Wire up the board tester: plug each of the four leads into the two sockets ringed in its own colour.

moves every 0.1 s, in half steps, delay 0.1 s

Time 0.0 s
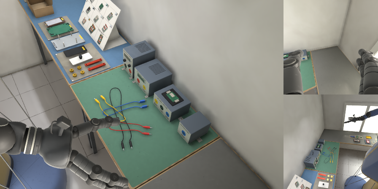C548 R490640332592538511514495401152t500408677i515590678m485590678e340560251

R498496503
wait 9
Re492512493
Re489530487
Re489540484
Re490540485
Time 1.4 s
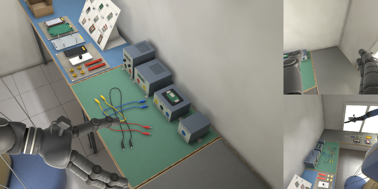C548 R490641332592538511514495401152t500408677i515590678m485590678e338566249

Re490538485
Re492540486
Re491536488
Re492532490
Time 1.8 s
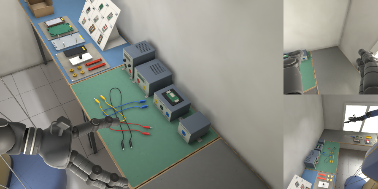C548 R490641332592538511514495401152t500408677i515590678m485590678e338575246

Re492532490
Re494530491
Re492526493
Re494528494
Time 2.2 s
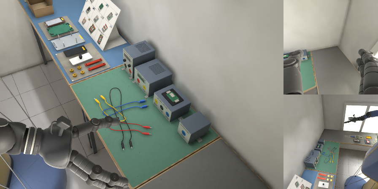C548 R490641332592538511514495401152t500408677i515590678m485590678e337582244

Re492526493
Re496526495
Re493522496
Re493520496
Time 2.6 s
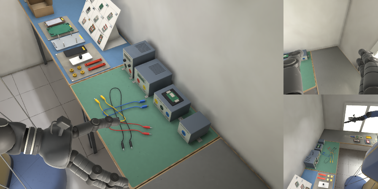C548 R490641332592538511514495401152t500408677i515590678m485590678e337587243

Re493520496
R498494503e493520496
Re495522497
Re492516498
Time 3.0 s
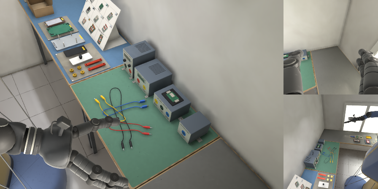C548 R490640332592538511514495401152t500408677i515590678m485590678e337594241

Re492516498
Re490518497
hold
Re494512499
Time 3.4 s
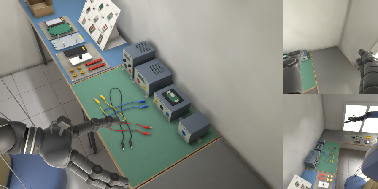C548 R490640332592538511514495401152t500408677i515590678m485590678e337598241

Re492520498
Re492520498
hold
Re494514499
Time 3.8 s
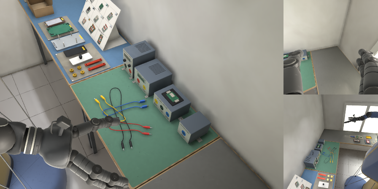C548 R490640332592538511514495401152t500408677i515590678m485590678e338602240

R497496505
R498494503498500499500e494514499
Re492518498
hold
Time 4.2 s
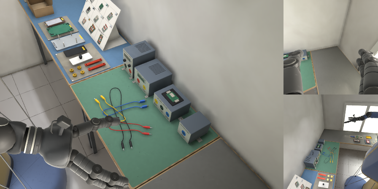C548 R490641332592538511514495401152t500408677i515590678m485590678e338607240

Re491512499
hold
Re491514499
Re490516501
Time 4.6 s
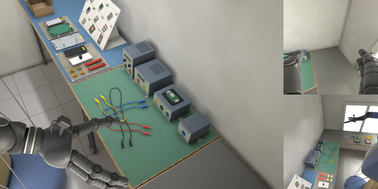C548 R490641332592538511514495401152t500408677i515590678m485590678e339609240

hold
Re494516499
hold
Re492516498
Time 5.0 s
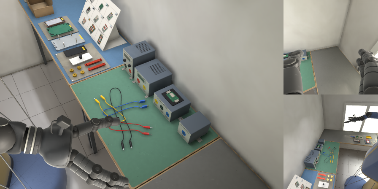C548 R490641332592538511514495401152t500408677i515590678m485590678e339612240

hold
R497498505502500501500t500506500i500494500m500494500e493512500
R497504510505502503500t500512500i500488500m500488500
R501506517510506506500t500511500i500489500m500489500
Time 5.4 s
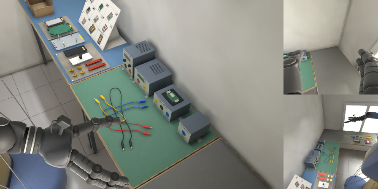C548 R490641333592538511514496401151t500412677i515586679m485586679e340615240

R503516530519510511500t500509499i500490499m500490499
R507526542527514517500t500507499i500490499m500490499
R509532550534518521500t500506500i500489500m500489500
R511536556538522523500t500506500i500488500m500488500
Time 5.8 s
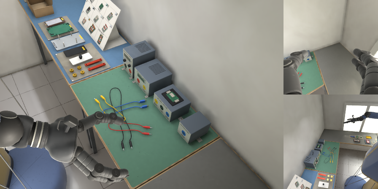C548 R492646339589545511505515401124t500425676i515571678m485571678e356614242

R511538556538526523500t500507500i500488500m500488500
R510540557537528524500t500508500i500488500m500488500
R510540557537528524500t500508500i500488500m500488500e602490529
R510540557537528524500t500508500i500488500m500488500
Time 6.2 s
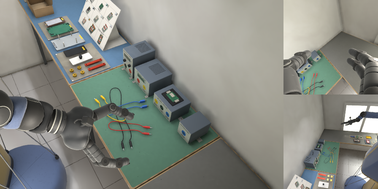C548 R495655350583555510485539409104t500432677i515558678m485558678e374614246

R509538559535530523500t500509500i500488495m500488495
R509540559534532525500t500510500i500488489m500488489
R512540558532534524500t500510500i500487483m500487483
R512540558530536523500t500510499i500489487m500489487
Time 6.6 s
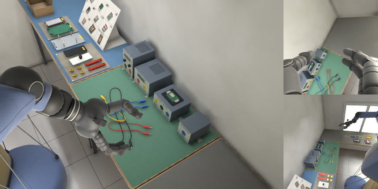C548 R498666364573568509454558433073t500445677i515540670m485540670e402612258

R510540557530536523500t500511491i500491493m500491493
R510540557529536522500t500512486i500497498m500497498e572486548
R510538557527538521500t500512485i500497500m500497500e565466551
R510538557527538521500t500511490e563456554
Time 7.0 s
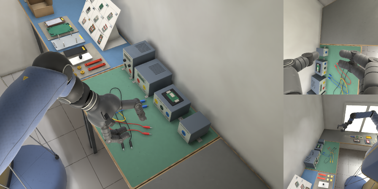C548 R501676376562578507429561464048t500460666i515530660m485530660e420607270

R510540557526540523500t500507498i500499500m500499500e559458554
R513536557524540522500t500503503i500493498m500493498e556450557
R511540556523542521500t500496502i500499500m500499500e556458562
R511538556520542521500t500499497i500501500m500501500e554476561
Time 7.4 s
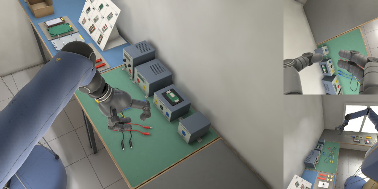C548 R504686388551586506414551500036t500468662i515526659m485526659e434597284

R510540557520542521500t500503497e552480564
R510540557520544521500e547482561
R512538558518544520500e548498564
R513540557515544518500e548516564
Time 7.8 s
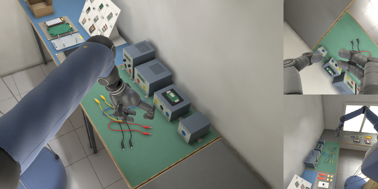C548 R507696400538592504413534537036t500470659i515528660m485528660e446593300

R511542556514546520500e546524563
R510540557512546519500e543526564
R510542557510546518500e543514572
R510542557509546520500e539502575
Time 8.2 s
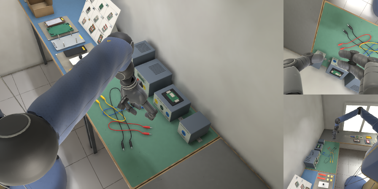C548 R510707413525597502429517568036t500470659i515529660m485529660e457596316

R511538556507546519500e535510573
R513540557506548518500e535532570
R511542556506548518500e533526573
R511542556504548516500e530512581
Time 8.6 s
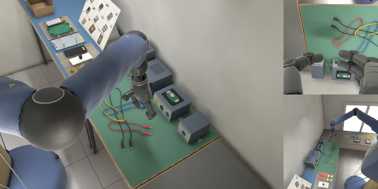C548 R513716425511599501457504590036t500470659i515529660m485529660e465599332

R511542556501548514500e527518579
R509540555501546510500e523518574
R508540545501544505500e517514561
R505540534501538503500
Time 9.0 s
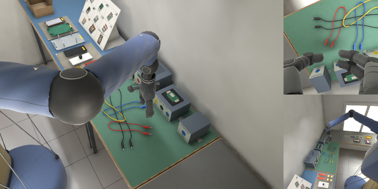C548 R516726437501600500493500600036t500470659i515529660m485529660e470601349

R501542522500530500500
R499538513500520500500
R499532506500510500500
R499524502501504498500
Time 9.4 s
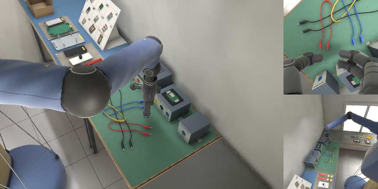C548 R517736441499600500513500599036t500470659i515529660m485529660e472609353

R499514502
R496508502
hold
hold
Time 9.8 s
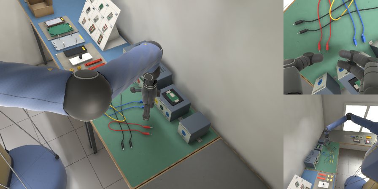C548 R517740441500600500514500599036t500470659i515529660m485529660e472611353

hold
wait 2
R496494502
hold
hold
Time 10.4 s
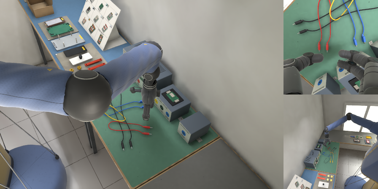C548 R517739441500600500514500599036t500470659i515529660m485529660e472611353

hold
R499498497
R500498493
R503506488500498500500
R505518484500496500500
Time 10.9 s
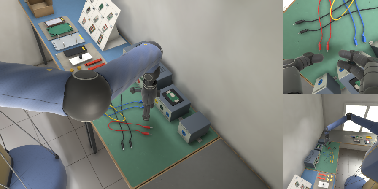C548 R517739440500600500514500599036t500470659i515529660m485529660e471611352

R505536484e505520503
R503550488498498499500
R501554494
R499552497
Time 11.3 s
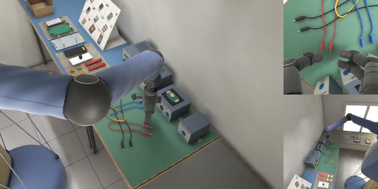C548 R518749436500600500512500599036t500470659i515529660m485529660e471616353

R498534499
R497520501
R496508502
hold
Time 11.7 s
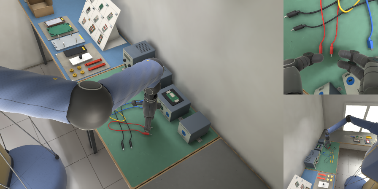C548 R519757436500600500512500599036t500470659i515529660m485529660e471621353

hold
hold
R496500502t500506499i500495500m500495500
R493502503497502501500
R486508503495508501500t500505500i500495500m500495500
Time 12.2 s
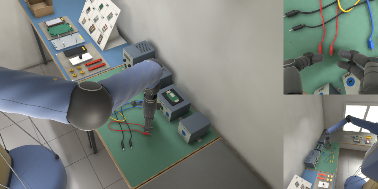C548 R518757436500600499512501599031t500473659i515526660m485526660e472621354

R481514505495510501500i500495500m500495500
R478520505493510500500t500502500i500495500m500495500
R481524505492510502500t500502500
R485526505495508501500t500500499i500500501m500500501
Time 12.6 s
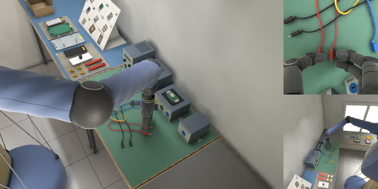C548 R514761437499600495519506598021t500477659i515520660m485520660e472625358

R491524504497506501500t500502498i500497499m500497499e502516520
R495520501t500502500i500499500m500499500
R496516502t500503499i500497499m500497499
R497510501t500501501i500500501m500500501
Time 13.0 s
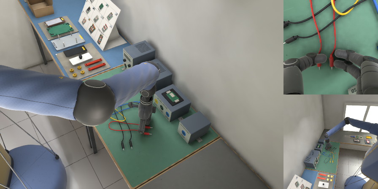C548 R513767437498600493523508597018t500478658i515519660m485519660e472627361

R497506501
Ri500501500m500501500
Ri500501500
hold
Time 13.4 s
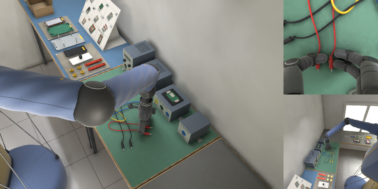C548 R513768437498600493523507597016t500479658i515518660m485518660e472628361

Rm500502501
Rt500504500i500497501m500497501
R499498502t500505500i500496501m500496501
R500498500t500505500i500495500
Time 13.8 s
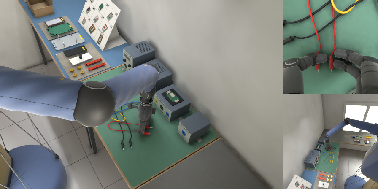C548 R513768437498600493523507597013t500481659i515517660m485517660e472628361

Rt500504500i500495500m500495500
Rt500504500i500495500m500495500
Rt500498500i500495500m500501500
Ri500494500m500501500
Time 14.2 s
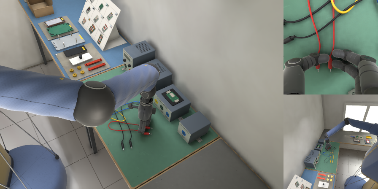C548 R513768437498600493523507597005t500485659i515512661m485513660e472628361

hold
Ri500494499
Ri500494499
Rt500503499i500499499m500499500
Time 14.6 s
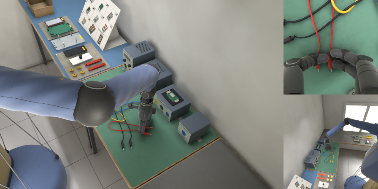C548 R513768437498600493523507597005t500482659i515507661m485514660e472628361

Rt500505498i500499498m500497499
Ri500499498
hold
hold
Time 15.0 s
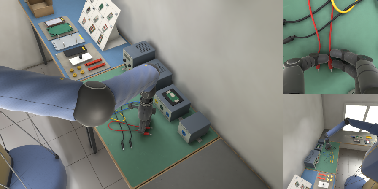C548 R513768437498600493523508597003t500484658i515507660m485513660e472628361

hold
hold
hold
hold
hold
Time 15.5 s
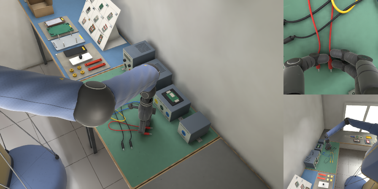C548 R513768437498600493523508597003t500484658i515507660m485513660e472628361

hold
R497492501
R497488501
R499482502i500497499
R498480503
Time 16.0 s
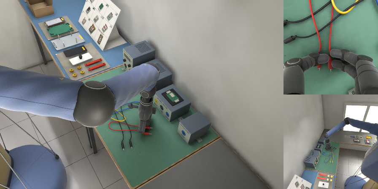C548 R513767437498600493523508597003t500484658i515507660m485513660e472627360

R496476502
R497476501t500503499
R499476502
R499478502
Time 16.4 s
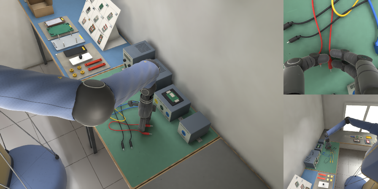C548 R513763437498600493523507597003t500485658i515507660m485513660e472625359

R499484502m500497499
hold
hold
hold
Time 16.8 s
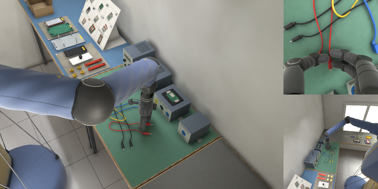C548 R513760437498600493523507597002t500485659i515507660m485512660e472623359

R497488501t500502499i500498499m500499500
R496478502
R495464504
R492456509500498500500e502474504
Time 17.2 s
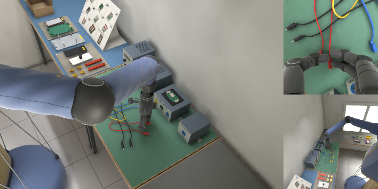C548 R513756437498600493523507597002t500485659i515507661m485513660e472621358

R487462525503492502500
R478476545509486505500
R464490567512482507500
R456496585516476508500
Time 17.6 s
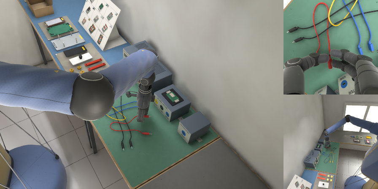C548 R508751447495600498513502599002t500485659i515507661m485513660e473619360

R448498597520472510500e501516526
R445498602523472509500e501516526
R446496605524472507500
R444498604525470506500t500503499i500497499m500498499
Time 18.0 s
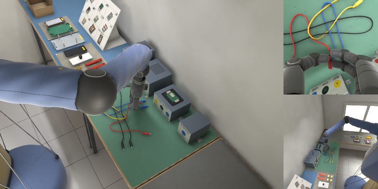C548 R497751470488598512491487599002t500485659i515507660m485513660e473622367

R444498604525472506500
R443500606526472504500m500497499e499528532
R447498603527472502500t500504498i500497498e499528532
R446498605527472502500e496534533
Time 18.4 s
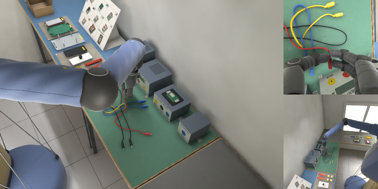C548 R487751490482595525473471592002t500485659i515506661m485512660e474626373

R450500603527474502500e495536535
R457500595525478501500e496534537
R469502575522484499500e498532531
R482504557515488498500
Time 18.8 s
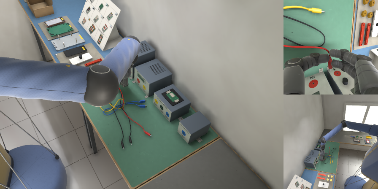C548 R477752512474589538457455578001t500485659i515506660m485512660e473633382

R493512535510492499500
R499518518t500503499i500498499
R503516507m500498499
R502508504
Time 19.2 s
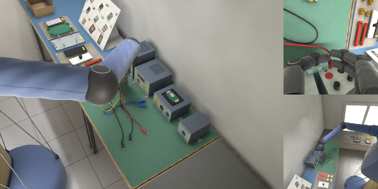C548 R476755519473587541453450573001t500485659i515506660m485512660e472638387

hold
R499500502
hold
R497498501
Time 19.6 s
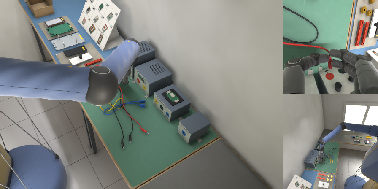C548 R476756519473587542453450573001t500485659i515506660m485512660e472638387

hold
hold
hold
R501500505
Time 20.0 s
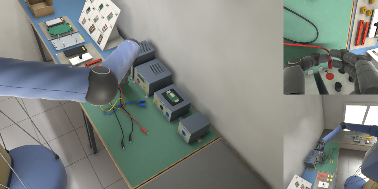C548 R476756519473587542453450573001t500485659i515506660m485512660e472638387

R508502510
R514504515
R517506518
R516506517501502498500
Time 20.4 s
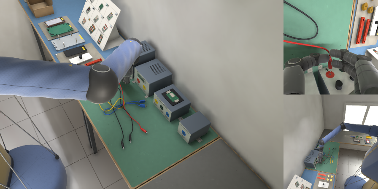C548 R480757522473587542453450573001t500485659i515506660m485512660e472639391

R509504512
R505502508
R503502507
R500502507
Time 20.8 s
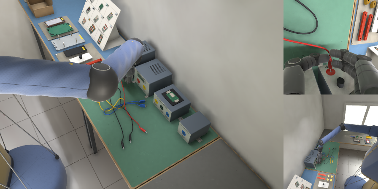C548 R482758524474587542453450573001t500485659i515506660m485512660e472640393

R500502507
R501502505
R501502505
R500502504
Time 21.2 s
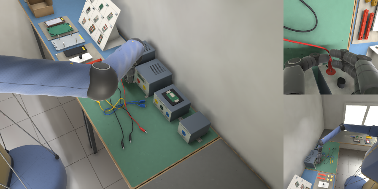C548 R482759525474587542454450573001t500485659i515506660m485512660e471641394

R500500504
R500498504
R499496506
R500494507
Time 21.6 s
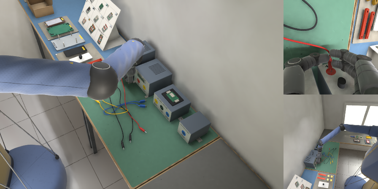C548 R483760526474587542453450573001t500485659i515506660m485512660e471641395

R501494505
hold
R501496503
Rm500498499
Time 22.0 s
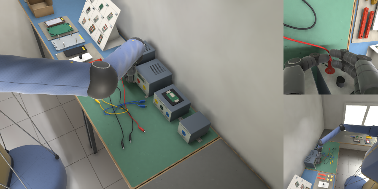C548 R483759526474587542454450573001t500485659i515506660m485512660e471641395

hold
Rt500505497i500497498m500497498
Rt500507496i500494497m500495498
Rt500510494i500492496m500492497
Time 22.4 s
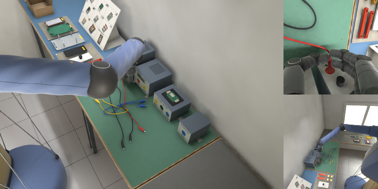C548 R483759526474587542454450573001t500485659i515505660m485512660e471641395

R505496508
R509494512t500511494i500493496m500492496
R512494514i500493496
R513496510
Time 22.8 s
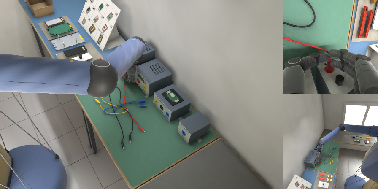C548 R484759528473587542454450573000t500486660i515504660m485510660e471641398

R512494507m500492496
R512494507t500511493
hold
hold
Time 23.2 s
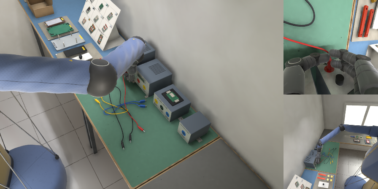C548 R484759528473587542454450573000t500486660i515504660m485510660e471641398

Ri500492496
hold
hold
R502494501t500509495i500494497m500494498
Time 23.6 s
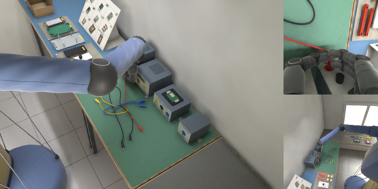C548 R485759528473587542454450573000t500486660i515504660m485510660e471641398

R500494500t500508496i500495497m500495498
R497496498t500507496i500496497
R494496499m500496498
Rt500506496i500496498
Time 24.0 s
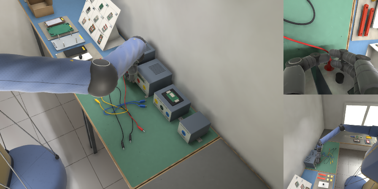C548 R485759528474587542454450573000t500486660i515504661m485510660e471641397

hold
Rt500505497i500496498
Rm500497498
hold
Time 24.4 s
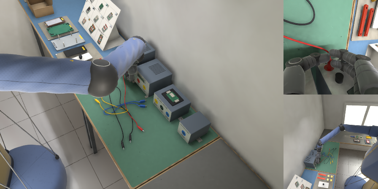C548 R485759528474587542453450573000t500486660i515504661m485510660e471640397

Ri500497498
Rt500501498i500502499m500501499
Rt500494499i500512500m500508500
Rt500488501i500519500m500513500
Rt500489500i500517500m500512500
hold
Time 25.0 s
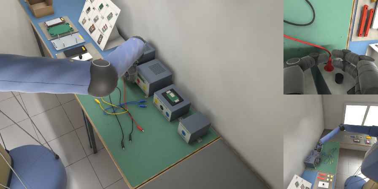C548 R484758528474587542453450573017t500478660i515518661m485519660e471640397

hold
hold
hold
hold
hold
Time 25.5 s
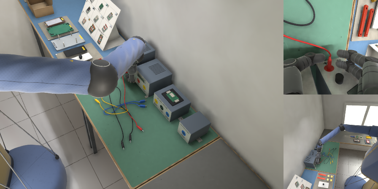C548 R484759528474587542453450573027t500474659i515524660m485524660e471641397

hold
R496498495t500496500i500504500m500505500
R493496489
R490488478e503490479
R492478467497502501500m500501500e507482474
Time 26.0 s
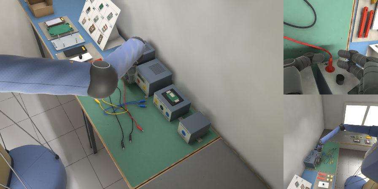C548 R483758526474587542453450573034t500471659i515527660m485528660e471640395

R496462456495506501500t500499500e508474463
R505452445492510502500
R521456431486516503500
R529472417482522503500
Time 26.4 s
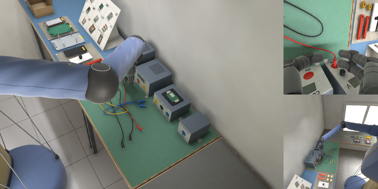C548 R485749512476589539461455580036t500470659i515528660m485529660e473632382

R534484409477526503500e503472457
R536494402477530503500e503474457
R537498401478530501500e500482453
R538496399477530500500e498484457
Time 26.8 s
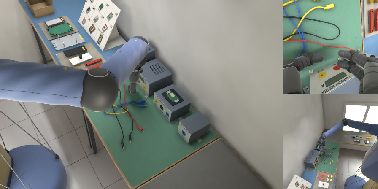C548 R493748490483594529481468593036t500470659i515528660m485529660e473627370

R538496399478530498500e497478458
R535498400480530498500
R538498399479532497500
R537498401479532497500
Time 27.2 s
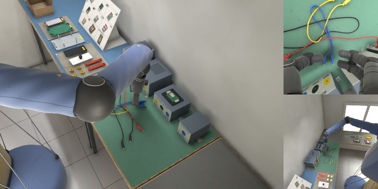C548 R502747466490598518504482598036t500470659i515528660m485529660e472623359

R537498401481530496500e495486462
R537498401483530494500e496482465
R534498406483530494500
R533498415484528492500
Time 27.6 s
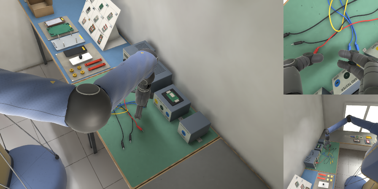C548 R510747444496600507527494596036t500470659i515528660m485529660e471619349

R524508433487522494500
R516518454491516495500
R508528475495508497500
R503532490497504498500e500518507
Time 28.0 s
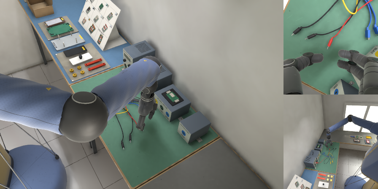C548 R515752432500600501539499592036t500470659i515528660m485529660e470622345

R498526499e501512510
R496516502
hold
hold
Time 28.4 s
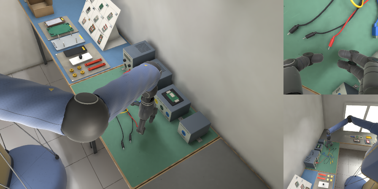C548 R515756432500600500540500592036t500470659i515528660m485529660e470623346

hold
hold
hold
R498498503
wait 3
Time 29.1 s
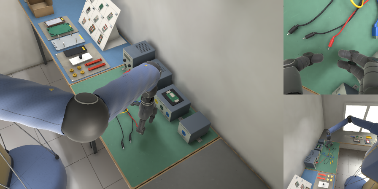C548 R515756432500600500540500592036t500470659i515528660m485529660e470623346

R495498501500502500500t500506500i500495500m500495500
R492502505500506500500
R488506509500514500500i500495500m500495500
R482508510500520500500t500502500i500495500m500495500
R478512513500524500500t500502500i500495500m500495500
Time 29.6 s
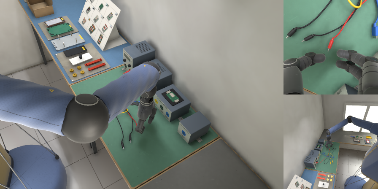C548 R513758433500600500547500588025t500475659i515523660m485523660e470626346

R476516513500528500500t500502500
R473518514500532500500t500503500
R475518515500532500500t500501499i500498499
R476518513500526500500t500502500i500500499
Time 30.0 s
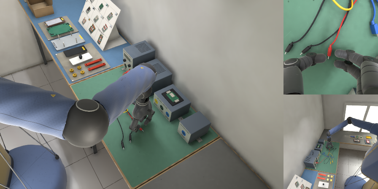C548 R508762436500600500566500576018t500478659i515519660m485519660e469632346

R481518512500520500500t500501499i500499499m500498499e499518506
R486516508500514500500t500501500i500501500m500499500
R490516505500510500500m500500501
R493516503m500501501
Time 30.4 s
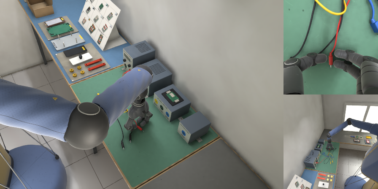C548 R505766438500600500576500565017t500479658i515518659m485518660e469635348

R497512501
R499506502
R499504502t500500501
hold
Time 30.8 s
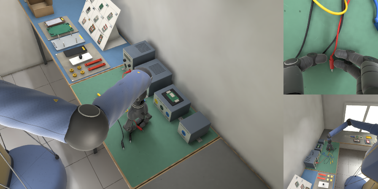C548 R504769438500600500576500565017t500479658i515519660m485519660e469636348

hold
R502502501t500503502i500496501m500495500
R503500502t500500501
Ri500495500m500494500
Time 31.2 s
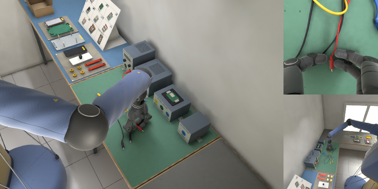C548 R504769438499600500576500565016t500479658i515518660m485518660e469636348

Ri500495500m500494500
Ri500495500m500494500
Ri500495500m500494500
Ri500495500m500494500
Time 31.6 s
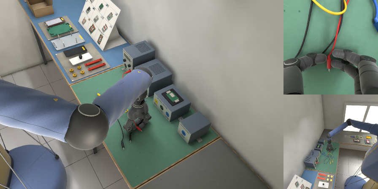C548 R505768438499600500576500565010t500478658i515512660m485510661e469636348

Ri500495500m500494500
Ri500495499m500500499
R500500500i500494499
R500496500t500504499i500498498m500497498
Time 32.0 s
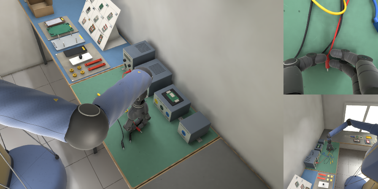C548 R505768438500600500576500565006t500478658i515507660m485507661e469636348

R500490500t500506499m500495498
R500484500i500499499
R497478501
R497476501m500495498
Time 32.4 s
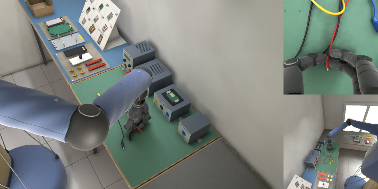C548 R505766438500600500576500565003t500480659i515506660m485506660e469635347

R497476501m500495499
R496476502m500496499
R496478502
R499486502
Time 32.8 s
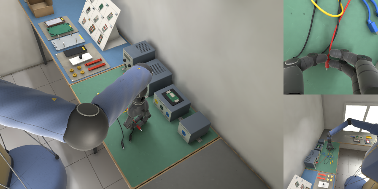C548 R505762438500600501576500565003t500480659i515506660m485505661e469633346

hold
hold
hold
R497488501
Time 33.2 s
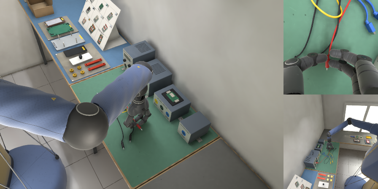C548 R505761438500600500576500565003t500480659i515506660m485505661e469632346

R497476501e504486505
R498462503
R495454509500496500500
R490462520498486499500
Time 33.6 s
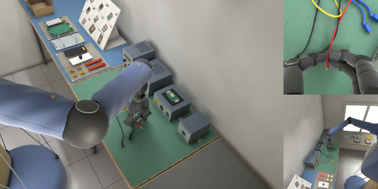C548 R505755438500600501576500565003t500480659i515506660m485505661e469628346

R487476537498478499500
R482488557500466500500
R476496570501456498500e513492559
R473498580501450498500e512490566
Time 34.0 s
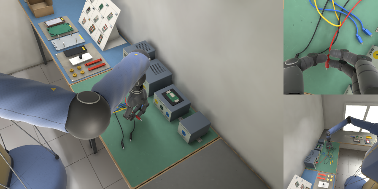C548 R503751446501600500564499577003t500480659i515506660m485505661e471626351

R470496585499446497500e511492574
R471496587500444496500i500498499m500496498e508492575
R471498587500444496500t500505498e507494577
R473498584500446496500i500497499m500495498e505490578
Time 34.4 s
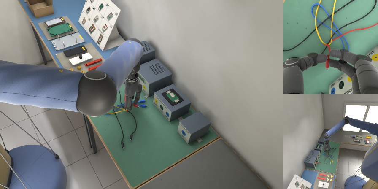C548 R496751467503600501522498597002t500480659i515505660m485505661e474622372

R471500583499446497500
R473494587499446497500t500506498
R470502585499446497500t500506497
R475496583500448496500e495490579
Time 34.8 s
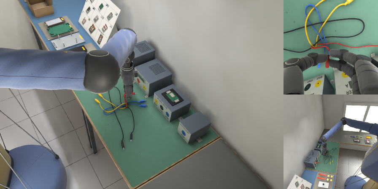C548 R491751486504600502480499598002t500481660i515505660m485505661e474620390

R479496578500454496500e492488575
R487498564499464497500e491496562
R493504547501474498500e494504548
R499510529501484498500
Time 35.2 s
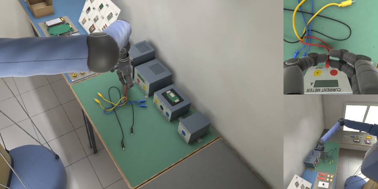C548 R488751500505600502452501587001t500481660i515504660m485505661e473618402

R502514515
R503512507t500505498m500496498
R501508503
hold
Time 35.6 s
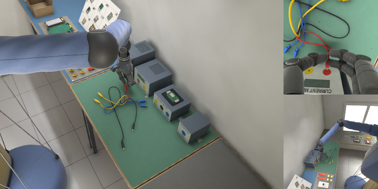C548 R489754504505600503445500584001t500481660i515504660m485505661e472620407

hold
hold
R502500504500498500500
R506502506499498502500
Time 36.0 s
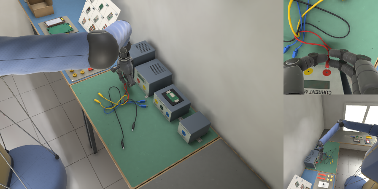C548 R489755504506600503445500584001t500481660i515504660m485505661e472620407

R511504509497500505500
R516504512497500505500
R513504510498500503500
R508502507
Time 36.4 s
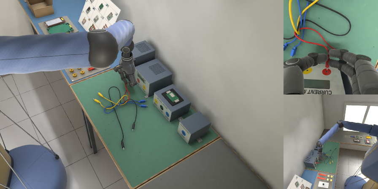C548 R492756506502600502445500583001t500481660i515504660m485505661e471622411

R504502505
R504504505
R504504505
R502502504
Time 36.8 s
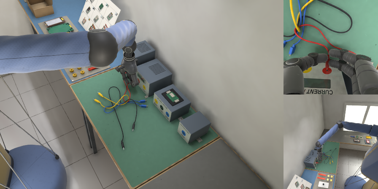C548 R493757507502600501445500583001t500481660i515504660m485505661e471622412

R501502505
R501502505
R501502503
R501500503
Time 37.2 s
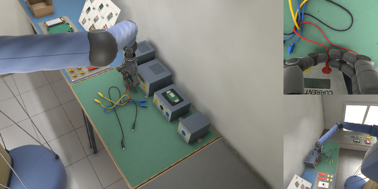C548 R494758508502600501445500583001t500481660i515504660m485505661e470623413

R502500504
hold
R502498504499500502500
R504498505
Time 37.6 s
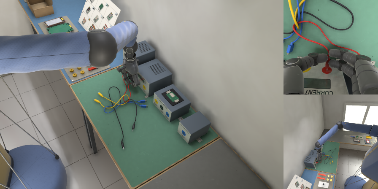C548 R495759508502600501445500583001t500481660i515504660m485505661e470624414

hold
Rt500505497
Ri500498499m500495498
Rt500506497
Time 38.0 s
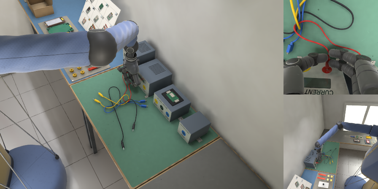C548 R495759508501600501445500583001t500481660i515504660m485505661e470624414

Rt500507496i500497498m500494497
Rt500510495i500495497m500492496
Rt500512493i500493496m500490494
R504498505
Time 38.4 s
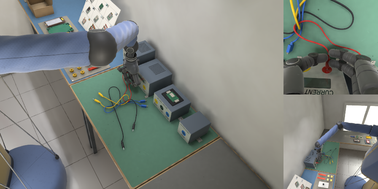C548 R495759508501600501445500583000t500481660i515503660m485505661e470624414

R509498508
R508500510
R510498511
R512496512
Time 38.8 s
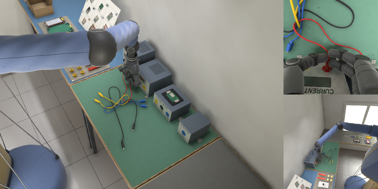C548 R496759509501600501445500583000t500482660i515502659m485505661e470624416

R513498513
R513500513
R515496514
hold
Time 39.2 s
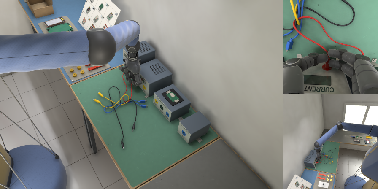C548 R498759510501600501445500584000t500482660i515502659m485505661e469625417

hold
hold
hold
R508496510t500511494m500491495
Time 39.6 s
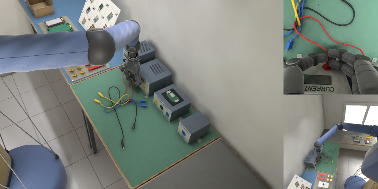C548 R498759510501600501445500584000t500482660i515502659m485505661e469625417

R505496508t500509495i500497498m500492496
R500498504t500508496i500498499m500493497
R498496503t500507496e499494506
R498496503i500499499m500494497
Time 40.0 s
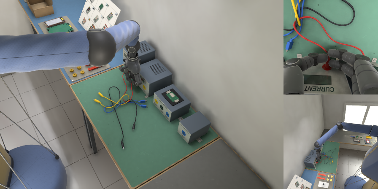C548 R497759510502600501445500584000t500481660i515502659m485505661e469624416

Rt500506497m500494498
Ri500499499m500495498
R498498503
Rt500506497i500499499
Rt500503497i500504500m500500498
Rt500499499i500513501m500510499
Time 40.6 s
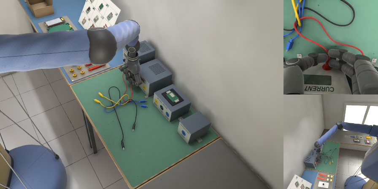C548 R497759509501600501445500584001t500481660i515503659m485506661e469623416

Rt500495500i500518501m500514499
Rt500495500i500515500m500515500
Rt500495500i500509500m500509500
Rt500498499
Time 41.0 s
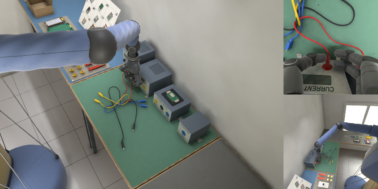C548 R497759510501600501445500583022t500476659i515521660m485521660e469623417

Rt500500499
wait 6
R497498501
hold
hold
R494498499t500494500i500507500m500507500
R490496494
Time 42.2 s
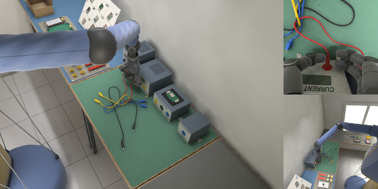C548 R497759509501600501445500583026t500475658i515523660m485523660e469623416

R484488488i500505500
R482478480500504500500
R495460462500514500500
R516448442500524500500
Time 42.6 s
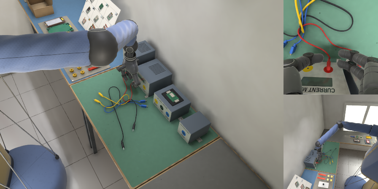C548 R495754504502600501449500586036t500470658i515528660m485529660e471620409

R537456419499536502500
R549470403498546503500e513492421
R554486395498550503500e508502416
R554496399499550502500e506512420
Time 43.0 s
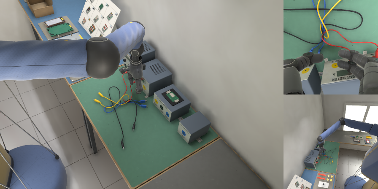C548 R505747484501600501479500598036t500470658i515528660m485529660e474618390

R543510416499540502500e502516438
R528520442499528502500e501524463
R516526470498516499500
R504532489498506499500
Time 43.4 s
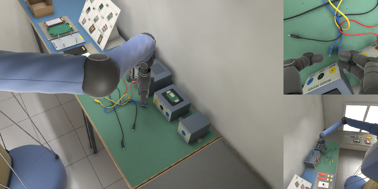C548 R512752470500600500503500600036t500470658i515528660m485529660e474621379

R501524498
R500514500
R497506501
R497500501
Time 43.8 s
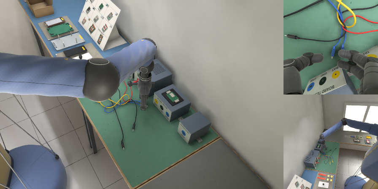C548 R512756469500600500503500600036t500470658i515528660m485529660e474624379

hold
hold
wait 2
R496500502503502499500t500506500i500495500m500492500
R496502502505504499500m500490500
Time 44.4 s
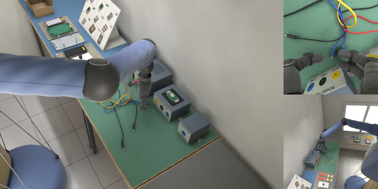C548 R512756469500600500504500600035t500470658i515528660m485528660e474624379

R495508504508508498500i500495500m500495500
R494512506514510497500t500503500i500495500m500496500
R493518508518512497500i500495500
R494520506520514498500t500502500
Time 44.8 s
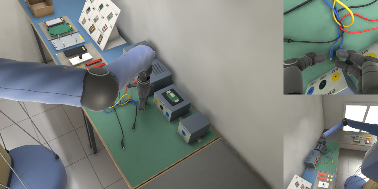C548 R512759470502600508510492599022t500477659i515522660m485520660e474628373

R493522508517512499500t500499500i500499500
R492524505513508498500t500501499i500498499m500498499
R495520504508504498500t500502500i500499500m500499500
R496516502504502500500t500502499i500498499
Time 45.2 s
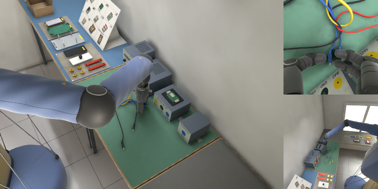C548 R511765471504598520518480596018t500478658i515519660m485518660e472636363

R496508502t500504499i500497499m500497499
R497504501t500501500i500501500m500501500
R498500499t500500501
R498498496e500498500
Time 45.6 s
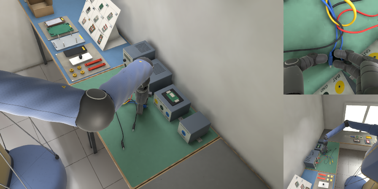C548 R511767471504598520518479596015t500480658i515518659m485518660e471638363

R497500493i500502502e499500497
R497500493e499502497
R496500495
R496500495
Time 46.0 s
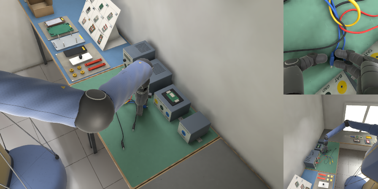C548 R511767470504598521518479596017t500480658i515519661m485519660e471637361

R497500493
hold
R500500500i500499499
R500502504
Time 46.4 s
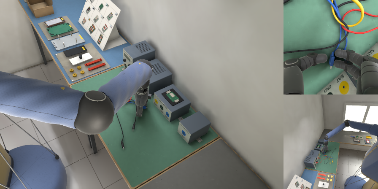C548 R510768469504598520518479596017t500480658i515520661m485519660e471637361

R497502505
hold
hold
hold
R497500505500512500500t500505500i500496500m500495500
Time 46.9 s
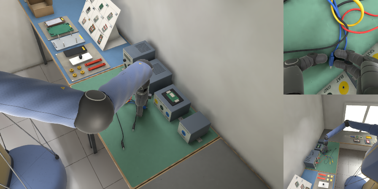C548 R511768469504598520518479596017t500480658i515518660m485519660e471637361

R496498507500522500500
R495498504501516498500i500496500m500495500
Rt500503500i500496501m500495500
Rt500503500i500496501m500495500
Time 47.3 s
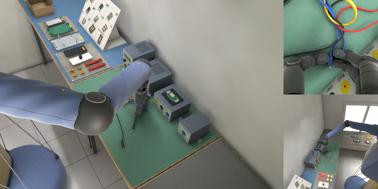C548 R510768470506598520528479594007t500484658i515514659m485514660e471639360

Rt500498500i500496500m500501500
Rt500498500i500495500
Ri500495500
R498496499i500495500
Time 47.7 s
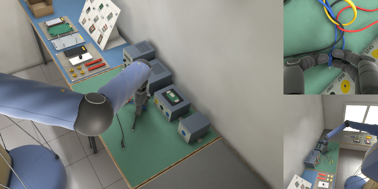C548 R510768470506598520528479594007t500483659i515510660m485515660e471639360

R499492497i500495500
R502490492i500494500
R505490484t500503499i500499498m500499499
R509492473500502500500t500505498i500498498m500497499
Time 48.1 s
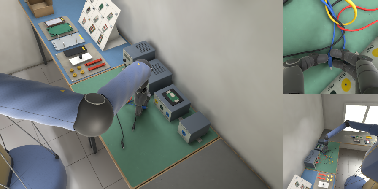C548 R511767468507598520528479594006t500482659i515506661m485515660e471638358

R513496463e497494477
R515498460
R514498462
R511500467499502502500
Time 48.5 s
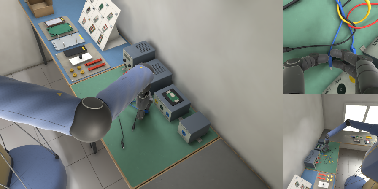C548 R514766460507598520529479593005t500483659i515507661m485515660e470637352

R507502476
R503504488
R500504496
hold
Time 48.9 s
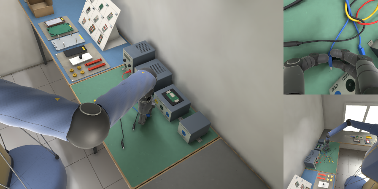C548 R516767455506598520530479593005t500483659i515507661m485515660e469637350

hold
hold
hold
Rt500501499i500502499m500500499
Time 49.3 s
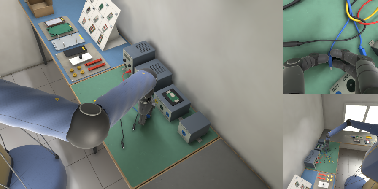C548 R516768455506598520530479593005t500484659i515507661m485515660e469637350

Rt500496500i500509499m500504500
Rt500493500i500513499m500507500
Rt500493500i500512500
hold
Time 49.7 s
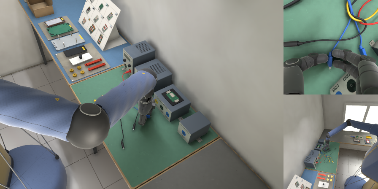C548 R516768455506598520530479593013t500481658i515515660m485518660e469637350

Ri500503500m500502500
Rt500498501
hold
R497494501
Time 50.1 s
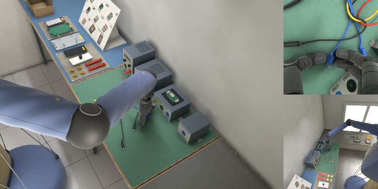C548 R516768455506598520530479593023t500476658i515522660m485522660e469637350

R497488501
R499478502498500499500
R499470502497498498500t500501500
R501468503493494500500
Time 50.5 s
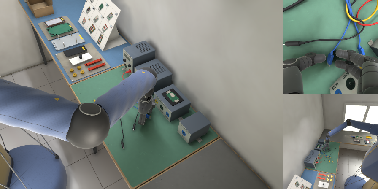C548 R516765455506598519530480593024t500475659i515522660m485522660e469635350

R503468502485490502500e516464551
R507478504478486505500
R510484503475484506500
R505490503481488505500
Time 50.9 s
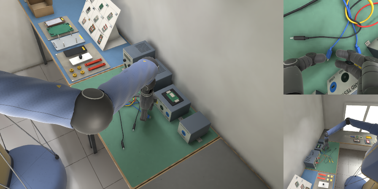C548 R517760455503599510523489597023t500476659i515522660m485522660e472629359

R502492501489494503500
R499498497495498501500
hold
hold
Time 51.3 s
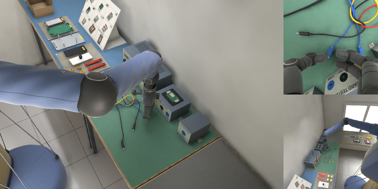C548 R518759454500600501518499598023t500476659i515522660m485522660e473626368

hold
hold
R495498501501500498500t500504500i500496500m500496500
R494500499504504498500t500505500i500495500m500495500
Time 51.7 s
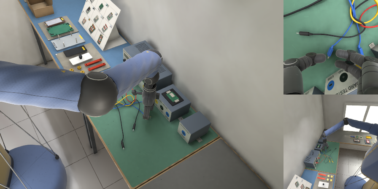C548 R518759455500600501518499598023t500477659i515522660m485522660e473626367

R490502497511508497500t500505500i500495500m500495500
R487506494518512494500t500501499i500499500m500499500
R485508491520514494500t500505497i500495498m500495498
R485508491523516493500t500500499i500499499m500499499
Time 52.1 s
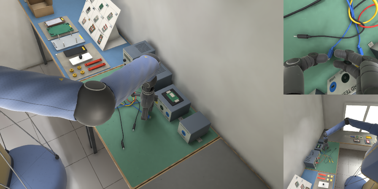C548 R516761454504599510524490596013t500482658i515517660m485517660e471630354

R485510493523516493500t500504498i500495498m500495498
R487510494521514496500t500499502i500501501m500501501
R490508497515510498500
R494506499508504498500
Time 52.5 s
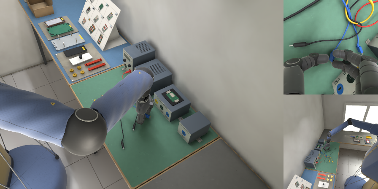C548 R514763452510597524534474590008t500484658i515514659m485515659e467637340

R496504500504502500500
R497504501503500499500
R497510501507500497500
R496514502509500496500e491514480
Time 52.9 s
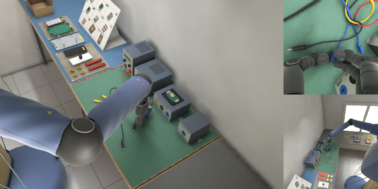C548 R513765452511596528535470589010t500483659i515516660m485516660e465639337

R500508504507500497500e495512492
R503506507e500510504
R504506509m500502504
R504506509m500503505
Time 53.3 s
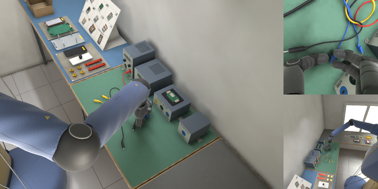C548 R514766453513594531534466588010t500483659i515516660m485514657e465640336

R502506508497500501500m500503505
R501502510496500502500m500501500
R503504511493500503500
R503504511491500504500m500500499
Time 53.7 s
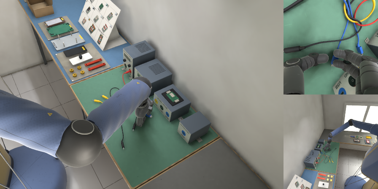C548 R515767454512595529535468588011t500483658i515516660m485517661e466640339

R502504513491500504500t500499500
R503504514492500502500
R503504511493500503500
R503504511495500501500m500501502
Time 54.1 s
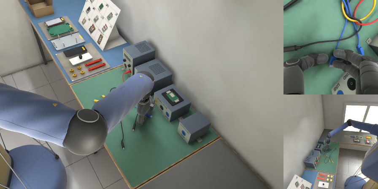C548 R516767457509597522536476590011t500482658i515516660m485515658e469639349

Rm500502503
hold
R497502501t500501500m500504504
hold
Rt500499500i500502500m500506504
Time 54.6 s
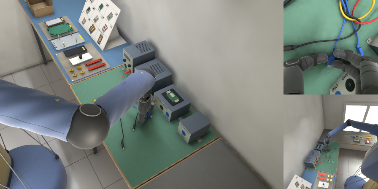C548 R516768457509597521536477591010t500482658i515516660m485514658e469638350

R498502503m500507505
R499502506m500508505
R500502507499500502500m500508505
R500504507496500502500m500507505
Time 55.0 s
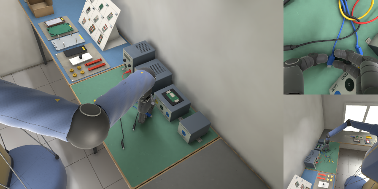C548 R517767458509597521536477591015t500481658i515518660m485519660e469638351

hold
Rm500498499
Rm500496497
Rt500499501m500496497
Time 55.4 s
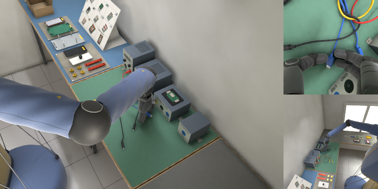C548 R517768458508598519536480591015t500481658i515518660m485521662e470638353

Rm500497498
R497502501497500501500t500502499i500498499m500496498
R497504501492500502500t500505498i500496498m500495497
R498504503482500506500t500506497i500494497m500494497
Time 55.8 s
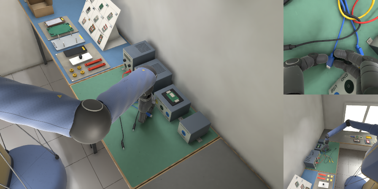C548 R517768458507598516536483592011t500483657i515516659m485517659e470638356

R498504503476500509500t500503499i500497499m500496499
R498504503479500508500t500501500i500499500m500498500
R496502502482500506500t500500501
hold
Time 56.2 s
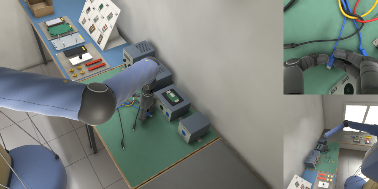C548 R517769458501600501537498593011t500483656i515516659m485517660e472636370

R497502498496500502500
hold
hold
hold
hold
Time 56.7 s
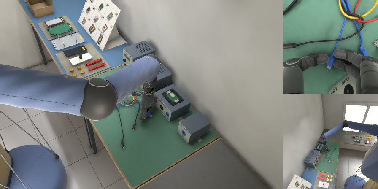C548 R517769458500600500537500593011t500483657i515516659m485518660e472636372

hold
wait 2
R497498501
R497492501e502494508
R497486501t500501500
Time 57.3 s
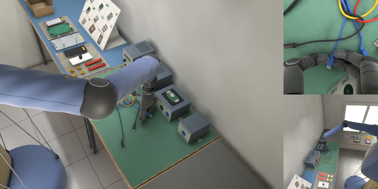C548 R517768458500600500537500593011t500483657i515516659m485517660e473635372

R497480501t500502500
R497476501i500498500m500498499
R497474501t500503499m500497499
R499474502i500497499
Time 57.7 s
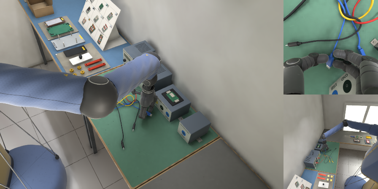C548 R516764458500600500537500593010t500483658i515515659m485516659e473632371

R499478502t500504498m500496499
R497486501i500497499
hold
Rt500505498
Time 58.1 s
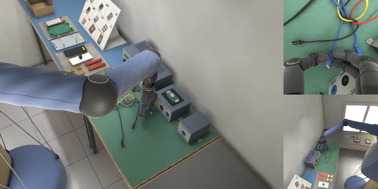C548 R517761458500600500537500593009t500483658i515514659m485515659e473631370

Ri500497499
hold
Rm500496499
R499500502t500505497
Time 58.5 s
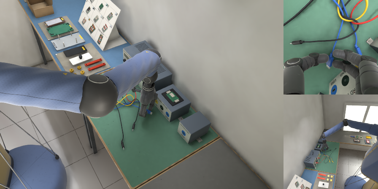C548 R517761458500600500537500593008t500484659i515514659m485515659e473631370

R499506502i500497499
R497512501
R497518501
R497520501
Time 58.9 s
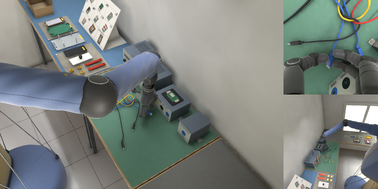C548 R517764458500600500537500593008t500484659i515514660m485514659e473633371

R497518501
R499512502
R499506502
R496502502
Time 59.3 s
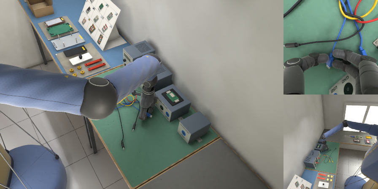C548 R517768458500600500537500593008t500484659i515514660m485514659e473635372

hold
hold
hold
Rt500504498i500499499m500498500
Rt500497499i500505500m500504500
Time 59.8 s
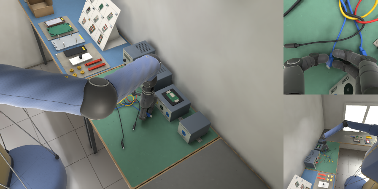C548 R517768458500600500537500593008t500484659i515514660m485514659e473635372

Rt500489500i500512501m500512501
Rt500486501i500514501m500513501
Rm500510501
Rt500495500
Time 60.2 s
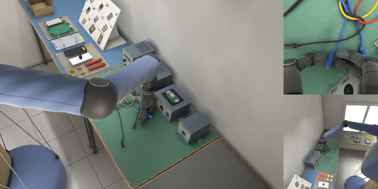C548 R516768458500600500537500593033t500471659i515527660m485526660e473635372

Rt500499499
Rm500502500
hold
Rm500502500
R499492502
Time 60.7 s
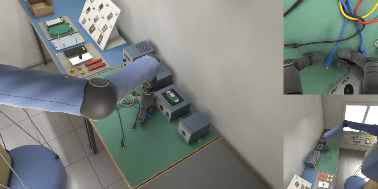C548 R516768458500600500537500593036t500470658i515528660m485528660e473635371

R499486502
R499476502m500502500
R499468502e502480501
R499466502
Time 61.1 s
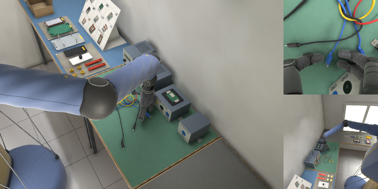C548 R516765458500600500537500593036t500470658i515529660m485528660e473634371

R500464500
R499468502
R499474502m500502499
R499482502m500500499
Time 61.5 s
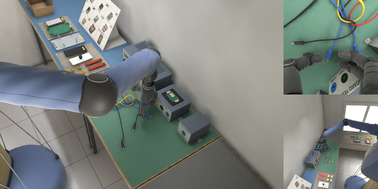C548 R516758458500600500537500593037t500470658i515529660m485530660e473629370

Rm500499500
hold
hold
R497498498501500498500t500508500i500491499m500493500
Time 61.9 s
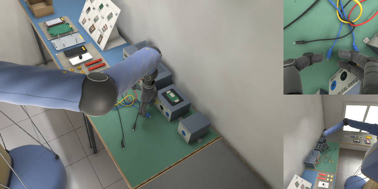C548 R517757458500600500537500593036t500470658i515529660m485529660e473628370

R495500497505502496500t500512500i500488499m500488500
R493504496510506495500i500489500m500489500
R491508492514508492500t500501499i500498499m500498499
R491512488521508489500t500497500i500498500m500498500
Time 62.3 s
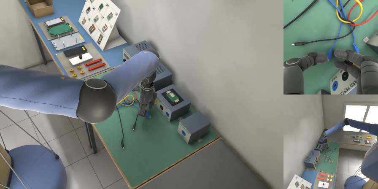C548 R516758457504600507540492591015t500481658i515518660m485518660e472630361

R489514487523510488500t500500501m500498500
R490514489522510490500t500503501
R491514492519508493500t500504498i500497499m500497499
R492512493513504494500t500509495i500492497m500492497
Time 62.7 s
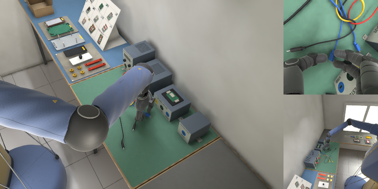C548 R514762455512597521545475586013t500481658i515516660m485517660e468637344

R495510497509502496500t500502499i500499500m500499500e490514473
R497506501t500504499i500497499m500497499
R497504501503500499500t500497503i500504502m500504502
R497510501507500497500
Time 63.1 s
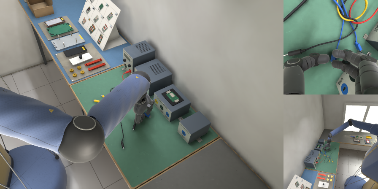C548 R514764454514596525545471584005t500485657i515513659m485513659e466639340

R497514501509500496500
R499508502507500497500
R501506505
R504506509
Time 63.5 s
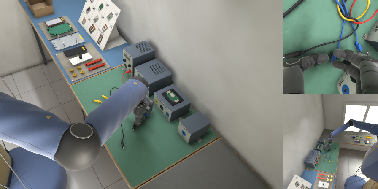C548 R514766455517594530545466583010t500483659i515516660m485515658e465641337

R504506509m500502503
R504504509497500501500m500501502
R504502509496500502500m500499500
R501504510493500503500
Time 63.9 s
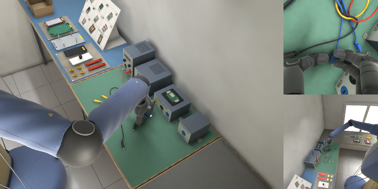C548 R515767456515595528545468583011t500483658i515516660m485517661e466641340

R504504509491500504500
R504504512491500504500
R503504511491500504500
R504504509493500503500
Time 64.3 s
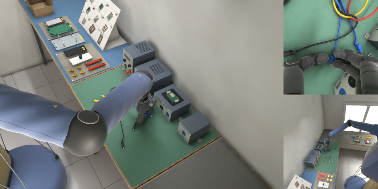C548 R516767458512597521546475585010t500482659i515516660m485515659e468640349

R504502509496500502500
Rm500503502
Rm500504503
hold
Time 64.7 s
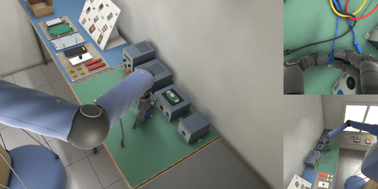C548 R517768459511597520546477586010t500483659i515516660m485514658e469640351

Rm500504504
Rm500505504
Rt500498500i500502500m500507505
R500502504m500508505
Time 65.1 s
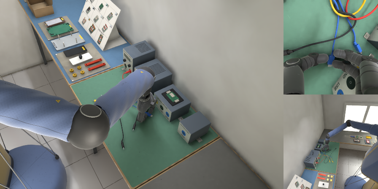C548 R517768459511597520546477586011t500482659i515516660m485515658e469640351

R501502505m500508505
R500502507497500501500m500507505
R500502504496500502500m500504503
Rm500498498
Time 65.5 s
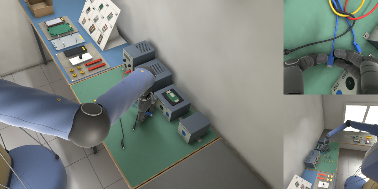C548 R518768459510598518546479586017t500481658i515518660m485522663e469640353

R499500502m500496497
Rm500496497
hold
hold
R499502502497500501500t500502499i500498499m500498499
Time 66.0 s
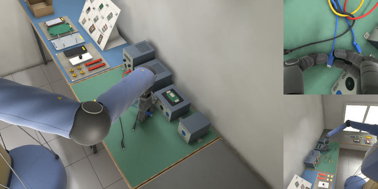C548 R518768460510598518547479586015t500481658i515518660m485519660e470640354

R498504503491500504500t500505498i500495498m500495498
R498504503483500509500t500508496i500493497m500493497
R498504503477500512500t500504498i500496498m500495498e513488587
R496502502479500511500t500501500i500498499m500497499
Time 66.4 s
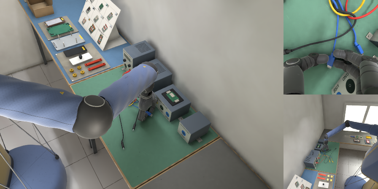C548 R518769459505599509547489587010t500484656i515515659m485517659e472638365

R499502502483500509500t500501501i500499500
hold
hold
R501502503495502504500
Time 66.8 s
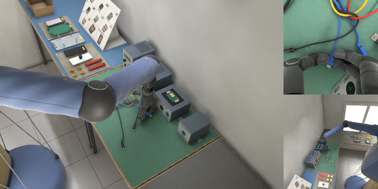C548 R517768459502600502547497588010t500483657i515515659m485516660e472637370

hold
R502502504495500504500
hold
Ri500498500
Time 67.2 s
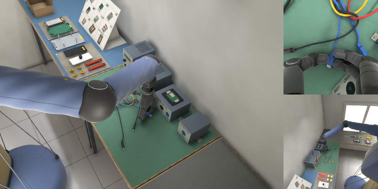C548 R517768459502600501547498588010t500483658i515515659m485516660e472637371

hold
hold
R501498505
R501494505
R502486504
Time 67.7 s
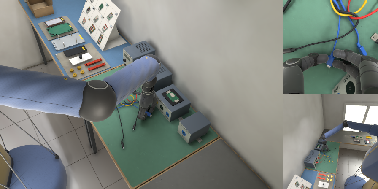C548 R517768459502600501547498588010t500482658i515515659m485515659e472637371

R502480504
R501474505t500504499m500499500
R501468505t500505498i500498499m500499500
R500468504i500497499
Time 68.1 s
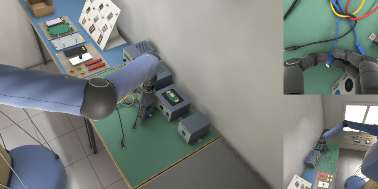C548 R517764459501600500547500588008t500482659i515514659m485513659e473634371

R500474504t500506497m500498499
R501484503
hold
hold
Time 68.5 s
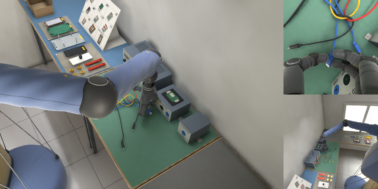C548 R517762459501600500547500588008t500483660i515513659m485513659e473633371

hold
R501496503
R501500503
R501508503
R501516503
R501518503
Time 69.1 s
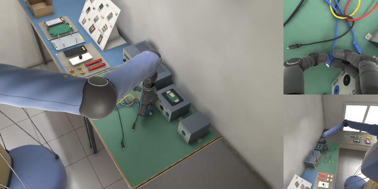C548 R517763459501600500547499588008t500483660i515513659m485513659e473635371

R501518503e501510522
R501514503
R500506504
hold
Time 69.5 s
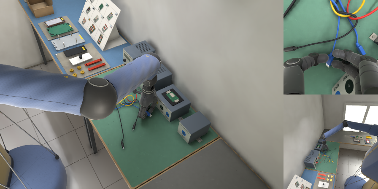C548 R517767459501600500547499588008t500483660i515513659m485513659e473636372

hold
hold
hold
Rt500505497i500498499m500499500
Rt500498499i500505500m500506501
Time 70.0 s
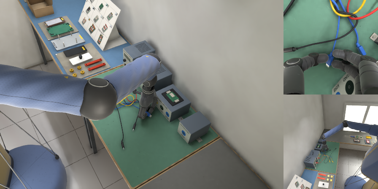C548 R517767459501600500548499588008t500483660i515513660m485513659e473636372

Rt500490499i500512500m500513501
Rt500487501i500514501m500515501
Rt500490501m500516501
Rt500495500m500516501
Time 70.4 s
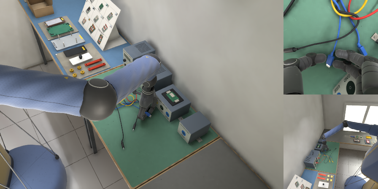C548 R517768458501600500548499588023t500474659i515523660m485517659e472636371

Rm500517501
Rt500500499i500501500m500517501
R507484511m500517501
R506476513m500517501
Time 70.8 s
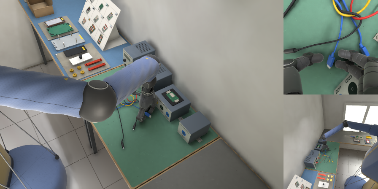C548 R516768458501600500548499588033t500470659i515528660m485523659e472637371

R509468512m500517501
R509460512m500517501
R512456512
R512454512m500516500
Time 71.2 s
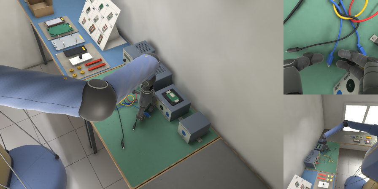C548 R516764458502600500547499588035t500470658i515528660m485527660e473634369

R513456510m500516500
R513460510m500516500
R509474508
Rm500509501
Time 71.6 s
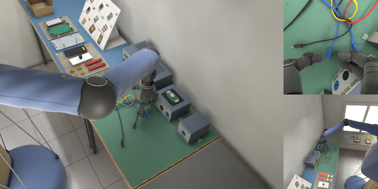C548 R517757459502600501547498588038t500470658i515528660m485534659e473630369

R505494508m500508501
Rm500507502
Rm500506502
R506496506499504502500t500508500i500495499m500496501
R504498505502504501500t500510500i500495500m500490501
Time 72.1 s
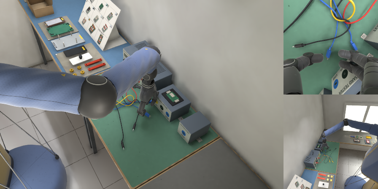C548 R517757459502600501547498588035t500472659i515527660m485531660e473630368

R502504501505506499500i500495500m500489500
R497512498512508496500t500501500i500495500m500490500
R493514496517510491500t500499500i500495500m500495500
R493514496520510491500t500499500i500496500m500497500e485528432
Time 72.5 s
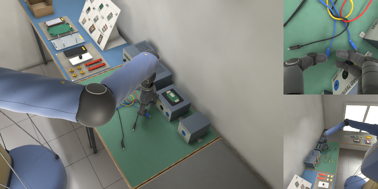C548 R517759459506600508550490586020t500479659i515522660m485521660e472632363

R493516496519508493500t500502500e486526445
R496516500513504494500t500502499i500497499m500496499
R496512502508502495500t500502500i500499500m500499500
R497506501t500502499i500497499m500498499
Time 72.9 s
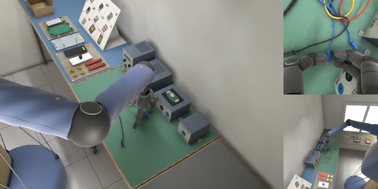C548 R517763459512598519554478582015t500480658i515518660m485518660e470637351

R497506501t500500501i500501500m500501500
R497512501
R497514501
R499510502
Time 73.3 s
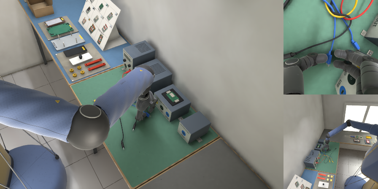C548 R517766458512597519554477581015t500480659i515518660m485518660e469639350

R500504504
R501500505
R500498504
R498498503
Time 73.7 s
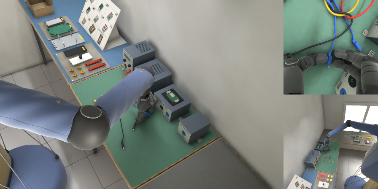C548 R517767459512597519554477581016t500480659i515519660m485518660e469641351

hold
hold
Rt500505499i500496500m500496500
Ri500495500
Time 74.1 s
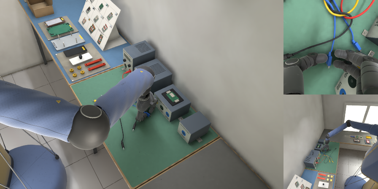C548 R517767459512597519554477581014t500481659i515518660m485517660e469641351

Rt500505499m500495500
Rt500504500i500495500m500495500
Ri500495500m500495500
Rt500498500i500495500m500501500
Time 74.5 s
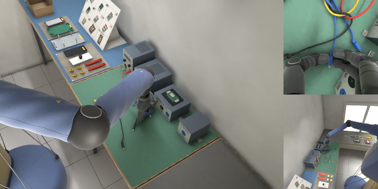C548 R517767459512597519554477581005t500485659i515513660m485513660e469641351

Ri500495500
Ri500494499
Ri500494500
Ri500494500
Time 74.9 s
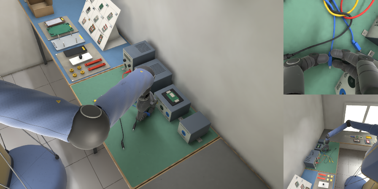C548 R517767459512597519554477581005t500483659i515508661m485515660e469641351

Rt500502500i500499500m500499500
Rt500504499i500499498m500497499
Ri500499498
hold
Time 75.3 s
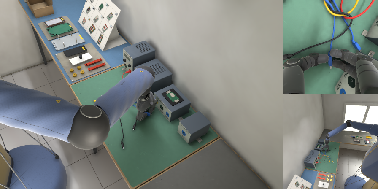C548 R517767459512597519554477581004t500484659i515507661m485514660e469641351

hold
R498496499500498500500
R497496498500494500500
R494494491500488500500
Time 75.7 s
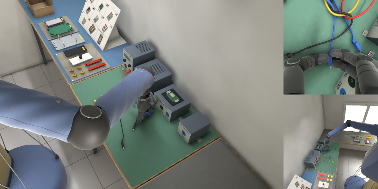C548 R517767459512597520552477582004t500484659i515507661m485514660e469640351

R491492488500482500500
R492496486500480500500
R494500487500482500500
R495500490500486500500e500492496
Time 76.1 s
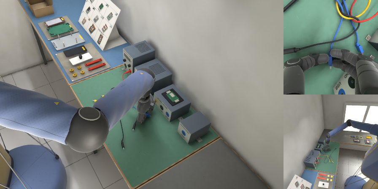C548 R515767456509597521540477589004t500484659i515508661m485514660e468639348

R496498495500492500500
R498498499500496500500
hold
R497498501
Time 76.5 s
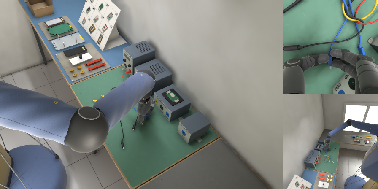C548 R515767455508597522536477590004t500484659i515508661m485514660e468638347

hold
hold
Rt500501499i500501499m500500499
Rt500498500i500507500m500503500
Rt500496500i500510499m500505500
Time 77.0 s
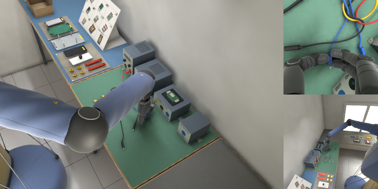C548 R515767455508597522537477590006t500484659i515510660m485515660e468638347

Rt500496500i500509499
hold
hold
hold
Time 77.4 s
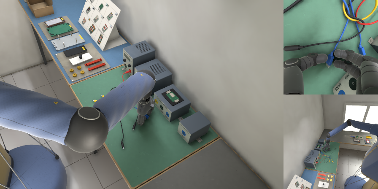C548 R515767455508597522537477590016t500480659i515518660m485519660e468638347

hold
R497492501
R497486501
R499480502
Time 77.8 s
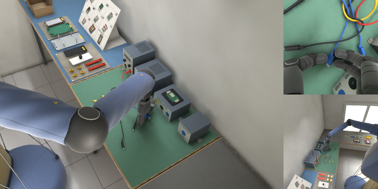C548 R515766455508597522537477590016t500480658i515519660m485519660e468637347

R498480503
R496482502
R497484501
R499488502
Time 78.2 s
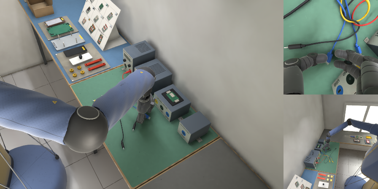C548 R515763455508597522537477590016t500480658i515519660m485519660e468635346

hold
hold
hold
R496498500501502498500t500502499m500499499
R493500496502506497500t500506498i500497499m500496498
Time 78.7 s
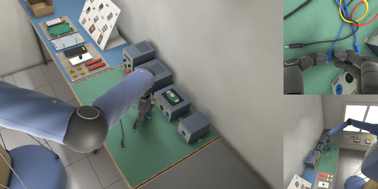C548 R515762455508597522537477590016t500480658i515519660m485519660e468635345

R489504491505510496500t500502500i500499500m500499500
R486506489508514495500t500504499i500497499m500497499
R487506490507512497500t500507496i500494497m500494497
R490504494505508496500t500508496i500493497m500493497
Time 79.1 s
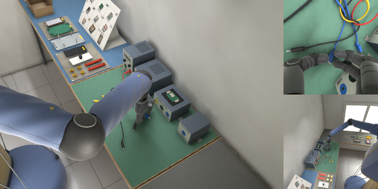C548 R513764453513596525543472586009t500485657i515517659m485516659e466639339

R496510500508504495500t500498501i500501501m500501501
R496514502510500495500t500493504i500503503m500504503
R499510502
R501502503
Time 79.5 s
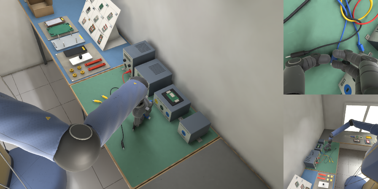C548 R513766453516594529544467583006t500486657i515515659m485514659e464641335

R502496508
R502498508t500499501
R504500509497500501500
R504500509496500502500
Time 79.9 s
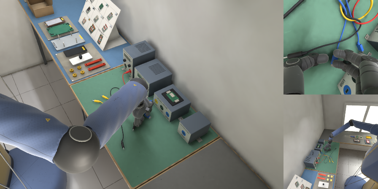C548 R513767453516594529544466583010t500483658i515515660m485516660e465642337

R504504509493500503500e510494530
R502504508491500504500
R504504509491500504500
R504504509493500503500
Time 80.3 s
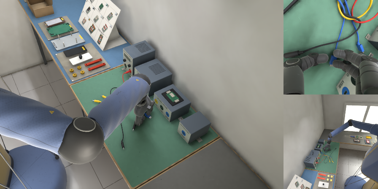C548 R515767455513596524545472585011t500482659i515515660m485516660e467640344

R504502509496500502500t500501500
R503502507497500501500
R501502505m500501502
hold
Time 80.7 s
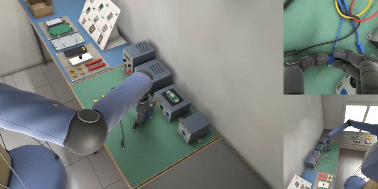C548 R516767456512597521546476586010t500483659i515515660m485515659e468640347

hold
R500500504m500503503
R500500507
R502502508
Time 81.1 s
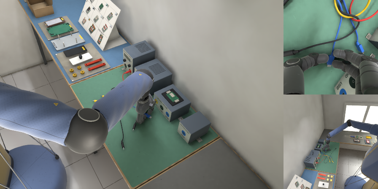C548 R516767457512597521545476586009t500483659i515515660m485514659e468640348

R501502505m500503503
hold
Rm500502503
R497502501
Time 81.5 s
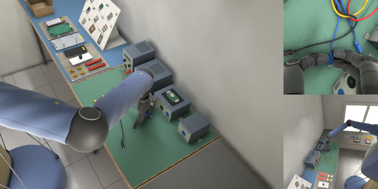C548 R517767458512597521545475586011t500483659i515515660m485517660e468640349

hold
hold
hold
R499504502496500502500t500498500i500502500m500502502
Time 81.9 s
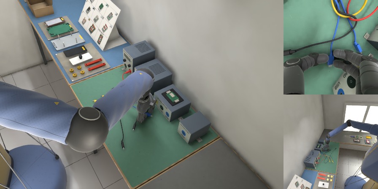C548 R517767458512597521545475586011t500483659i515515660m485517660e468640349

hold
R499502502496502502500m500501501
R499500502496500502500m500499499
R497500501497500501500m500499498
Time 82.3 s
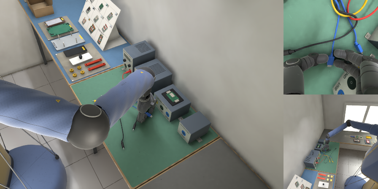C548 R517768458510598519546478586013t500482658i515517660m485519662e469640352

Rt500498501
Rm500499499
hold
hold
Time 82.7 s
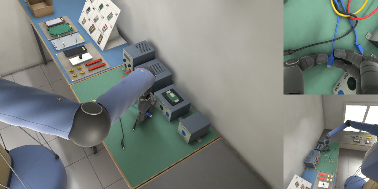C548 R517768458510598518546479586013t500482658i515517660m485518660e469640353

R497500501493500503500t500499501
R497502501487500506500t500502499i500498499m500497498
R498504503482500510500t500505498i500496498m500495498
R498504503479500511500t500507497i500494497m500494497
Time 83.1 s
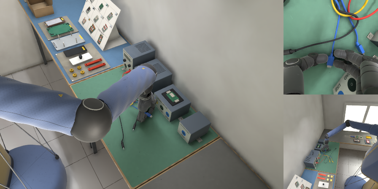C548 R517768458508599513547485587013t500482658i515517660m485517660e470639357

R498500503481500507500t500505498i500496498
R497500501487500506500i500497499m500495498
R497500498492500505500
Rt500504499i500498500m500496499
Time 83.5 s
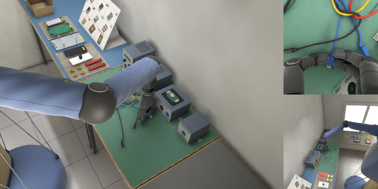C548 R517769458500600501547499588009t500484657i515514658m485517659e472637371

R496500500498500499500t500503499
R497500501i500499500
R497500501
Ri500498500
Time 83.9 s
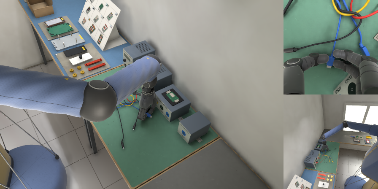C548 R517769458500600500547500588009t500484658i515514658m485517660e472637371

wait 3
R497496501
R497490501
R497484501
R497478501e501486498
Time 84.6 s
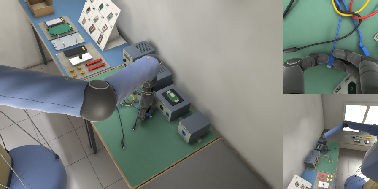C548 R517767458500600500547500588009t500484658i515514659m485516660e472637371

R497476501
R497476501
R499476502
R499478502
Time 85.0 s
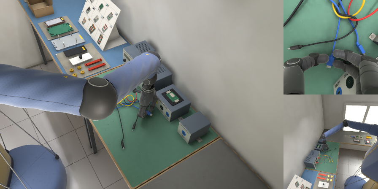C548 R517763458500600500547500588009t500484658i515514659m485516660e473633370

R499486502
hold
R497496501
hold
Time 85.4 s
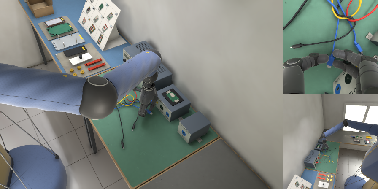C548 R517761458500600500547500588009t500484658i515514659m485516660e473632370

hold
hold
R499488502t500507496i500495498m500493497
R499476502t500511494i500492496m500490495
R497462501500498500500
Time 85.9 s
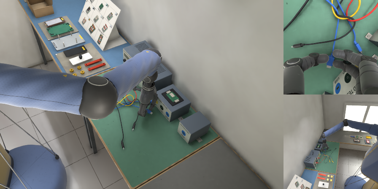C548 R517759458500600500547500588008t500484658i515513659m485516660e473631369

R498454499500496500500t500511494m500489495
R502460497498488499500
R507474492497478501500e502472508
R510488487497466501500
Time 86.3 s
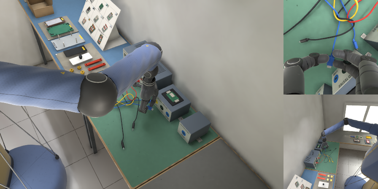C548 R518751456501600499539501592008t500484658i515513659m485516660e473625368

R513494482495454501500
R515496479495448501500
R518496478495446501500
R517498475495444501500
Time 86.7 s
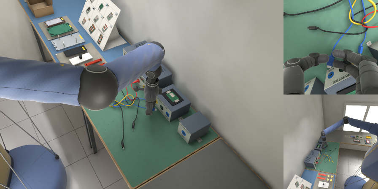C548 R521751452500600496506504600008t500484658i515513659m485516660e474621369

R516496477495444501500e502478515
R517496475495446501500e504476516
R518496478495446501500
R520496482495448504500
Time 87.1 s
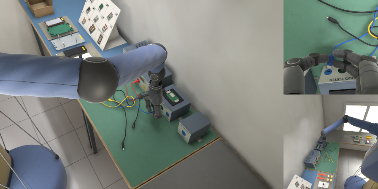C548 R526750446502600492459508591008t500484658i515513659m485516660e474614372

R519502484495452504500
R518504490496462502500
R518510494497474501500
R512520500497484501500
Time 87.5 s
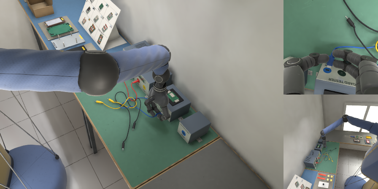C548 R531753443501599490434509575008t500484658i515513659m485516660e474613376

R507526504498494499500
R502522504
R501512503
hold
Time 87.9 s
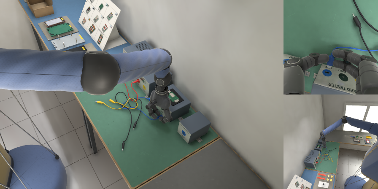C548 R532757443502599489432509573008t500484658i515513659m485516660e474616378

R497498501500498500500
hold
hold
R500496504
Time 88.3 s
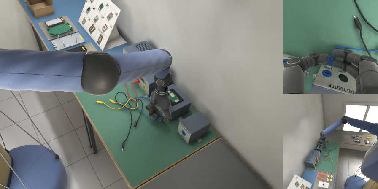C548 R532758443502599489431509572008t500484658i515513659m485516660e474617378

R505496508500502500500
R508496510501504498500e500506516
R513494510501504498500e500506519
R511494509502504501500e500510519
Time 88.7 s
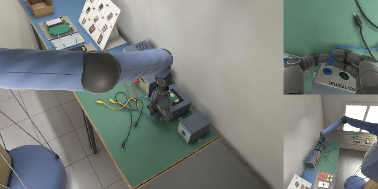C548 R534758445502599490433509574008t500484658i515513659m485516660e474617380

R505496508
R504498505
R504502505
R504502505
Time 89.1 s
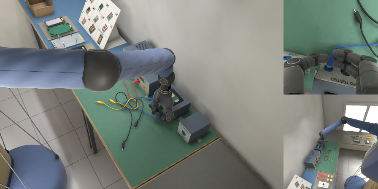C548 R536758446501600490434508575008t500484658i515513659m485516660e474618383

R502502504
R502502504
R502500504
R501500503
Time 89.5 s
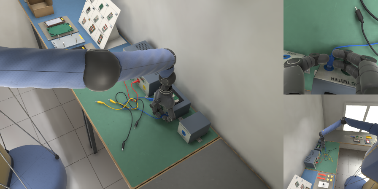C548 R537759447501600490434508575008t500484658i515513659m485517660e474618384

R501500503
R501500503
R501498503
R500498504
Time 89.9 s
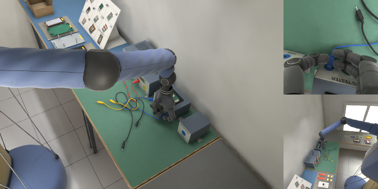C548 R538759447501600490434508575008t500485658i515513659m485517660e474619384

hold
hold
hold
R501498503
R503498507
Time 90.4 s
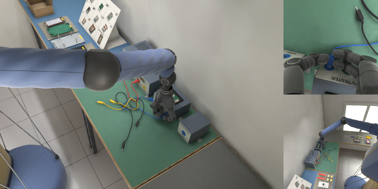C548 R538759447501600490434508575008t500484658i515513659m485517660e474619384

R506498509
R508498510
R508496510
R508496510
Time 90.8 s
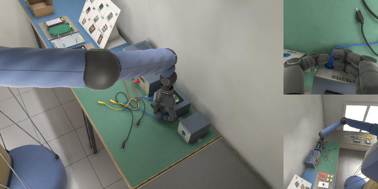C548 R539759448501600490434508575008t500484658i515513659m485517660e474620386

R508498510
R508496510
hold
hold
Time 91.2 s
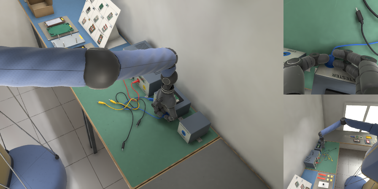C548 R540759448501600490434508575008t500484658i515514660m485517660e474620387

hold
R502498504t500506497i500495498m500494498
R499498502501500498500t500501500i500499500m500499500
R497498501501502498500t500498500i500502500m500501500
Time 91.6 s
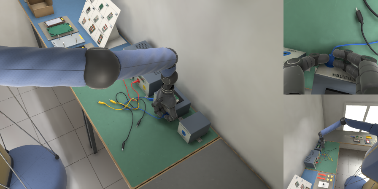C548 R540759448501600490434508575008t500484658i515514660m485517660e474620386

R495500501503504499500t500497500i500503500m500503500
R489502498506508501500t500496500i500505500m500504500
R484502495509514501500t500496500m500504500
R484502492509516501500m500502500
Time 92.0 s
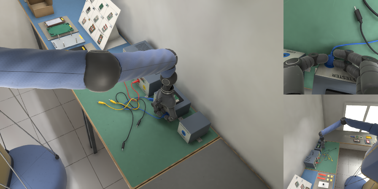C548 R539759448501600494438506578016t500481658i515518660m485520661e474621380

R485500493509514501500t500498500
R490498497506510501500i500501500m500499500
R494498499504506500500
hold
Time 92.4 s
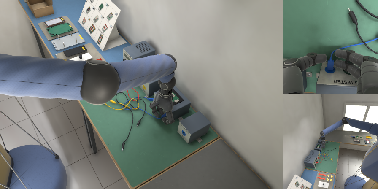C548 R536760447500600499446501584019t500478658i515519660m485521660e474622374

hold
hold
hold
hold
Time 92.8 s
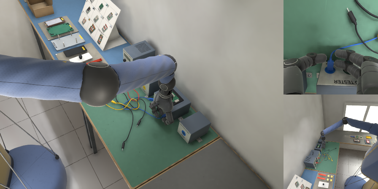C548 R536760446500600500446500584019t500478658i515520660m485520660e474622373

Rt500505500i500495500m500495499
hold
Ri500495500m500498500
Rt500503500i500495500m500501500
Rt500503500i500495500
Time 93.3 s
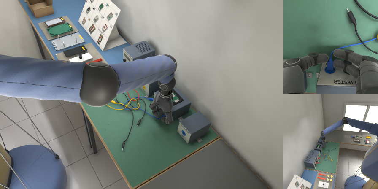C548 R536760446500600500446500584011t500483658i515515660m485518660e474622373

Rt500503500i500495500
Rt500504500i500494499
Ri500494499
Rt500499500i500494499
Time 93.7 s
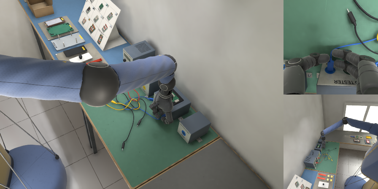C548 R536760446500600500446500584006t500487659i515511661m485519660e474622373

Ri500494499
Ri500494499
Rt500501499i500499498m500499499
Rt500503499i500498498m500497499
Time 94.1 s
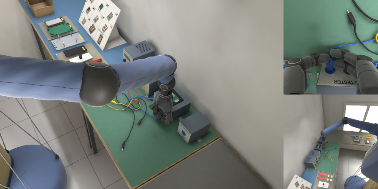C548 R536760446501600500446500584005t500485658i515506661m485519660e474622373

Ri500499498
R499496502
R501496505
R505496508i500498499
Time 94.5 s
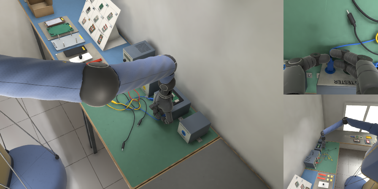C548 R536760446500600500446500584003t500487658i515507660m485518660e474622373

R508496510t500502499
R510496511t500503499i500497499m500497499
R512496512t500503498i500497498
R513496513t500504498i500496498m500496498
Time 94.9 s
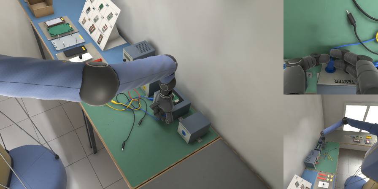C548 R537760447500600500446500584003t500487658i515507660m485518660e474623375

hold
hold
hold
R506494509
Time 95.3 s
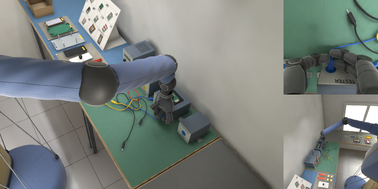C548 R537760447501600500447500584003t500487658i515506660m485519660e474623375

R503494507i500497498
R500496504t500503499m500496499
R497494505i500498499m500497499
R497494505
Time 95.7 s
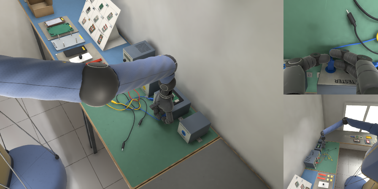C548 R537760447501600500446500584003t500487658i515506660m485519660e474623374

Rt500503499
hold
hold
Rt500501499i500500499m500498499
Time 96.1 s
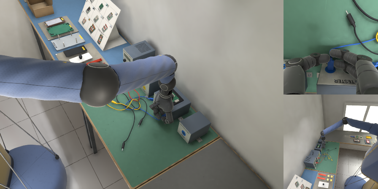C548 R537760447501600500446500584003t500487659i515506660m485518660e474622374

Rt500495500i500508500m500502500
Rt500488502i500516500m500506500
Rt500488500i500518500m500507500
Rt500490500
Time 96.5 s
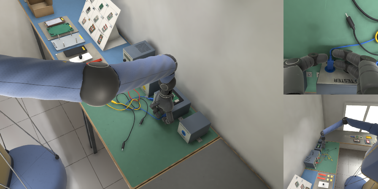C548 R537760447501600500446500584022t500477660i515519660m485523660e474622374

Rt500496499
hold
hold
R497498501
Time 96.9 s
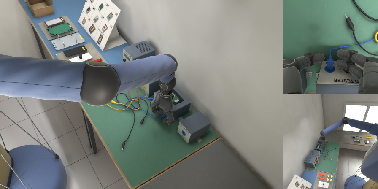C548 R537760447501600500446500584031t500472659i515526660m485526660e474622374

hold
hold
hold
R494496499t500498500i500503500m500503500
R489496496
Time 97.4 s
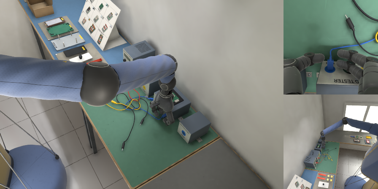C548 R537760447500600500446500584031t500472659i515526660m485526660e474622374

R483486490500502500500t500498500e500492488
R477474488500504500500
R477458491500512500500
R480446495502522501500
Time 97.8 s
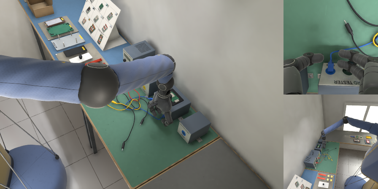C548 R533757444501600500449500586035t500470659i515529660m485528660e474618368

R482450499501532503500
R484464500499542502500
R483482501499550502500e498508492
R482492503499552502500
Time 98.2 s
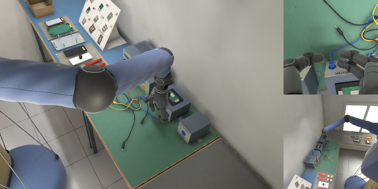C548 R529748444500600500474500597036t500470659i515529660m485529660e473617362

R483496501500552500500
R481498500500554500500
R481498500500554500500
R482496503500552500500
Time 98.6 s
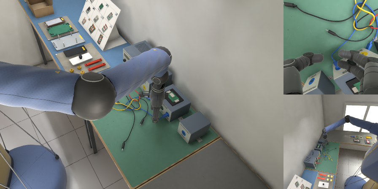C548 R526748444500600500511500599036t500470659i515529660m485529660e473620359

R481498500499552502500e497518493
R480498502499552502500e498512496
R483498501500554500500e502498501
R483498501500554500500e500492500
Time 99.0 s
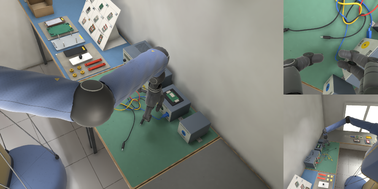C548 R522748444500600500554500584036t500470659i515529660m485529660e472622357

R481496500500554500500
R480498502500552500500
R481500500500552500500
R483496501500554500500
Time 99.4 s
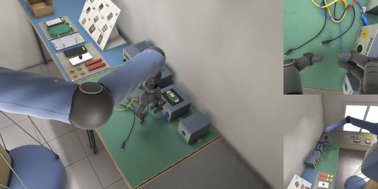C548 R518748444501600500584499555036t500470659i515529660m485529660e471625354

R480498502499554502500e497518493
R481496500499552502500e497516493
R483494501500552500500e496518491
R483496501500554500500e497518493
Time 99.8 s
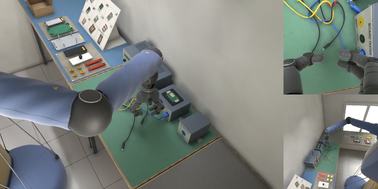C548 R515747444500600500599500516036t500470659i515529660m485529660e471628352

R481500500500550500500e497520493
R485500502500544500500e496528495
R488506504500534500500e491552495
R491512504500522500500e484588492
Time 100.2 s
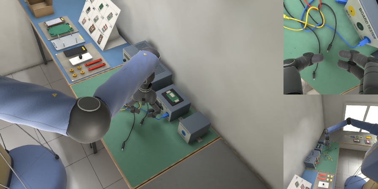C548 R512748444501600500598499480036t500470659i515529660m485529660e469635350

R496520500502514501500e478606494
R497528498499508502500e481582500
R496532500498504499500e490546508
R495522504498502499500e494524506
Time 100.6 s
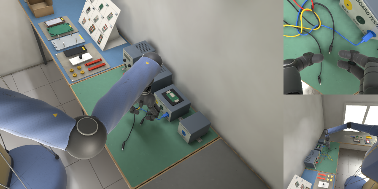C548 R511753444500600501595501470036t500470659i515529660m485529660e466652349

R495512501e496514502
Re498510503
hold
hold
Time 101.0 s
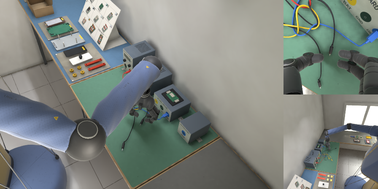C548 R511756444500600500595500470036t500470659i515529660m485529660e465654349

R500502504t500503500i500498500m500498500
R502504508t500506500i500495500m500495500e504494509
R503510514m500495500e509484517
R506514518i500495500m500495500e510480522
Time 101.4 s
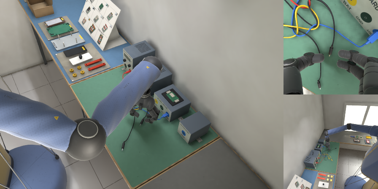C548 R511757445500600500595500470029t500474659i515526660m485526660e466652351

R507520519t500502500i500495500m500495500e509484524
R507526516t500502500e506496525
R504528512t500499500i500500501m500499500
R502526508t500500499i500499499m500498499
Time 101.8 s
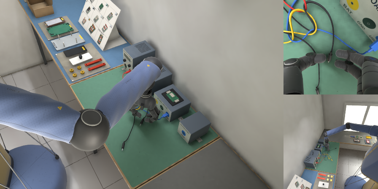C548 R513763448500600500595500470021t500477659i515521660m485520660e468651357

R500522504t500502500i500499500m500499500
R499518502t500502499i500498499m500498499
R497512501t500504499i500496499m500497499
R497506501t500501500i500500501m500501500
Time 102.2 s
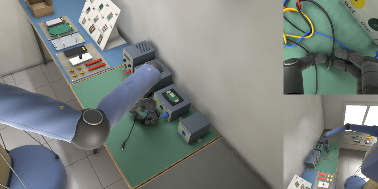C548 R514769449500600500595500470019t500478658i515520660m485519660e467653358

Rt500500501i500501501
hold
Ri500502501m500502501
Rt500499501
Rt500503501i500497501m500497501
R498500499t500504501i500496501m500496501
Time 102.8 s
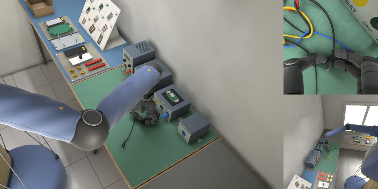C548 R514769449500600500595500470017t500480658i515519660m485519659e467653357

R498500496t500505500i500495500
Rt500504500i500495500m500495500
Rt500503500i500495500m500495500
R497500501t500498500i500495500m500495500
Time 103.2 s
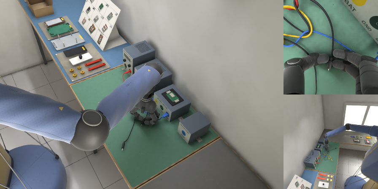C548 R514769448500600500595500470007t500484659i515514660m485515660e467653357

Ri500495500m500501500
Ri500495500
Ri500495500
Ri500495500
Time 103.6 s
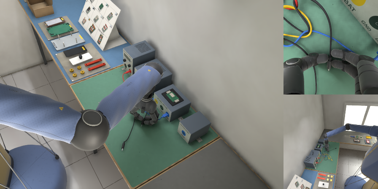C548 R514769448500600500595500470007t500482659i515509660m485514660e467653357

Ri500495500
R496496500t500502500i500500499m500499500
R496490500t500504499i500499499m500498499
R497484501t500505498m500497499
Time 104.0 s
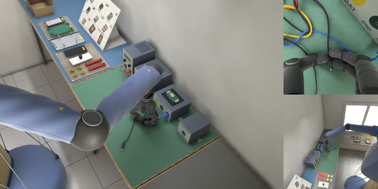C548 R514768448500600500595500470005t500483659i515506660m485515660e467653357

R499478502t500503499
R499476502m500498499
R497476501
R497476501
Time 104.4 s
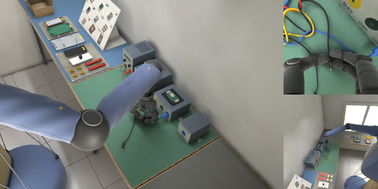C548 R514765448500600500595500470004t500484658i515506660m485515660e467652356

R499478502
R499484502
hold
hold
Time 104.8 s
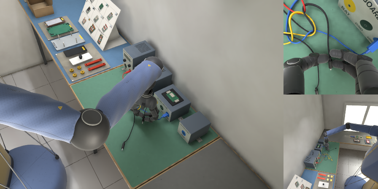C548 R514761448500600500595500470004t500484658i515506660m485515660e468650355

hold
R496488502e503486502
R496474502498496499500e508464502
R498450503499488497500e514438504
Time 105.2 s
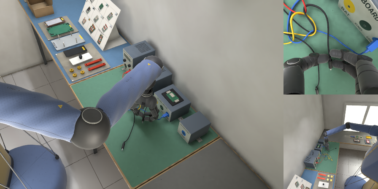C548 R514759448500600500596500471004t500484658i515506660m485515660e469646356

R496436507498478499500e516416505
R488434516498466499500e513426510
R481444528498456499500e511434521
R475464541497450498500e511438539
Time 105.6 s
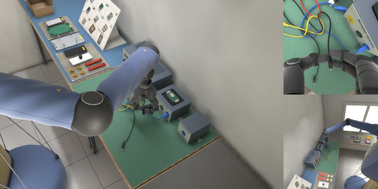C548 R512746452502600499600498495004t500484658i515506660m485515660e472628358

R471484552497448498500e509460550
R463494562497448498500m500497499e509480559
R462498563497448498500e505492557
R462496563497446498500t500503499i500498499e504490556
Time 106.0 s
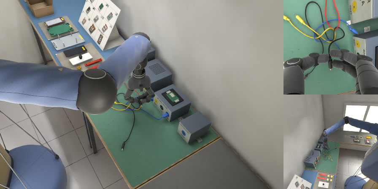C548 R505744464505600498593496536004t500484658i515506660m485515660e474621370

R459498564497446498500e504488563
R458498566496448500500i500497499m500497499
R461496565496448500500
R462496566495448497500
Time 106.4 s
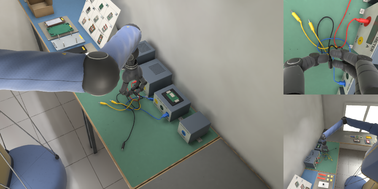C548 R497744478506600497571498571004t500484659i515506660m485515661e474618384

R461498565495448497500
R459498564494446499500t500503498m500496498e496486572
R462498563494446499500e493482573
R462496563494448499500e490486571
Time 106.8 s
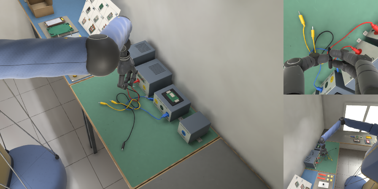C548 R489744493510599495536501593003t500484658i515506660m485514660e473615400

R461498565494448499500t500503499e489488573
R461500565493448500500e484490577
R461498565493448500500e480490579
R459500564493448500500e479490574
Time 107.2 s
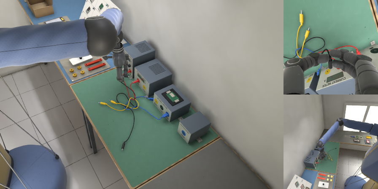C548 R481745507511599494496507600003t500485658i515506660m485515660e470611417

R462492566494448499500
R462498563491450499500
R461498565493454500500
R463500564496464500500
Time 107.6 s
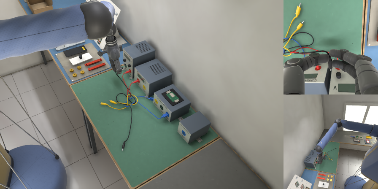C548 R473744521514599493458512590003t500485658i515505660m485515660e464608433

R472504558496474500500e477516558
R481514547498486499500e478530548
R490528536500494500500
R494540522500498500500
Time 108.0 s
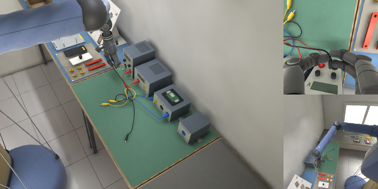C548 R469747532515599493447514584003t500485658i515505660m485515660e460610442

R502534513
R501530505t500502500i500499500m500497499
R502518501
R500506500t500502499i500499499
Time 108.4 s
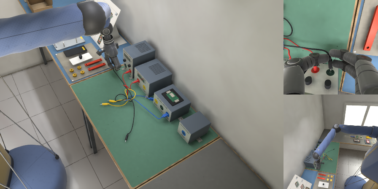C548 R470755534515599492447514584003t500484659i515505660m485515661e458618447

hold
hold
hold
hold
R498498499
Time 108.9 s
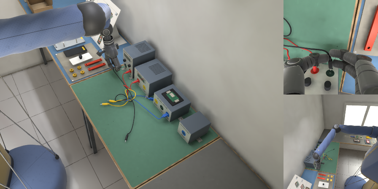C548 R470756534515599493447514584003t500485658i515505660m485515661e458618447

R499498497
hold
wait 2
R501498503
R504500505
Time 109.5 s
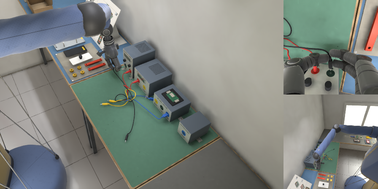C548 R470756534515599493447514584003t500485658i515505660m485515661e458619447

R509502505499500502500
R514502508
R512502507
R506502506
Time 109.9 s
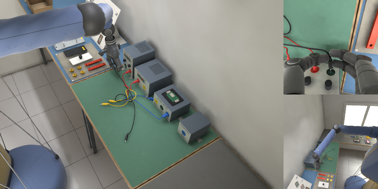C548 R473756536514599492447514583003t500485658i515505660m485515661e457620448

R502502504
R503502502
R503502502500500500500
R503502502
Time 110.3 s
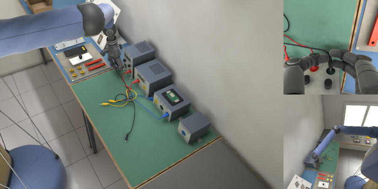C548 R474757536514599492447514583003t500485658i515505660m485515661e456621449

R502502501
R502502501
R502502501
R501500503
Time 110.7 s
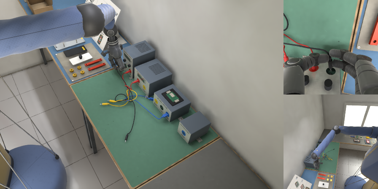C548 R475759537514599492447514583003t500485658i515505660m485515661e456622450

R501498503
R501498503
R502498504
R501498505
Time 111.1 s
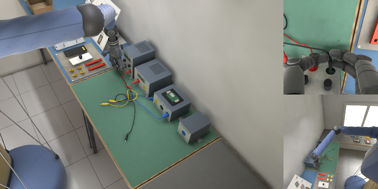C548 R476759537514599492447514583003t500485658i515505660m485515661e456622450

hold
hold
hold
hold
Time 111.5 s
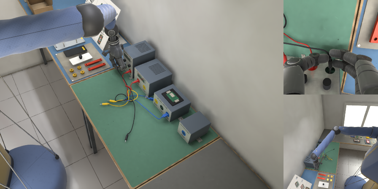C548 R476759538514599492447514583003t500485658i515505660m485515661e455622451

Rt500504499i500497499m500495498
R500496500t500505498
R504498505
R508500510i500497498m500495497
R509498512m500495497
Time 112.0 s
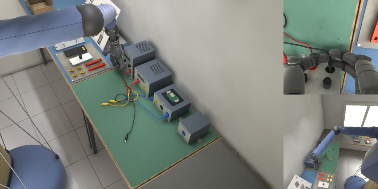C548 R477759539514599492447514583002t500485658i515505660m485514661e455623452

R513498513500500500500t500506497i500496498m500494497
R513498510t500507497i500495498m500494497
Rt500508496i500494497m500493496
Rt500509496i500493496
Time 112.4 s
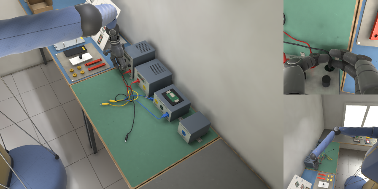C548 R477759540514599492447514583002t500485658i515506660m485513660e454623453

Rt500510495i500492495m500492496
Rt500509495
R503496502t500506497i500497497m500495498
R500498500t500500499i500506499m500501499
R498498499498500503500t500496500i500512500m500504500
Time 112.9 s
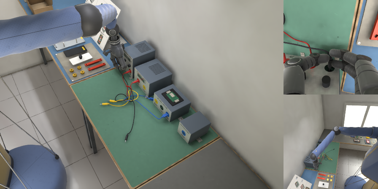C548 R477759539514599492447514583002t500485658i515506660m485513660e455623452

Rt500495501i500512500m500504500
R496498500496500507500i500509500m500504500
R495500497495502509500t500497500i500503500m500502500
R495500497496502507500t500499500
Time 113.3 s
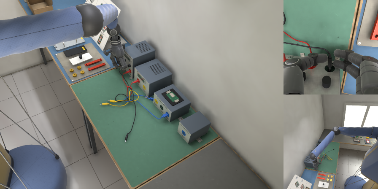C548 R477760539510599490446514583015t500481659i515518660m485518660e454624454

Rt500501500
R499498497497500501500t500501500m500499500
R499498497
hold
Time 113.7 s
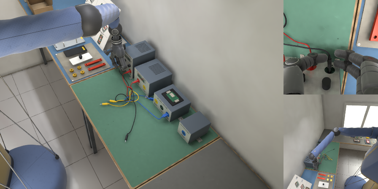C548 R477760539508599488446514583015t500481659i515518660m485518660e453625455

hold
Rt500504500i500496500m500496500
Rt500505500i500495500m500495500
Ri500495500m500495500
Rt500498500i500495500m500495500
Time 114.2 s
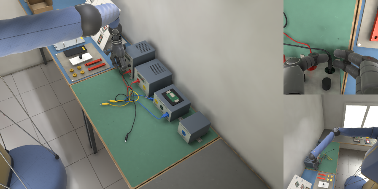C548 R477760539508599488446514583009t500483659i515516660m485515660e453625455

Ri500495500m500501500
Ri500495500m500501499
Rt500501499i500498500m500499499
Rt500504498i500500499m500496499
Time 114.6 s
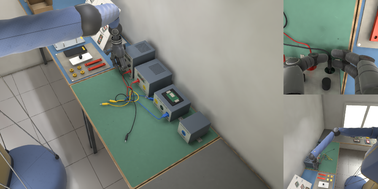C548 R477760539508599488446514583008t500482659i515510660m485514660e453625455

Rt500507497i500498498m500494498
Rt500501500i500499500m500500501
Rt500502500i500498500m500498499
Rt500504498i500497499m500496497
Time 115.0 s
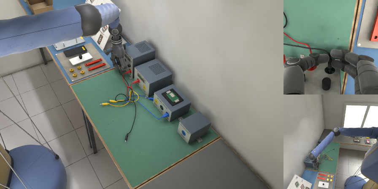C548 R477760539508599488446514583003t500484658i515508659m485513660e453625455

Rt500506497i500496498m500494496
R502498501
R505498503t500506497i500496499m500493497
R509496505
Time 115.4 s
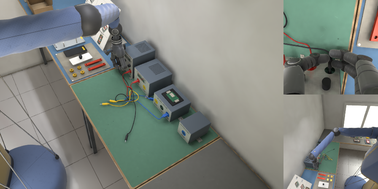C548 R477760539508599488446514583000t500486658i515504658m485512659e452625455

R509496505
R510498506t500506497m500492497
R514498508
R515498509
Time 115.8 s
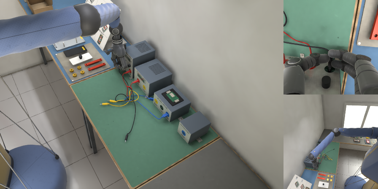C548 R478760540508599488446514583000t500486658i515503657m485512660e452626456

R520496510
R520496510
hold
hold
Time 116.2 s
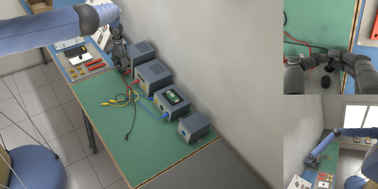C548 R478760540508599488446514583000t500486658i515503658m485512660e451626457

R513496506m500494498
R508496502t500505498i500500501m500495498
R503496499t500504498
R499496497i500501501
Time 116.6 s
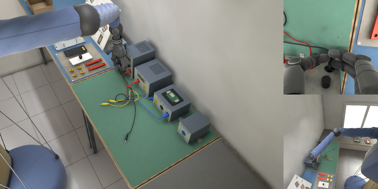C548 R478760540508599488446514583000t500486658i515503658m485512660e452625456

R498498496t500503499m500496499e498494503
Ri500502501e497498505
R498498499t500502499
hold
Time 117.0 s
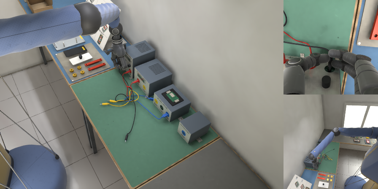C548 R478760540508599488446514583000t500486659i515504658m485513661e452624456

Rm500497499
Rt500501500i500499500m500499500
Rt500499500i500501500m500501500
Rt500498500i500502500m500502500
Rt500496500i500504500m500503500
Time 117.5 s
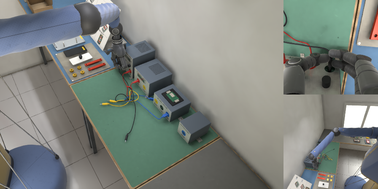C548 R478760539508599488446514583001t500485659i515505658m485514661e452624456

Rt500495500i500505500m500504500
Rt500487500i500516501m500512500
Rt500491500i500520501m500509499
Rt500495500i500515501
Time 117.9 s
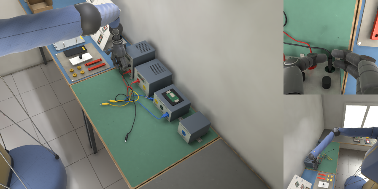C548 R478760539508599488446514583024t500475659i515519659m485523660e452624456

Ri500506501m500501500
hold
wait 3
R497498498t500507500i500495500m500495500
R495498497
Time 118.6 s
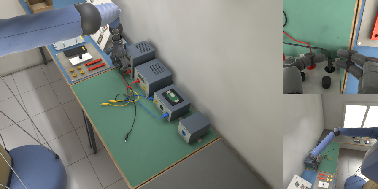C548 R478760539508599488446514583027t500474659i515524660m485524660e452624456

R493496496i500495500m500495500
R493496496t500499499i500500499m500499499
R495498497t500501499i500498499m500498499
R495498497t500498500i500499500
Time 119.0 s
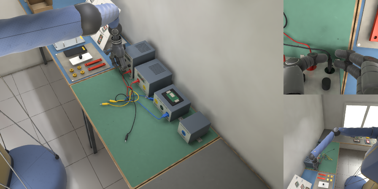C548 R477760539508599488447514583017t500480658i515520659m485519660e453624455

Rt500501499i500497499m500497499
Rt500501501i500499501m500499501
Rt500502500i500499500m500499500
Rt500499501i500501501m500501501
Rt500503500i500496500m500496500
Rt500504500m500495500
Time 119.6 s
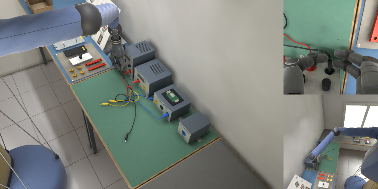C548 R476760539508599488446514583015t500480658i515518660m485517660e453624455

Rt500505500i500495500m500495500
Rt500504500i500495500m500495500
Rt500504500i500495500m500498500
Rt500501500i500495500m500500499
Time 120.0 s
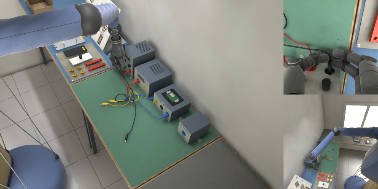C548 R476760539508599488446514583005t500485659i515512660m485513661e453624455

Rt500499499i500495500m500500499
Ri500495500
Rt500499500i500495500
Rt500501500i500501500
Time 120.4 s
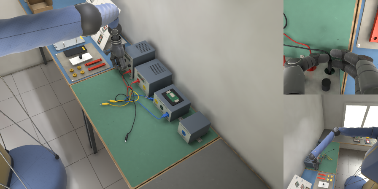C548 R476760539508599488446514583003t500484658i515506660m485513660e453624455

Rt500504499i500499499m500497499
hold
hold
R502498501t500503499m500497499
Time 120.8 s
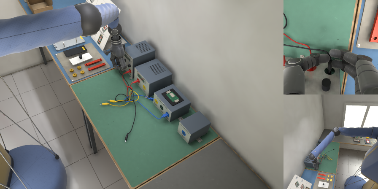C548 R476760539508599488446514583000t500486658i515505659m485513660e453624455

R505498503i500499500
R507496504
R510496506m500496499
R512498507t500503498i500499499
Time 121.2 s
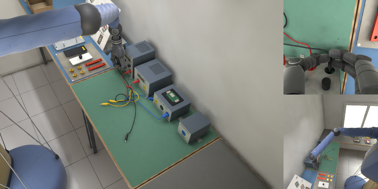C548 R477760539508599488446514583000t500487659i515504659m485513660e452624456

R510498506t500504497m500495498
R514498508
R517498510t500506497i500497499m500495498
R521498512
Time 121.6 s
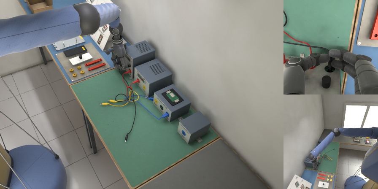C548 R478760540507599488446514583000t500486659i515505659m485512660e451625457

R522498513i500497498m500494497
R525496513t500507496i500496498
hold
Rt500508495m500493497
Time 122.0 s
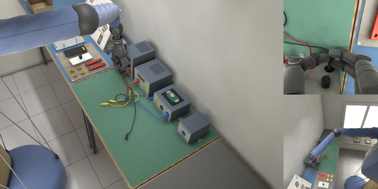C548 R478760540507599488446514583000t500486659i515504659m485512660e451626457

hold
R522496513t500509495i500495497
R516496508t500508496i500496498m500494497
R510496503t500506496i500497498
R504498500t500505497i500498499m500495498
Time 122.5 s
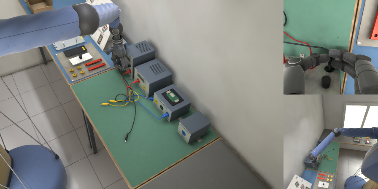C548 R478760540508599488446514583000t500486659i515504659m485512660e452625456

R499498497m500496498
R497496498t500504498
Ri500499500
R498498499m500497499
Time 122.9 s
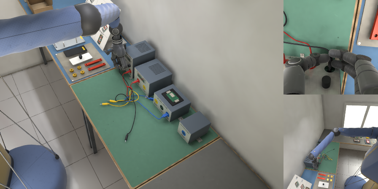C548 R478760539508599488446514583000t500486659i515504659m485512660e453625456

hold
Rt500503499
Rt500501500m500499500
Rt500499500i500501500m500501500
Rt500497500i500503500m500502500
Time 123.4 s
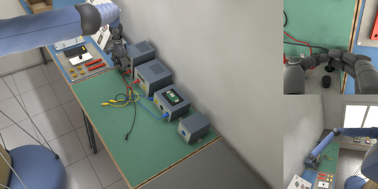C548 R478760539508599488446514583000t500486659i515504659m485513661e452625456

Rt500496500i500504500m500503500
Rt500495500i500505500m500504500
Rt500488499i500517500m500512499
Rt500490500i500517501m500508500
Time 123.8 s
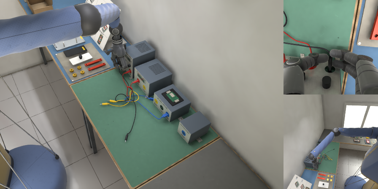C548 R478760539508599488446514583009t500481659i515509659m485517661e452625456

Rt500495500
Rm500501500
Rt500501500
hold
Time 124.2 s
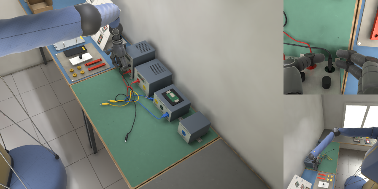C548 R478760539508599488446514583027t500474659i515524660m485524660e452625456

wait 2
R497498498t500505500i500496500m500496500
R495498497i500495500m500495500
R493498496t500505500i500495500m500495500
R493496496t500499500i500499500m500499500
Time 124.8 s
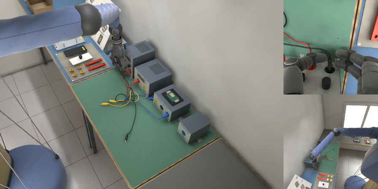C548 R477760539508599488446514583018t500479659i515520660m485520660e453625455

R493496496t500501499i500499499m500498499
Rt500499500i500499500m500499500
R497498498t500502499i500498499m500497499
Rt500502500i500499500m500499500
Ri500499500m500499500
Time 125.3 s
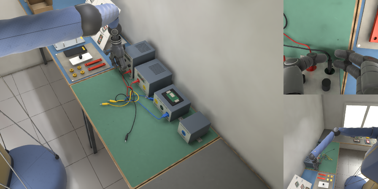C548 R476760538508599488446514583015t500480658i515518659m485517660e453625455

Ri500500501m500501501
Rt500501500i500499500m500498500
Rt500504500i500496500m500495500
Ri500495500
Rt500504500m500495500
Rt500504500i500496500m500495500
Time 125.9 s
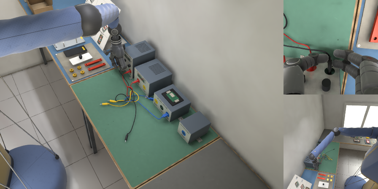C548 R476760538508599488446514583007t500484658i515514660m485513660e453625455

Ri500495500m500501500
Rt500499500m500501500
Ri500495500
Ri500495501
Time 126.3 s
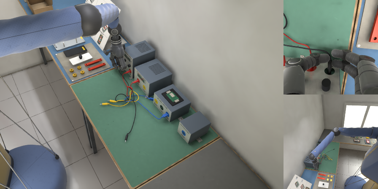C548 R476760538508599488446514583004t500485659i515510660m485514661e453625455

hold
Ri500495500
Rt500505498i500497498m500495498
Rt500510495i500495496m500492496
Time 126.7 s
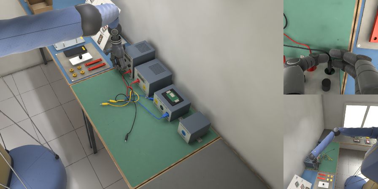C548 R476760538508599488446514583002t500484659i515504660m485514661e453625455

R502498501t500512494i500494495m500490495
R507498504t500508496i500496497m500492496
R511496504t500506497i500498499m500492497
R515496507i500498499
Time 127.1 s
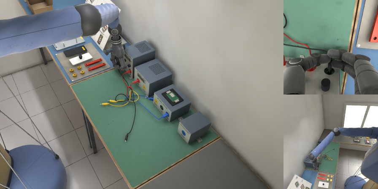C548 R476760539508599488446514583000t500489657i515501657m485512660e453625455

R518496509t500507496i500497499m500491496
R521496512
R524496514
R527496517t500509495i500496498m500490496
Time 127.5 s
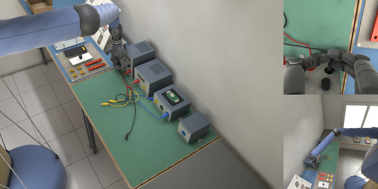C548 R477760539507599488446514583000t500488658i515501658m485512660e452626456

R532496517
R535496519t500510494i500495497m500489495
R537496520t500508495i500497498m500491496
Rt500506497i500499499m500493497
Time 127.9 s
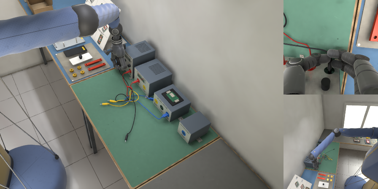C548 R477760539507599488446514583000t500488658i515500658m485512660e451627457

Rt500504498i500501500m500495498
Rt500503499i500501501
R535496519
R525494513
R516496505
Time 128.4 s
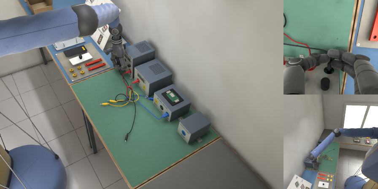C548 R477760539507599488447514583000t500487658i515502659m485511660e452626457

R507496500
R499496497e502490497
R499496497
R499496497
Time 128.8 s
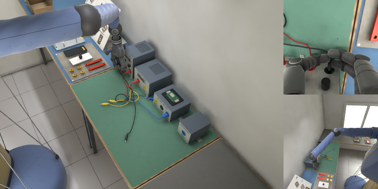C548 R477760539508599488446514583000t500488658i515502659m485512660e453624455

hold
Rm500495498
hold
Rt500499499i500506500m500499498
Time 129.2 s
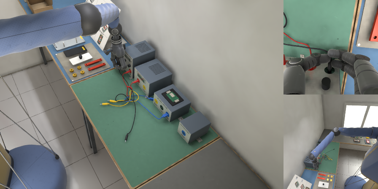C548 R477760539508599488446514583000t500488658i515502659m485512661e453624455

Rt500492501i500515501m500506499
Rt500487501i500518501m500511500
Rt500488501i500517501m500511500
hold
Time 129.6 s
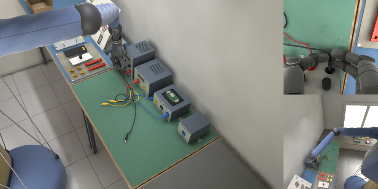C548 R477760539508599488446514583017t500479659i515517660m485519660e453624455

Rm500503500
hold
hold
hold
hold
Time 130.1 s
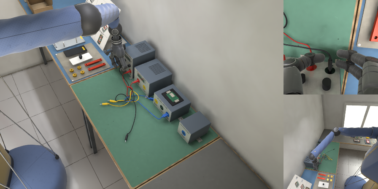C548 R477760539508599488446514583028t500474659i515524660m485524660e453624455

hold
Rt500507500i500495500m500495500
hold
R498496499i500495500m500495500
Rt500501499i500499500m500499500
Rt500502498i500498499m500498499
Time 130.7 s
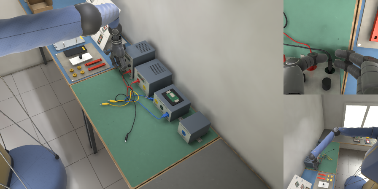C548 R477760539508599488446514583016t500480659i515519660m485519660e453624455

Rt500499500m500499500
R496496500t500501499i500497499m500497499
R496494500t500499500i500499500m500499500
Rt500500501
R498494499t500500501
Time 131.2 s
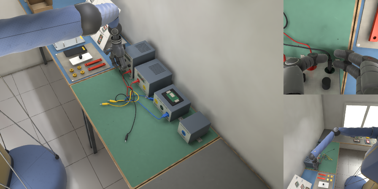C548 R477759539508599488447514583014t500481658i515517659m485517660e453624455

hold
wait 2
Rt500505500i500496501m500496501
hold
Rt500505500i500495500m500495500
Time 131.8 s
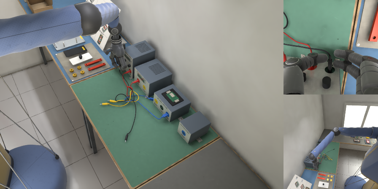C548 R477759539508599488446514583010t500483659i515516660m485516660e453624455

Rt500504500i500495500m500494500
Rt500504500i500495500m500495500
Rt500499500i500495500m500500499
Rt500501498i500499499m500498498
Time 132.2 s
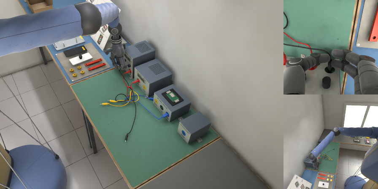C548 R477759539508599488446514583001t500487659i515510660m485512661e453624455

Rt500505496i500498498m500495497
Rt500508494i500496496m500492496
Rt500509495i500495497
R500498500m500490496
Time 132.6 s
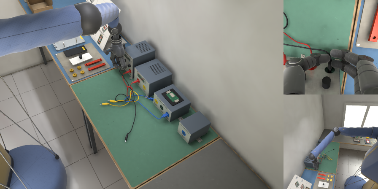C548 R477759539508599488446514583000t500487658i515506657m485512660e453624455

R504498505i500497499
R508496507t500509495
R511496509m500489495
R516498512i500498500
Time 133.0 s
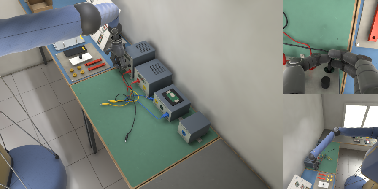C548 R477759539508599488446514583000t500488659i515503656m485512661e452624456

R518498513
R512498512
hold
R512496512
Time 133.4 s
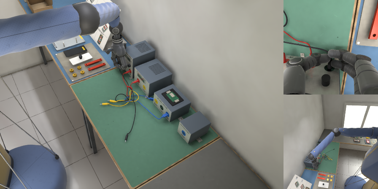C548 R478759540507599488446514583000t500488659i515502657m485511661e451625457

R512494512
R513494510
R514496508
R515496507
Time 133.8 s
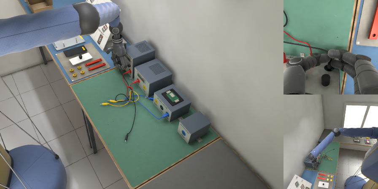C548 R478759540507599488446514583000t500488659i515502657m485511661e451625457

R514500508
hold
R512500512
hold
R513498510
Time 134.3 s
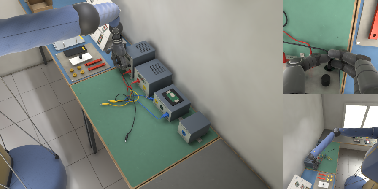C548 R478759540508599488446514583000t500488659i515502657m485511661e451625457

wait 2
R510496506t500508495i500501500m500491496
R506496501t500507496i500502501m500492497
R503498499t500506496m500493497
R499498497t500505497i500502501m500494497
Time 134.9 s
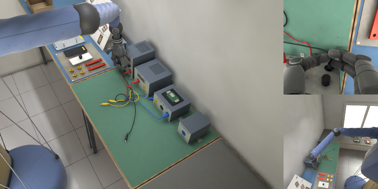C548 R478759540508599488446514583000t500488659i515503657m485511661e452625456

Rt500504497i500502501
R498498499i500502501
Rt500504498m500494498
Rt500503498
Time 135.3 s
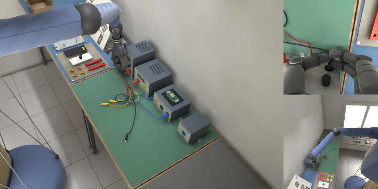C548 R478759540508599488446514583000t500488659i515506658m485511661e452624456

Rm500496499
Rt500501499m500499499
Rt500499500m500501500
Rt500498500i500502500m500502500
Rt500496500i500504500m500503500
Rt500495500i500505500m500505500
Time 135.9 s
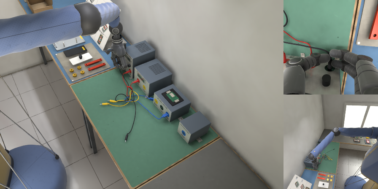C548 R478759540508599488446514583002t500486659i515507658m485514661e452624456

Rt500488500i500515501m500512500
Rt500490500i500515501
Ri500511501m500506499
Ri500505501
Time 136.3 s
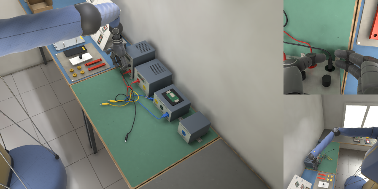C548 R478759540508599488446514583026t500475659i515522659m485524660e452624456

hold
hold
Ri500501500
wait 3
R493490496t500499499i500501500m500501500
R488480493
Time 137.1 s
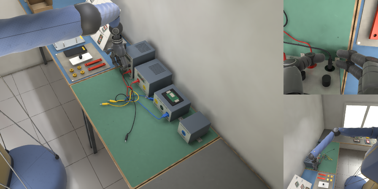C548 R478759540508599488446514583028t500474659i515524660m485524660e452624456

R482466487
R475452480
R468442471
R466438463499498502500e523450462
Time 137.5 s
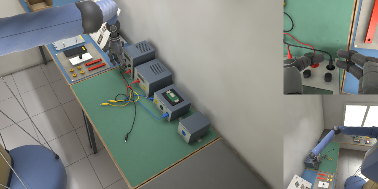C548 R474752537508599488447514583029t500473658i515525660m485525660e455619451

R481446451499492502500
R495460443500484504500
R515480432500472507500
R534490425500462507500
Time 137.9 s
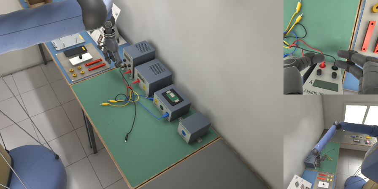C548 R470741525508599489439513578029t500473658i515525660m485525660e463607436

R543496421500452507500e524472433
R547496423499446509500
R547496426500446507500
R552496426500446507500
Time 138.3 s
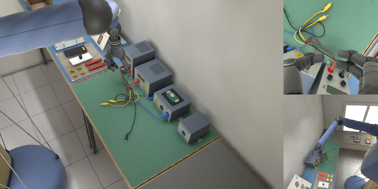C548 R478740510506599492416509554029t500473658i515525660m485525660e467601424

R558496430500446507500
R564498436501446505500e508476451
R575498442502446504500e505476461
R578496449502446504500e505486465
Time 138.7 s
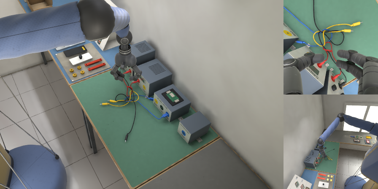C548 R491740494504600495401504515029t500473658i515525660m485525660e470595410

R579496454502446504500e509512461
R581498462502444504500e512534461
R572504473502448504500e509536477
R559508487503452502500e504530500
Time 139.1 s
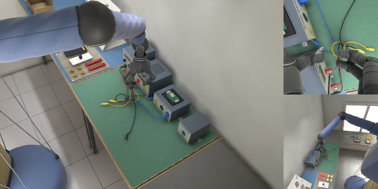C548 R511740482501600498405500468029t500473658i515525660m485525660e472597400

R543514503503462499500e503534511
R528520512501474498500e502542515
R516518512501484498500e501538517
R509510508
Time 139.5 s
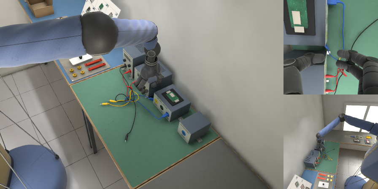C548 R521744483500600500417500444029t500473658i515525660m485525660e472603402

R502504504
R496500502500500500500
hold
hold
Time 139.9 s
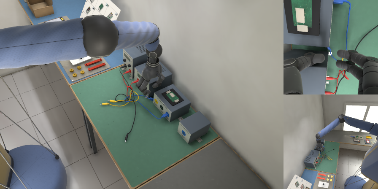C548 R522746483500600500418500443029t500473658i515525660m485525660e472604402

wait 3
R498498503
hold
hold
R497496501
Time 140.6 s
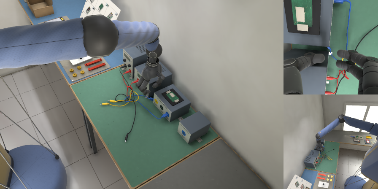C548 R522746484500600500418500443029t500473658i515525660m485525660e472604403

hold
R497500501t500498500i500503500m500503500
R497504501
R499510502i500502500m500502500
R499518502502500501500
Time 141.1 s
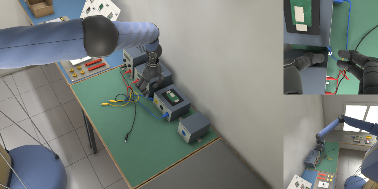C548 R522747483500600500418500443033t500471658i515527660m485527660e472605403

R501528503503500502500
R503534502507502504500
R502538504509502505500
R505538503510502503500
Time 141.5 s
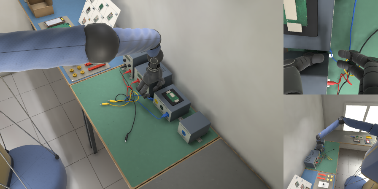C548 R523755484497600504417500444034t500471658i515527660m485527660e473613402

R502538504508502502500
R501538503505500503500
R501534503
R499530502
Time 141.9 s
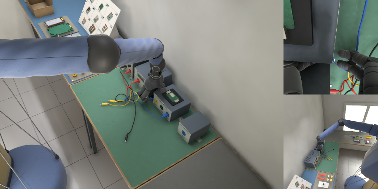C548 R524764484494599508417500444034t500471658i515527660m485527660e473620402

R497522501
R496514502
R497504501
R497500501
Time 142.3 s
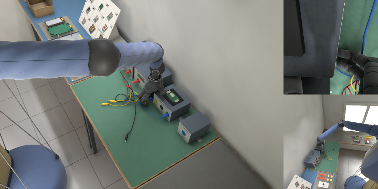C548 R523768484494599508417500444034t500471658i515527660m485527660e472623402

hold
hold
R499496502
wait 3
R499496502
hold
hold
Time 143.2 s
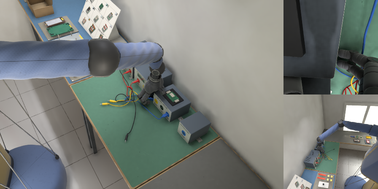C548 R524768485495600508417500444034t500471658i515527660m485527660e472623402

hold
Rt500506500i500495500m500495500
hold
R497496498i500495500m500495500
Rt500503500i500495500m500495500
R497498501
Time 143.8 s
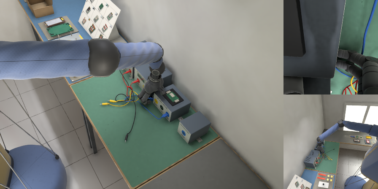C548 R524768484495600508417500444023t500477658i515522660m485522660e473623402

Rt500502500
Rt500500499
Rt500501499i500498499m500498499
R496496500t500500499i500499499
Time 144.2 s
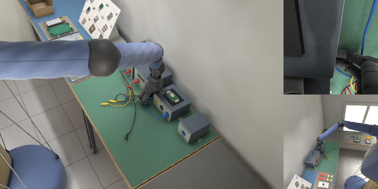C548 R523768484495599508417500444019t500478658i515519660m485520660e473623402

R492496498t500502499i500498499m500497499
R487498494t500501500
R480498490i500499500
R479498488t500501500m500499500
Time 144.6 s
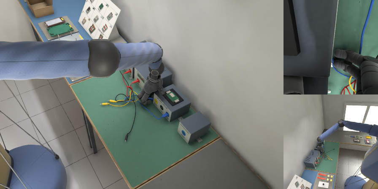C548 R522768483495600508417500444016t500479657i515517659m485517659e473622399

R481498489498502499500t500501500
R485498493497500498500
R488500497497500498500i500499501
R493500500497500498500t500500501i500502501m500502501
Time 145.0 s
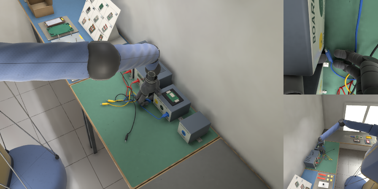C548 R518768481496600507417500444015t500479658i515517659m485517659e473621397

hold
hold
hold
hold
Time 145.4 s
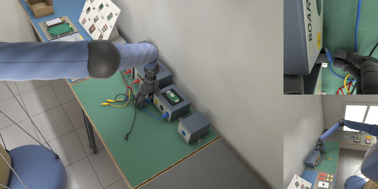C548 R518768481496600506417500444017t500479659i515519660m485518660e473621398

Rm500501500
hold
hold
hold
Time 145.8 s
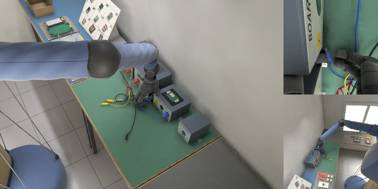C548 R518768481496600506417500444017t500479659i515519660m485519660e473621398

R495498501t500505500i500495500m500495500
R493500503
Rt500505500i500495500m500495500
Rt500504500i500495500m500495500
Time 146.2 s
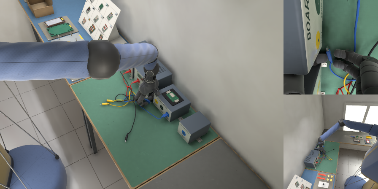C548 R518768481496600506417500444011t500482659i515516660m485516660e473621398

R497496501t500504500i500495500m500495500
Rt500499500i500495500m500499500
Rt500501499i500499499m500498499
Rt500504497i500497498m500496498
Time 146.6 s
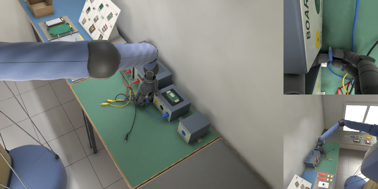C548 R517768481496600506417500444005t500485659i515511661m485513661e473621398

R497492501
R497484501
R496472500e501482503
R492462498
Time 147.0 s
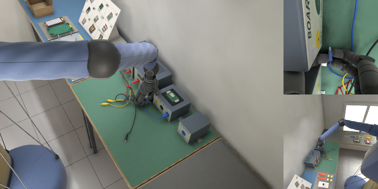C548 R517766481496600506417500444004t500485658i515511660m485512660e473619397

R485456491
R474458484498500499500
R464468478495500497500
R456480476495500497500
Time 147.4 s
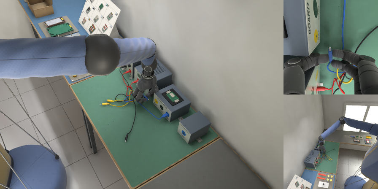C548 R513758478498600505417501444004t500485658i515511660m485512660e474611392

R453490474494500499500
R458494472494500499500
R468498471495500497500
R481498465
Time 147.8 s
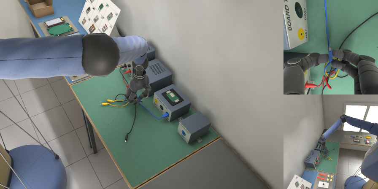C548 R505756473500600502417501444004t500485658i515511660m485512660e474609388

R500498458497500501500
R517498452e500498472
R529498448e500496469
R534498443e499498462
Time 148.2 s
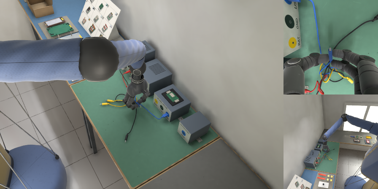C548 R506756462500600500417500444004t500485658i515511660m485512660e474606379

R536496445e499500467
R539496444e499502460
R536496445e499524455
R537498443e498528452
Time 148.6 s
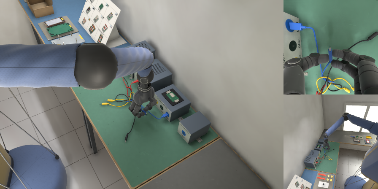C548 R514756449500600500417500444004t500485658i515511660m485512660e474607369

R537498443
R533498445
R532496451
R524496463
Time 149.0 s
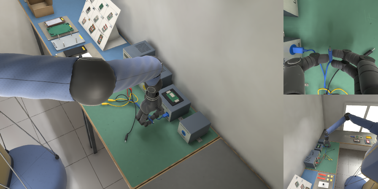C548 R522756436500600500417500444004t500485658i515511660m485512660e473608361

R516496474
R509496485
R504498493
hold
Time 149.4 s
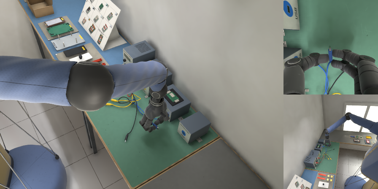C548 R526756431500600500417500444004t500485658i515511660m485512660e472608359

hold
R496496502
hold
hold
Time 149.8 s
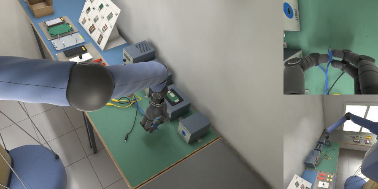C548 R526756431500600500417500444004t500485658i515511660m485512660e472608359

hold
R500498496
R503500490
R511500481
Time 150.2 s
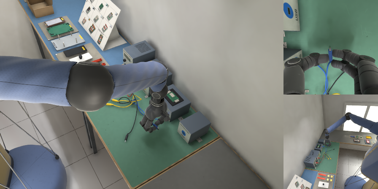C548 R526756430500600500417500444004t500485658i515511660m485512660e472609358

R517502473e499520478
R523504462e497536470
R526506457
R524506461
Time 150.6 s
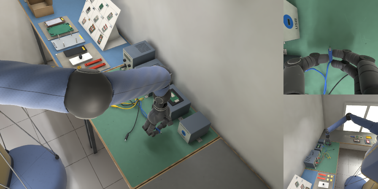C548 R531758423500600500417500444004t500485658i515511660m485512660e471613353

R519502469501502498500
R512502477
R507500485
R501498494
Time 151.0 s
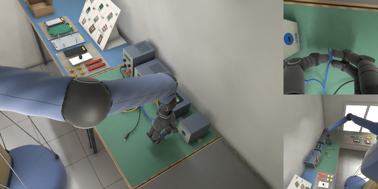C548 R535759417500600500417500445004t500485658i515511660m485512660e471614350

hold
hold
hold
hold
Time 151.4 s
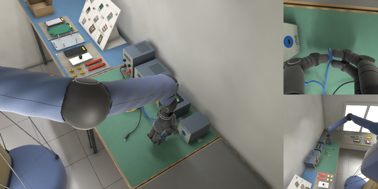C548 R535759416500600500417500445004t500485658i515511660m485512660e471614350

hold
R501498498
R505498491
R509498482
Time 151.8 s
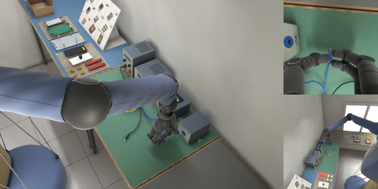C548 R535759415500600500417500445004t500485658i515511660m485512660e471614349

R513498475
R517500468e498522487
R523500462e496530484
R525500459e498524487
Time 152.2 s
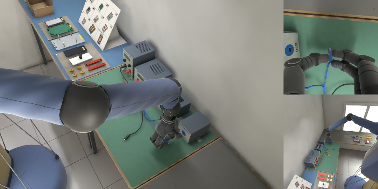C548 R538760410500600500417500445004t500485658i515511660m485512660e470615347

R523500462e497516493
R518500466
R515498472
R511498481
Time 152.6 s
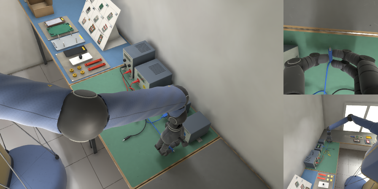C548 R544761401500600500417500445004t500485658i515511660m485512660e469618343

R506498490
hold
hold
hold
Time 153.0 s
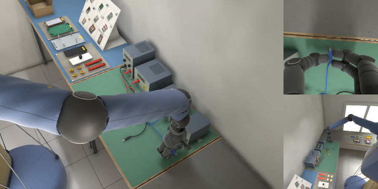C548 R546761398500600500417500445004t500485658i515511660m485512660e469618343

hold
R495496504500496500500
R490498508500492500500
R484502518500486500500
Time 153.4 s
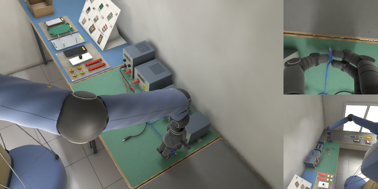C548 R545761399500600500418500442004t500485658i515511660m485512660e469618343

R480508525500482500500
R478516529498478499500
R478520529500478500500
R482518522500484500500
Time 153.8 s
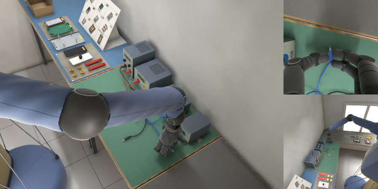C548 R541765405500600500428500430004t500485658i515511660m485512660e470619346

R488516512500492500500
R494510506
R496506502
hold
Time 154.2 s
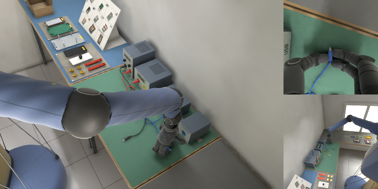C548 R540768406500600500431500428004t500485658i515511660m485512660e470620348

hold
hold
hold
Rt500501499i500500499m500500499
Rt500495500i500506500m500506500
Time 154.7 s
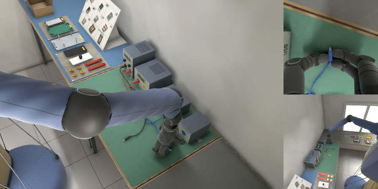C548 R540768406500600500431500428004t500485658i515511660m485512660e470621348

Rt500492501i500510500m500510500
Rt500492501i500510500m500509500
Rt500495500i500506500
hold
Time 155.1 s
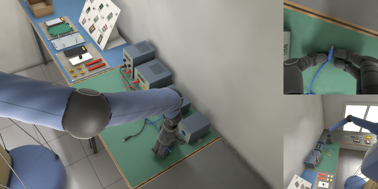C548 R540768406500600500431500428019t500478659i515520660m485520660e470621348

hold
hold
R497494501
R497490501
R499480502
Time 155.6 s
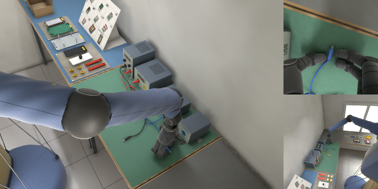C548 R539768406500600500431500428023t500476658i515522660m485522660e470620347

R499470502
R497462501500502500500
R497462501500508500500
R499472502500520500500
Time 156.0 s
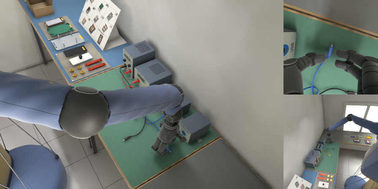C548 R540761406500600500429500430023t500476658i515522660m485522660e470616345

R499482502500534500500
R499490502500548500500
R497496501500558500500
R498498499500564500500e499524497
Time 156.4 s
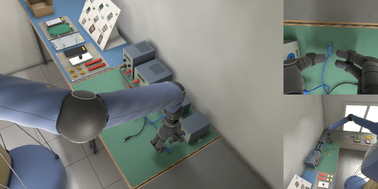C548 R540759406500600501409501459023t500476658i515522660m485522660e469619342

R501496498499566502500
R500496500500566500500
R498498499500568500500
R500496500500568500500
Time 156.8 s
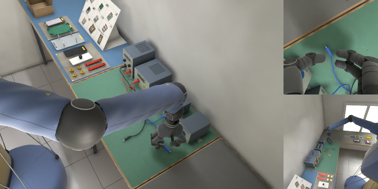C548 R540759406500600501400500510023t500476658i515522660m485522660e468624340

R498498499499566502500
R497498501500566500500
R499496502500566500500e501524503
R499496502500566500500
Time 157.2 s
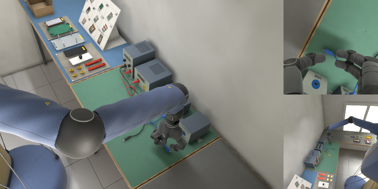C548 R540759405500600500418500558023t500476658i515522660m485522660e467629338

R496496502500566500500
R497498501500568500500
R497498501499568502500
R499496502499566502500e497520505
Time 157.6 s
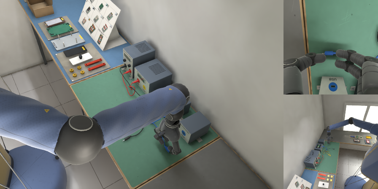C548 R541759405500600500458500591023t500476658i515522660m485522660e466634337

R496498502500566500500
R496496502500566500500
R497496501500566500500
R497498501500566500500
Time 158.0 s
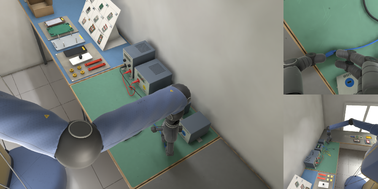C548 R540758406500600500509500600023t500476658i515522660m485522660e465638336

R497498501500564500500e500520507
R499496502500556500500
R497498501500546500500e504504509
R497498501500532500500e507490511
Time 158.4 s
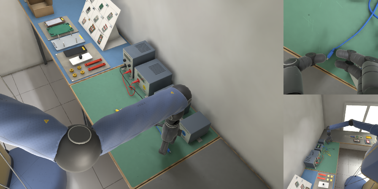C548 R540759405500600500550500586023t500476658i515522660m485522660e465640336

R499494502500520500500
hold
R497496501500502500500
hold
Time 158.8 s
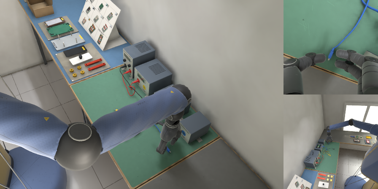C548 R540759405500600500558500581023t500476658i515522660m485522660e465639336

hold
R496498502501502498500t500506500i500496500m500496500
R495498501503504495500i500495500m500495500
R491502499508506491500t500505500i500495500
R488506497512510488500t500501499i500499499m500499499
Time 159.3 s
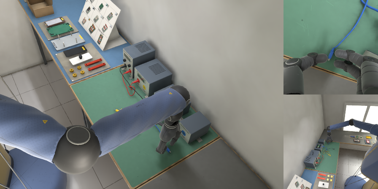C548 R540759405504600503560495580014t500482658i515518660m485518660e463640331

R486510496517514484500t500505497i500496498m500496498e467520431
R485508498520516482500t500500499i500499500m500499500
R486508496521516485500t500503498i500495498m500495498
R488510497517512487500t500499501i500500501m500500501
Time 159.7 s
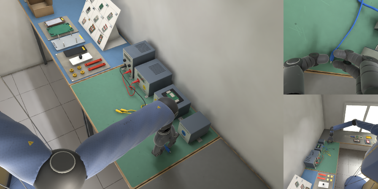C548 R537762405516598515568478570009t500484657i515515659m485515659e455645315

R491508499512508491500t500504499i500497499m500497499
R492506502508506495500t500498503i500502502m500502502
R496504500t500498502
R497504501503500499500i500502501
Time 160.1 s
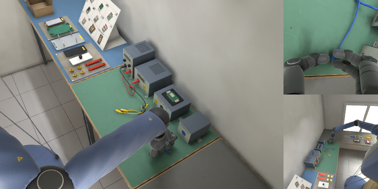C548 R536764404522596520570471566009t500484658i515515660m485515660e451648310

R499508502505500496500
R499512502507500492500
R500508504506500494500
R501504503502500497500
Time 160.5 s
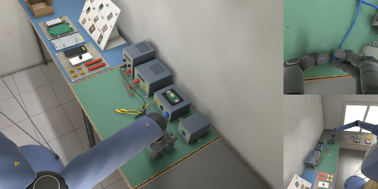C548 R537766405525594523569466564010t500483659i515516660m485515659e449650307

R504502505
R506502506
R506502506m500503503
R506502506m500505505
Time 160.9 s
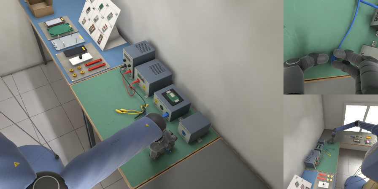C548 R538766406526594523568465564009t500483659i515516660m485512657e449650308

R506502506
R506504506m500506506
R505508508498500503500m500505506
R506502509497500505500m500501500
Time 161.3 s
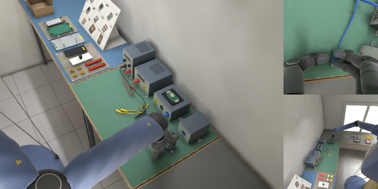C548 R539766406525594523568466564011t500483658i515516660m485517662e450650309

R506504509494500506500m500499498
R505504508493500508500
R505504508493500508500m500499499
R506504509494500506500
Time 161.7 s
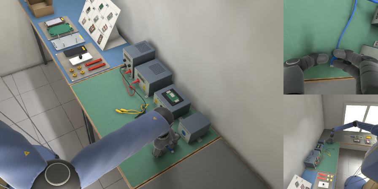C548 R541767408520596518570473566011t500483658i515516660m485516659e455650317

R506502509m500500501
R506502506
R506502506m500502502
R505502508m500502503
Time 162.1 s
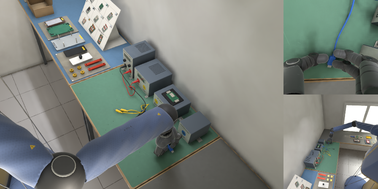C548 R543767409518597517571475566010t500482658i515516660m485514658e457649321

R503502507m500503503
R503502507
R502502504499498502500e506498513
R499502502m500503503e504498509
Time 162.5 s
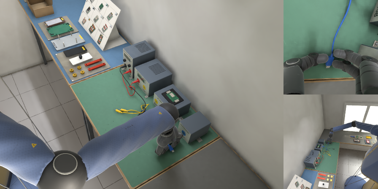C548 R544767410518597517571476567011t500482659i515516660m485516659e458649322

Rm500502503e501502505
Rt500500501
Rm500499499
Rm500498498
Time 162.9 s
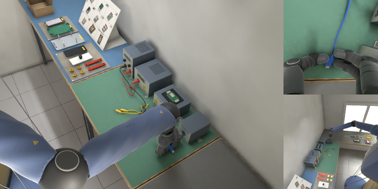C548 R544767409517597516570476567011t500484658i515516660m485518662e458648323

hold
hold
Rt500498501
hold
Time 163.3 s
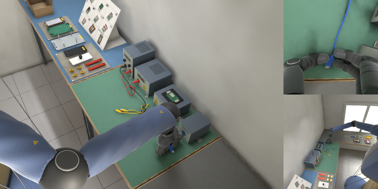C548 R544767409517597516570476567010t500484658i515516660m485517660e458648323

R499500502500504500500t500496501i500502500m500501500
R502500501497512501500t500496501
R504500500496518502500t500496501i500501500
R504500500495518504500
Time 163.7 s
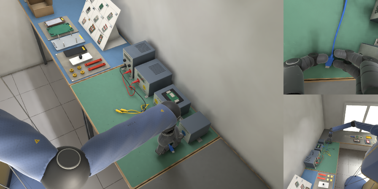C548 R545768409517598514574478563013t500482658i515517660m485517661e458649324

R503500502496514502500
R499500502500508500500
hold
R498500499
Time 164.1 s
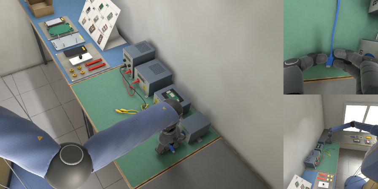C548 R546768409516598511580480556014t500480658i515517660m485517661e459649327

hold
R499500502497500501500t500501500m500499499
R503502502494500506500t500503499i500498499m500497498
R505504503493502512500t500506498i500495498m500495498
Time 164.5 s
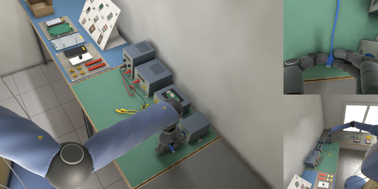C548 R546768409514599510581483557013t500481658i515517660m485517660e461649330

R502504504487504518500t500508497i500494497m500493497
R499502502487504518500t500506498m500494498
R499502502489502514500i500497499
R498500499492500509500t500505498i500499500m500495499
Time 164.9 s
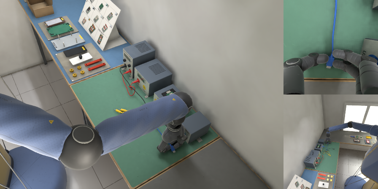C548 R547769409503600503583496556009t500483658i515513658m485516659e465648341

Rt500504498m500496499
Rt500503499i500501501m500497500
Rt500502499m500498500
Rt500501499i500502501
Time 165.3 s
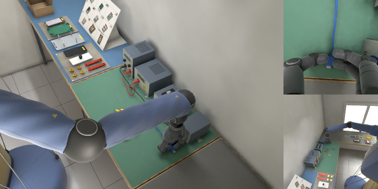C548 R547769409501600500583499556009t500483658i515514659m485516659e466648346

R497500501t500502499i500501501m500497500
Rt500503498i500499500m500496499
Ri500498499
Rt500504498
R497498501
R497492501
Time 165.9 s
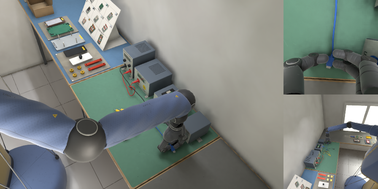C548 R547769409501600500583499556009t500483657i515514659m485516659e466648346

R497486501
R497482501
R497478501
R497474501
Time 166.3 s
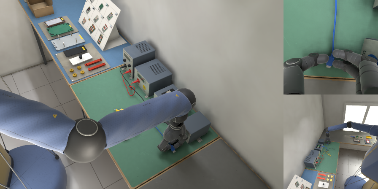C548 R546766409500600500583500556009t500483658i515514659m485516660e466646345

R497472501
R497474501
R497482501
R499490502m500495498
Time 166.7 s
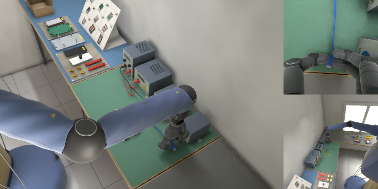C548 R546761409501600500583500556009t500483658i515514659m485516660e466644343

hold
hold
hold
R496490502500496500500t500505498i500498500m500494498
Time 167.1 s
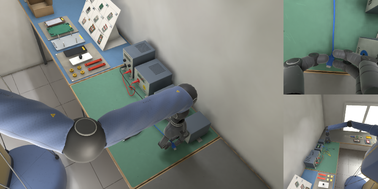C548 R547761409500600500583500556009t500483658i515514659m485516660e467644344

R496484502499488502500t500509496i500495498m500491496e504488512
R498478503497476501500t500511494i500493497m500489495e509480517
R499476506498466499500t500512493m500488494e511466516
R499484506499456502500t500511494i500492496m500488495e513446524
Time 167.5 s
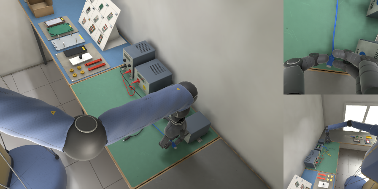C548 R546758410500600499575501566008t500484658i515513659m485516660e468639344

R500490504499450502500e515446530
R500494504497446501500t500511494e512468531
R497494505496444502500
R497496505498446503500
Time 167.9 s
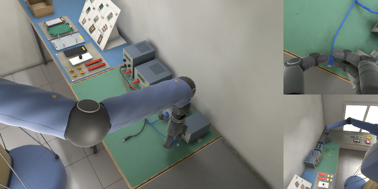C548 R547757410499600498543503590007t500485658i515512659m485517661e470629349

R500496504499446502500
R499496506499446502500
R498496508498446503500e505486531
R499498506498446503500e507486535
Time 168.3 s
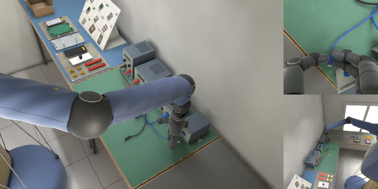C548 R547757411498600496507504600007t500485658i515512659m485517661e471627352

R500496504498444503500
R499496506498444503500
R499498506498446503500e502504524
R501496505501450503500
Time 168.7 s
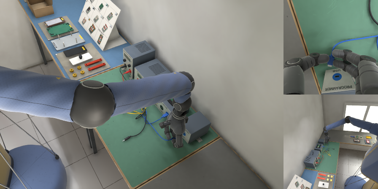C548 R547757412497600494465505593007t500485658i515512659m485517661e472622357

R503496507500454504500
R505494510498462503500
R504498512499472502500
R506500509500484500500
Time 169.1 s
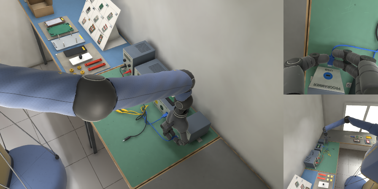C548 R548757414497600493434503575007t500485658i515512659m485517661e473621362

R506500506500494500500
R502502504
R501500503
hold
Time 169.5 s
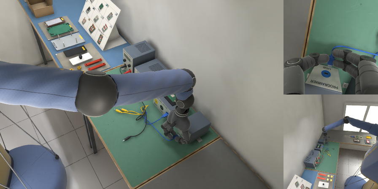C548 R550758415497600492429503570007t500485658i515512659m485517661e473622365

hold
hold
R501496503
R506496506
R511496509
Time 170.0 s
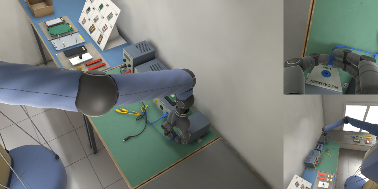C548 R551758415497600492429503570007t500485658i515512659m485517661e474622366

R515496514503502499500
R513496513
R508496507
R504498505
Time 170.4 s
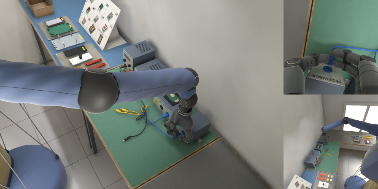C548 R554758417497600494430502571007t500485658i515512659m485517661e474623369

R502500504
R502502504
R502502504
R503500507
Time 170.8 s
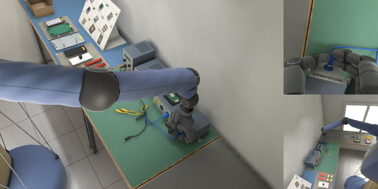C548 R555758418497600494430502571007t500485658i515513660m485517662e474625371

R505500508
R505500508
R505500508
R505498508
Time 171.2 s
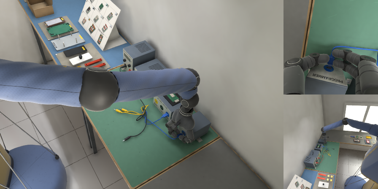C548 R556759418497600494430502571007t500485658i515513659m485517662e474625372

hold
R501496505
hold
hold
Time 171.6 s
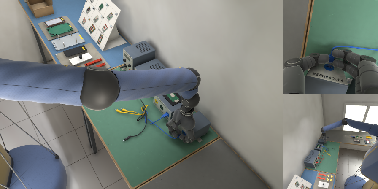C548 R557759419497600494430502571007t500485658i515512659m485517662e474626374

hold
Rt500505498i500494498m500495498
Rt500502500i500496499m500499501
Rt500501501i500497500m500501502
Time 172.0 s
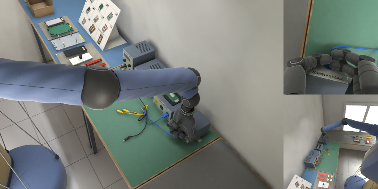C548 R557759419497600494430502571000t500491655i515510658m485505656e474626373

R496494500
Rt500502500i500496499m500499500
hold
hold
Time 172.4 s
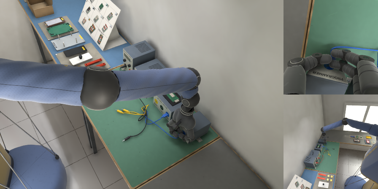C548 R556759419497600494430502571000t500491657i515510659m485506658e474625373

R494498499m500499500
R489498496t500501500i500497499m500500501
R483500490500506500500
R476502486501514498500
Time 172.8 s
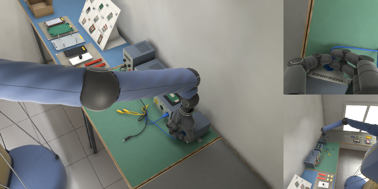C548 R556759418497600494430502571000t500491657i515509660m485506658e474625371

R467510480499528497500
R464512478499540497500t500501500
R462512477501552498500
R463510476502560497500e487524443
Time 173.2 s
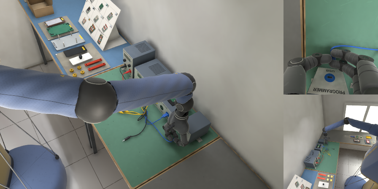C548 R548762413498600494450504587000t500491658i515509660m485506659e472628358

R465506472502564497500t500502499i500497499m500499500e487524443
R472500469502564497500m500498499e489524449
R482498468502564497500t500503498i500496498e489524456
R494496468501566498500t500504498m500498499
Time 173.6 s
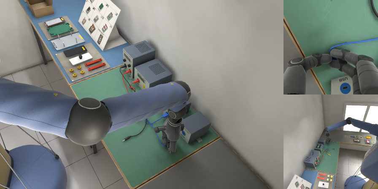C548 R542763407499600497497503600000t500491658i515508660m485506659e469631344

R504496470501566498500
R511498474503564499500
R513498475503562499500
R513496478502556497500m500498499
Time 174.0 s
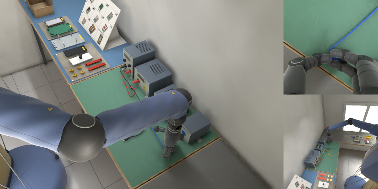C548 R544763400499600499546501589000t500491658i515508659m485505659e466637338

R508500484501544498500e496514495
R506502487501532498500
R504506493501518498500
R501510498500508500500i500497499
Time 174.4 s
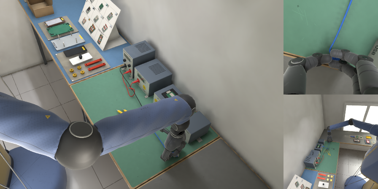C548 R546764396500600500571500570000t500492658i515507659m485505659e465639336

R499508502t500501499i500498500m500500501
R497504501m500501501
R497502501t500502499m500501501
hold
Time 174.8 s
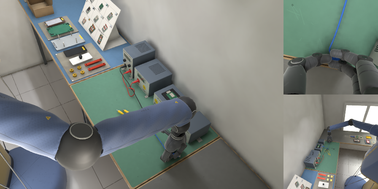C548 R546766396500600500573500569000t500491658i515507660m485504658e465640336

hold
R496498502
R495496504t500498499i500502499m500505501
R494496506t500490501i500510500m500513502
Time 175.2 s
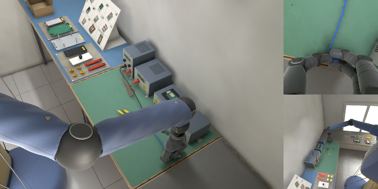C548 R546766396500600500573500569000t500491658i515507660m485504658e465640336

R493494508t500485501i500515501m500516502
R493488508t500487501i500514501m500514502
R493480508i500508500m500508500
R494476506m500504500
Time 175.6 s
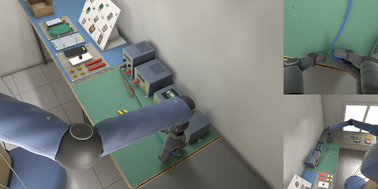C548 R545765398500600500573500569022t500477659i515522660m485520660e465639336

R494472506
R495472504
R495474504
R498484503
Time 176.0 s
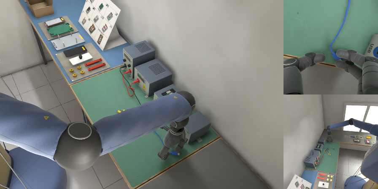C548 R545760398500600500573500569025t500475659i515523660m485523660e465636334

hold
hold
R497496501
hold
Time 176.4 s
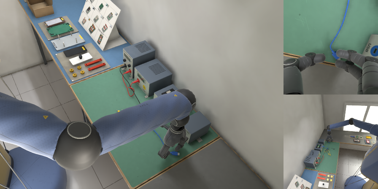C548 R545758398500600500573500569025t500475659i515523660m485523660e465636335

hold
R498496503
hold
R498498503
hold
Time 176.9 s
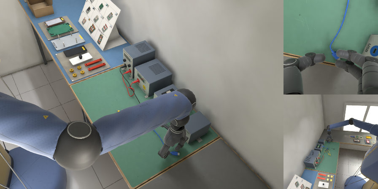C548 R545758399500600500573500569025t500475659i515523660m485523660e465636335

hold
hold
R499496502500496500500t500503499m500499500
R499498502500492500500t500505498i500498499m500498499
R499502502500486500500t500502499i500499500m500499500
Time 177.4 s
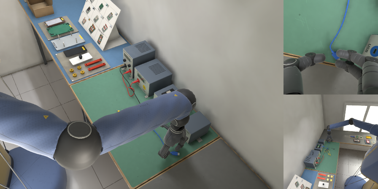C548 R545759399500600500571500570024t500477659i515523660m485522660e466636335

R499504502500480500500t500503499i500498499m500498499
R501504503500472500500t500504499i500497499m500497499
R501504503500468500500t500505498i500496498m500496498e506494518
R501506503500466500500
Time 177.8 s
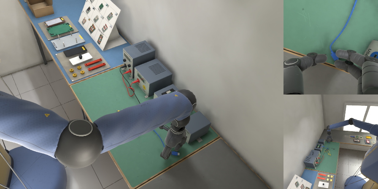C548 R545760399499600500557500582016t500481657i515521659m485520659e466635337

R503506502500466500500t500498501i500501501m500501501
R502506504500466500500t500496502i500501502
R502506504500466500500t500496502
R503506502500464500500
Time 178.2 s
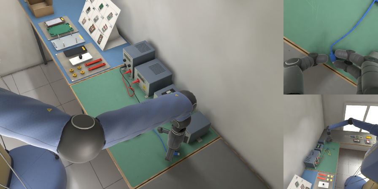C548 R546762399499600500537500593016t500481657i515520659m485519659e467634339

R502504501500466500500
R501504503500468500500
R501506503500470500500
R501508503500476500500
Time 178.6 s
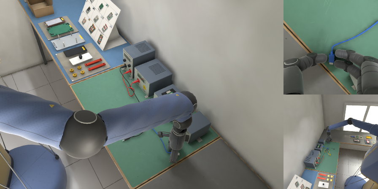C548 R547764399498600500508500600018t500479658i515520660m485520660e468634342

R499506502500484500500
R499504502500490500500
R497504501
R497502501e503504514
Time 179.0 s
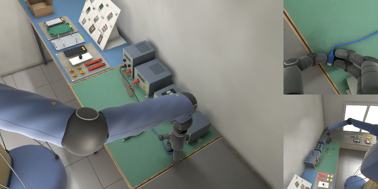C548 R548766400498600500496500600018t500479658i515520660m485520660e469634344

R497500501
R499502502
R497510501
R497508501
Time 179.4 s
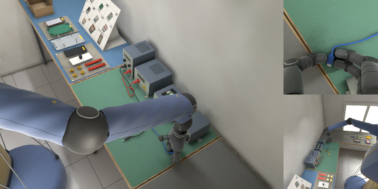C548 R548768400498600500497500600018t500479658i515520660m485520660e469634345

R497502501
Rm500500501
Rt500500501
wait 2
R496502502t500505501i500495501m500496501
R495502501i500495500
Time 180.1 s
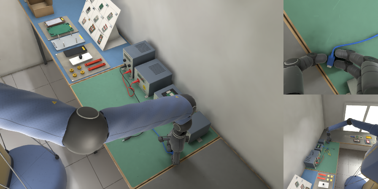C548 R548769399498600500497500600018t500479658i515520660m485520659e469635345

Rt500504500i500495500m500496500
Rt500499500i500499500m500499500
Rt500501499i500498499m500498499
Rt500503498i500497498m500497499
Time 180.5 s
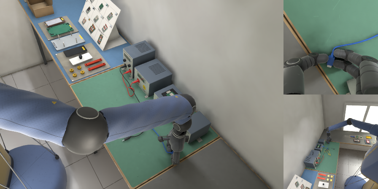C548 R548769400498600500497500600012t500482658i515516660m485517660e469635344

R496502500500500500500
hold
hold
Rt500505498i500495498m500495499
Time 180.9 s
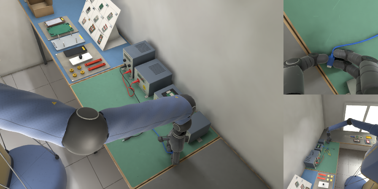C548 R548769400498600500496500600011t500483657i515516659m485517659e468635344

R496500500t500509496i500492497m500492497
R496496500t500510495i500491496m500491496
R497490501t500510495
R497482501i500491496m500491496
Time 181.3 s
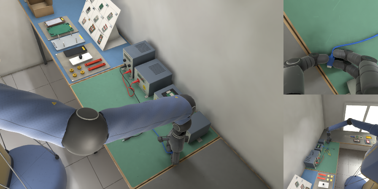C548 R547768400498600500496500600009t500484657i515514659m485516659e468634344

R497478501t500510495
R497476501
R496476502
R499474502
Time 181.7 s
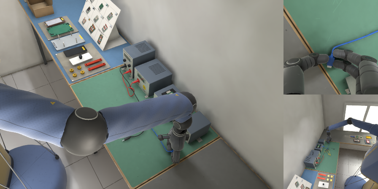C548 R547764399498600500497500600009t500484657i515514660m485516659e468632342

R499476502
hold
R497494501
hold
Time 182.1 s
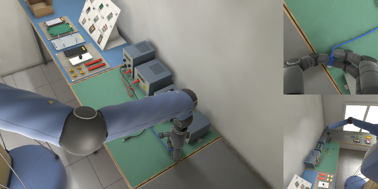C548 R548761399498600500497500600009t500484657i515514660m485516659e468630342

hold
R497490505500494500500
R498484511500488500500
R499478518499478502500
R496478526496468502500
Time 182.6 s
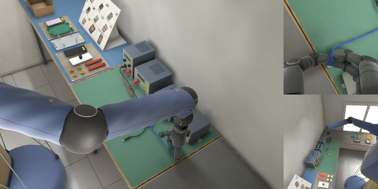C548 R548759401497600500487500599009t500484657i515514660m485516659e469628344

R498482534496458502500e511484551
R501490540498452503500e514488562
R501496540498452503500e512490566
R503496537498454503500
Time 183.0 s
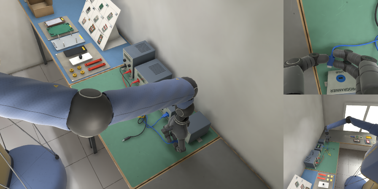C548 R548757408496600497458501591009t500484657i515514660m485516659e471625351

R506494532499462502500
R505500526499474502500
R507500519500486500500
R505500510498494499500
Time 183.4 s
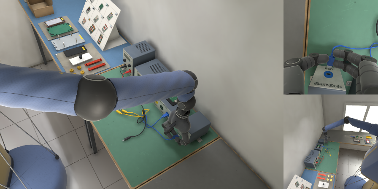C548 R550757415495600495436500576009t500484657i515514660m485516659e473623363

R501500505
R500498504
hold
hold
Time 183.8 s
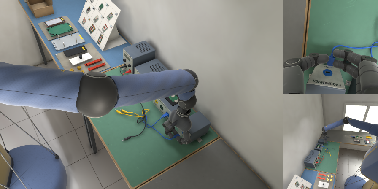C548 R551758416495600494435501576009t500484657i515514660m485516659e473624365

hold
R501496503
R502496504502500501500
R506496506
R509496508
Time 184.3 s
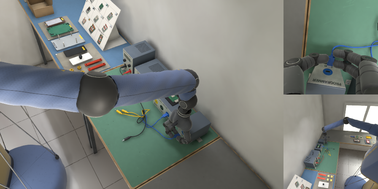C548 R552758416494600495435500576009t500484657i515514660m485516659e474624367

R508494507
R503496507500498500500
R504498505
R504502505
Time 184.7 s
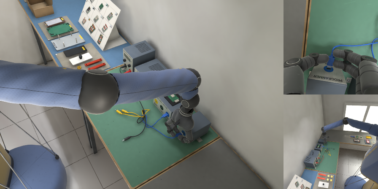C548 R554757417494600495434500575009t500484657i515514660m485516659e474625370

R502502504
R502502504
R500500504
R500500504
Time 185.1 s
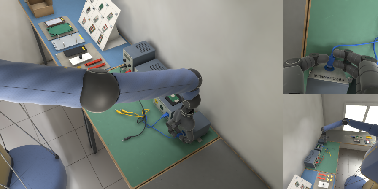C548 R555759418494600495434500575009t500484657i515514660m485516659e474626372

R500500504
R500500504
hold
R499496502
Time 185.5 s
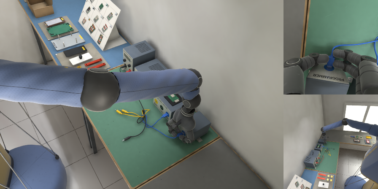C548 R556759418494600495434500575009t500484657i515514660m485516659e474627373

hold
R499498502
hold
hold
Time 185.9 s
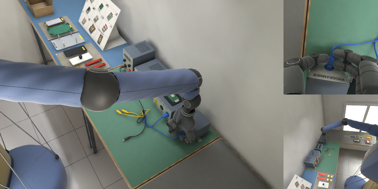C548 R556759418494600495434500575009t500484657i515514660m485516659e474627373

hold
R499496502
R502496504
R505496508
R506496509
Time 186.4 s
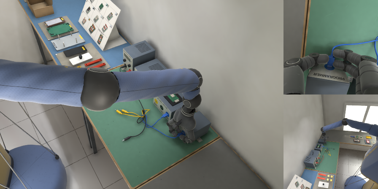C548 R556759419494600495434500575009t500484657i515514660m485516659e474627374

R508498510
R508498510
R510496511
hold
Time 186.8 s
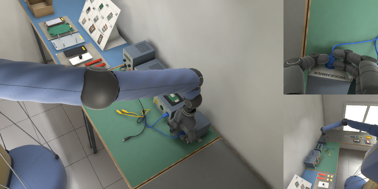C548 R557759419494600496434500575009t500484657i515514659m485517660e474628376

hold
hold
R501496505t500508496i500492496m500491496
R496496502500502500500t500503498i500498498m500496498
R493498503501504498500t500496501i500504500m500501500
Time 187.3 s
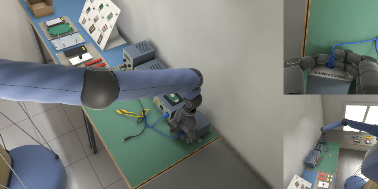C548 R557759419495600496434500575009t500484657i515514659m485517660e474628375

R491498499501508498500t500494501i500506500m500503500
R484500495503514495500t500495502i500506501m500504501
R481502493504518493500t500496501i500503501
R482500491505516496500t500499500
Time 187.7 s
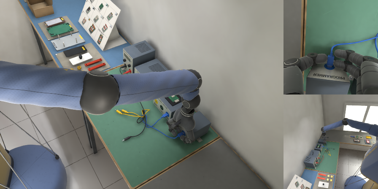C548 R555760419498600498441500581019t500478659i515520660m485520660e473627365

R488498497504510498500
hold
R496498502m500499500
hold
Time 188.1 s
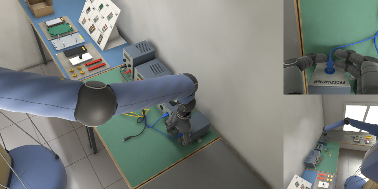C548 R554760418500600500446500584020t500478658i515521660m485521660e473628361

hold
hold
hold
Rt500505500i500495500m500495500
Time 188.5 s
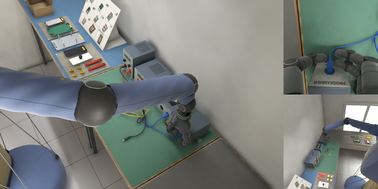C548 R554760418499600500446500584020t500478658i515521660m485520660e473628361

R497496501
Ri500495500m500495500
Rt500499501i500495500m500499500
Rt500498500i500495499
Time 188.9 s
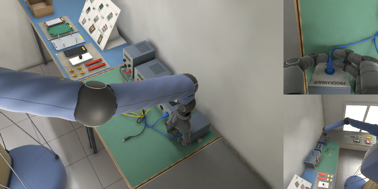C548 R554760418499600500446500584012t500482659i515516660m485516661e473628361

Ri500495500m500500499
Ri500495500
Ri500495500
Ri500495500
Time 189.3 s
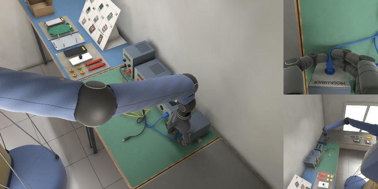C548 R554760418499600500446500584011t500480659i515510660m485516660e473628361

Ri500495500
Rt500501500i500498500
Rt500504499i500499498m500498499
Rt500505499i500499498m500497499
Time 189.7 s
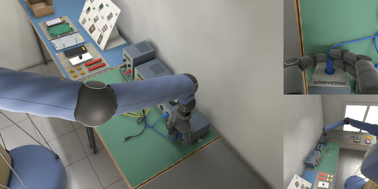C548 R554760418499600500446500584008t500480659i515506661m485516660e473628361

hold
R501496503
R504496505
R506496509i500498500m500497499
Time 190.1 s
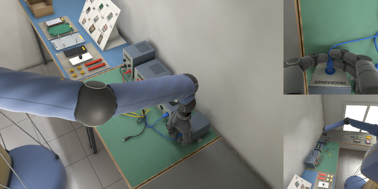C548 R554760417499600500446500584006t500483658i515506659m485516660e473628362

R508496510t500503499
R511496513501500498500t500504498i500498499m500496498
R512496514t500505498i500498499m500495498
R510496515t500506497i500498499m500494498
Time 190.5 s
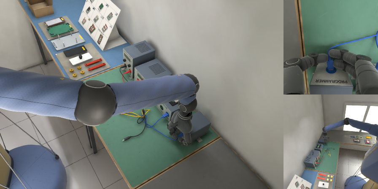C548 R555760418500600501447499585006t500482659i515504659m485517660e473629363

Ri500498499
hold
hold
R503494507
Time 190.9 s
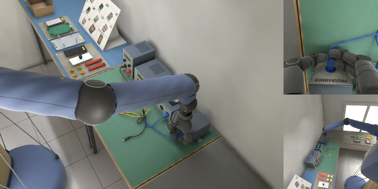C548 R556761418500600501447499584006t500482659i515505660m485517661e473629363

R500494504t500505498i500498499m500495498
R498494503
R496494502t500504498
hold
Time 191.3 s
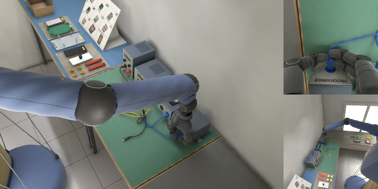C548 R555760418500600501446499584006t500482659i515505660m485516661e473628362

hold
Ri500499499
Rt500501498i500504500m500499499
Rt500495499i500514500m500505499
R496496502t500491501i500519501m500509500
Rt500491502i500516501m500509500
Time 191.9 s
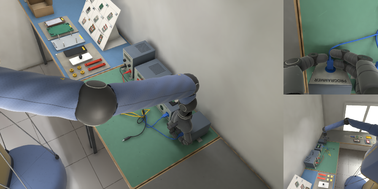C548 R555760418500600501446499584014t500479659i515513660m485519660e473628362

Rt500495500m500505500
Ri500504500
hold
hold
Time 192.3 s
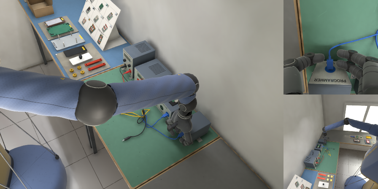C548 R555760418500600501446499584031t500472659i515526660m485525660e473628362

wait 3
Rt500502500i500499500
R496496500t500504499i500498499m500498499
R494496499t500505500i500496500m500497500
R494496499t500501500i500499500m500499500
R494496499t500502499i500498499m500498499
Rt500499500i500499500m500499500
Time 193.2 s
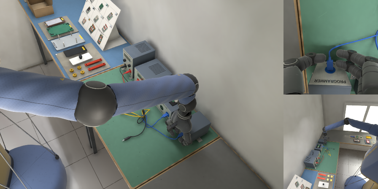C548 R554760418500600501446499584025t500476658i515523660m485524660e473628361

Rt500501499i500498499m500498499
Rt500502501i500498501m500498501
Rt500501500i500499500m500499500
Rt500503499i500497499m500498499
Rt500500499i500499500m500499500
Rt500502501i500497501m500498501
Rt500503501i500496501m500496501
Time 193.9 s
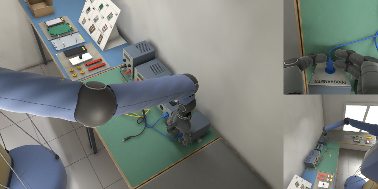C548 R554760418500600501446499584019t500479657i515520659m485521659e473628361

Rt500504501i500495500
Rt500504500i500495500m500495500
Rt500504500i500495500m500495500
Ri500495500m500500499
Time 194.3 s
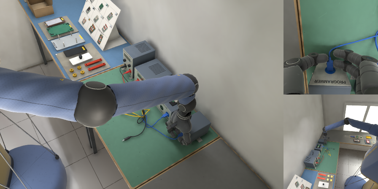C548 R554760418500600501446499584010t500483659i515514660m485517660e473628361

Rt500498500i500495500m500501500
Ri500495500
Ri500495500
Ri500495500
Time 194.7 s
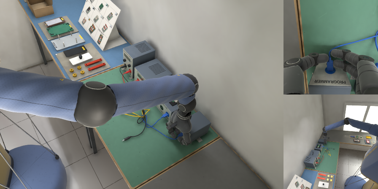C548 R554760418500600501446499584008t500482659i515509660m485517660e473628361

Rt500501499i500499499m500499499
Rt500505498i500498498m500497498
Rt500507497i500496497m500494498
Rt500508497i500495497m500493498
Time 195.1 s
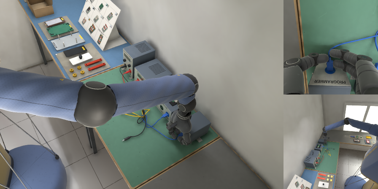C548 R554760418500600501446499584004t500484658i515505659m485516660e473628361

Rt500505498i500496498m500495498
Rt500505498m500494498
R500496504t500505498i500497499
R504496509m500493497
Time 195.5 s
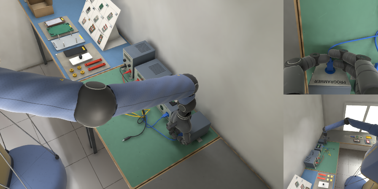C548 R554760418500600501446499584001t500486658i515503658m485516660e473628361

R507496511t500506497i500497499
R511496513m500492497
R511496516t500506497
R513496517i500497498
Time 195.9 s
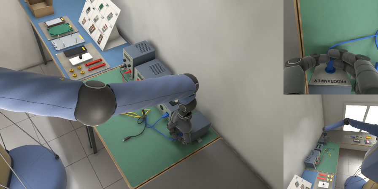C548 R555760418500600501447499584000t500486658i515502658m485516660e473629363

R513496517
hold
R513494517
R514492515
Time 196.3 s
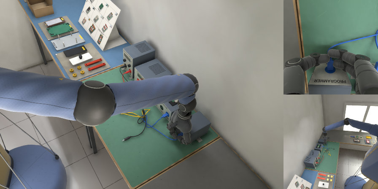C548 R555760418500600501447499585000t500486658i515502658m485516660e473629363

hold
R515492514
R515496514
R514498515
R513498517
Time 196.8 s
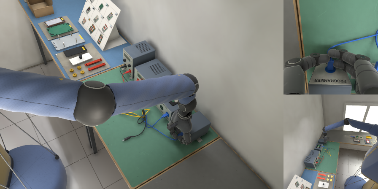C548 R555760418500600501447499585001t500486658i515502658m485517661e473629363

R512498519
R513496517
hold
R514494515
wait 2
R511494516
hold
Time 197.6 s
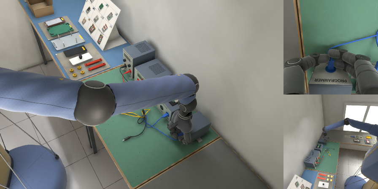C548 R555760418500600501447499585002t500485658i515502659m485518661e473629363

R506494513t500505498i500498499m500492497
R501494510i500499499
R498496508t500504499i500499500m500493498
R497496505
Rt500504499m500494498
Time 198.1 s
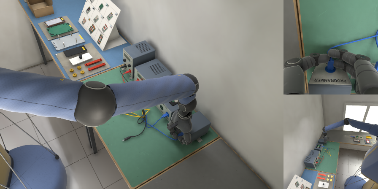C548 R555760418500600501446499584002t500485658i515502659m485517661e473629362

R498496508i500500499
Rt500503499
hold
Ri500501500
Rt500500499i500506501m500498498
Rt500493500i500516502m500504499
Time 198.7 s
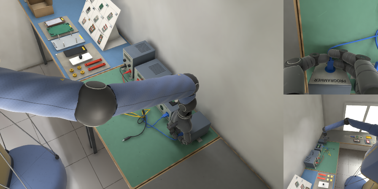C548 R555760418500600501446499584003t500485659i515503659m485517661e473628362

Rt500489501i500521501m500508498
Rt500489501i500517500m500509499
Rt500494500i500510500m500506500
hold
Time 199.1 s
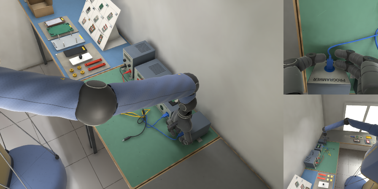C548 R555760419500600501446499584028t500473659i515523660m485525660e473629362

hold
hold
R497496501
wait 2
R494498499t500498500i500503500m500503500e503502511
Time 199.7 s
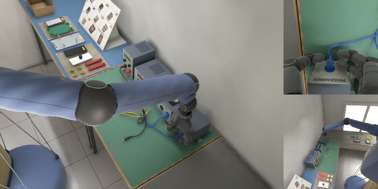C548 R555760419500600501446499584031t500472659i515526660m485526660e473628362

R492496498
R487486494m500502500
R482476491500496500500
R479458492500488500500
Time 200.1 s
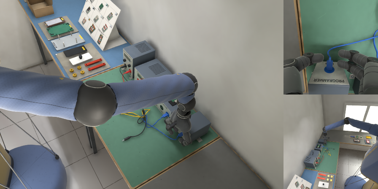C548 R553758417500600501445500584035t500471659i515528660m485529660e472625359

R474446496500478500500
R471448499500466500500
R467464501499456502500
R466480503499450502500
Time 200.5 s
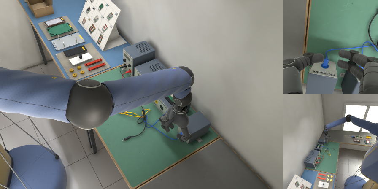C548 R547748417500600501426500567035t500470659i515528660m485529660e471616352

R463492503500446500500e498476492
R462496501500446500500e498476492
R461496502500446500500e498478496
R461496502500446500500
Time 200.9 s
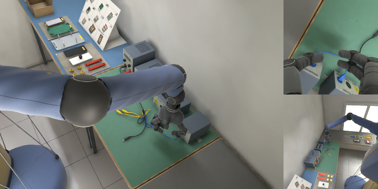C548 R539747417500600500405500531035t500470659i515528660m485529660e470609349

R460498501500446500500
R461494502500446500500
R460498501499446502500e498508485
R462496501500448500500e497510482
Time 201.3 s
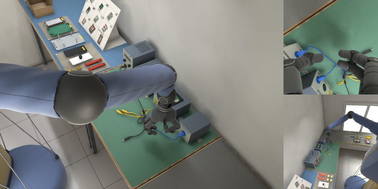C548 R530747417500600500401500489035t500470659i515528660m485529660e469606346

R462498501500446500500
R461498502500446500500
R460494504500446500500
R460496501500446500500e496506484
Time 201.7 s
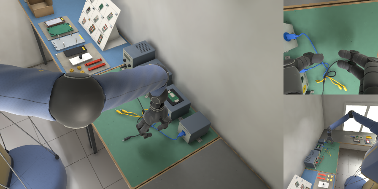C548 R522747418500600500414500449035t500470659i515528660m485529660e468602343

R461498502500446500500e497516482
R462498501500446500500e498502492
R461498502500446500500e498492496
R461498502499446502500e496510484
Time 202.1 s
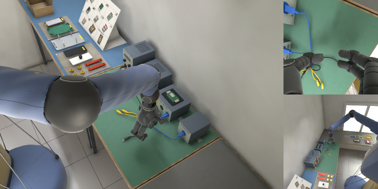C548 R514748418500600500443500418035t500470659i515528660m485529660e467602340

R463494503500448500500e496510484
R462496501500448500500e496494491
R460498501500446500500
R461498502500446500500e497506489
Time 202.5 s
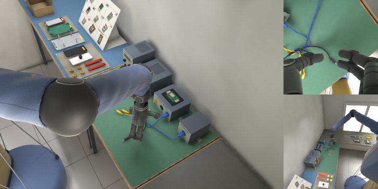C548 R507748418500600500476500403035t500470659i515528660m485529660e466602337

R461496502499446502500e497520482
R461498502499446502500
R464498502500446500500
R464496502500448500500
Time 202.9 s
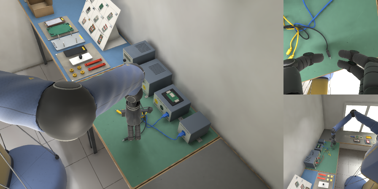C548 R498748418500600500523500403035t500470659i515528660m485529660e466601335

R465500500500454500500e497506489
R473508502500464500500e499532483
R480518502500474500500
R487528502500486500500
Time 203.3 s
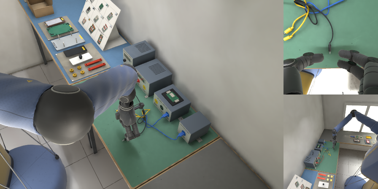C548 R492749418500600500549500413035t500470659i515528660m485529660e465603333

R493532503500494500500
R496526502
R497514501
R497506501
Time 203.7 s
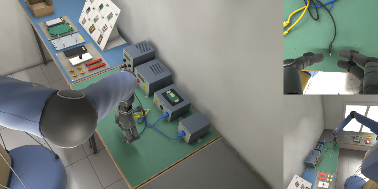C548 R491756418500600500553500415035t500470659i515528660m485529660e466607334

hold
hold
hold
R501500503500502500500t500506500i500495500m500495500
R504502505500504500500
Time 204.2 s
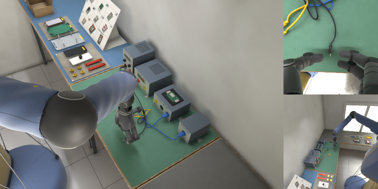C548 R491757418500600500552500415033t500472659i515528660m485528660e466608334

R509508508500508500500i500495500m500495500
R514516511500512500500t500503500i500495500m500495500
R515522514500512500500i500495500m500495500
R513526513500512500500t500502500
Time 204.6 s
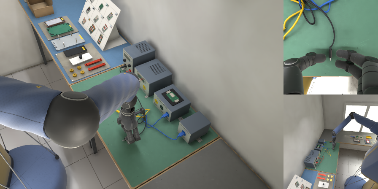C548 R495761420500600500545500411021t500477659i515521660m485521660e467612337

R508526510500508500500t500499499i500499500m500499500
R506526506500506500500t500502498i500498499m500498499
R501522503t500500499i500499500m500499500
R499518502t500502499i500498499m500498499
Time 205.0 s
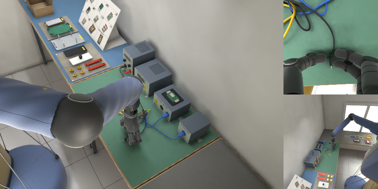C548 R496767421499600500541501409018t500478658i515519660m485519660e468617339

R499510502t500501501i500500501m500500501
R496506502t500502500i500499500m500499500e501522494
Rt500501501i500501501m500501501e499520495
hold
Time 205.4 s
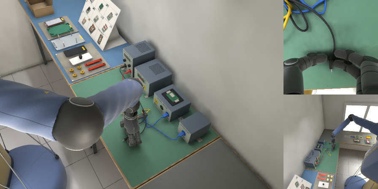C548 R496769421499600500541501409016t500480658i515518660m485518660e468620339

hold
hold
R498498499t500505500i500495500m500495500
hold
R497498498m500495500
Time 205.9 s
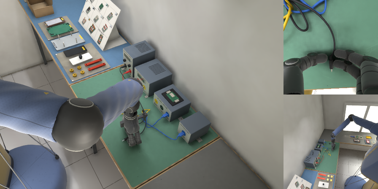C548 R496769421499600500541500409011t500482659i515516660m485516660e468620339

Rt500504500i500495500m500495500
Rt500499500m500501500
Ri500495500m500501500
Ri500495500
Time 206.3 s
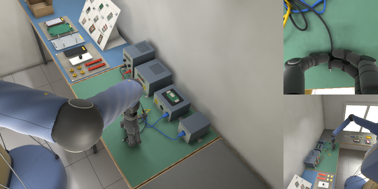C548 R496769421499600500541501409006t500484659i515512660m485513660e468620338

Rt500499500i500495500
Ri500495500
Ri500495500
R499494502t500502500i500499500
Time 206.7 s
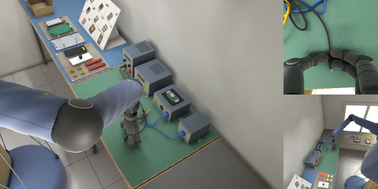C548 R496769421499600500541501409006t500482659i515507660m485514660e468620338

R499488502t500504498i500499499m500498499
R499482502t500505498i500498498m500497499
R497480501t500504498
R496478502m500497499
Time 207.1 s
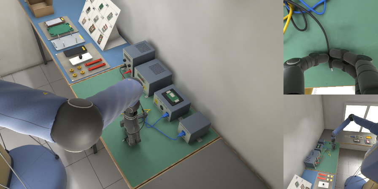C548 R496766421499600500541501409003t500484658i515506660m485514660e468618337

R498476503
R499474502
R499476502
R499486502
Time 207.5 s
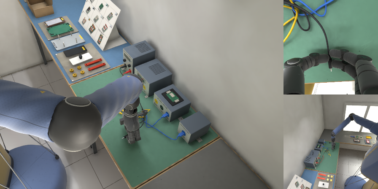C548 R496762421499600500541501409002t500484659i515506659m485513660e467616337

hold
R497498501
hold
hold
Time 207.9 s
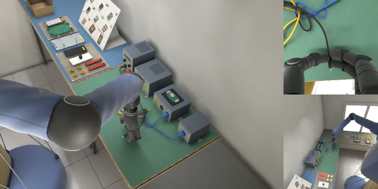C548 R496761421499600500541501409002t500484659i515506659m485513660e467615336

hold
hold
hold
hold
hold
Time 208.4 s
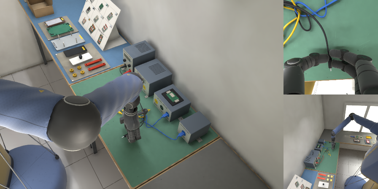C548 R496761421499600500541501409002t500484659i515505659m485513660e467615336

hold
hold
R497488501
R497474501498504499500
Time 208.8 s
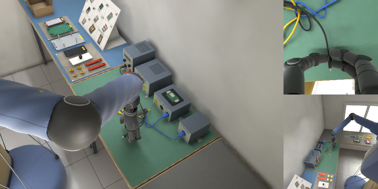C548 R496760421499600500541501409002t500484659i515505659m485513660e467614336

R498456503498512499500
R500444504498522499500
R501448505497534498500
R503462511497544498500t500503498
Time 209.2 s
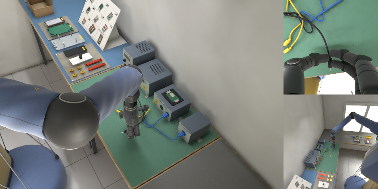C548 R497750422501600499525499403002t500484659i515505659m485513660e466610335

R508480514496550495500
R512492519496552495500e508510521
R511498521496554495500e510510527
R510498522496554495500
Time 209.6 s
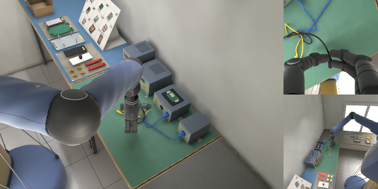C548 R499748425503600496485496401002t500485658i515505659m485513660e468611339

R510498522497554493500
R513494522497554493500
R513496522497552493500
R512498523498552492500
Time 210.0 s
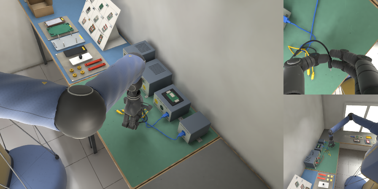C548 R503747429505600492446496416002t500485658i515505659m485513660e470614345

R510498522498554492500
R513496522498554492500
R513498522499552490500e507508530
R510498522499552490500e508482540
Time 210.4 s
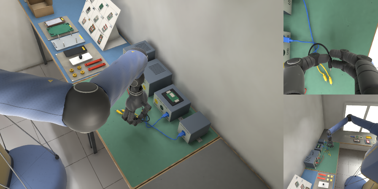C548 R506748434507599489416500445002t500485658i515505659m485513660e471617351

R512496523499554490500e508484540
R513496522500554488500
R511498521502554489500
R514498520502552489500
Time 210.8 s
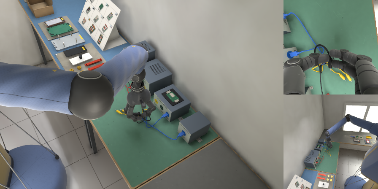C548 R509747438509599486402507484002t500485658i515505659m485513660e473617358

R511498521500552488500
R510498522500552488500
R512496523501552487500
R513498522501554487500
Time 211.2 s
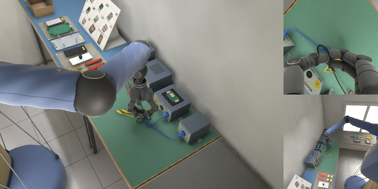C548 R512747442511598483403515519002t500485658i515505659m485513660e473620363

R512498523503554488500
R511498521501552487500
R513498522502550485500
R513496522504550486500
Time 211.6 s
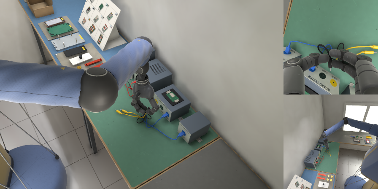C548 R515748446513597479421523556002t500485658i515505659m485513660e474624370

R513496522503544488500
R514500523502536489500e503410576
R515504521501524491500
R517504518500516493500
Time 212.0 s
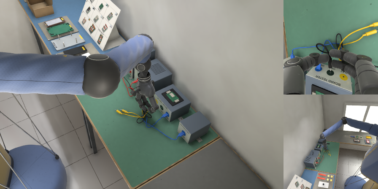C548 R520748452516596476445528579002t500485658i515505659m485513660e474615383

R510522511501508498500
R509526505
R502522504
R500512504
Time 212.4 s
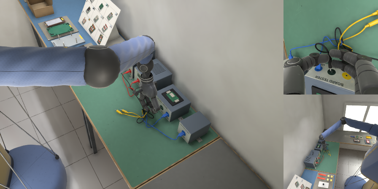C548 R522753453515596476449528581002t500485658i515505659m485513660e474618386

R500502504
hold
R497498501
hold
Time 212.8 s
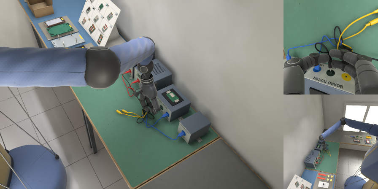C548 R522754453515596476449528581002t500485658i515505659m485513660e474619387

hold
hold
R501498503
R504502505
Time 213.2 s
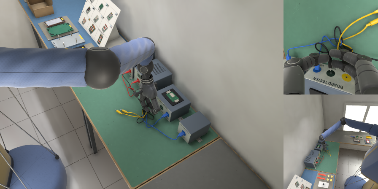C548 R523755453515596476448528581002t500485658i515505659m485513660e474620387

R509506508
R513508510502500501500
R511508509
R506506506
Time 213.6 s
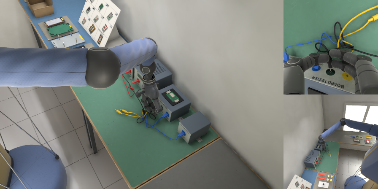C548 R526757455515596477448527581002t500485658i515505659m485513660e474622389

R504502505
R502502504
R502502504
R503502502
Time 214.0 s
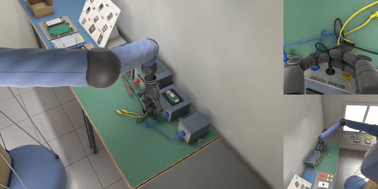C548 R527758455515596477448527581002t500485658i515505659m485513660e474623390

R503502502
R502502504
R501500503
R502498501
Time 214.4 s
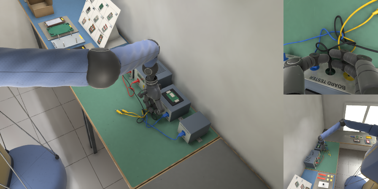C548 R528759456515596477448527581002t500485658i515505659m485513659e474624391

R502498504
hold
R501496505t500503499
R500496507t500502499i500499500m500499500
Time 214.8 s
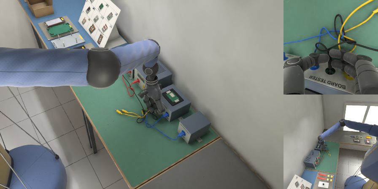C548 R528759456515596477448527581002t500485658i515505659m485512659e474624392

hold
hold
hold
Rt500504498i500497499m500497499
R500496504t500507496i500495497m500495498
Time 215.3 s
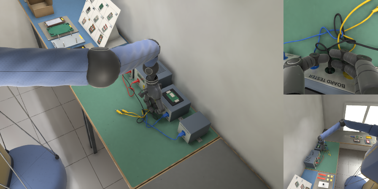C548 R528759457515596477448527581001t500485659i515505659m485512659e474624392

R502496508t500509495i500493496m500493497
R505496510t500509495
R507498511t500509495i500494497
R509496512
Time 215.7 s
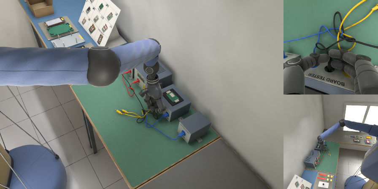C548 R529759458515596477448527581000t500485659i515504659m485512659e474624394

R509496512
R511496513t500510495m500493497
R509496512
R511498513
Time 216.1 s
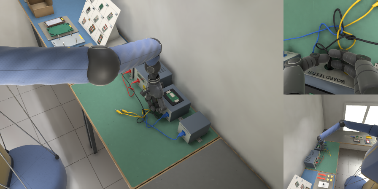C548 R530759459515596477448527581000t500485659i515504659m485511659e473625396

R512498512
hold
hold
R506498509t500508496i500495498m500494498
R503498507t500507496i500496498m500495498
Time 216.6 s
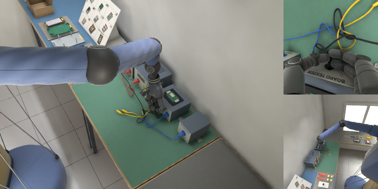C548 R531759459515596477448527581000t500486659i515504659m485511659e473625396

R500498504t500506497m500496499
R496498502t500505497i500497499
R496498502m500497499
Ri500498499
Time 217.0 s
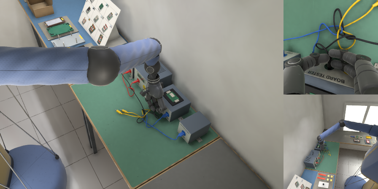C548 R530759459515596477448527581000t500485659i515504660m485511660e474625395

Rt500505498
Rt500504498m500498499
Ri500498499
Rt500501499i500503500m500502500
Rt500494500i500513500m500508500
Rt500490499i500518500m500512500
Rt500490500i500517500m500511500
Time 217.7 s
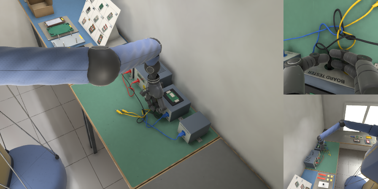C548 R530759459515596477448527581009t500482659i515511660m485516660e473625395

hold
Rt500498500i500504500
hold
hold
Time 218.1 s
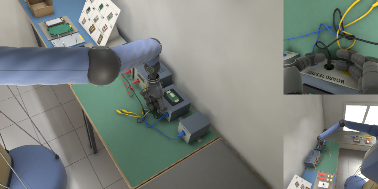C548 R530759459515596477448527581027t500474659i515524660m485524660e473625395

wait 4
R497498501
hold
hold
hold
R496490500t500497500i500503500m500503500
R494482499e501488503
R490466497
R485452493
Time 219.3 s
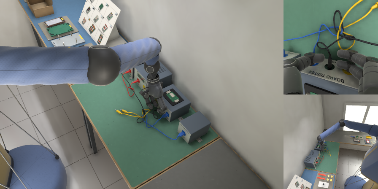C548 R530757458515596477448527581032t500472659i515527660m485527660e474621393

R480448490499498502500
R477452491498492503500
R473464495499480506500
R468476499498468511500
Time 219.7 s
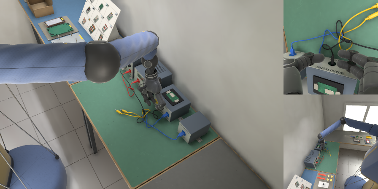C548 R525747456515596478444527578033t500472659i515527660m485527660e474614388

R461488502499454513500
R455496505500444516500e500482488
R449496507499438518500
R447496510500436516500
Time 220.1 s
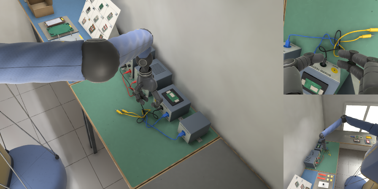C548 R517745457512598482416520551033t500472659i515527660m485527660e474608384

R445498509501436514500
R447496510502436515500
R448496508502436515500e498484487
R448498508502436513500e498480496
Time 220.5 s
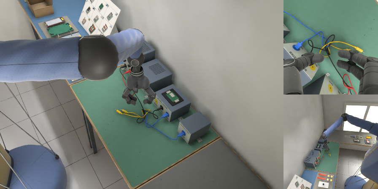C548 R506745459509599487401510510033t500472659i515527660m485527660e474605381

R447498510503436511500e498482492
R447496510504436512500e498486487
R448504508504434512500e499492490
R454510507505434510500e499492495
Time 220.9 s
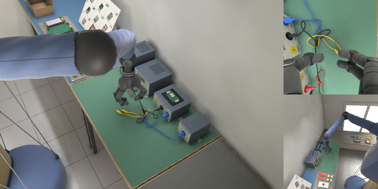C548 R493745461505600493411501455033t500472659i515527660m485527660e473599379

R465520507506438509500
R474532505506444506500
R484536504505456503500
R492534502505468503500
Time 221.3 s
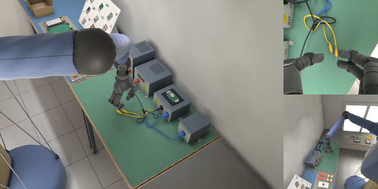C548 R486751462501600498440499420033t500472659i515527660m485527660e473600379

R497524501503482502500
R497514501502492501500
R497506501500498500500
hold
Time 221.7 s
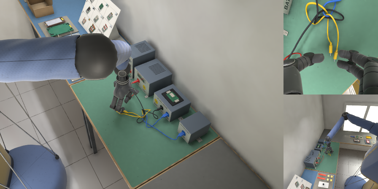C548 R486756462500600500451500413033t500472659i515527660m485527660e473603379

hold
R500500500497500501500t500506500i500496500m500496500
R505502499495498501500t500507500i500495500m500495500
R511510497491498504500
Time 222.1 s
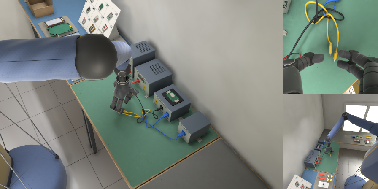C548 R486757462499600499451499413028t500474659i515525660m485526660e474603380

R514516497488496504500i500495500m500495500e502528532
R515520495487496506500t500502500i500496500m500496500e503544525
R515522495487496506500t500498500i500499500m500499500e502542532
R511526497490498505500t500501499i500498500m500498500
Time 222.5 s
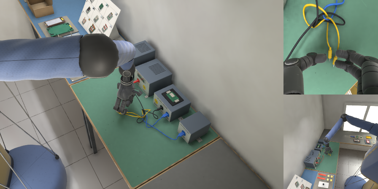C548 R490761460495599490454489412019t500479659i515520660m485520660e474610387

R505526499493498503500t500499500i500499500m500499500
R501520498t500502499i500498499m500498499
R498516499t500501500i500499500m500499500
R497510501t500503499i500498499m500498499
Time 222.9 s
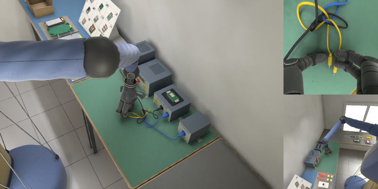C548 R491767460493599486455484412017t500479658i515519659m485519659e474614390

R499506502t500501500i500500501m500500501
R499502502t500500501
hold
hold
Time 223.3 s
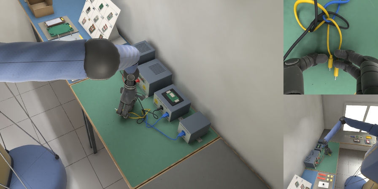C548 R491768460493599486455485412015t500481658i515519660m485518660e474615391

hold
Rt500503501i500496500m500496501
R495498501t500504501i500495500
Rt500504500i500495500m500495500
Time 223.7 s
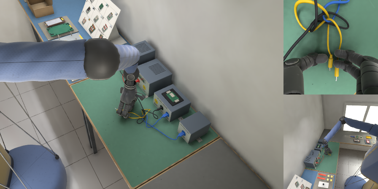C548 R491768460493599486455485412012t500482658i515517660m485517660e474615391

R496498500t500504500i500495500m500495500
Rt500504500i500495500m500495500
Rt500501500i500495500m500495500
Rt500498500i500495500m500501500
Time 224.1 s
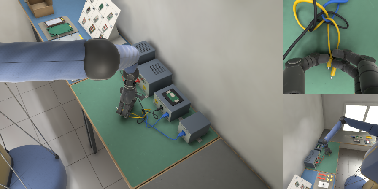C548 R491768460493599486455485412003t500486659i515511660m485512660e474615390

Ri500495499
Ri500495500
R499498502t500502499i500500499m500499499
R499494502t500503499i500500499m500497499
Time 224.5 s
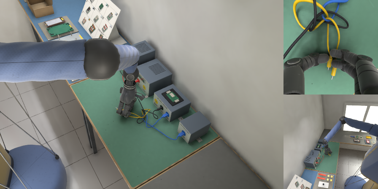C548 R491768460493599486455485412003t500484659i515506660m485513660e474615390

R499488502i500500499
R497482501
R497480501
R497478501
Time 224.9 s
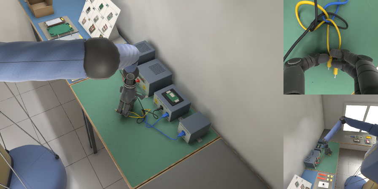C548 R491766460493599486455485412001t500485659i515507660m485512660e474613390

R499476502
R499474502
R497478501
R496486502
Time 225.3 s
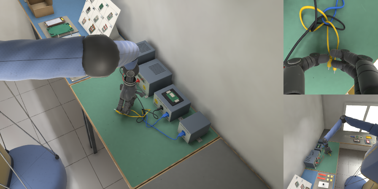C548 R491761460493599486455485412001t500485659i515507660m485512660e474610389

hold
hold
hold
hold
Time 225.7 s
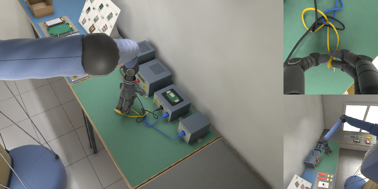C548 R491760460493599486455485412001t500485659i515507660m485512660e474609388

R497498501
hold
hold
hold
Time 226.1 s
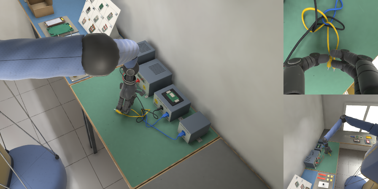C548 R491760460493599486455485412001t500485659i515507660m485512660e474609388

hold
hold
R499488502498502499500
R499478502498504499500
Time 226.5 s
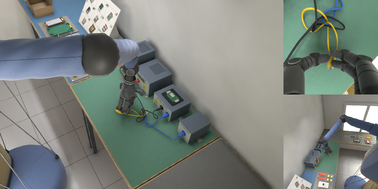C548 R491760459493599486455484412001t500485659i515507660m485512660e474609389

R499464502499512497500
R499456502499522495500
R502464501496534491500e500488493
R506480501496544491500e500500500
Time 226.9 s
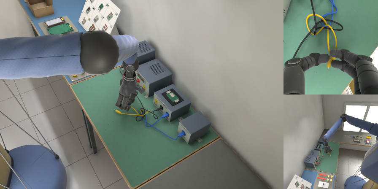C548 R491753460494599486447485417001t500485659i515507660m485512660e474606386

R511490504496550488500e501512498
R516496505497554486500t500503498e502524501
R517498506497554486500i500499499
R519498507498554487500i500498499m500497499
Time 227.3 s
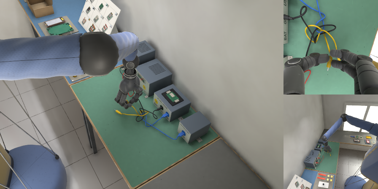C548 R495751460498599485415490448001t500485659i515506660m485512660e474608385

R520498505498554487500
R520498505499554486500
R517498506499554486500t500504498
R520496505499554486500e500518507
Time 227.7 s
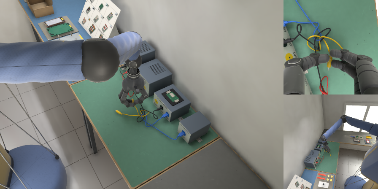C548 R500751461501599484401499487001t500485659i515506659m485512660e474613385

R520498505499554486500e500518507
R519498507500554484500e500520507
R519498507502554485500
R519496507502554485500e499486521
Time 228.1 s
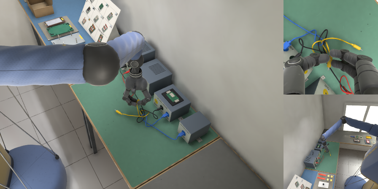C548 R504751462505598483403509524001t500486659i515506659m485512660e474615386

R519500504502554485500e499488521
R521494508502552485500e500510512
R520500505503546488500
R522498506504536489500
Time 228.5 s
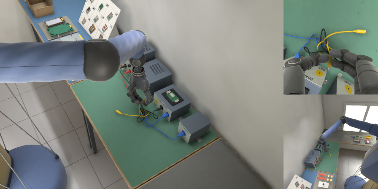C548 R510751463509598482426519565001t500486659i515506659m485512660e474616389

R521498508502524492500
R516502508500514496500
R509510508499508497500t500503499i500499500
R505516508t500502499
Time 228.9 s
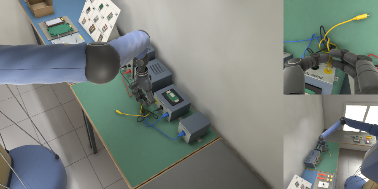C548 R515752464511598482439521577001t500486659i515506659m485512660e474618391

R502512504
R502506501
R499502502
hold
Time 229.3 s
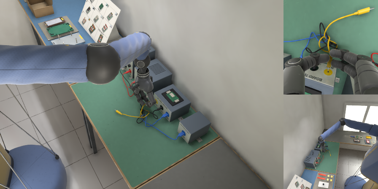C548 R516755465511598482440521577001t500485659i515506660m485512660e474620392

hold
R501500503
R504502505500498500500
R509508508502498501500
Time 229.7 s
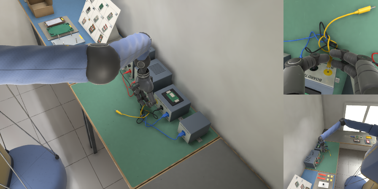C548 R516755465511598482439521576001t500485659i515506660m485512660e474621392

R513510510502498501500
R509508508
R506506506500498500500
R504504505
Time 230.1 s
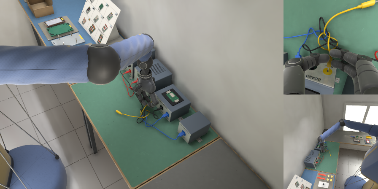C548 R519758467511598483438520576001t500485659i515506660m485512660e474623394

R504502505
R504502505
R503502502
R503502502
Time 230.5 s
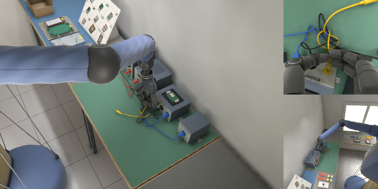C548 R520759467511598483438520576001t500485659i515506660m485511660e473624396

R502500504
R501500503
R501500503
R501498503
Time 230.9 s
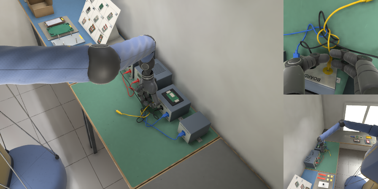C548 R521760468511598483438520576001t500485659i515506660m485511660e473624396

R502496504
R502494504
R501494505
R501494505
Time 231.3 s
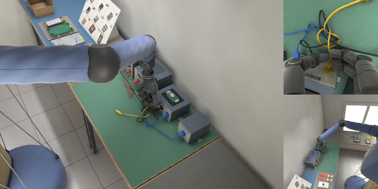C548 R522759468511598483438520576001t500485659i515506660m485511660e473624397

Rt500503498
hold
Rt500504498i500498499
hold
hold
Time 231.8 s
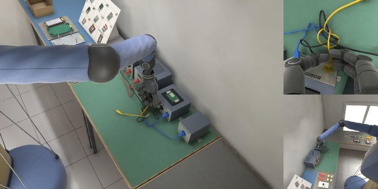C548 R522759468511598483438520576001t500485659i515506660m485511660e473624397

Rt500505497i500497498m500496498
Rt500508495i500495497m500493497
R501496505t500510494i500493496m500492496
R505494508
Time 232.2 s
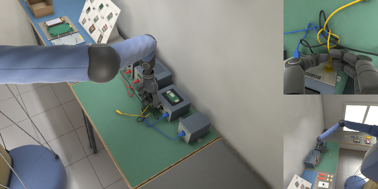C548 R522759468511598483438520576000t500486659i515506660m485511660e473624397

R506494509m500491496
R507496511
R508496514t500510494
R510496515
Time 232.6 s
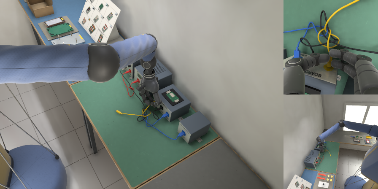C548 R523759469511598483438520576000t500486660i515505659m485511661e473625399

R509498512
R509498512
hold
R510498511
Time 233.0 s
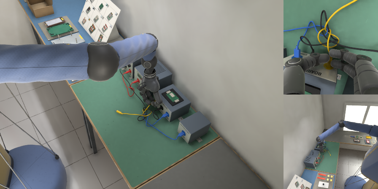C548 R524759470510598482438520576000t500486660i515505659m485511661e473625400

hold
hold
R506498509t500509495i500495498m500493496
R501498505t500508496i500496499m500494497
R498498503t500507496i500497499m500495497e499494502
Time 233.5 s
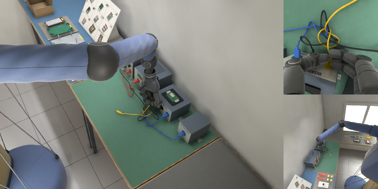C548 R524759470511598483438520576000t500486660i515505659m485511661e473625399

R496498502t500506496e500496504
R496498502t500506497m500496498
Rt500505497i500498500
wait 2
Rt500503498i500500499m500498499
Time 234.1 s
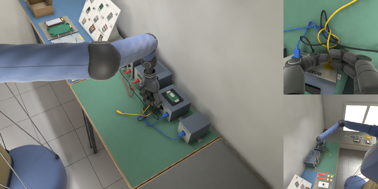C548 R524759470511598483438520576000t500485660i515505659m485511661e473623399

Rt500498499i500508501m500504499
Rt500491499i500515500m500511499
Rt500489501i500518501m500513500
Rt500491500
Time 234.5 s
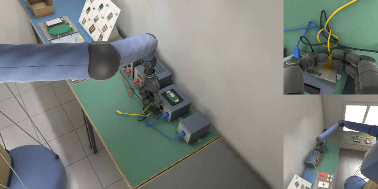C548 R524759470511598483438520576018t500478659i515518660m485519660e473624399

Rt500496499
Rt500499499i500502500
hold
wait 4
R496490500t500497500i500503500m500503500
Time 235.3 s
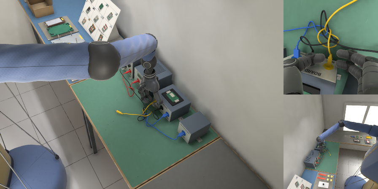C548 R524759470511598483438520576027t500474658i515524660m485524660e473624399

R492480498
R489466496i500503500
R485456493
R480450490500496500500
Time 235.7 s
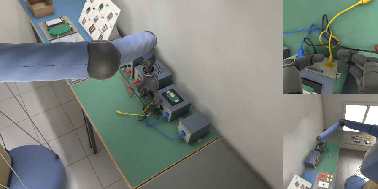C548 R522753468511598483438520576033t500472658i515527660m485527661e473619396

R478450489499490502500
R473462491499482506500
R468476490499470509500
R461488491499456509500e501480479
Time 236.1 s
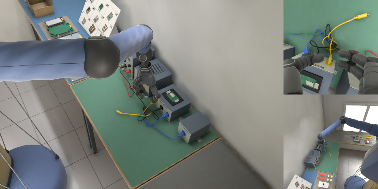C548 R516745466510598484427518565033t500471658i515527660m485527661e474612389

R453496493498446511500e500476481
R450498493500442512500
R448498494500440512500
R447496491500438512500
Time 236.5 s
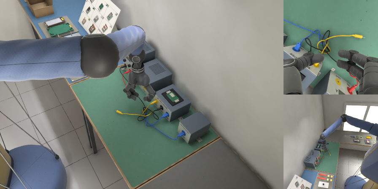C548 R505745464509599488404512527033t500471658i515527660m485527661e474607384

R447496491502438513500
R449498492503438511500e498478480
R448498494501438510500e498476485
R448496494502438508500e498482485
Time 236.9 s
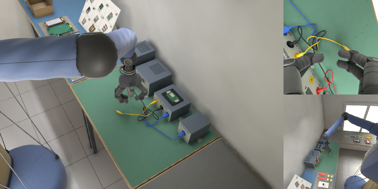C548 R494744462505600492402504479033t500471658i515527660m485527661e473601380

R448498494502438508500
R450504491502438508500
R455510494505440508500
R464522494506442506500
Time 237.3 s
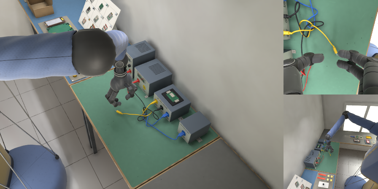C548 R483746461502600497423500436033t500471658i515527660m485527661e473598376

R474532496504446505500e502512497
R483536501504458505500e502514508
R492534502503470502500e502518508
R495526501502482501500e503520499
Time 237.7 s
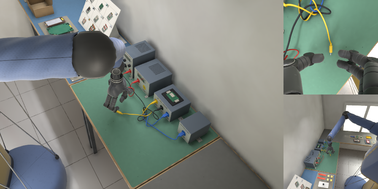C548 R479754461500600500449500414033t500471658i515527660m485527661e473600377

R498514499
R498504499500498500500
hold
hold
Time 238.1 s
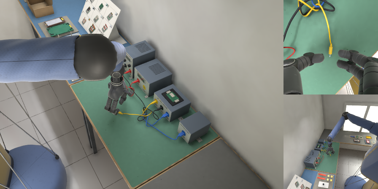C548 R479756460500600500452500412033t500471658i515527660m485527661e473602377

R501500503t500506500i500496500m500495500
R503506499500502500500i500495500
R508512495t500505500i500495500m500494500
R511516493501502498500t500503500i500495500m500495500
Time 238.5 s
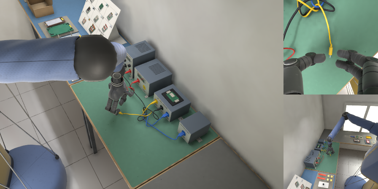C548 R480758460500600500451500413023t500477658i515523660m485522661e473603377

R513520494501502498500i500496500e502538480
R511526493500502500500t500502500i500497500e503558472
R508528495t500500499i500499499m500498499e502568478
R505526499t500501500i500499500m500499500e502564478
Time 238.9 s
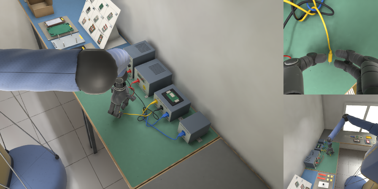C548 R483764458500600500450500413018t500479658i515519660m485519660e474613372

R500524500t500501499i500498499m500498499e502548489
R499520502499502497500t500501500i500499500m500501500e503526499
R496514502m500501500
R499504502
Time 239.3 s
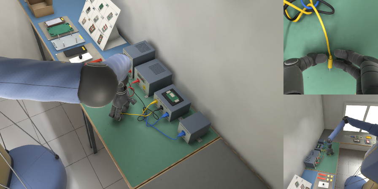C548 R484769458500600500449500414016t500480658i515518660m485519660e474620371

R497502501
Ri500501501
Rt500500501
hold
Rt500504501i500497501m500497501
R497500501t500505501i500496501m500496501
Ri500495500m500495500
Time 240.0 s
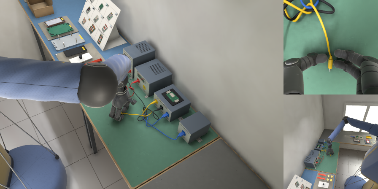C548 R484769458500600500449500414015t500481658i515518660m485518660e474620371

R498500499t500504500i500495500m500495500
Rt500504500i500495500m500495500
Rt500498500i500495500m500501500
Ri500495500m500501500
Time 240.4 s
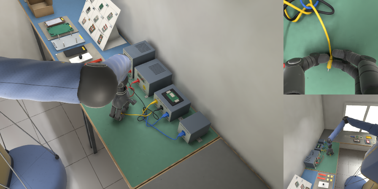C548 R484769458500600500449500414004t500486659i515511660m485513660e474620370

Ri500495500
Rt500499500i500495500
Ri500495500
Rt500502500i500500499m500499500
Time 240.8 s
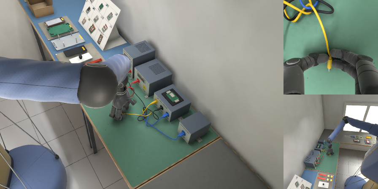C548 R484769457500600500449500414004t500483658i515507660m485514660e474620370

Rt500504499i500499499m500498499
Rm500497499
hold
Rt500503499
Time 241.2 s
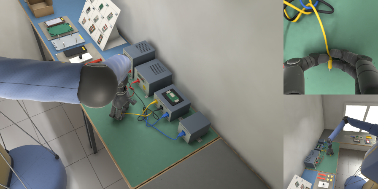C548 R484769457500600500449500414002t500485658i515506660m485513660e474620370

hold
hold
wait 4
R497494501
R497490501
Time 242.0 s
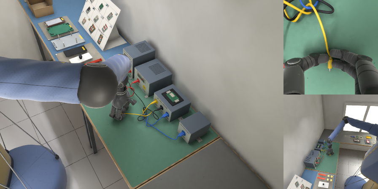C548 R484769457500600500449500414002t500485658i515506660m485513660e474620370

R499484502
R497480501t500502499
R496478502
R497476501
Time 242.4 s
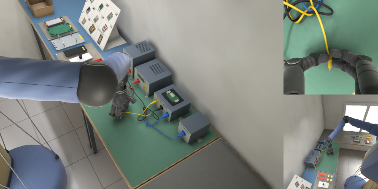C548 R483766457500600500449500414002t500485658i515506660m485513660e474618370

R499476502
R499478502
R497486501
R497494501
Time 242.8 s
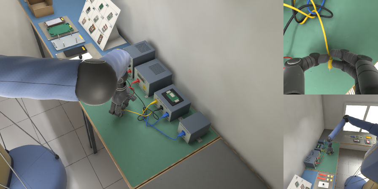C548 R484761457501600500449501414002t500485658i515506660m485513660e474615369

hold
hold
R497492501
R496482502
R492468509
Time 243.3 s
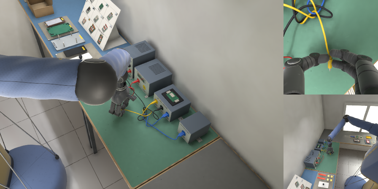C548 R484760457500600500449500414002t500485658i515506660m485513660e474614368

R487460518500504500500
R482460529500512500500e501482514
R479466539500522500500e502486524
R477478547499532502500e502508536
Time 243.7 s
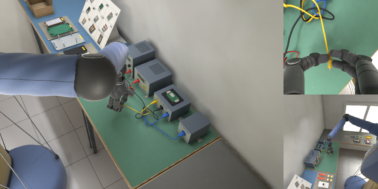C548 R481752462501600501444501417002t500485658i515506660m485513660e474610371

R476490556499542502500e502526543
R482496561500550500500t500503499e502528548
R488494563500552500500i500498499
R493498559500552500500t500504498m500497499
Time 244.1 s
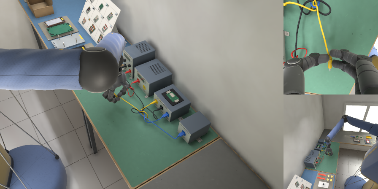C548 R477750474500600500419500441002t500485659i515506660m485513660e474614381

R498498553500554500500i500497499m500496499
R509498543500554500500t500504498
R515498533500554500500i500497498
R522498522498554499500t500505498i500497498m500496498
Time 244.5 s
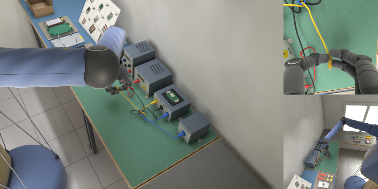C548 R478751484500600500403500474002t500485658i515506660m485513660e474619387

R526498516498554499500
R528498512500552500500e499518506
R531498507500552500500
R535496505501554498500
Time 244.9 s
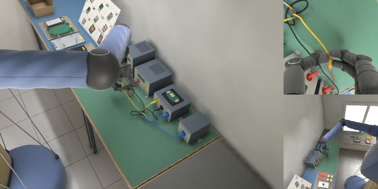C548 R485750488499600500402499521001t500486659i515506660m485513660e474625390

R534498502499554497500
R533498499498554499500
R531498502500552500500e499514506
R527498502500550500500e500490512
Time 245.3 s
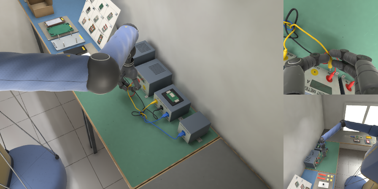C548 R493751488499600500419500559001t500486659i515506660m485513660e474628390

R521500503498546499500e499490513
R513504506499536497500e499504513
R510508506501526498500
R508512507500514500500t500504498
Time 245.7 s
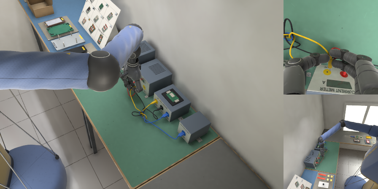C548 R498751489500600500442500581001t500486659i515506660m485513660e473628392

R504516505500506500500t500503498i500498499
R502510504
R499504502
hold
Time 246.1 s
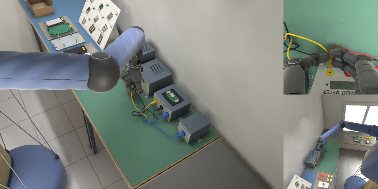C548 R499755489500600500446500584001t500485659i515506660m485513660e473630393

hold
R502500504
R505504508
R507508511
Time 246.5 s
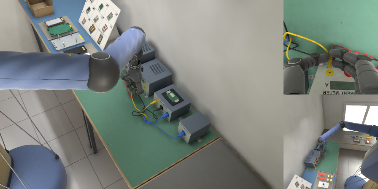C548 R500755490500600500446500584001t500485659i515506660m485513660e473630394

R512510512498502499500
R510508511
R505504508
R504502505
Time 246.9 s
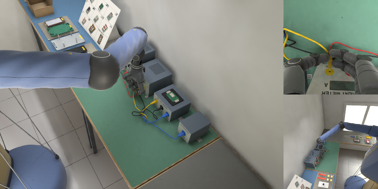C548 R503758492500600499446500584001t500485659i515506660m485513660e473632397

R504504505
R502504504
R501502505
R501502505
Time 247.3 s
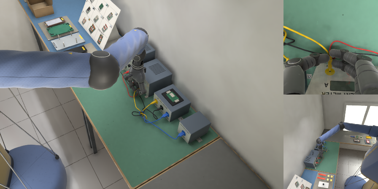C548 R504759492500600500446500584001t500485659i515506660m485513660e472632398

R500502504
R501502503
R501500503
R500498504
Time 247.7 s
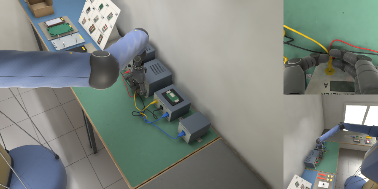C548 R504760493500600500446500584001t500485659i515506660m485513660e472633399

R501498505
R502496504
R502496504
R502496504
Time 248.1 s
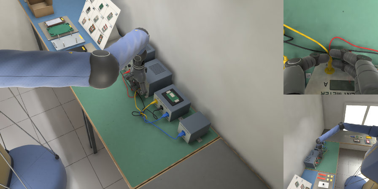C548 R505759493500600500446500584001t500485659i515506660m485513660e472633400

Rt500504498i500497498
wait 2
Rt500507496i500495497m500494497
Rt500509495i500493496m500492496
R504496505
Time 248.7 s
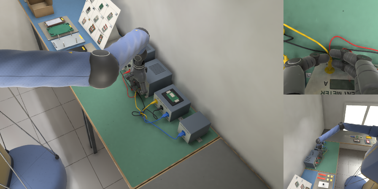C548 R505759494500600500446500584001t500486658i515505660m485513660e472633400

R506496509t500509495
R508496510
R508496510
R510496511
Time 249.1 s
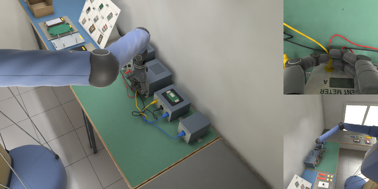C548 R506759494500600499446500584000t500486658i515505659m485512660e472633402

R513496513
R515496514
R511496513t500507496i500495497m500494497
R512496512t500505497i500497498m500496498
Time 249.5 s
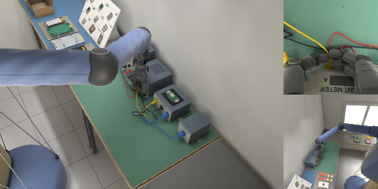C548 R507759495500600499446501584000t500486658i515505660m485512660e471634403

R513496510t500503499i500498499m500497499
hold
hold
hold
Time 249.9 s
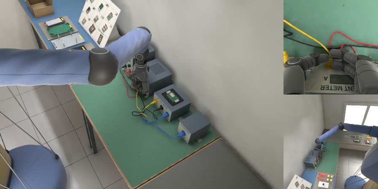C548 R508759496500600500446501584002t500485659i515507661m485512660e471633403

hold
R504498505
R501498503
R499498502
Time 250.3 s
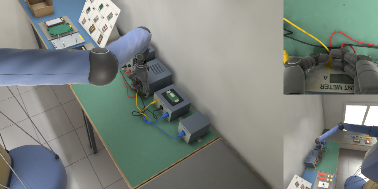C548 R508759496501600500446500584002t500485659i515508661m485512660e472633403

R497498501
hold
Rt500505498
Rt500504498
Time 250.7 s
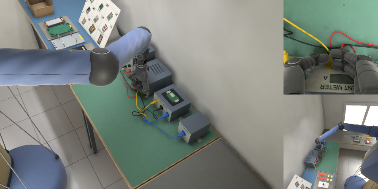C548 R508759496501600500446501584002t500485659i515508661m485512660e472633403

hold
Rm500498499
Rt500500499i500501499m500501500
Rt500494499i500510499m500508500
Rt500490500i500515499m500512500
Rt500490500i500514500m500511500
Rt500494500m500509500
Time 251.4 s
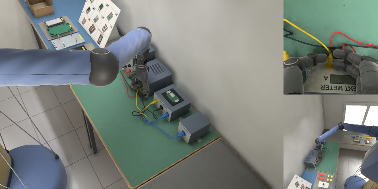C548 R508759495501600500446500584018t500478658i515518660m485520660e472633402

Rt500498500m500506500
Ri500502500
hold
hold
hold
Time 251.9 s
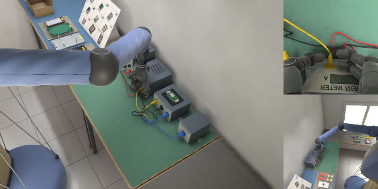C548 R508759495500600500446500584029t500474658i515524660m485527660e472633402

R496490500t500498500i500503500m500502500
R492480498
R489464496i500502500e501476498
R486450492m500499500e505454496
R485434486m500498500e508432491
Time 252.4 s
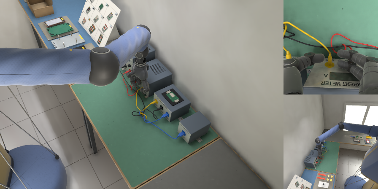C548 R507755495500600500446500584032t500473658i515526660m485528660e472630401

R485426479e505440473
R488414469501500498500
R486418454501500494500e506464431
R481422439506500487500
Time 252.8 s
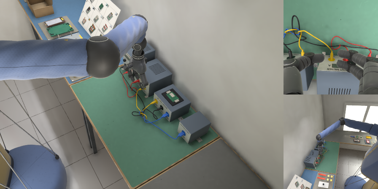C548 R504737489502600500446501584032t500472658i515526660m485527660e474614388

R479430431507500481500
R476442427509500473500
R474460426511500467500
R474478426511500467500
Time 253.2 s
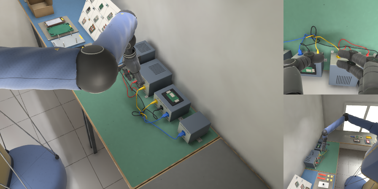C548 R499723473521598507447505585032t500472658i515526660m485527660e473606363

R476490427512498468500
R474498426513498466500e480514397
R474500426513500466500e477520399
R474500426513500463500e472530399
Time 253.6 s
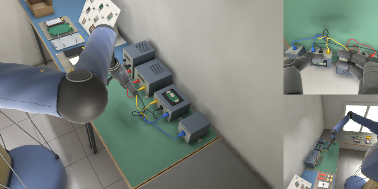C548 R494721456545588516449511585032t500472658i515526660m485527660e468608340

R475502429512500465500e466538398
R479500438511500470500e459542401
R483500450510500476500e459544405
R487502464506500483500e464542424
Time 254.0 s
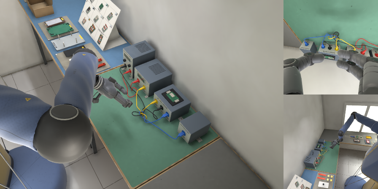C548 R491721443563574523451515586032t500472658i515526660m485527660e463613325

R493496481504500489500e471524447
R494500494
hold
hold
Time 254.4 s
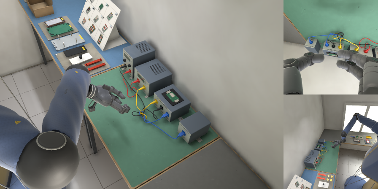C548 R489722437570567525453516587032t500472658i515526660m485527660e458619315

hold
hold
hold
hold
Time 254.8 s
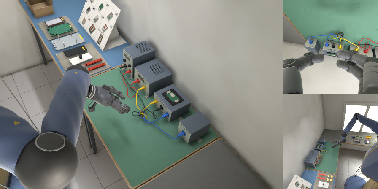C548 R489722437570567525453516587032t500472658i515526660m485527660e458619314

R498496503498500499500
hold
hold
hold
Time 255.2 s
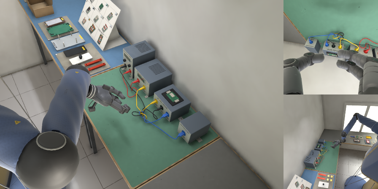C548 R489722437570567525453517587032t500472658i515526660m485527660e458618315

hold
hold
hold
hold
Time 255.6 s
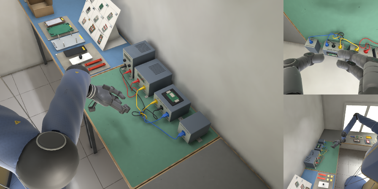C548 R489722437570567525453517587032t500472658i515526660m485527660e458618315

hold
hold
hold
hold
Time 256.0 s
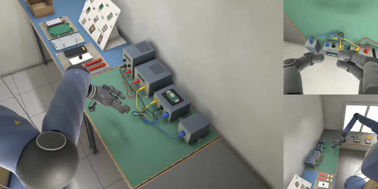C548 R489722437570567525453517587032t500472658i515526660m485527660e458618315

done
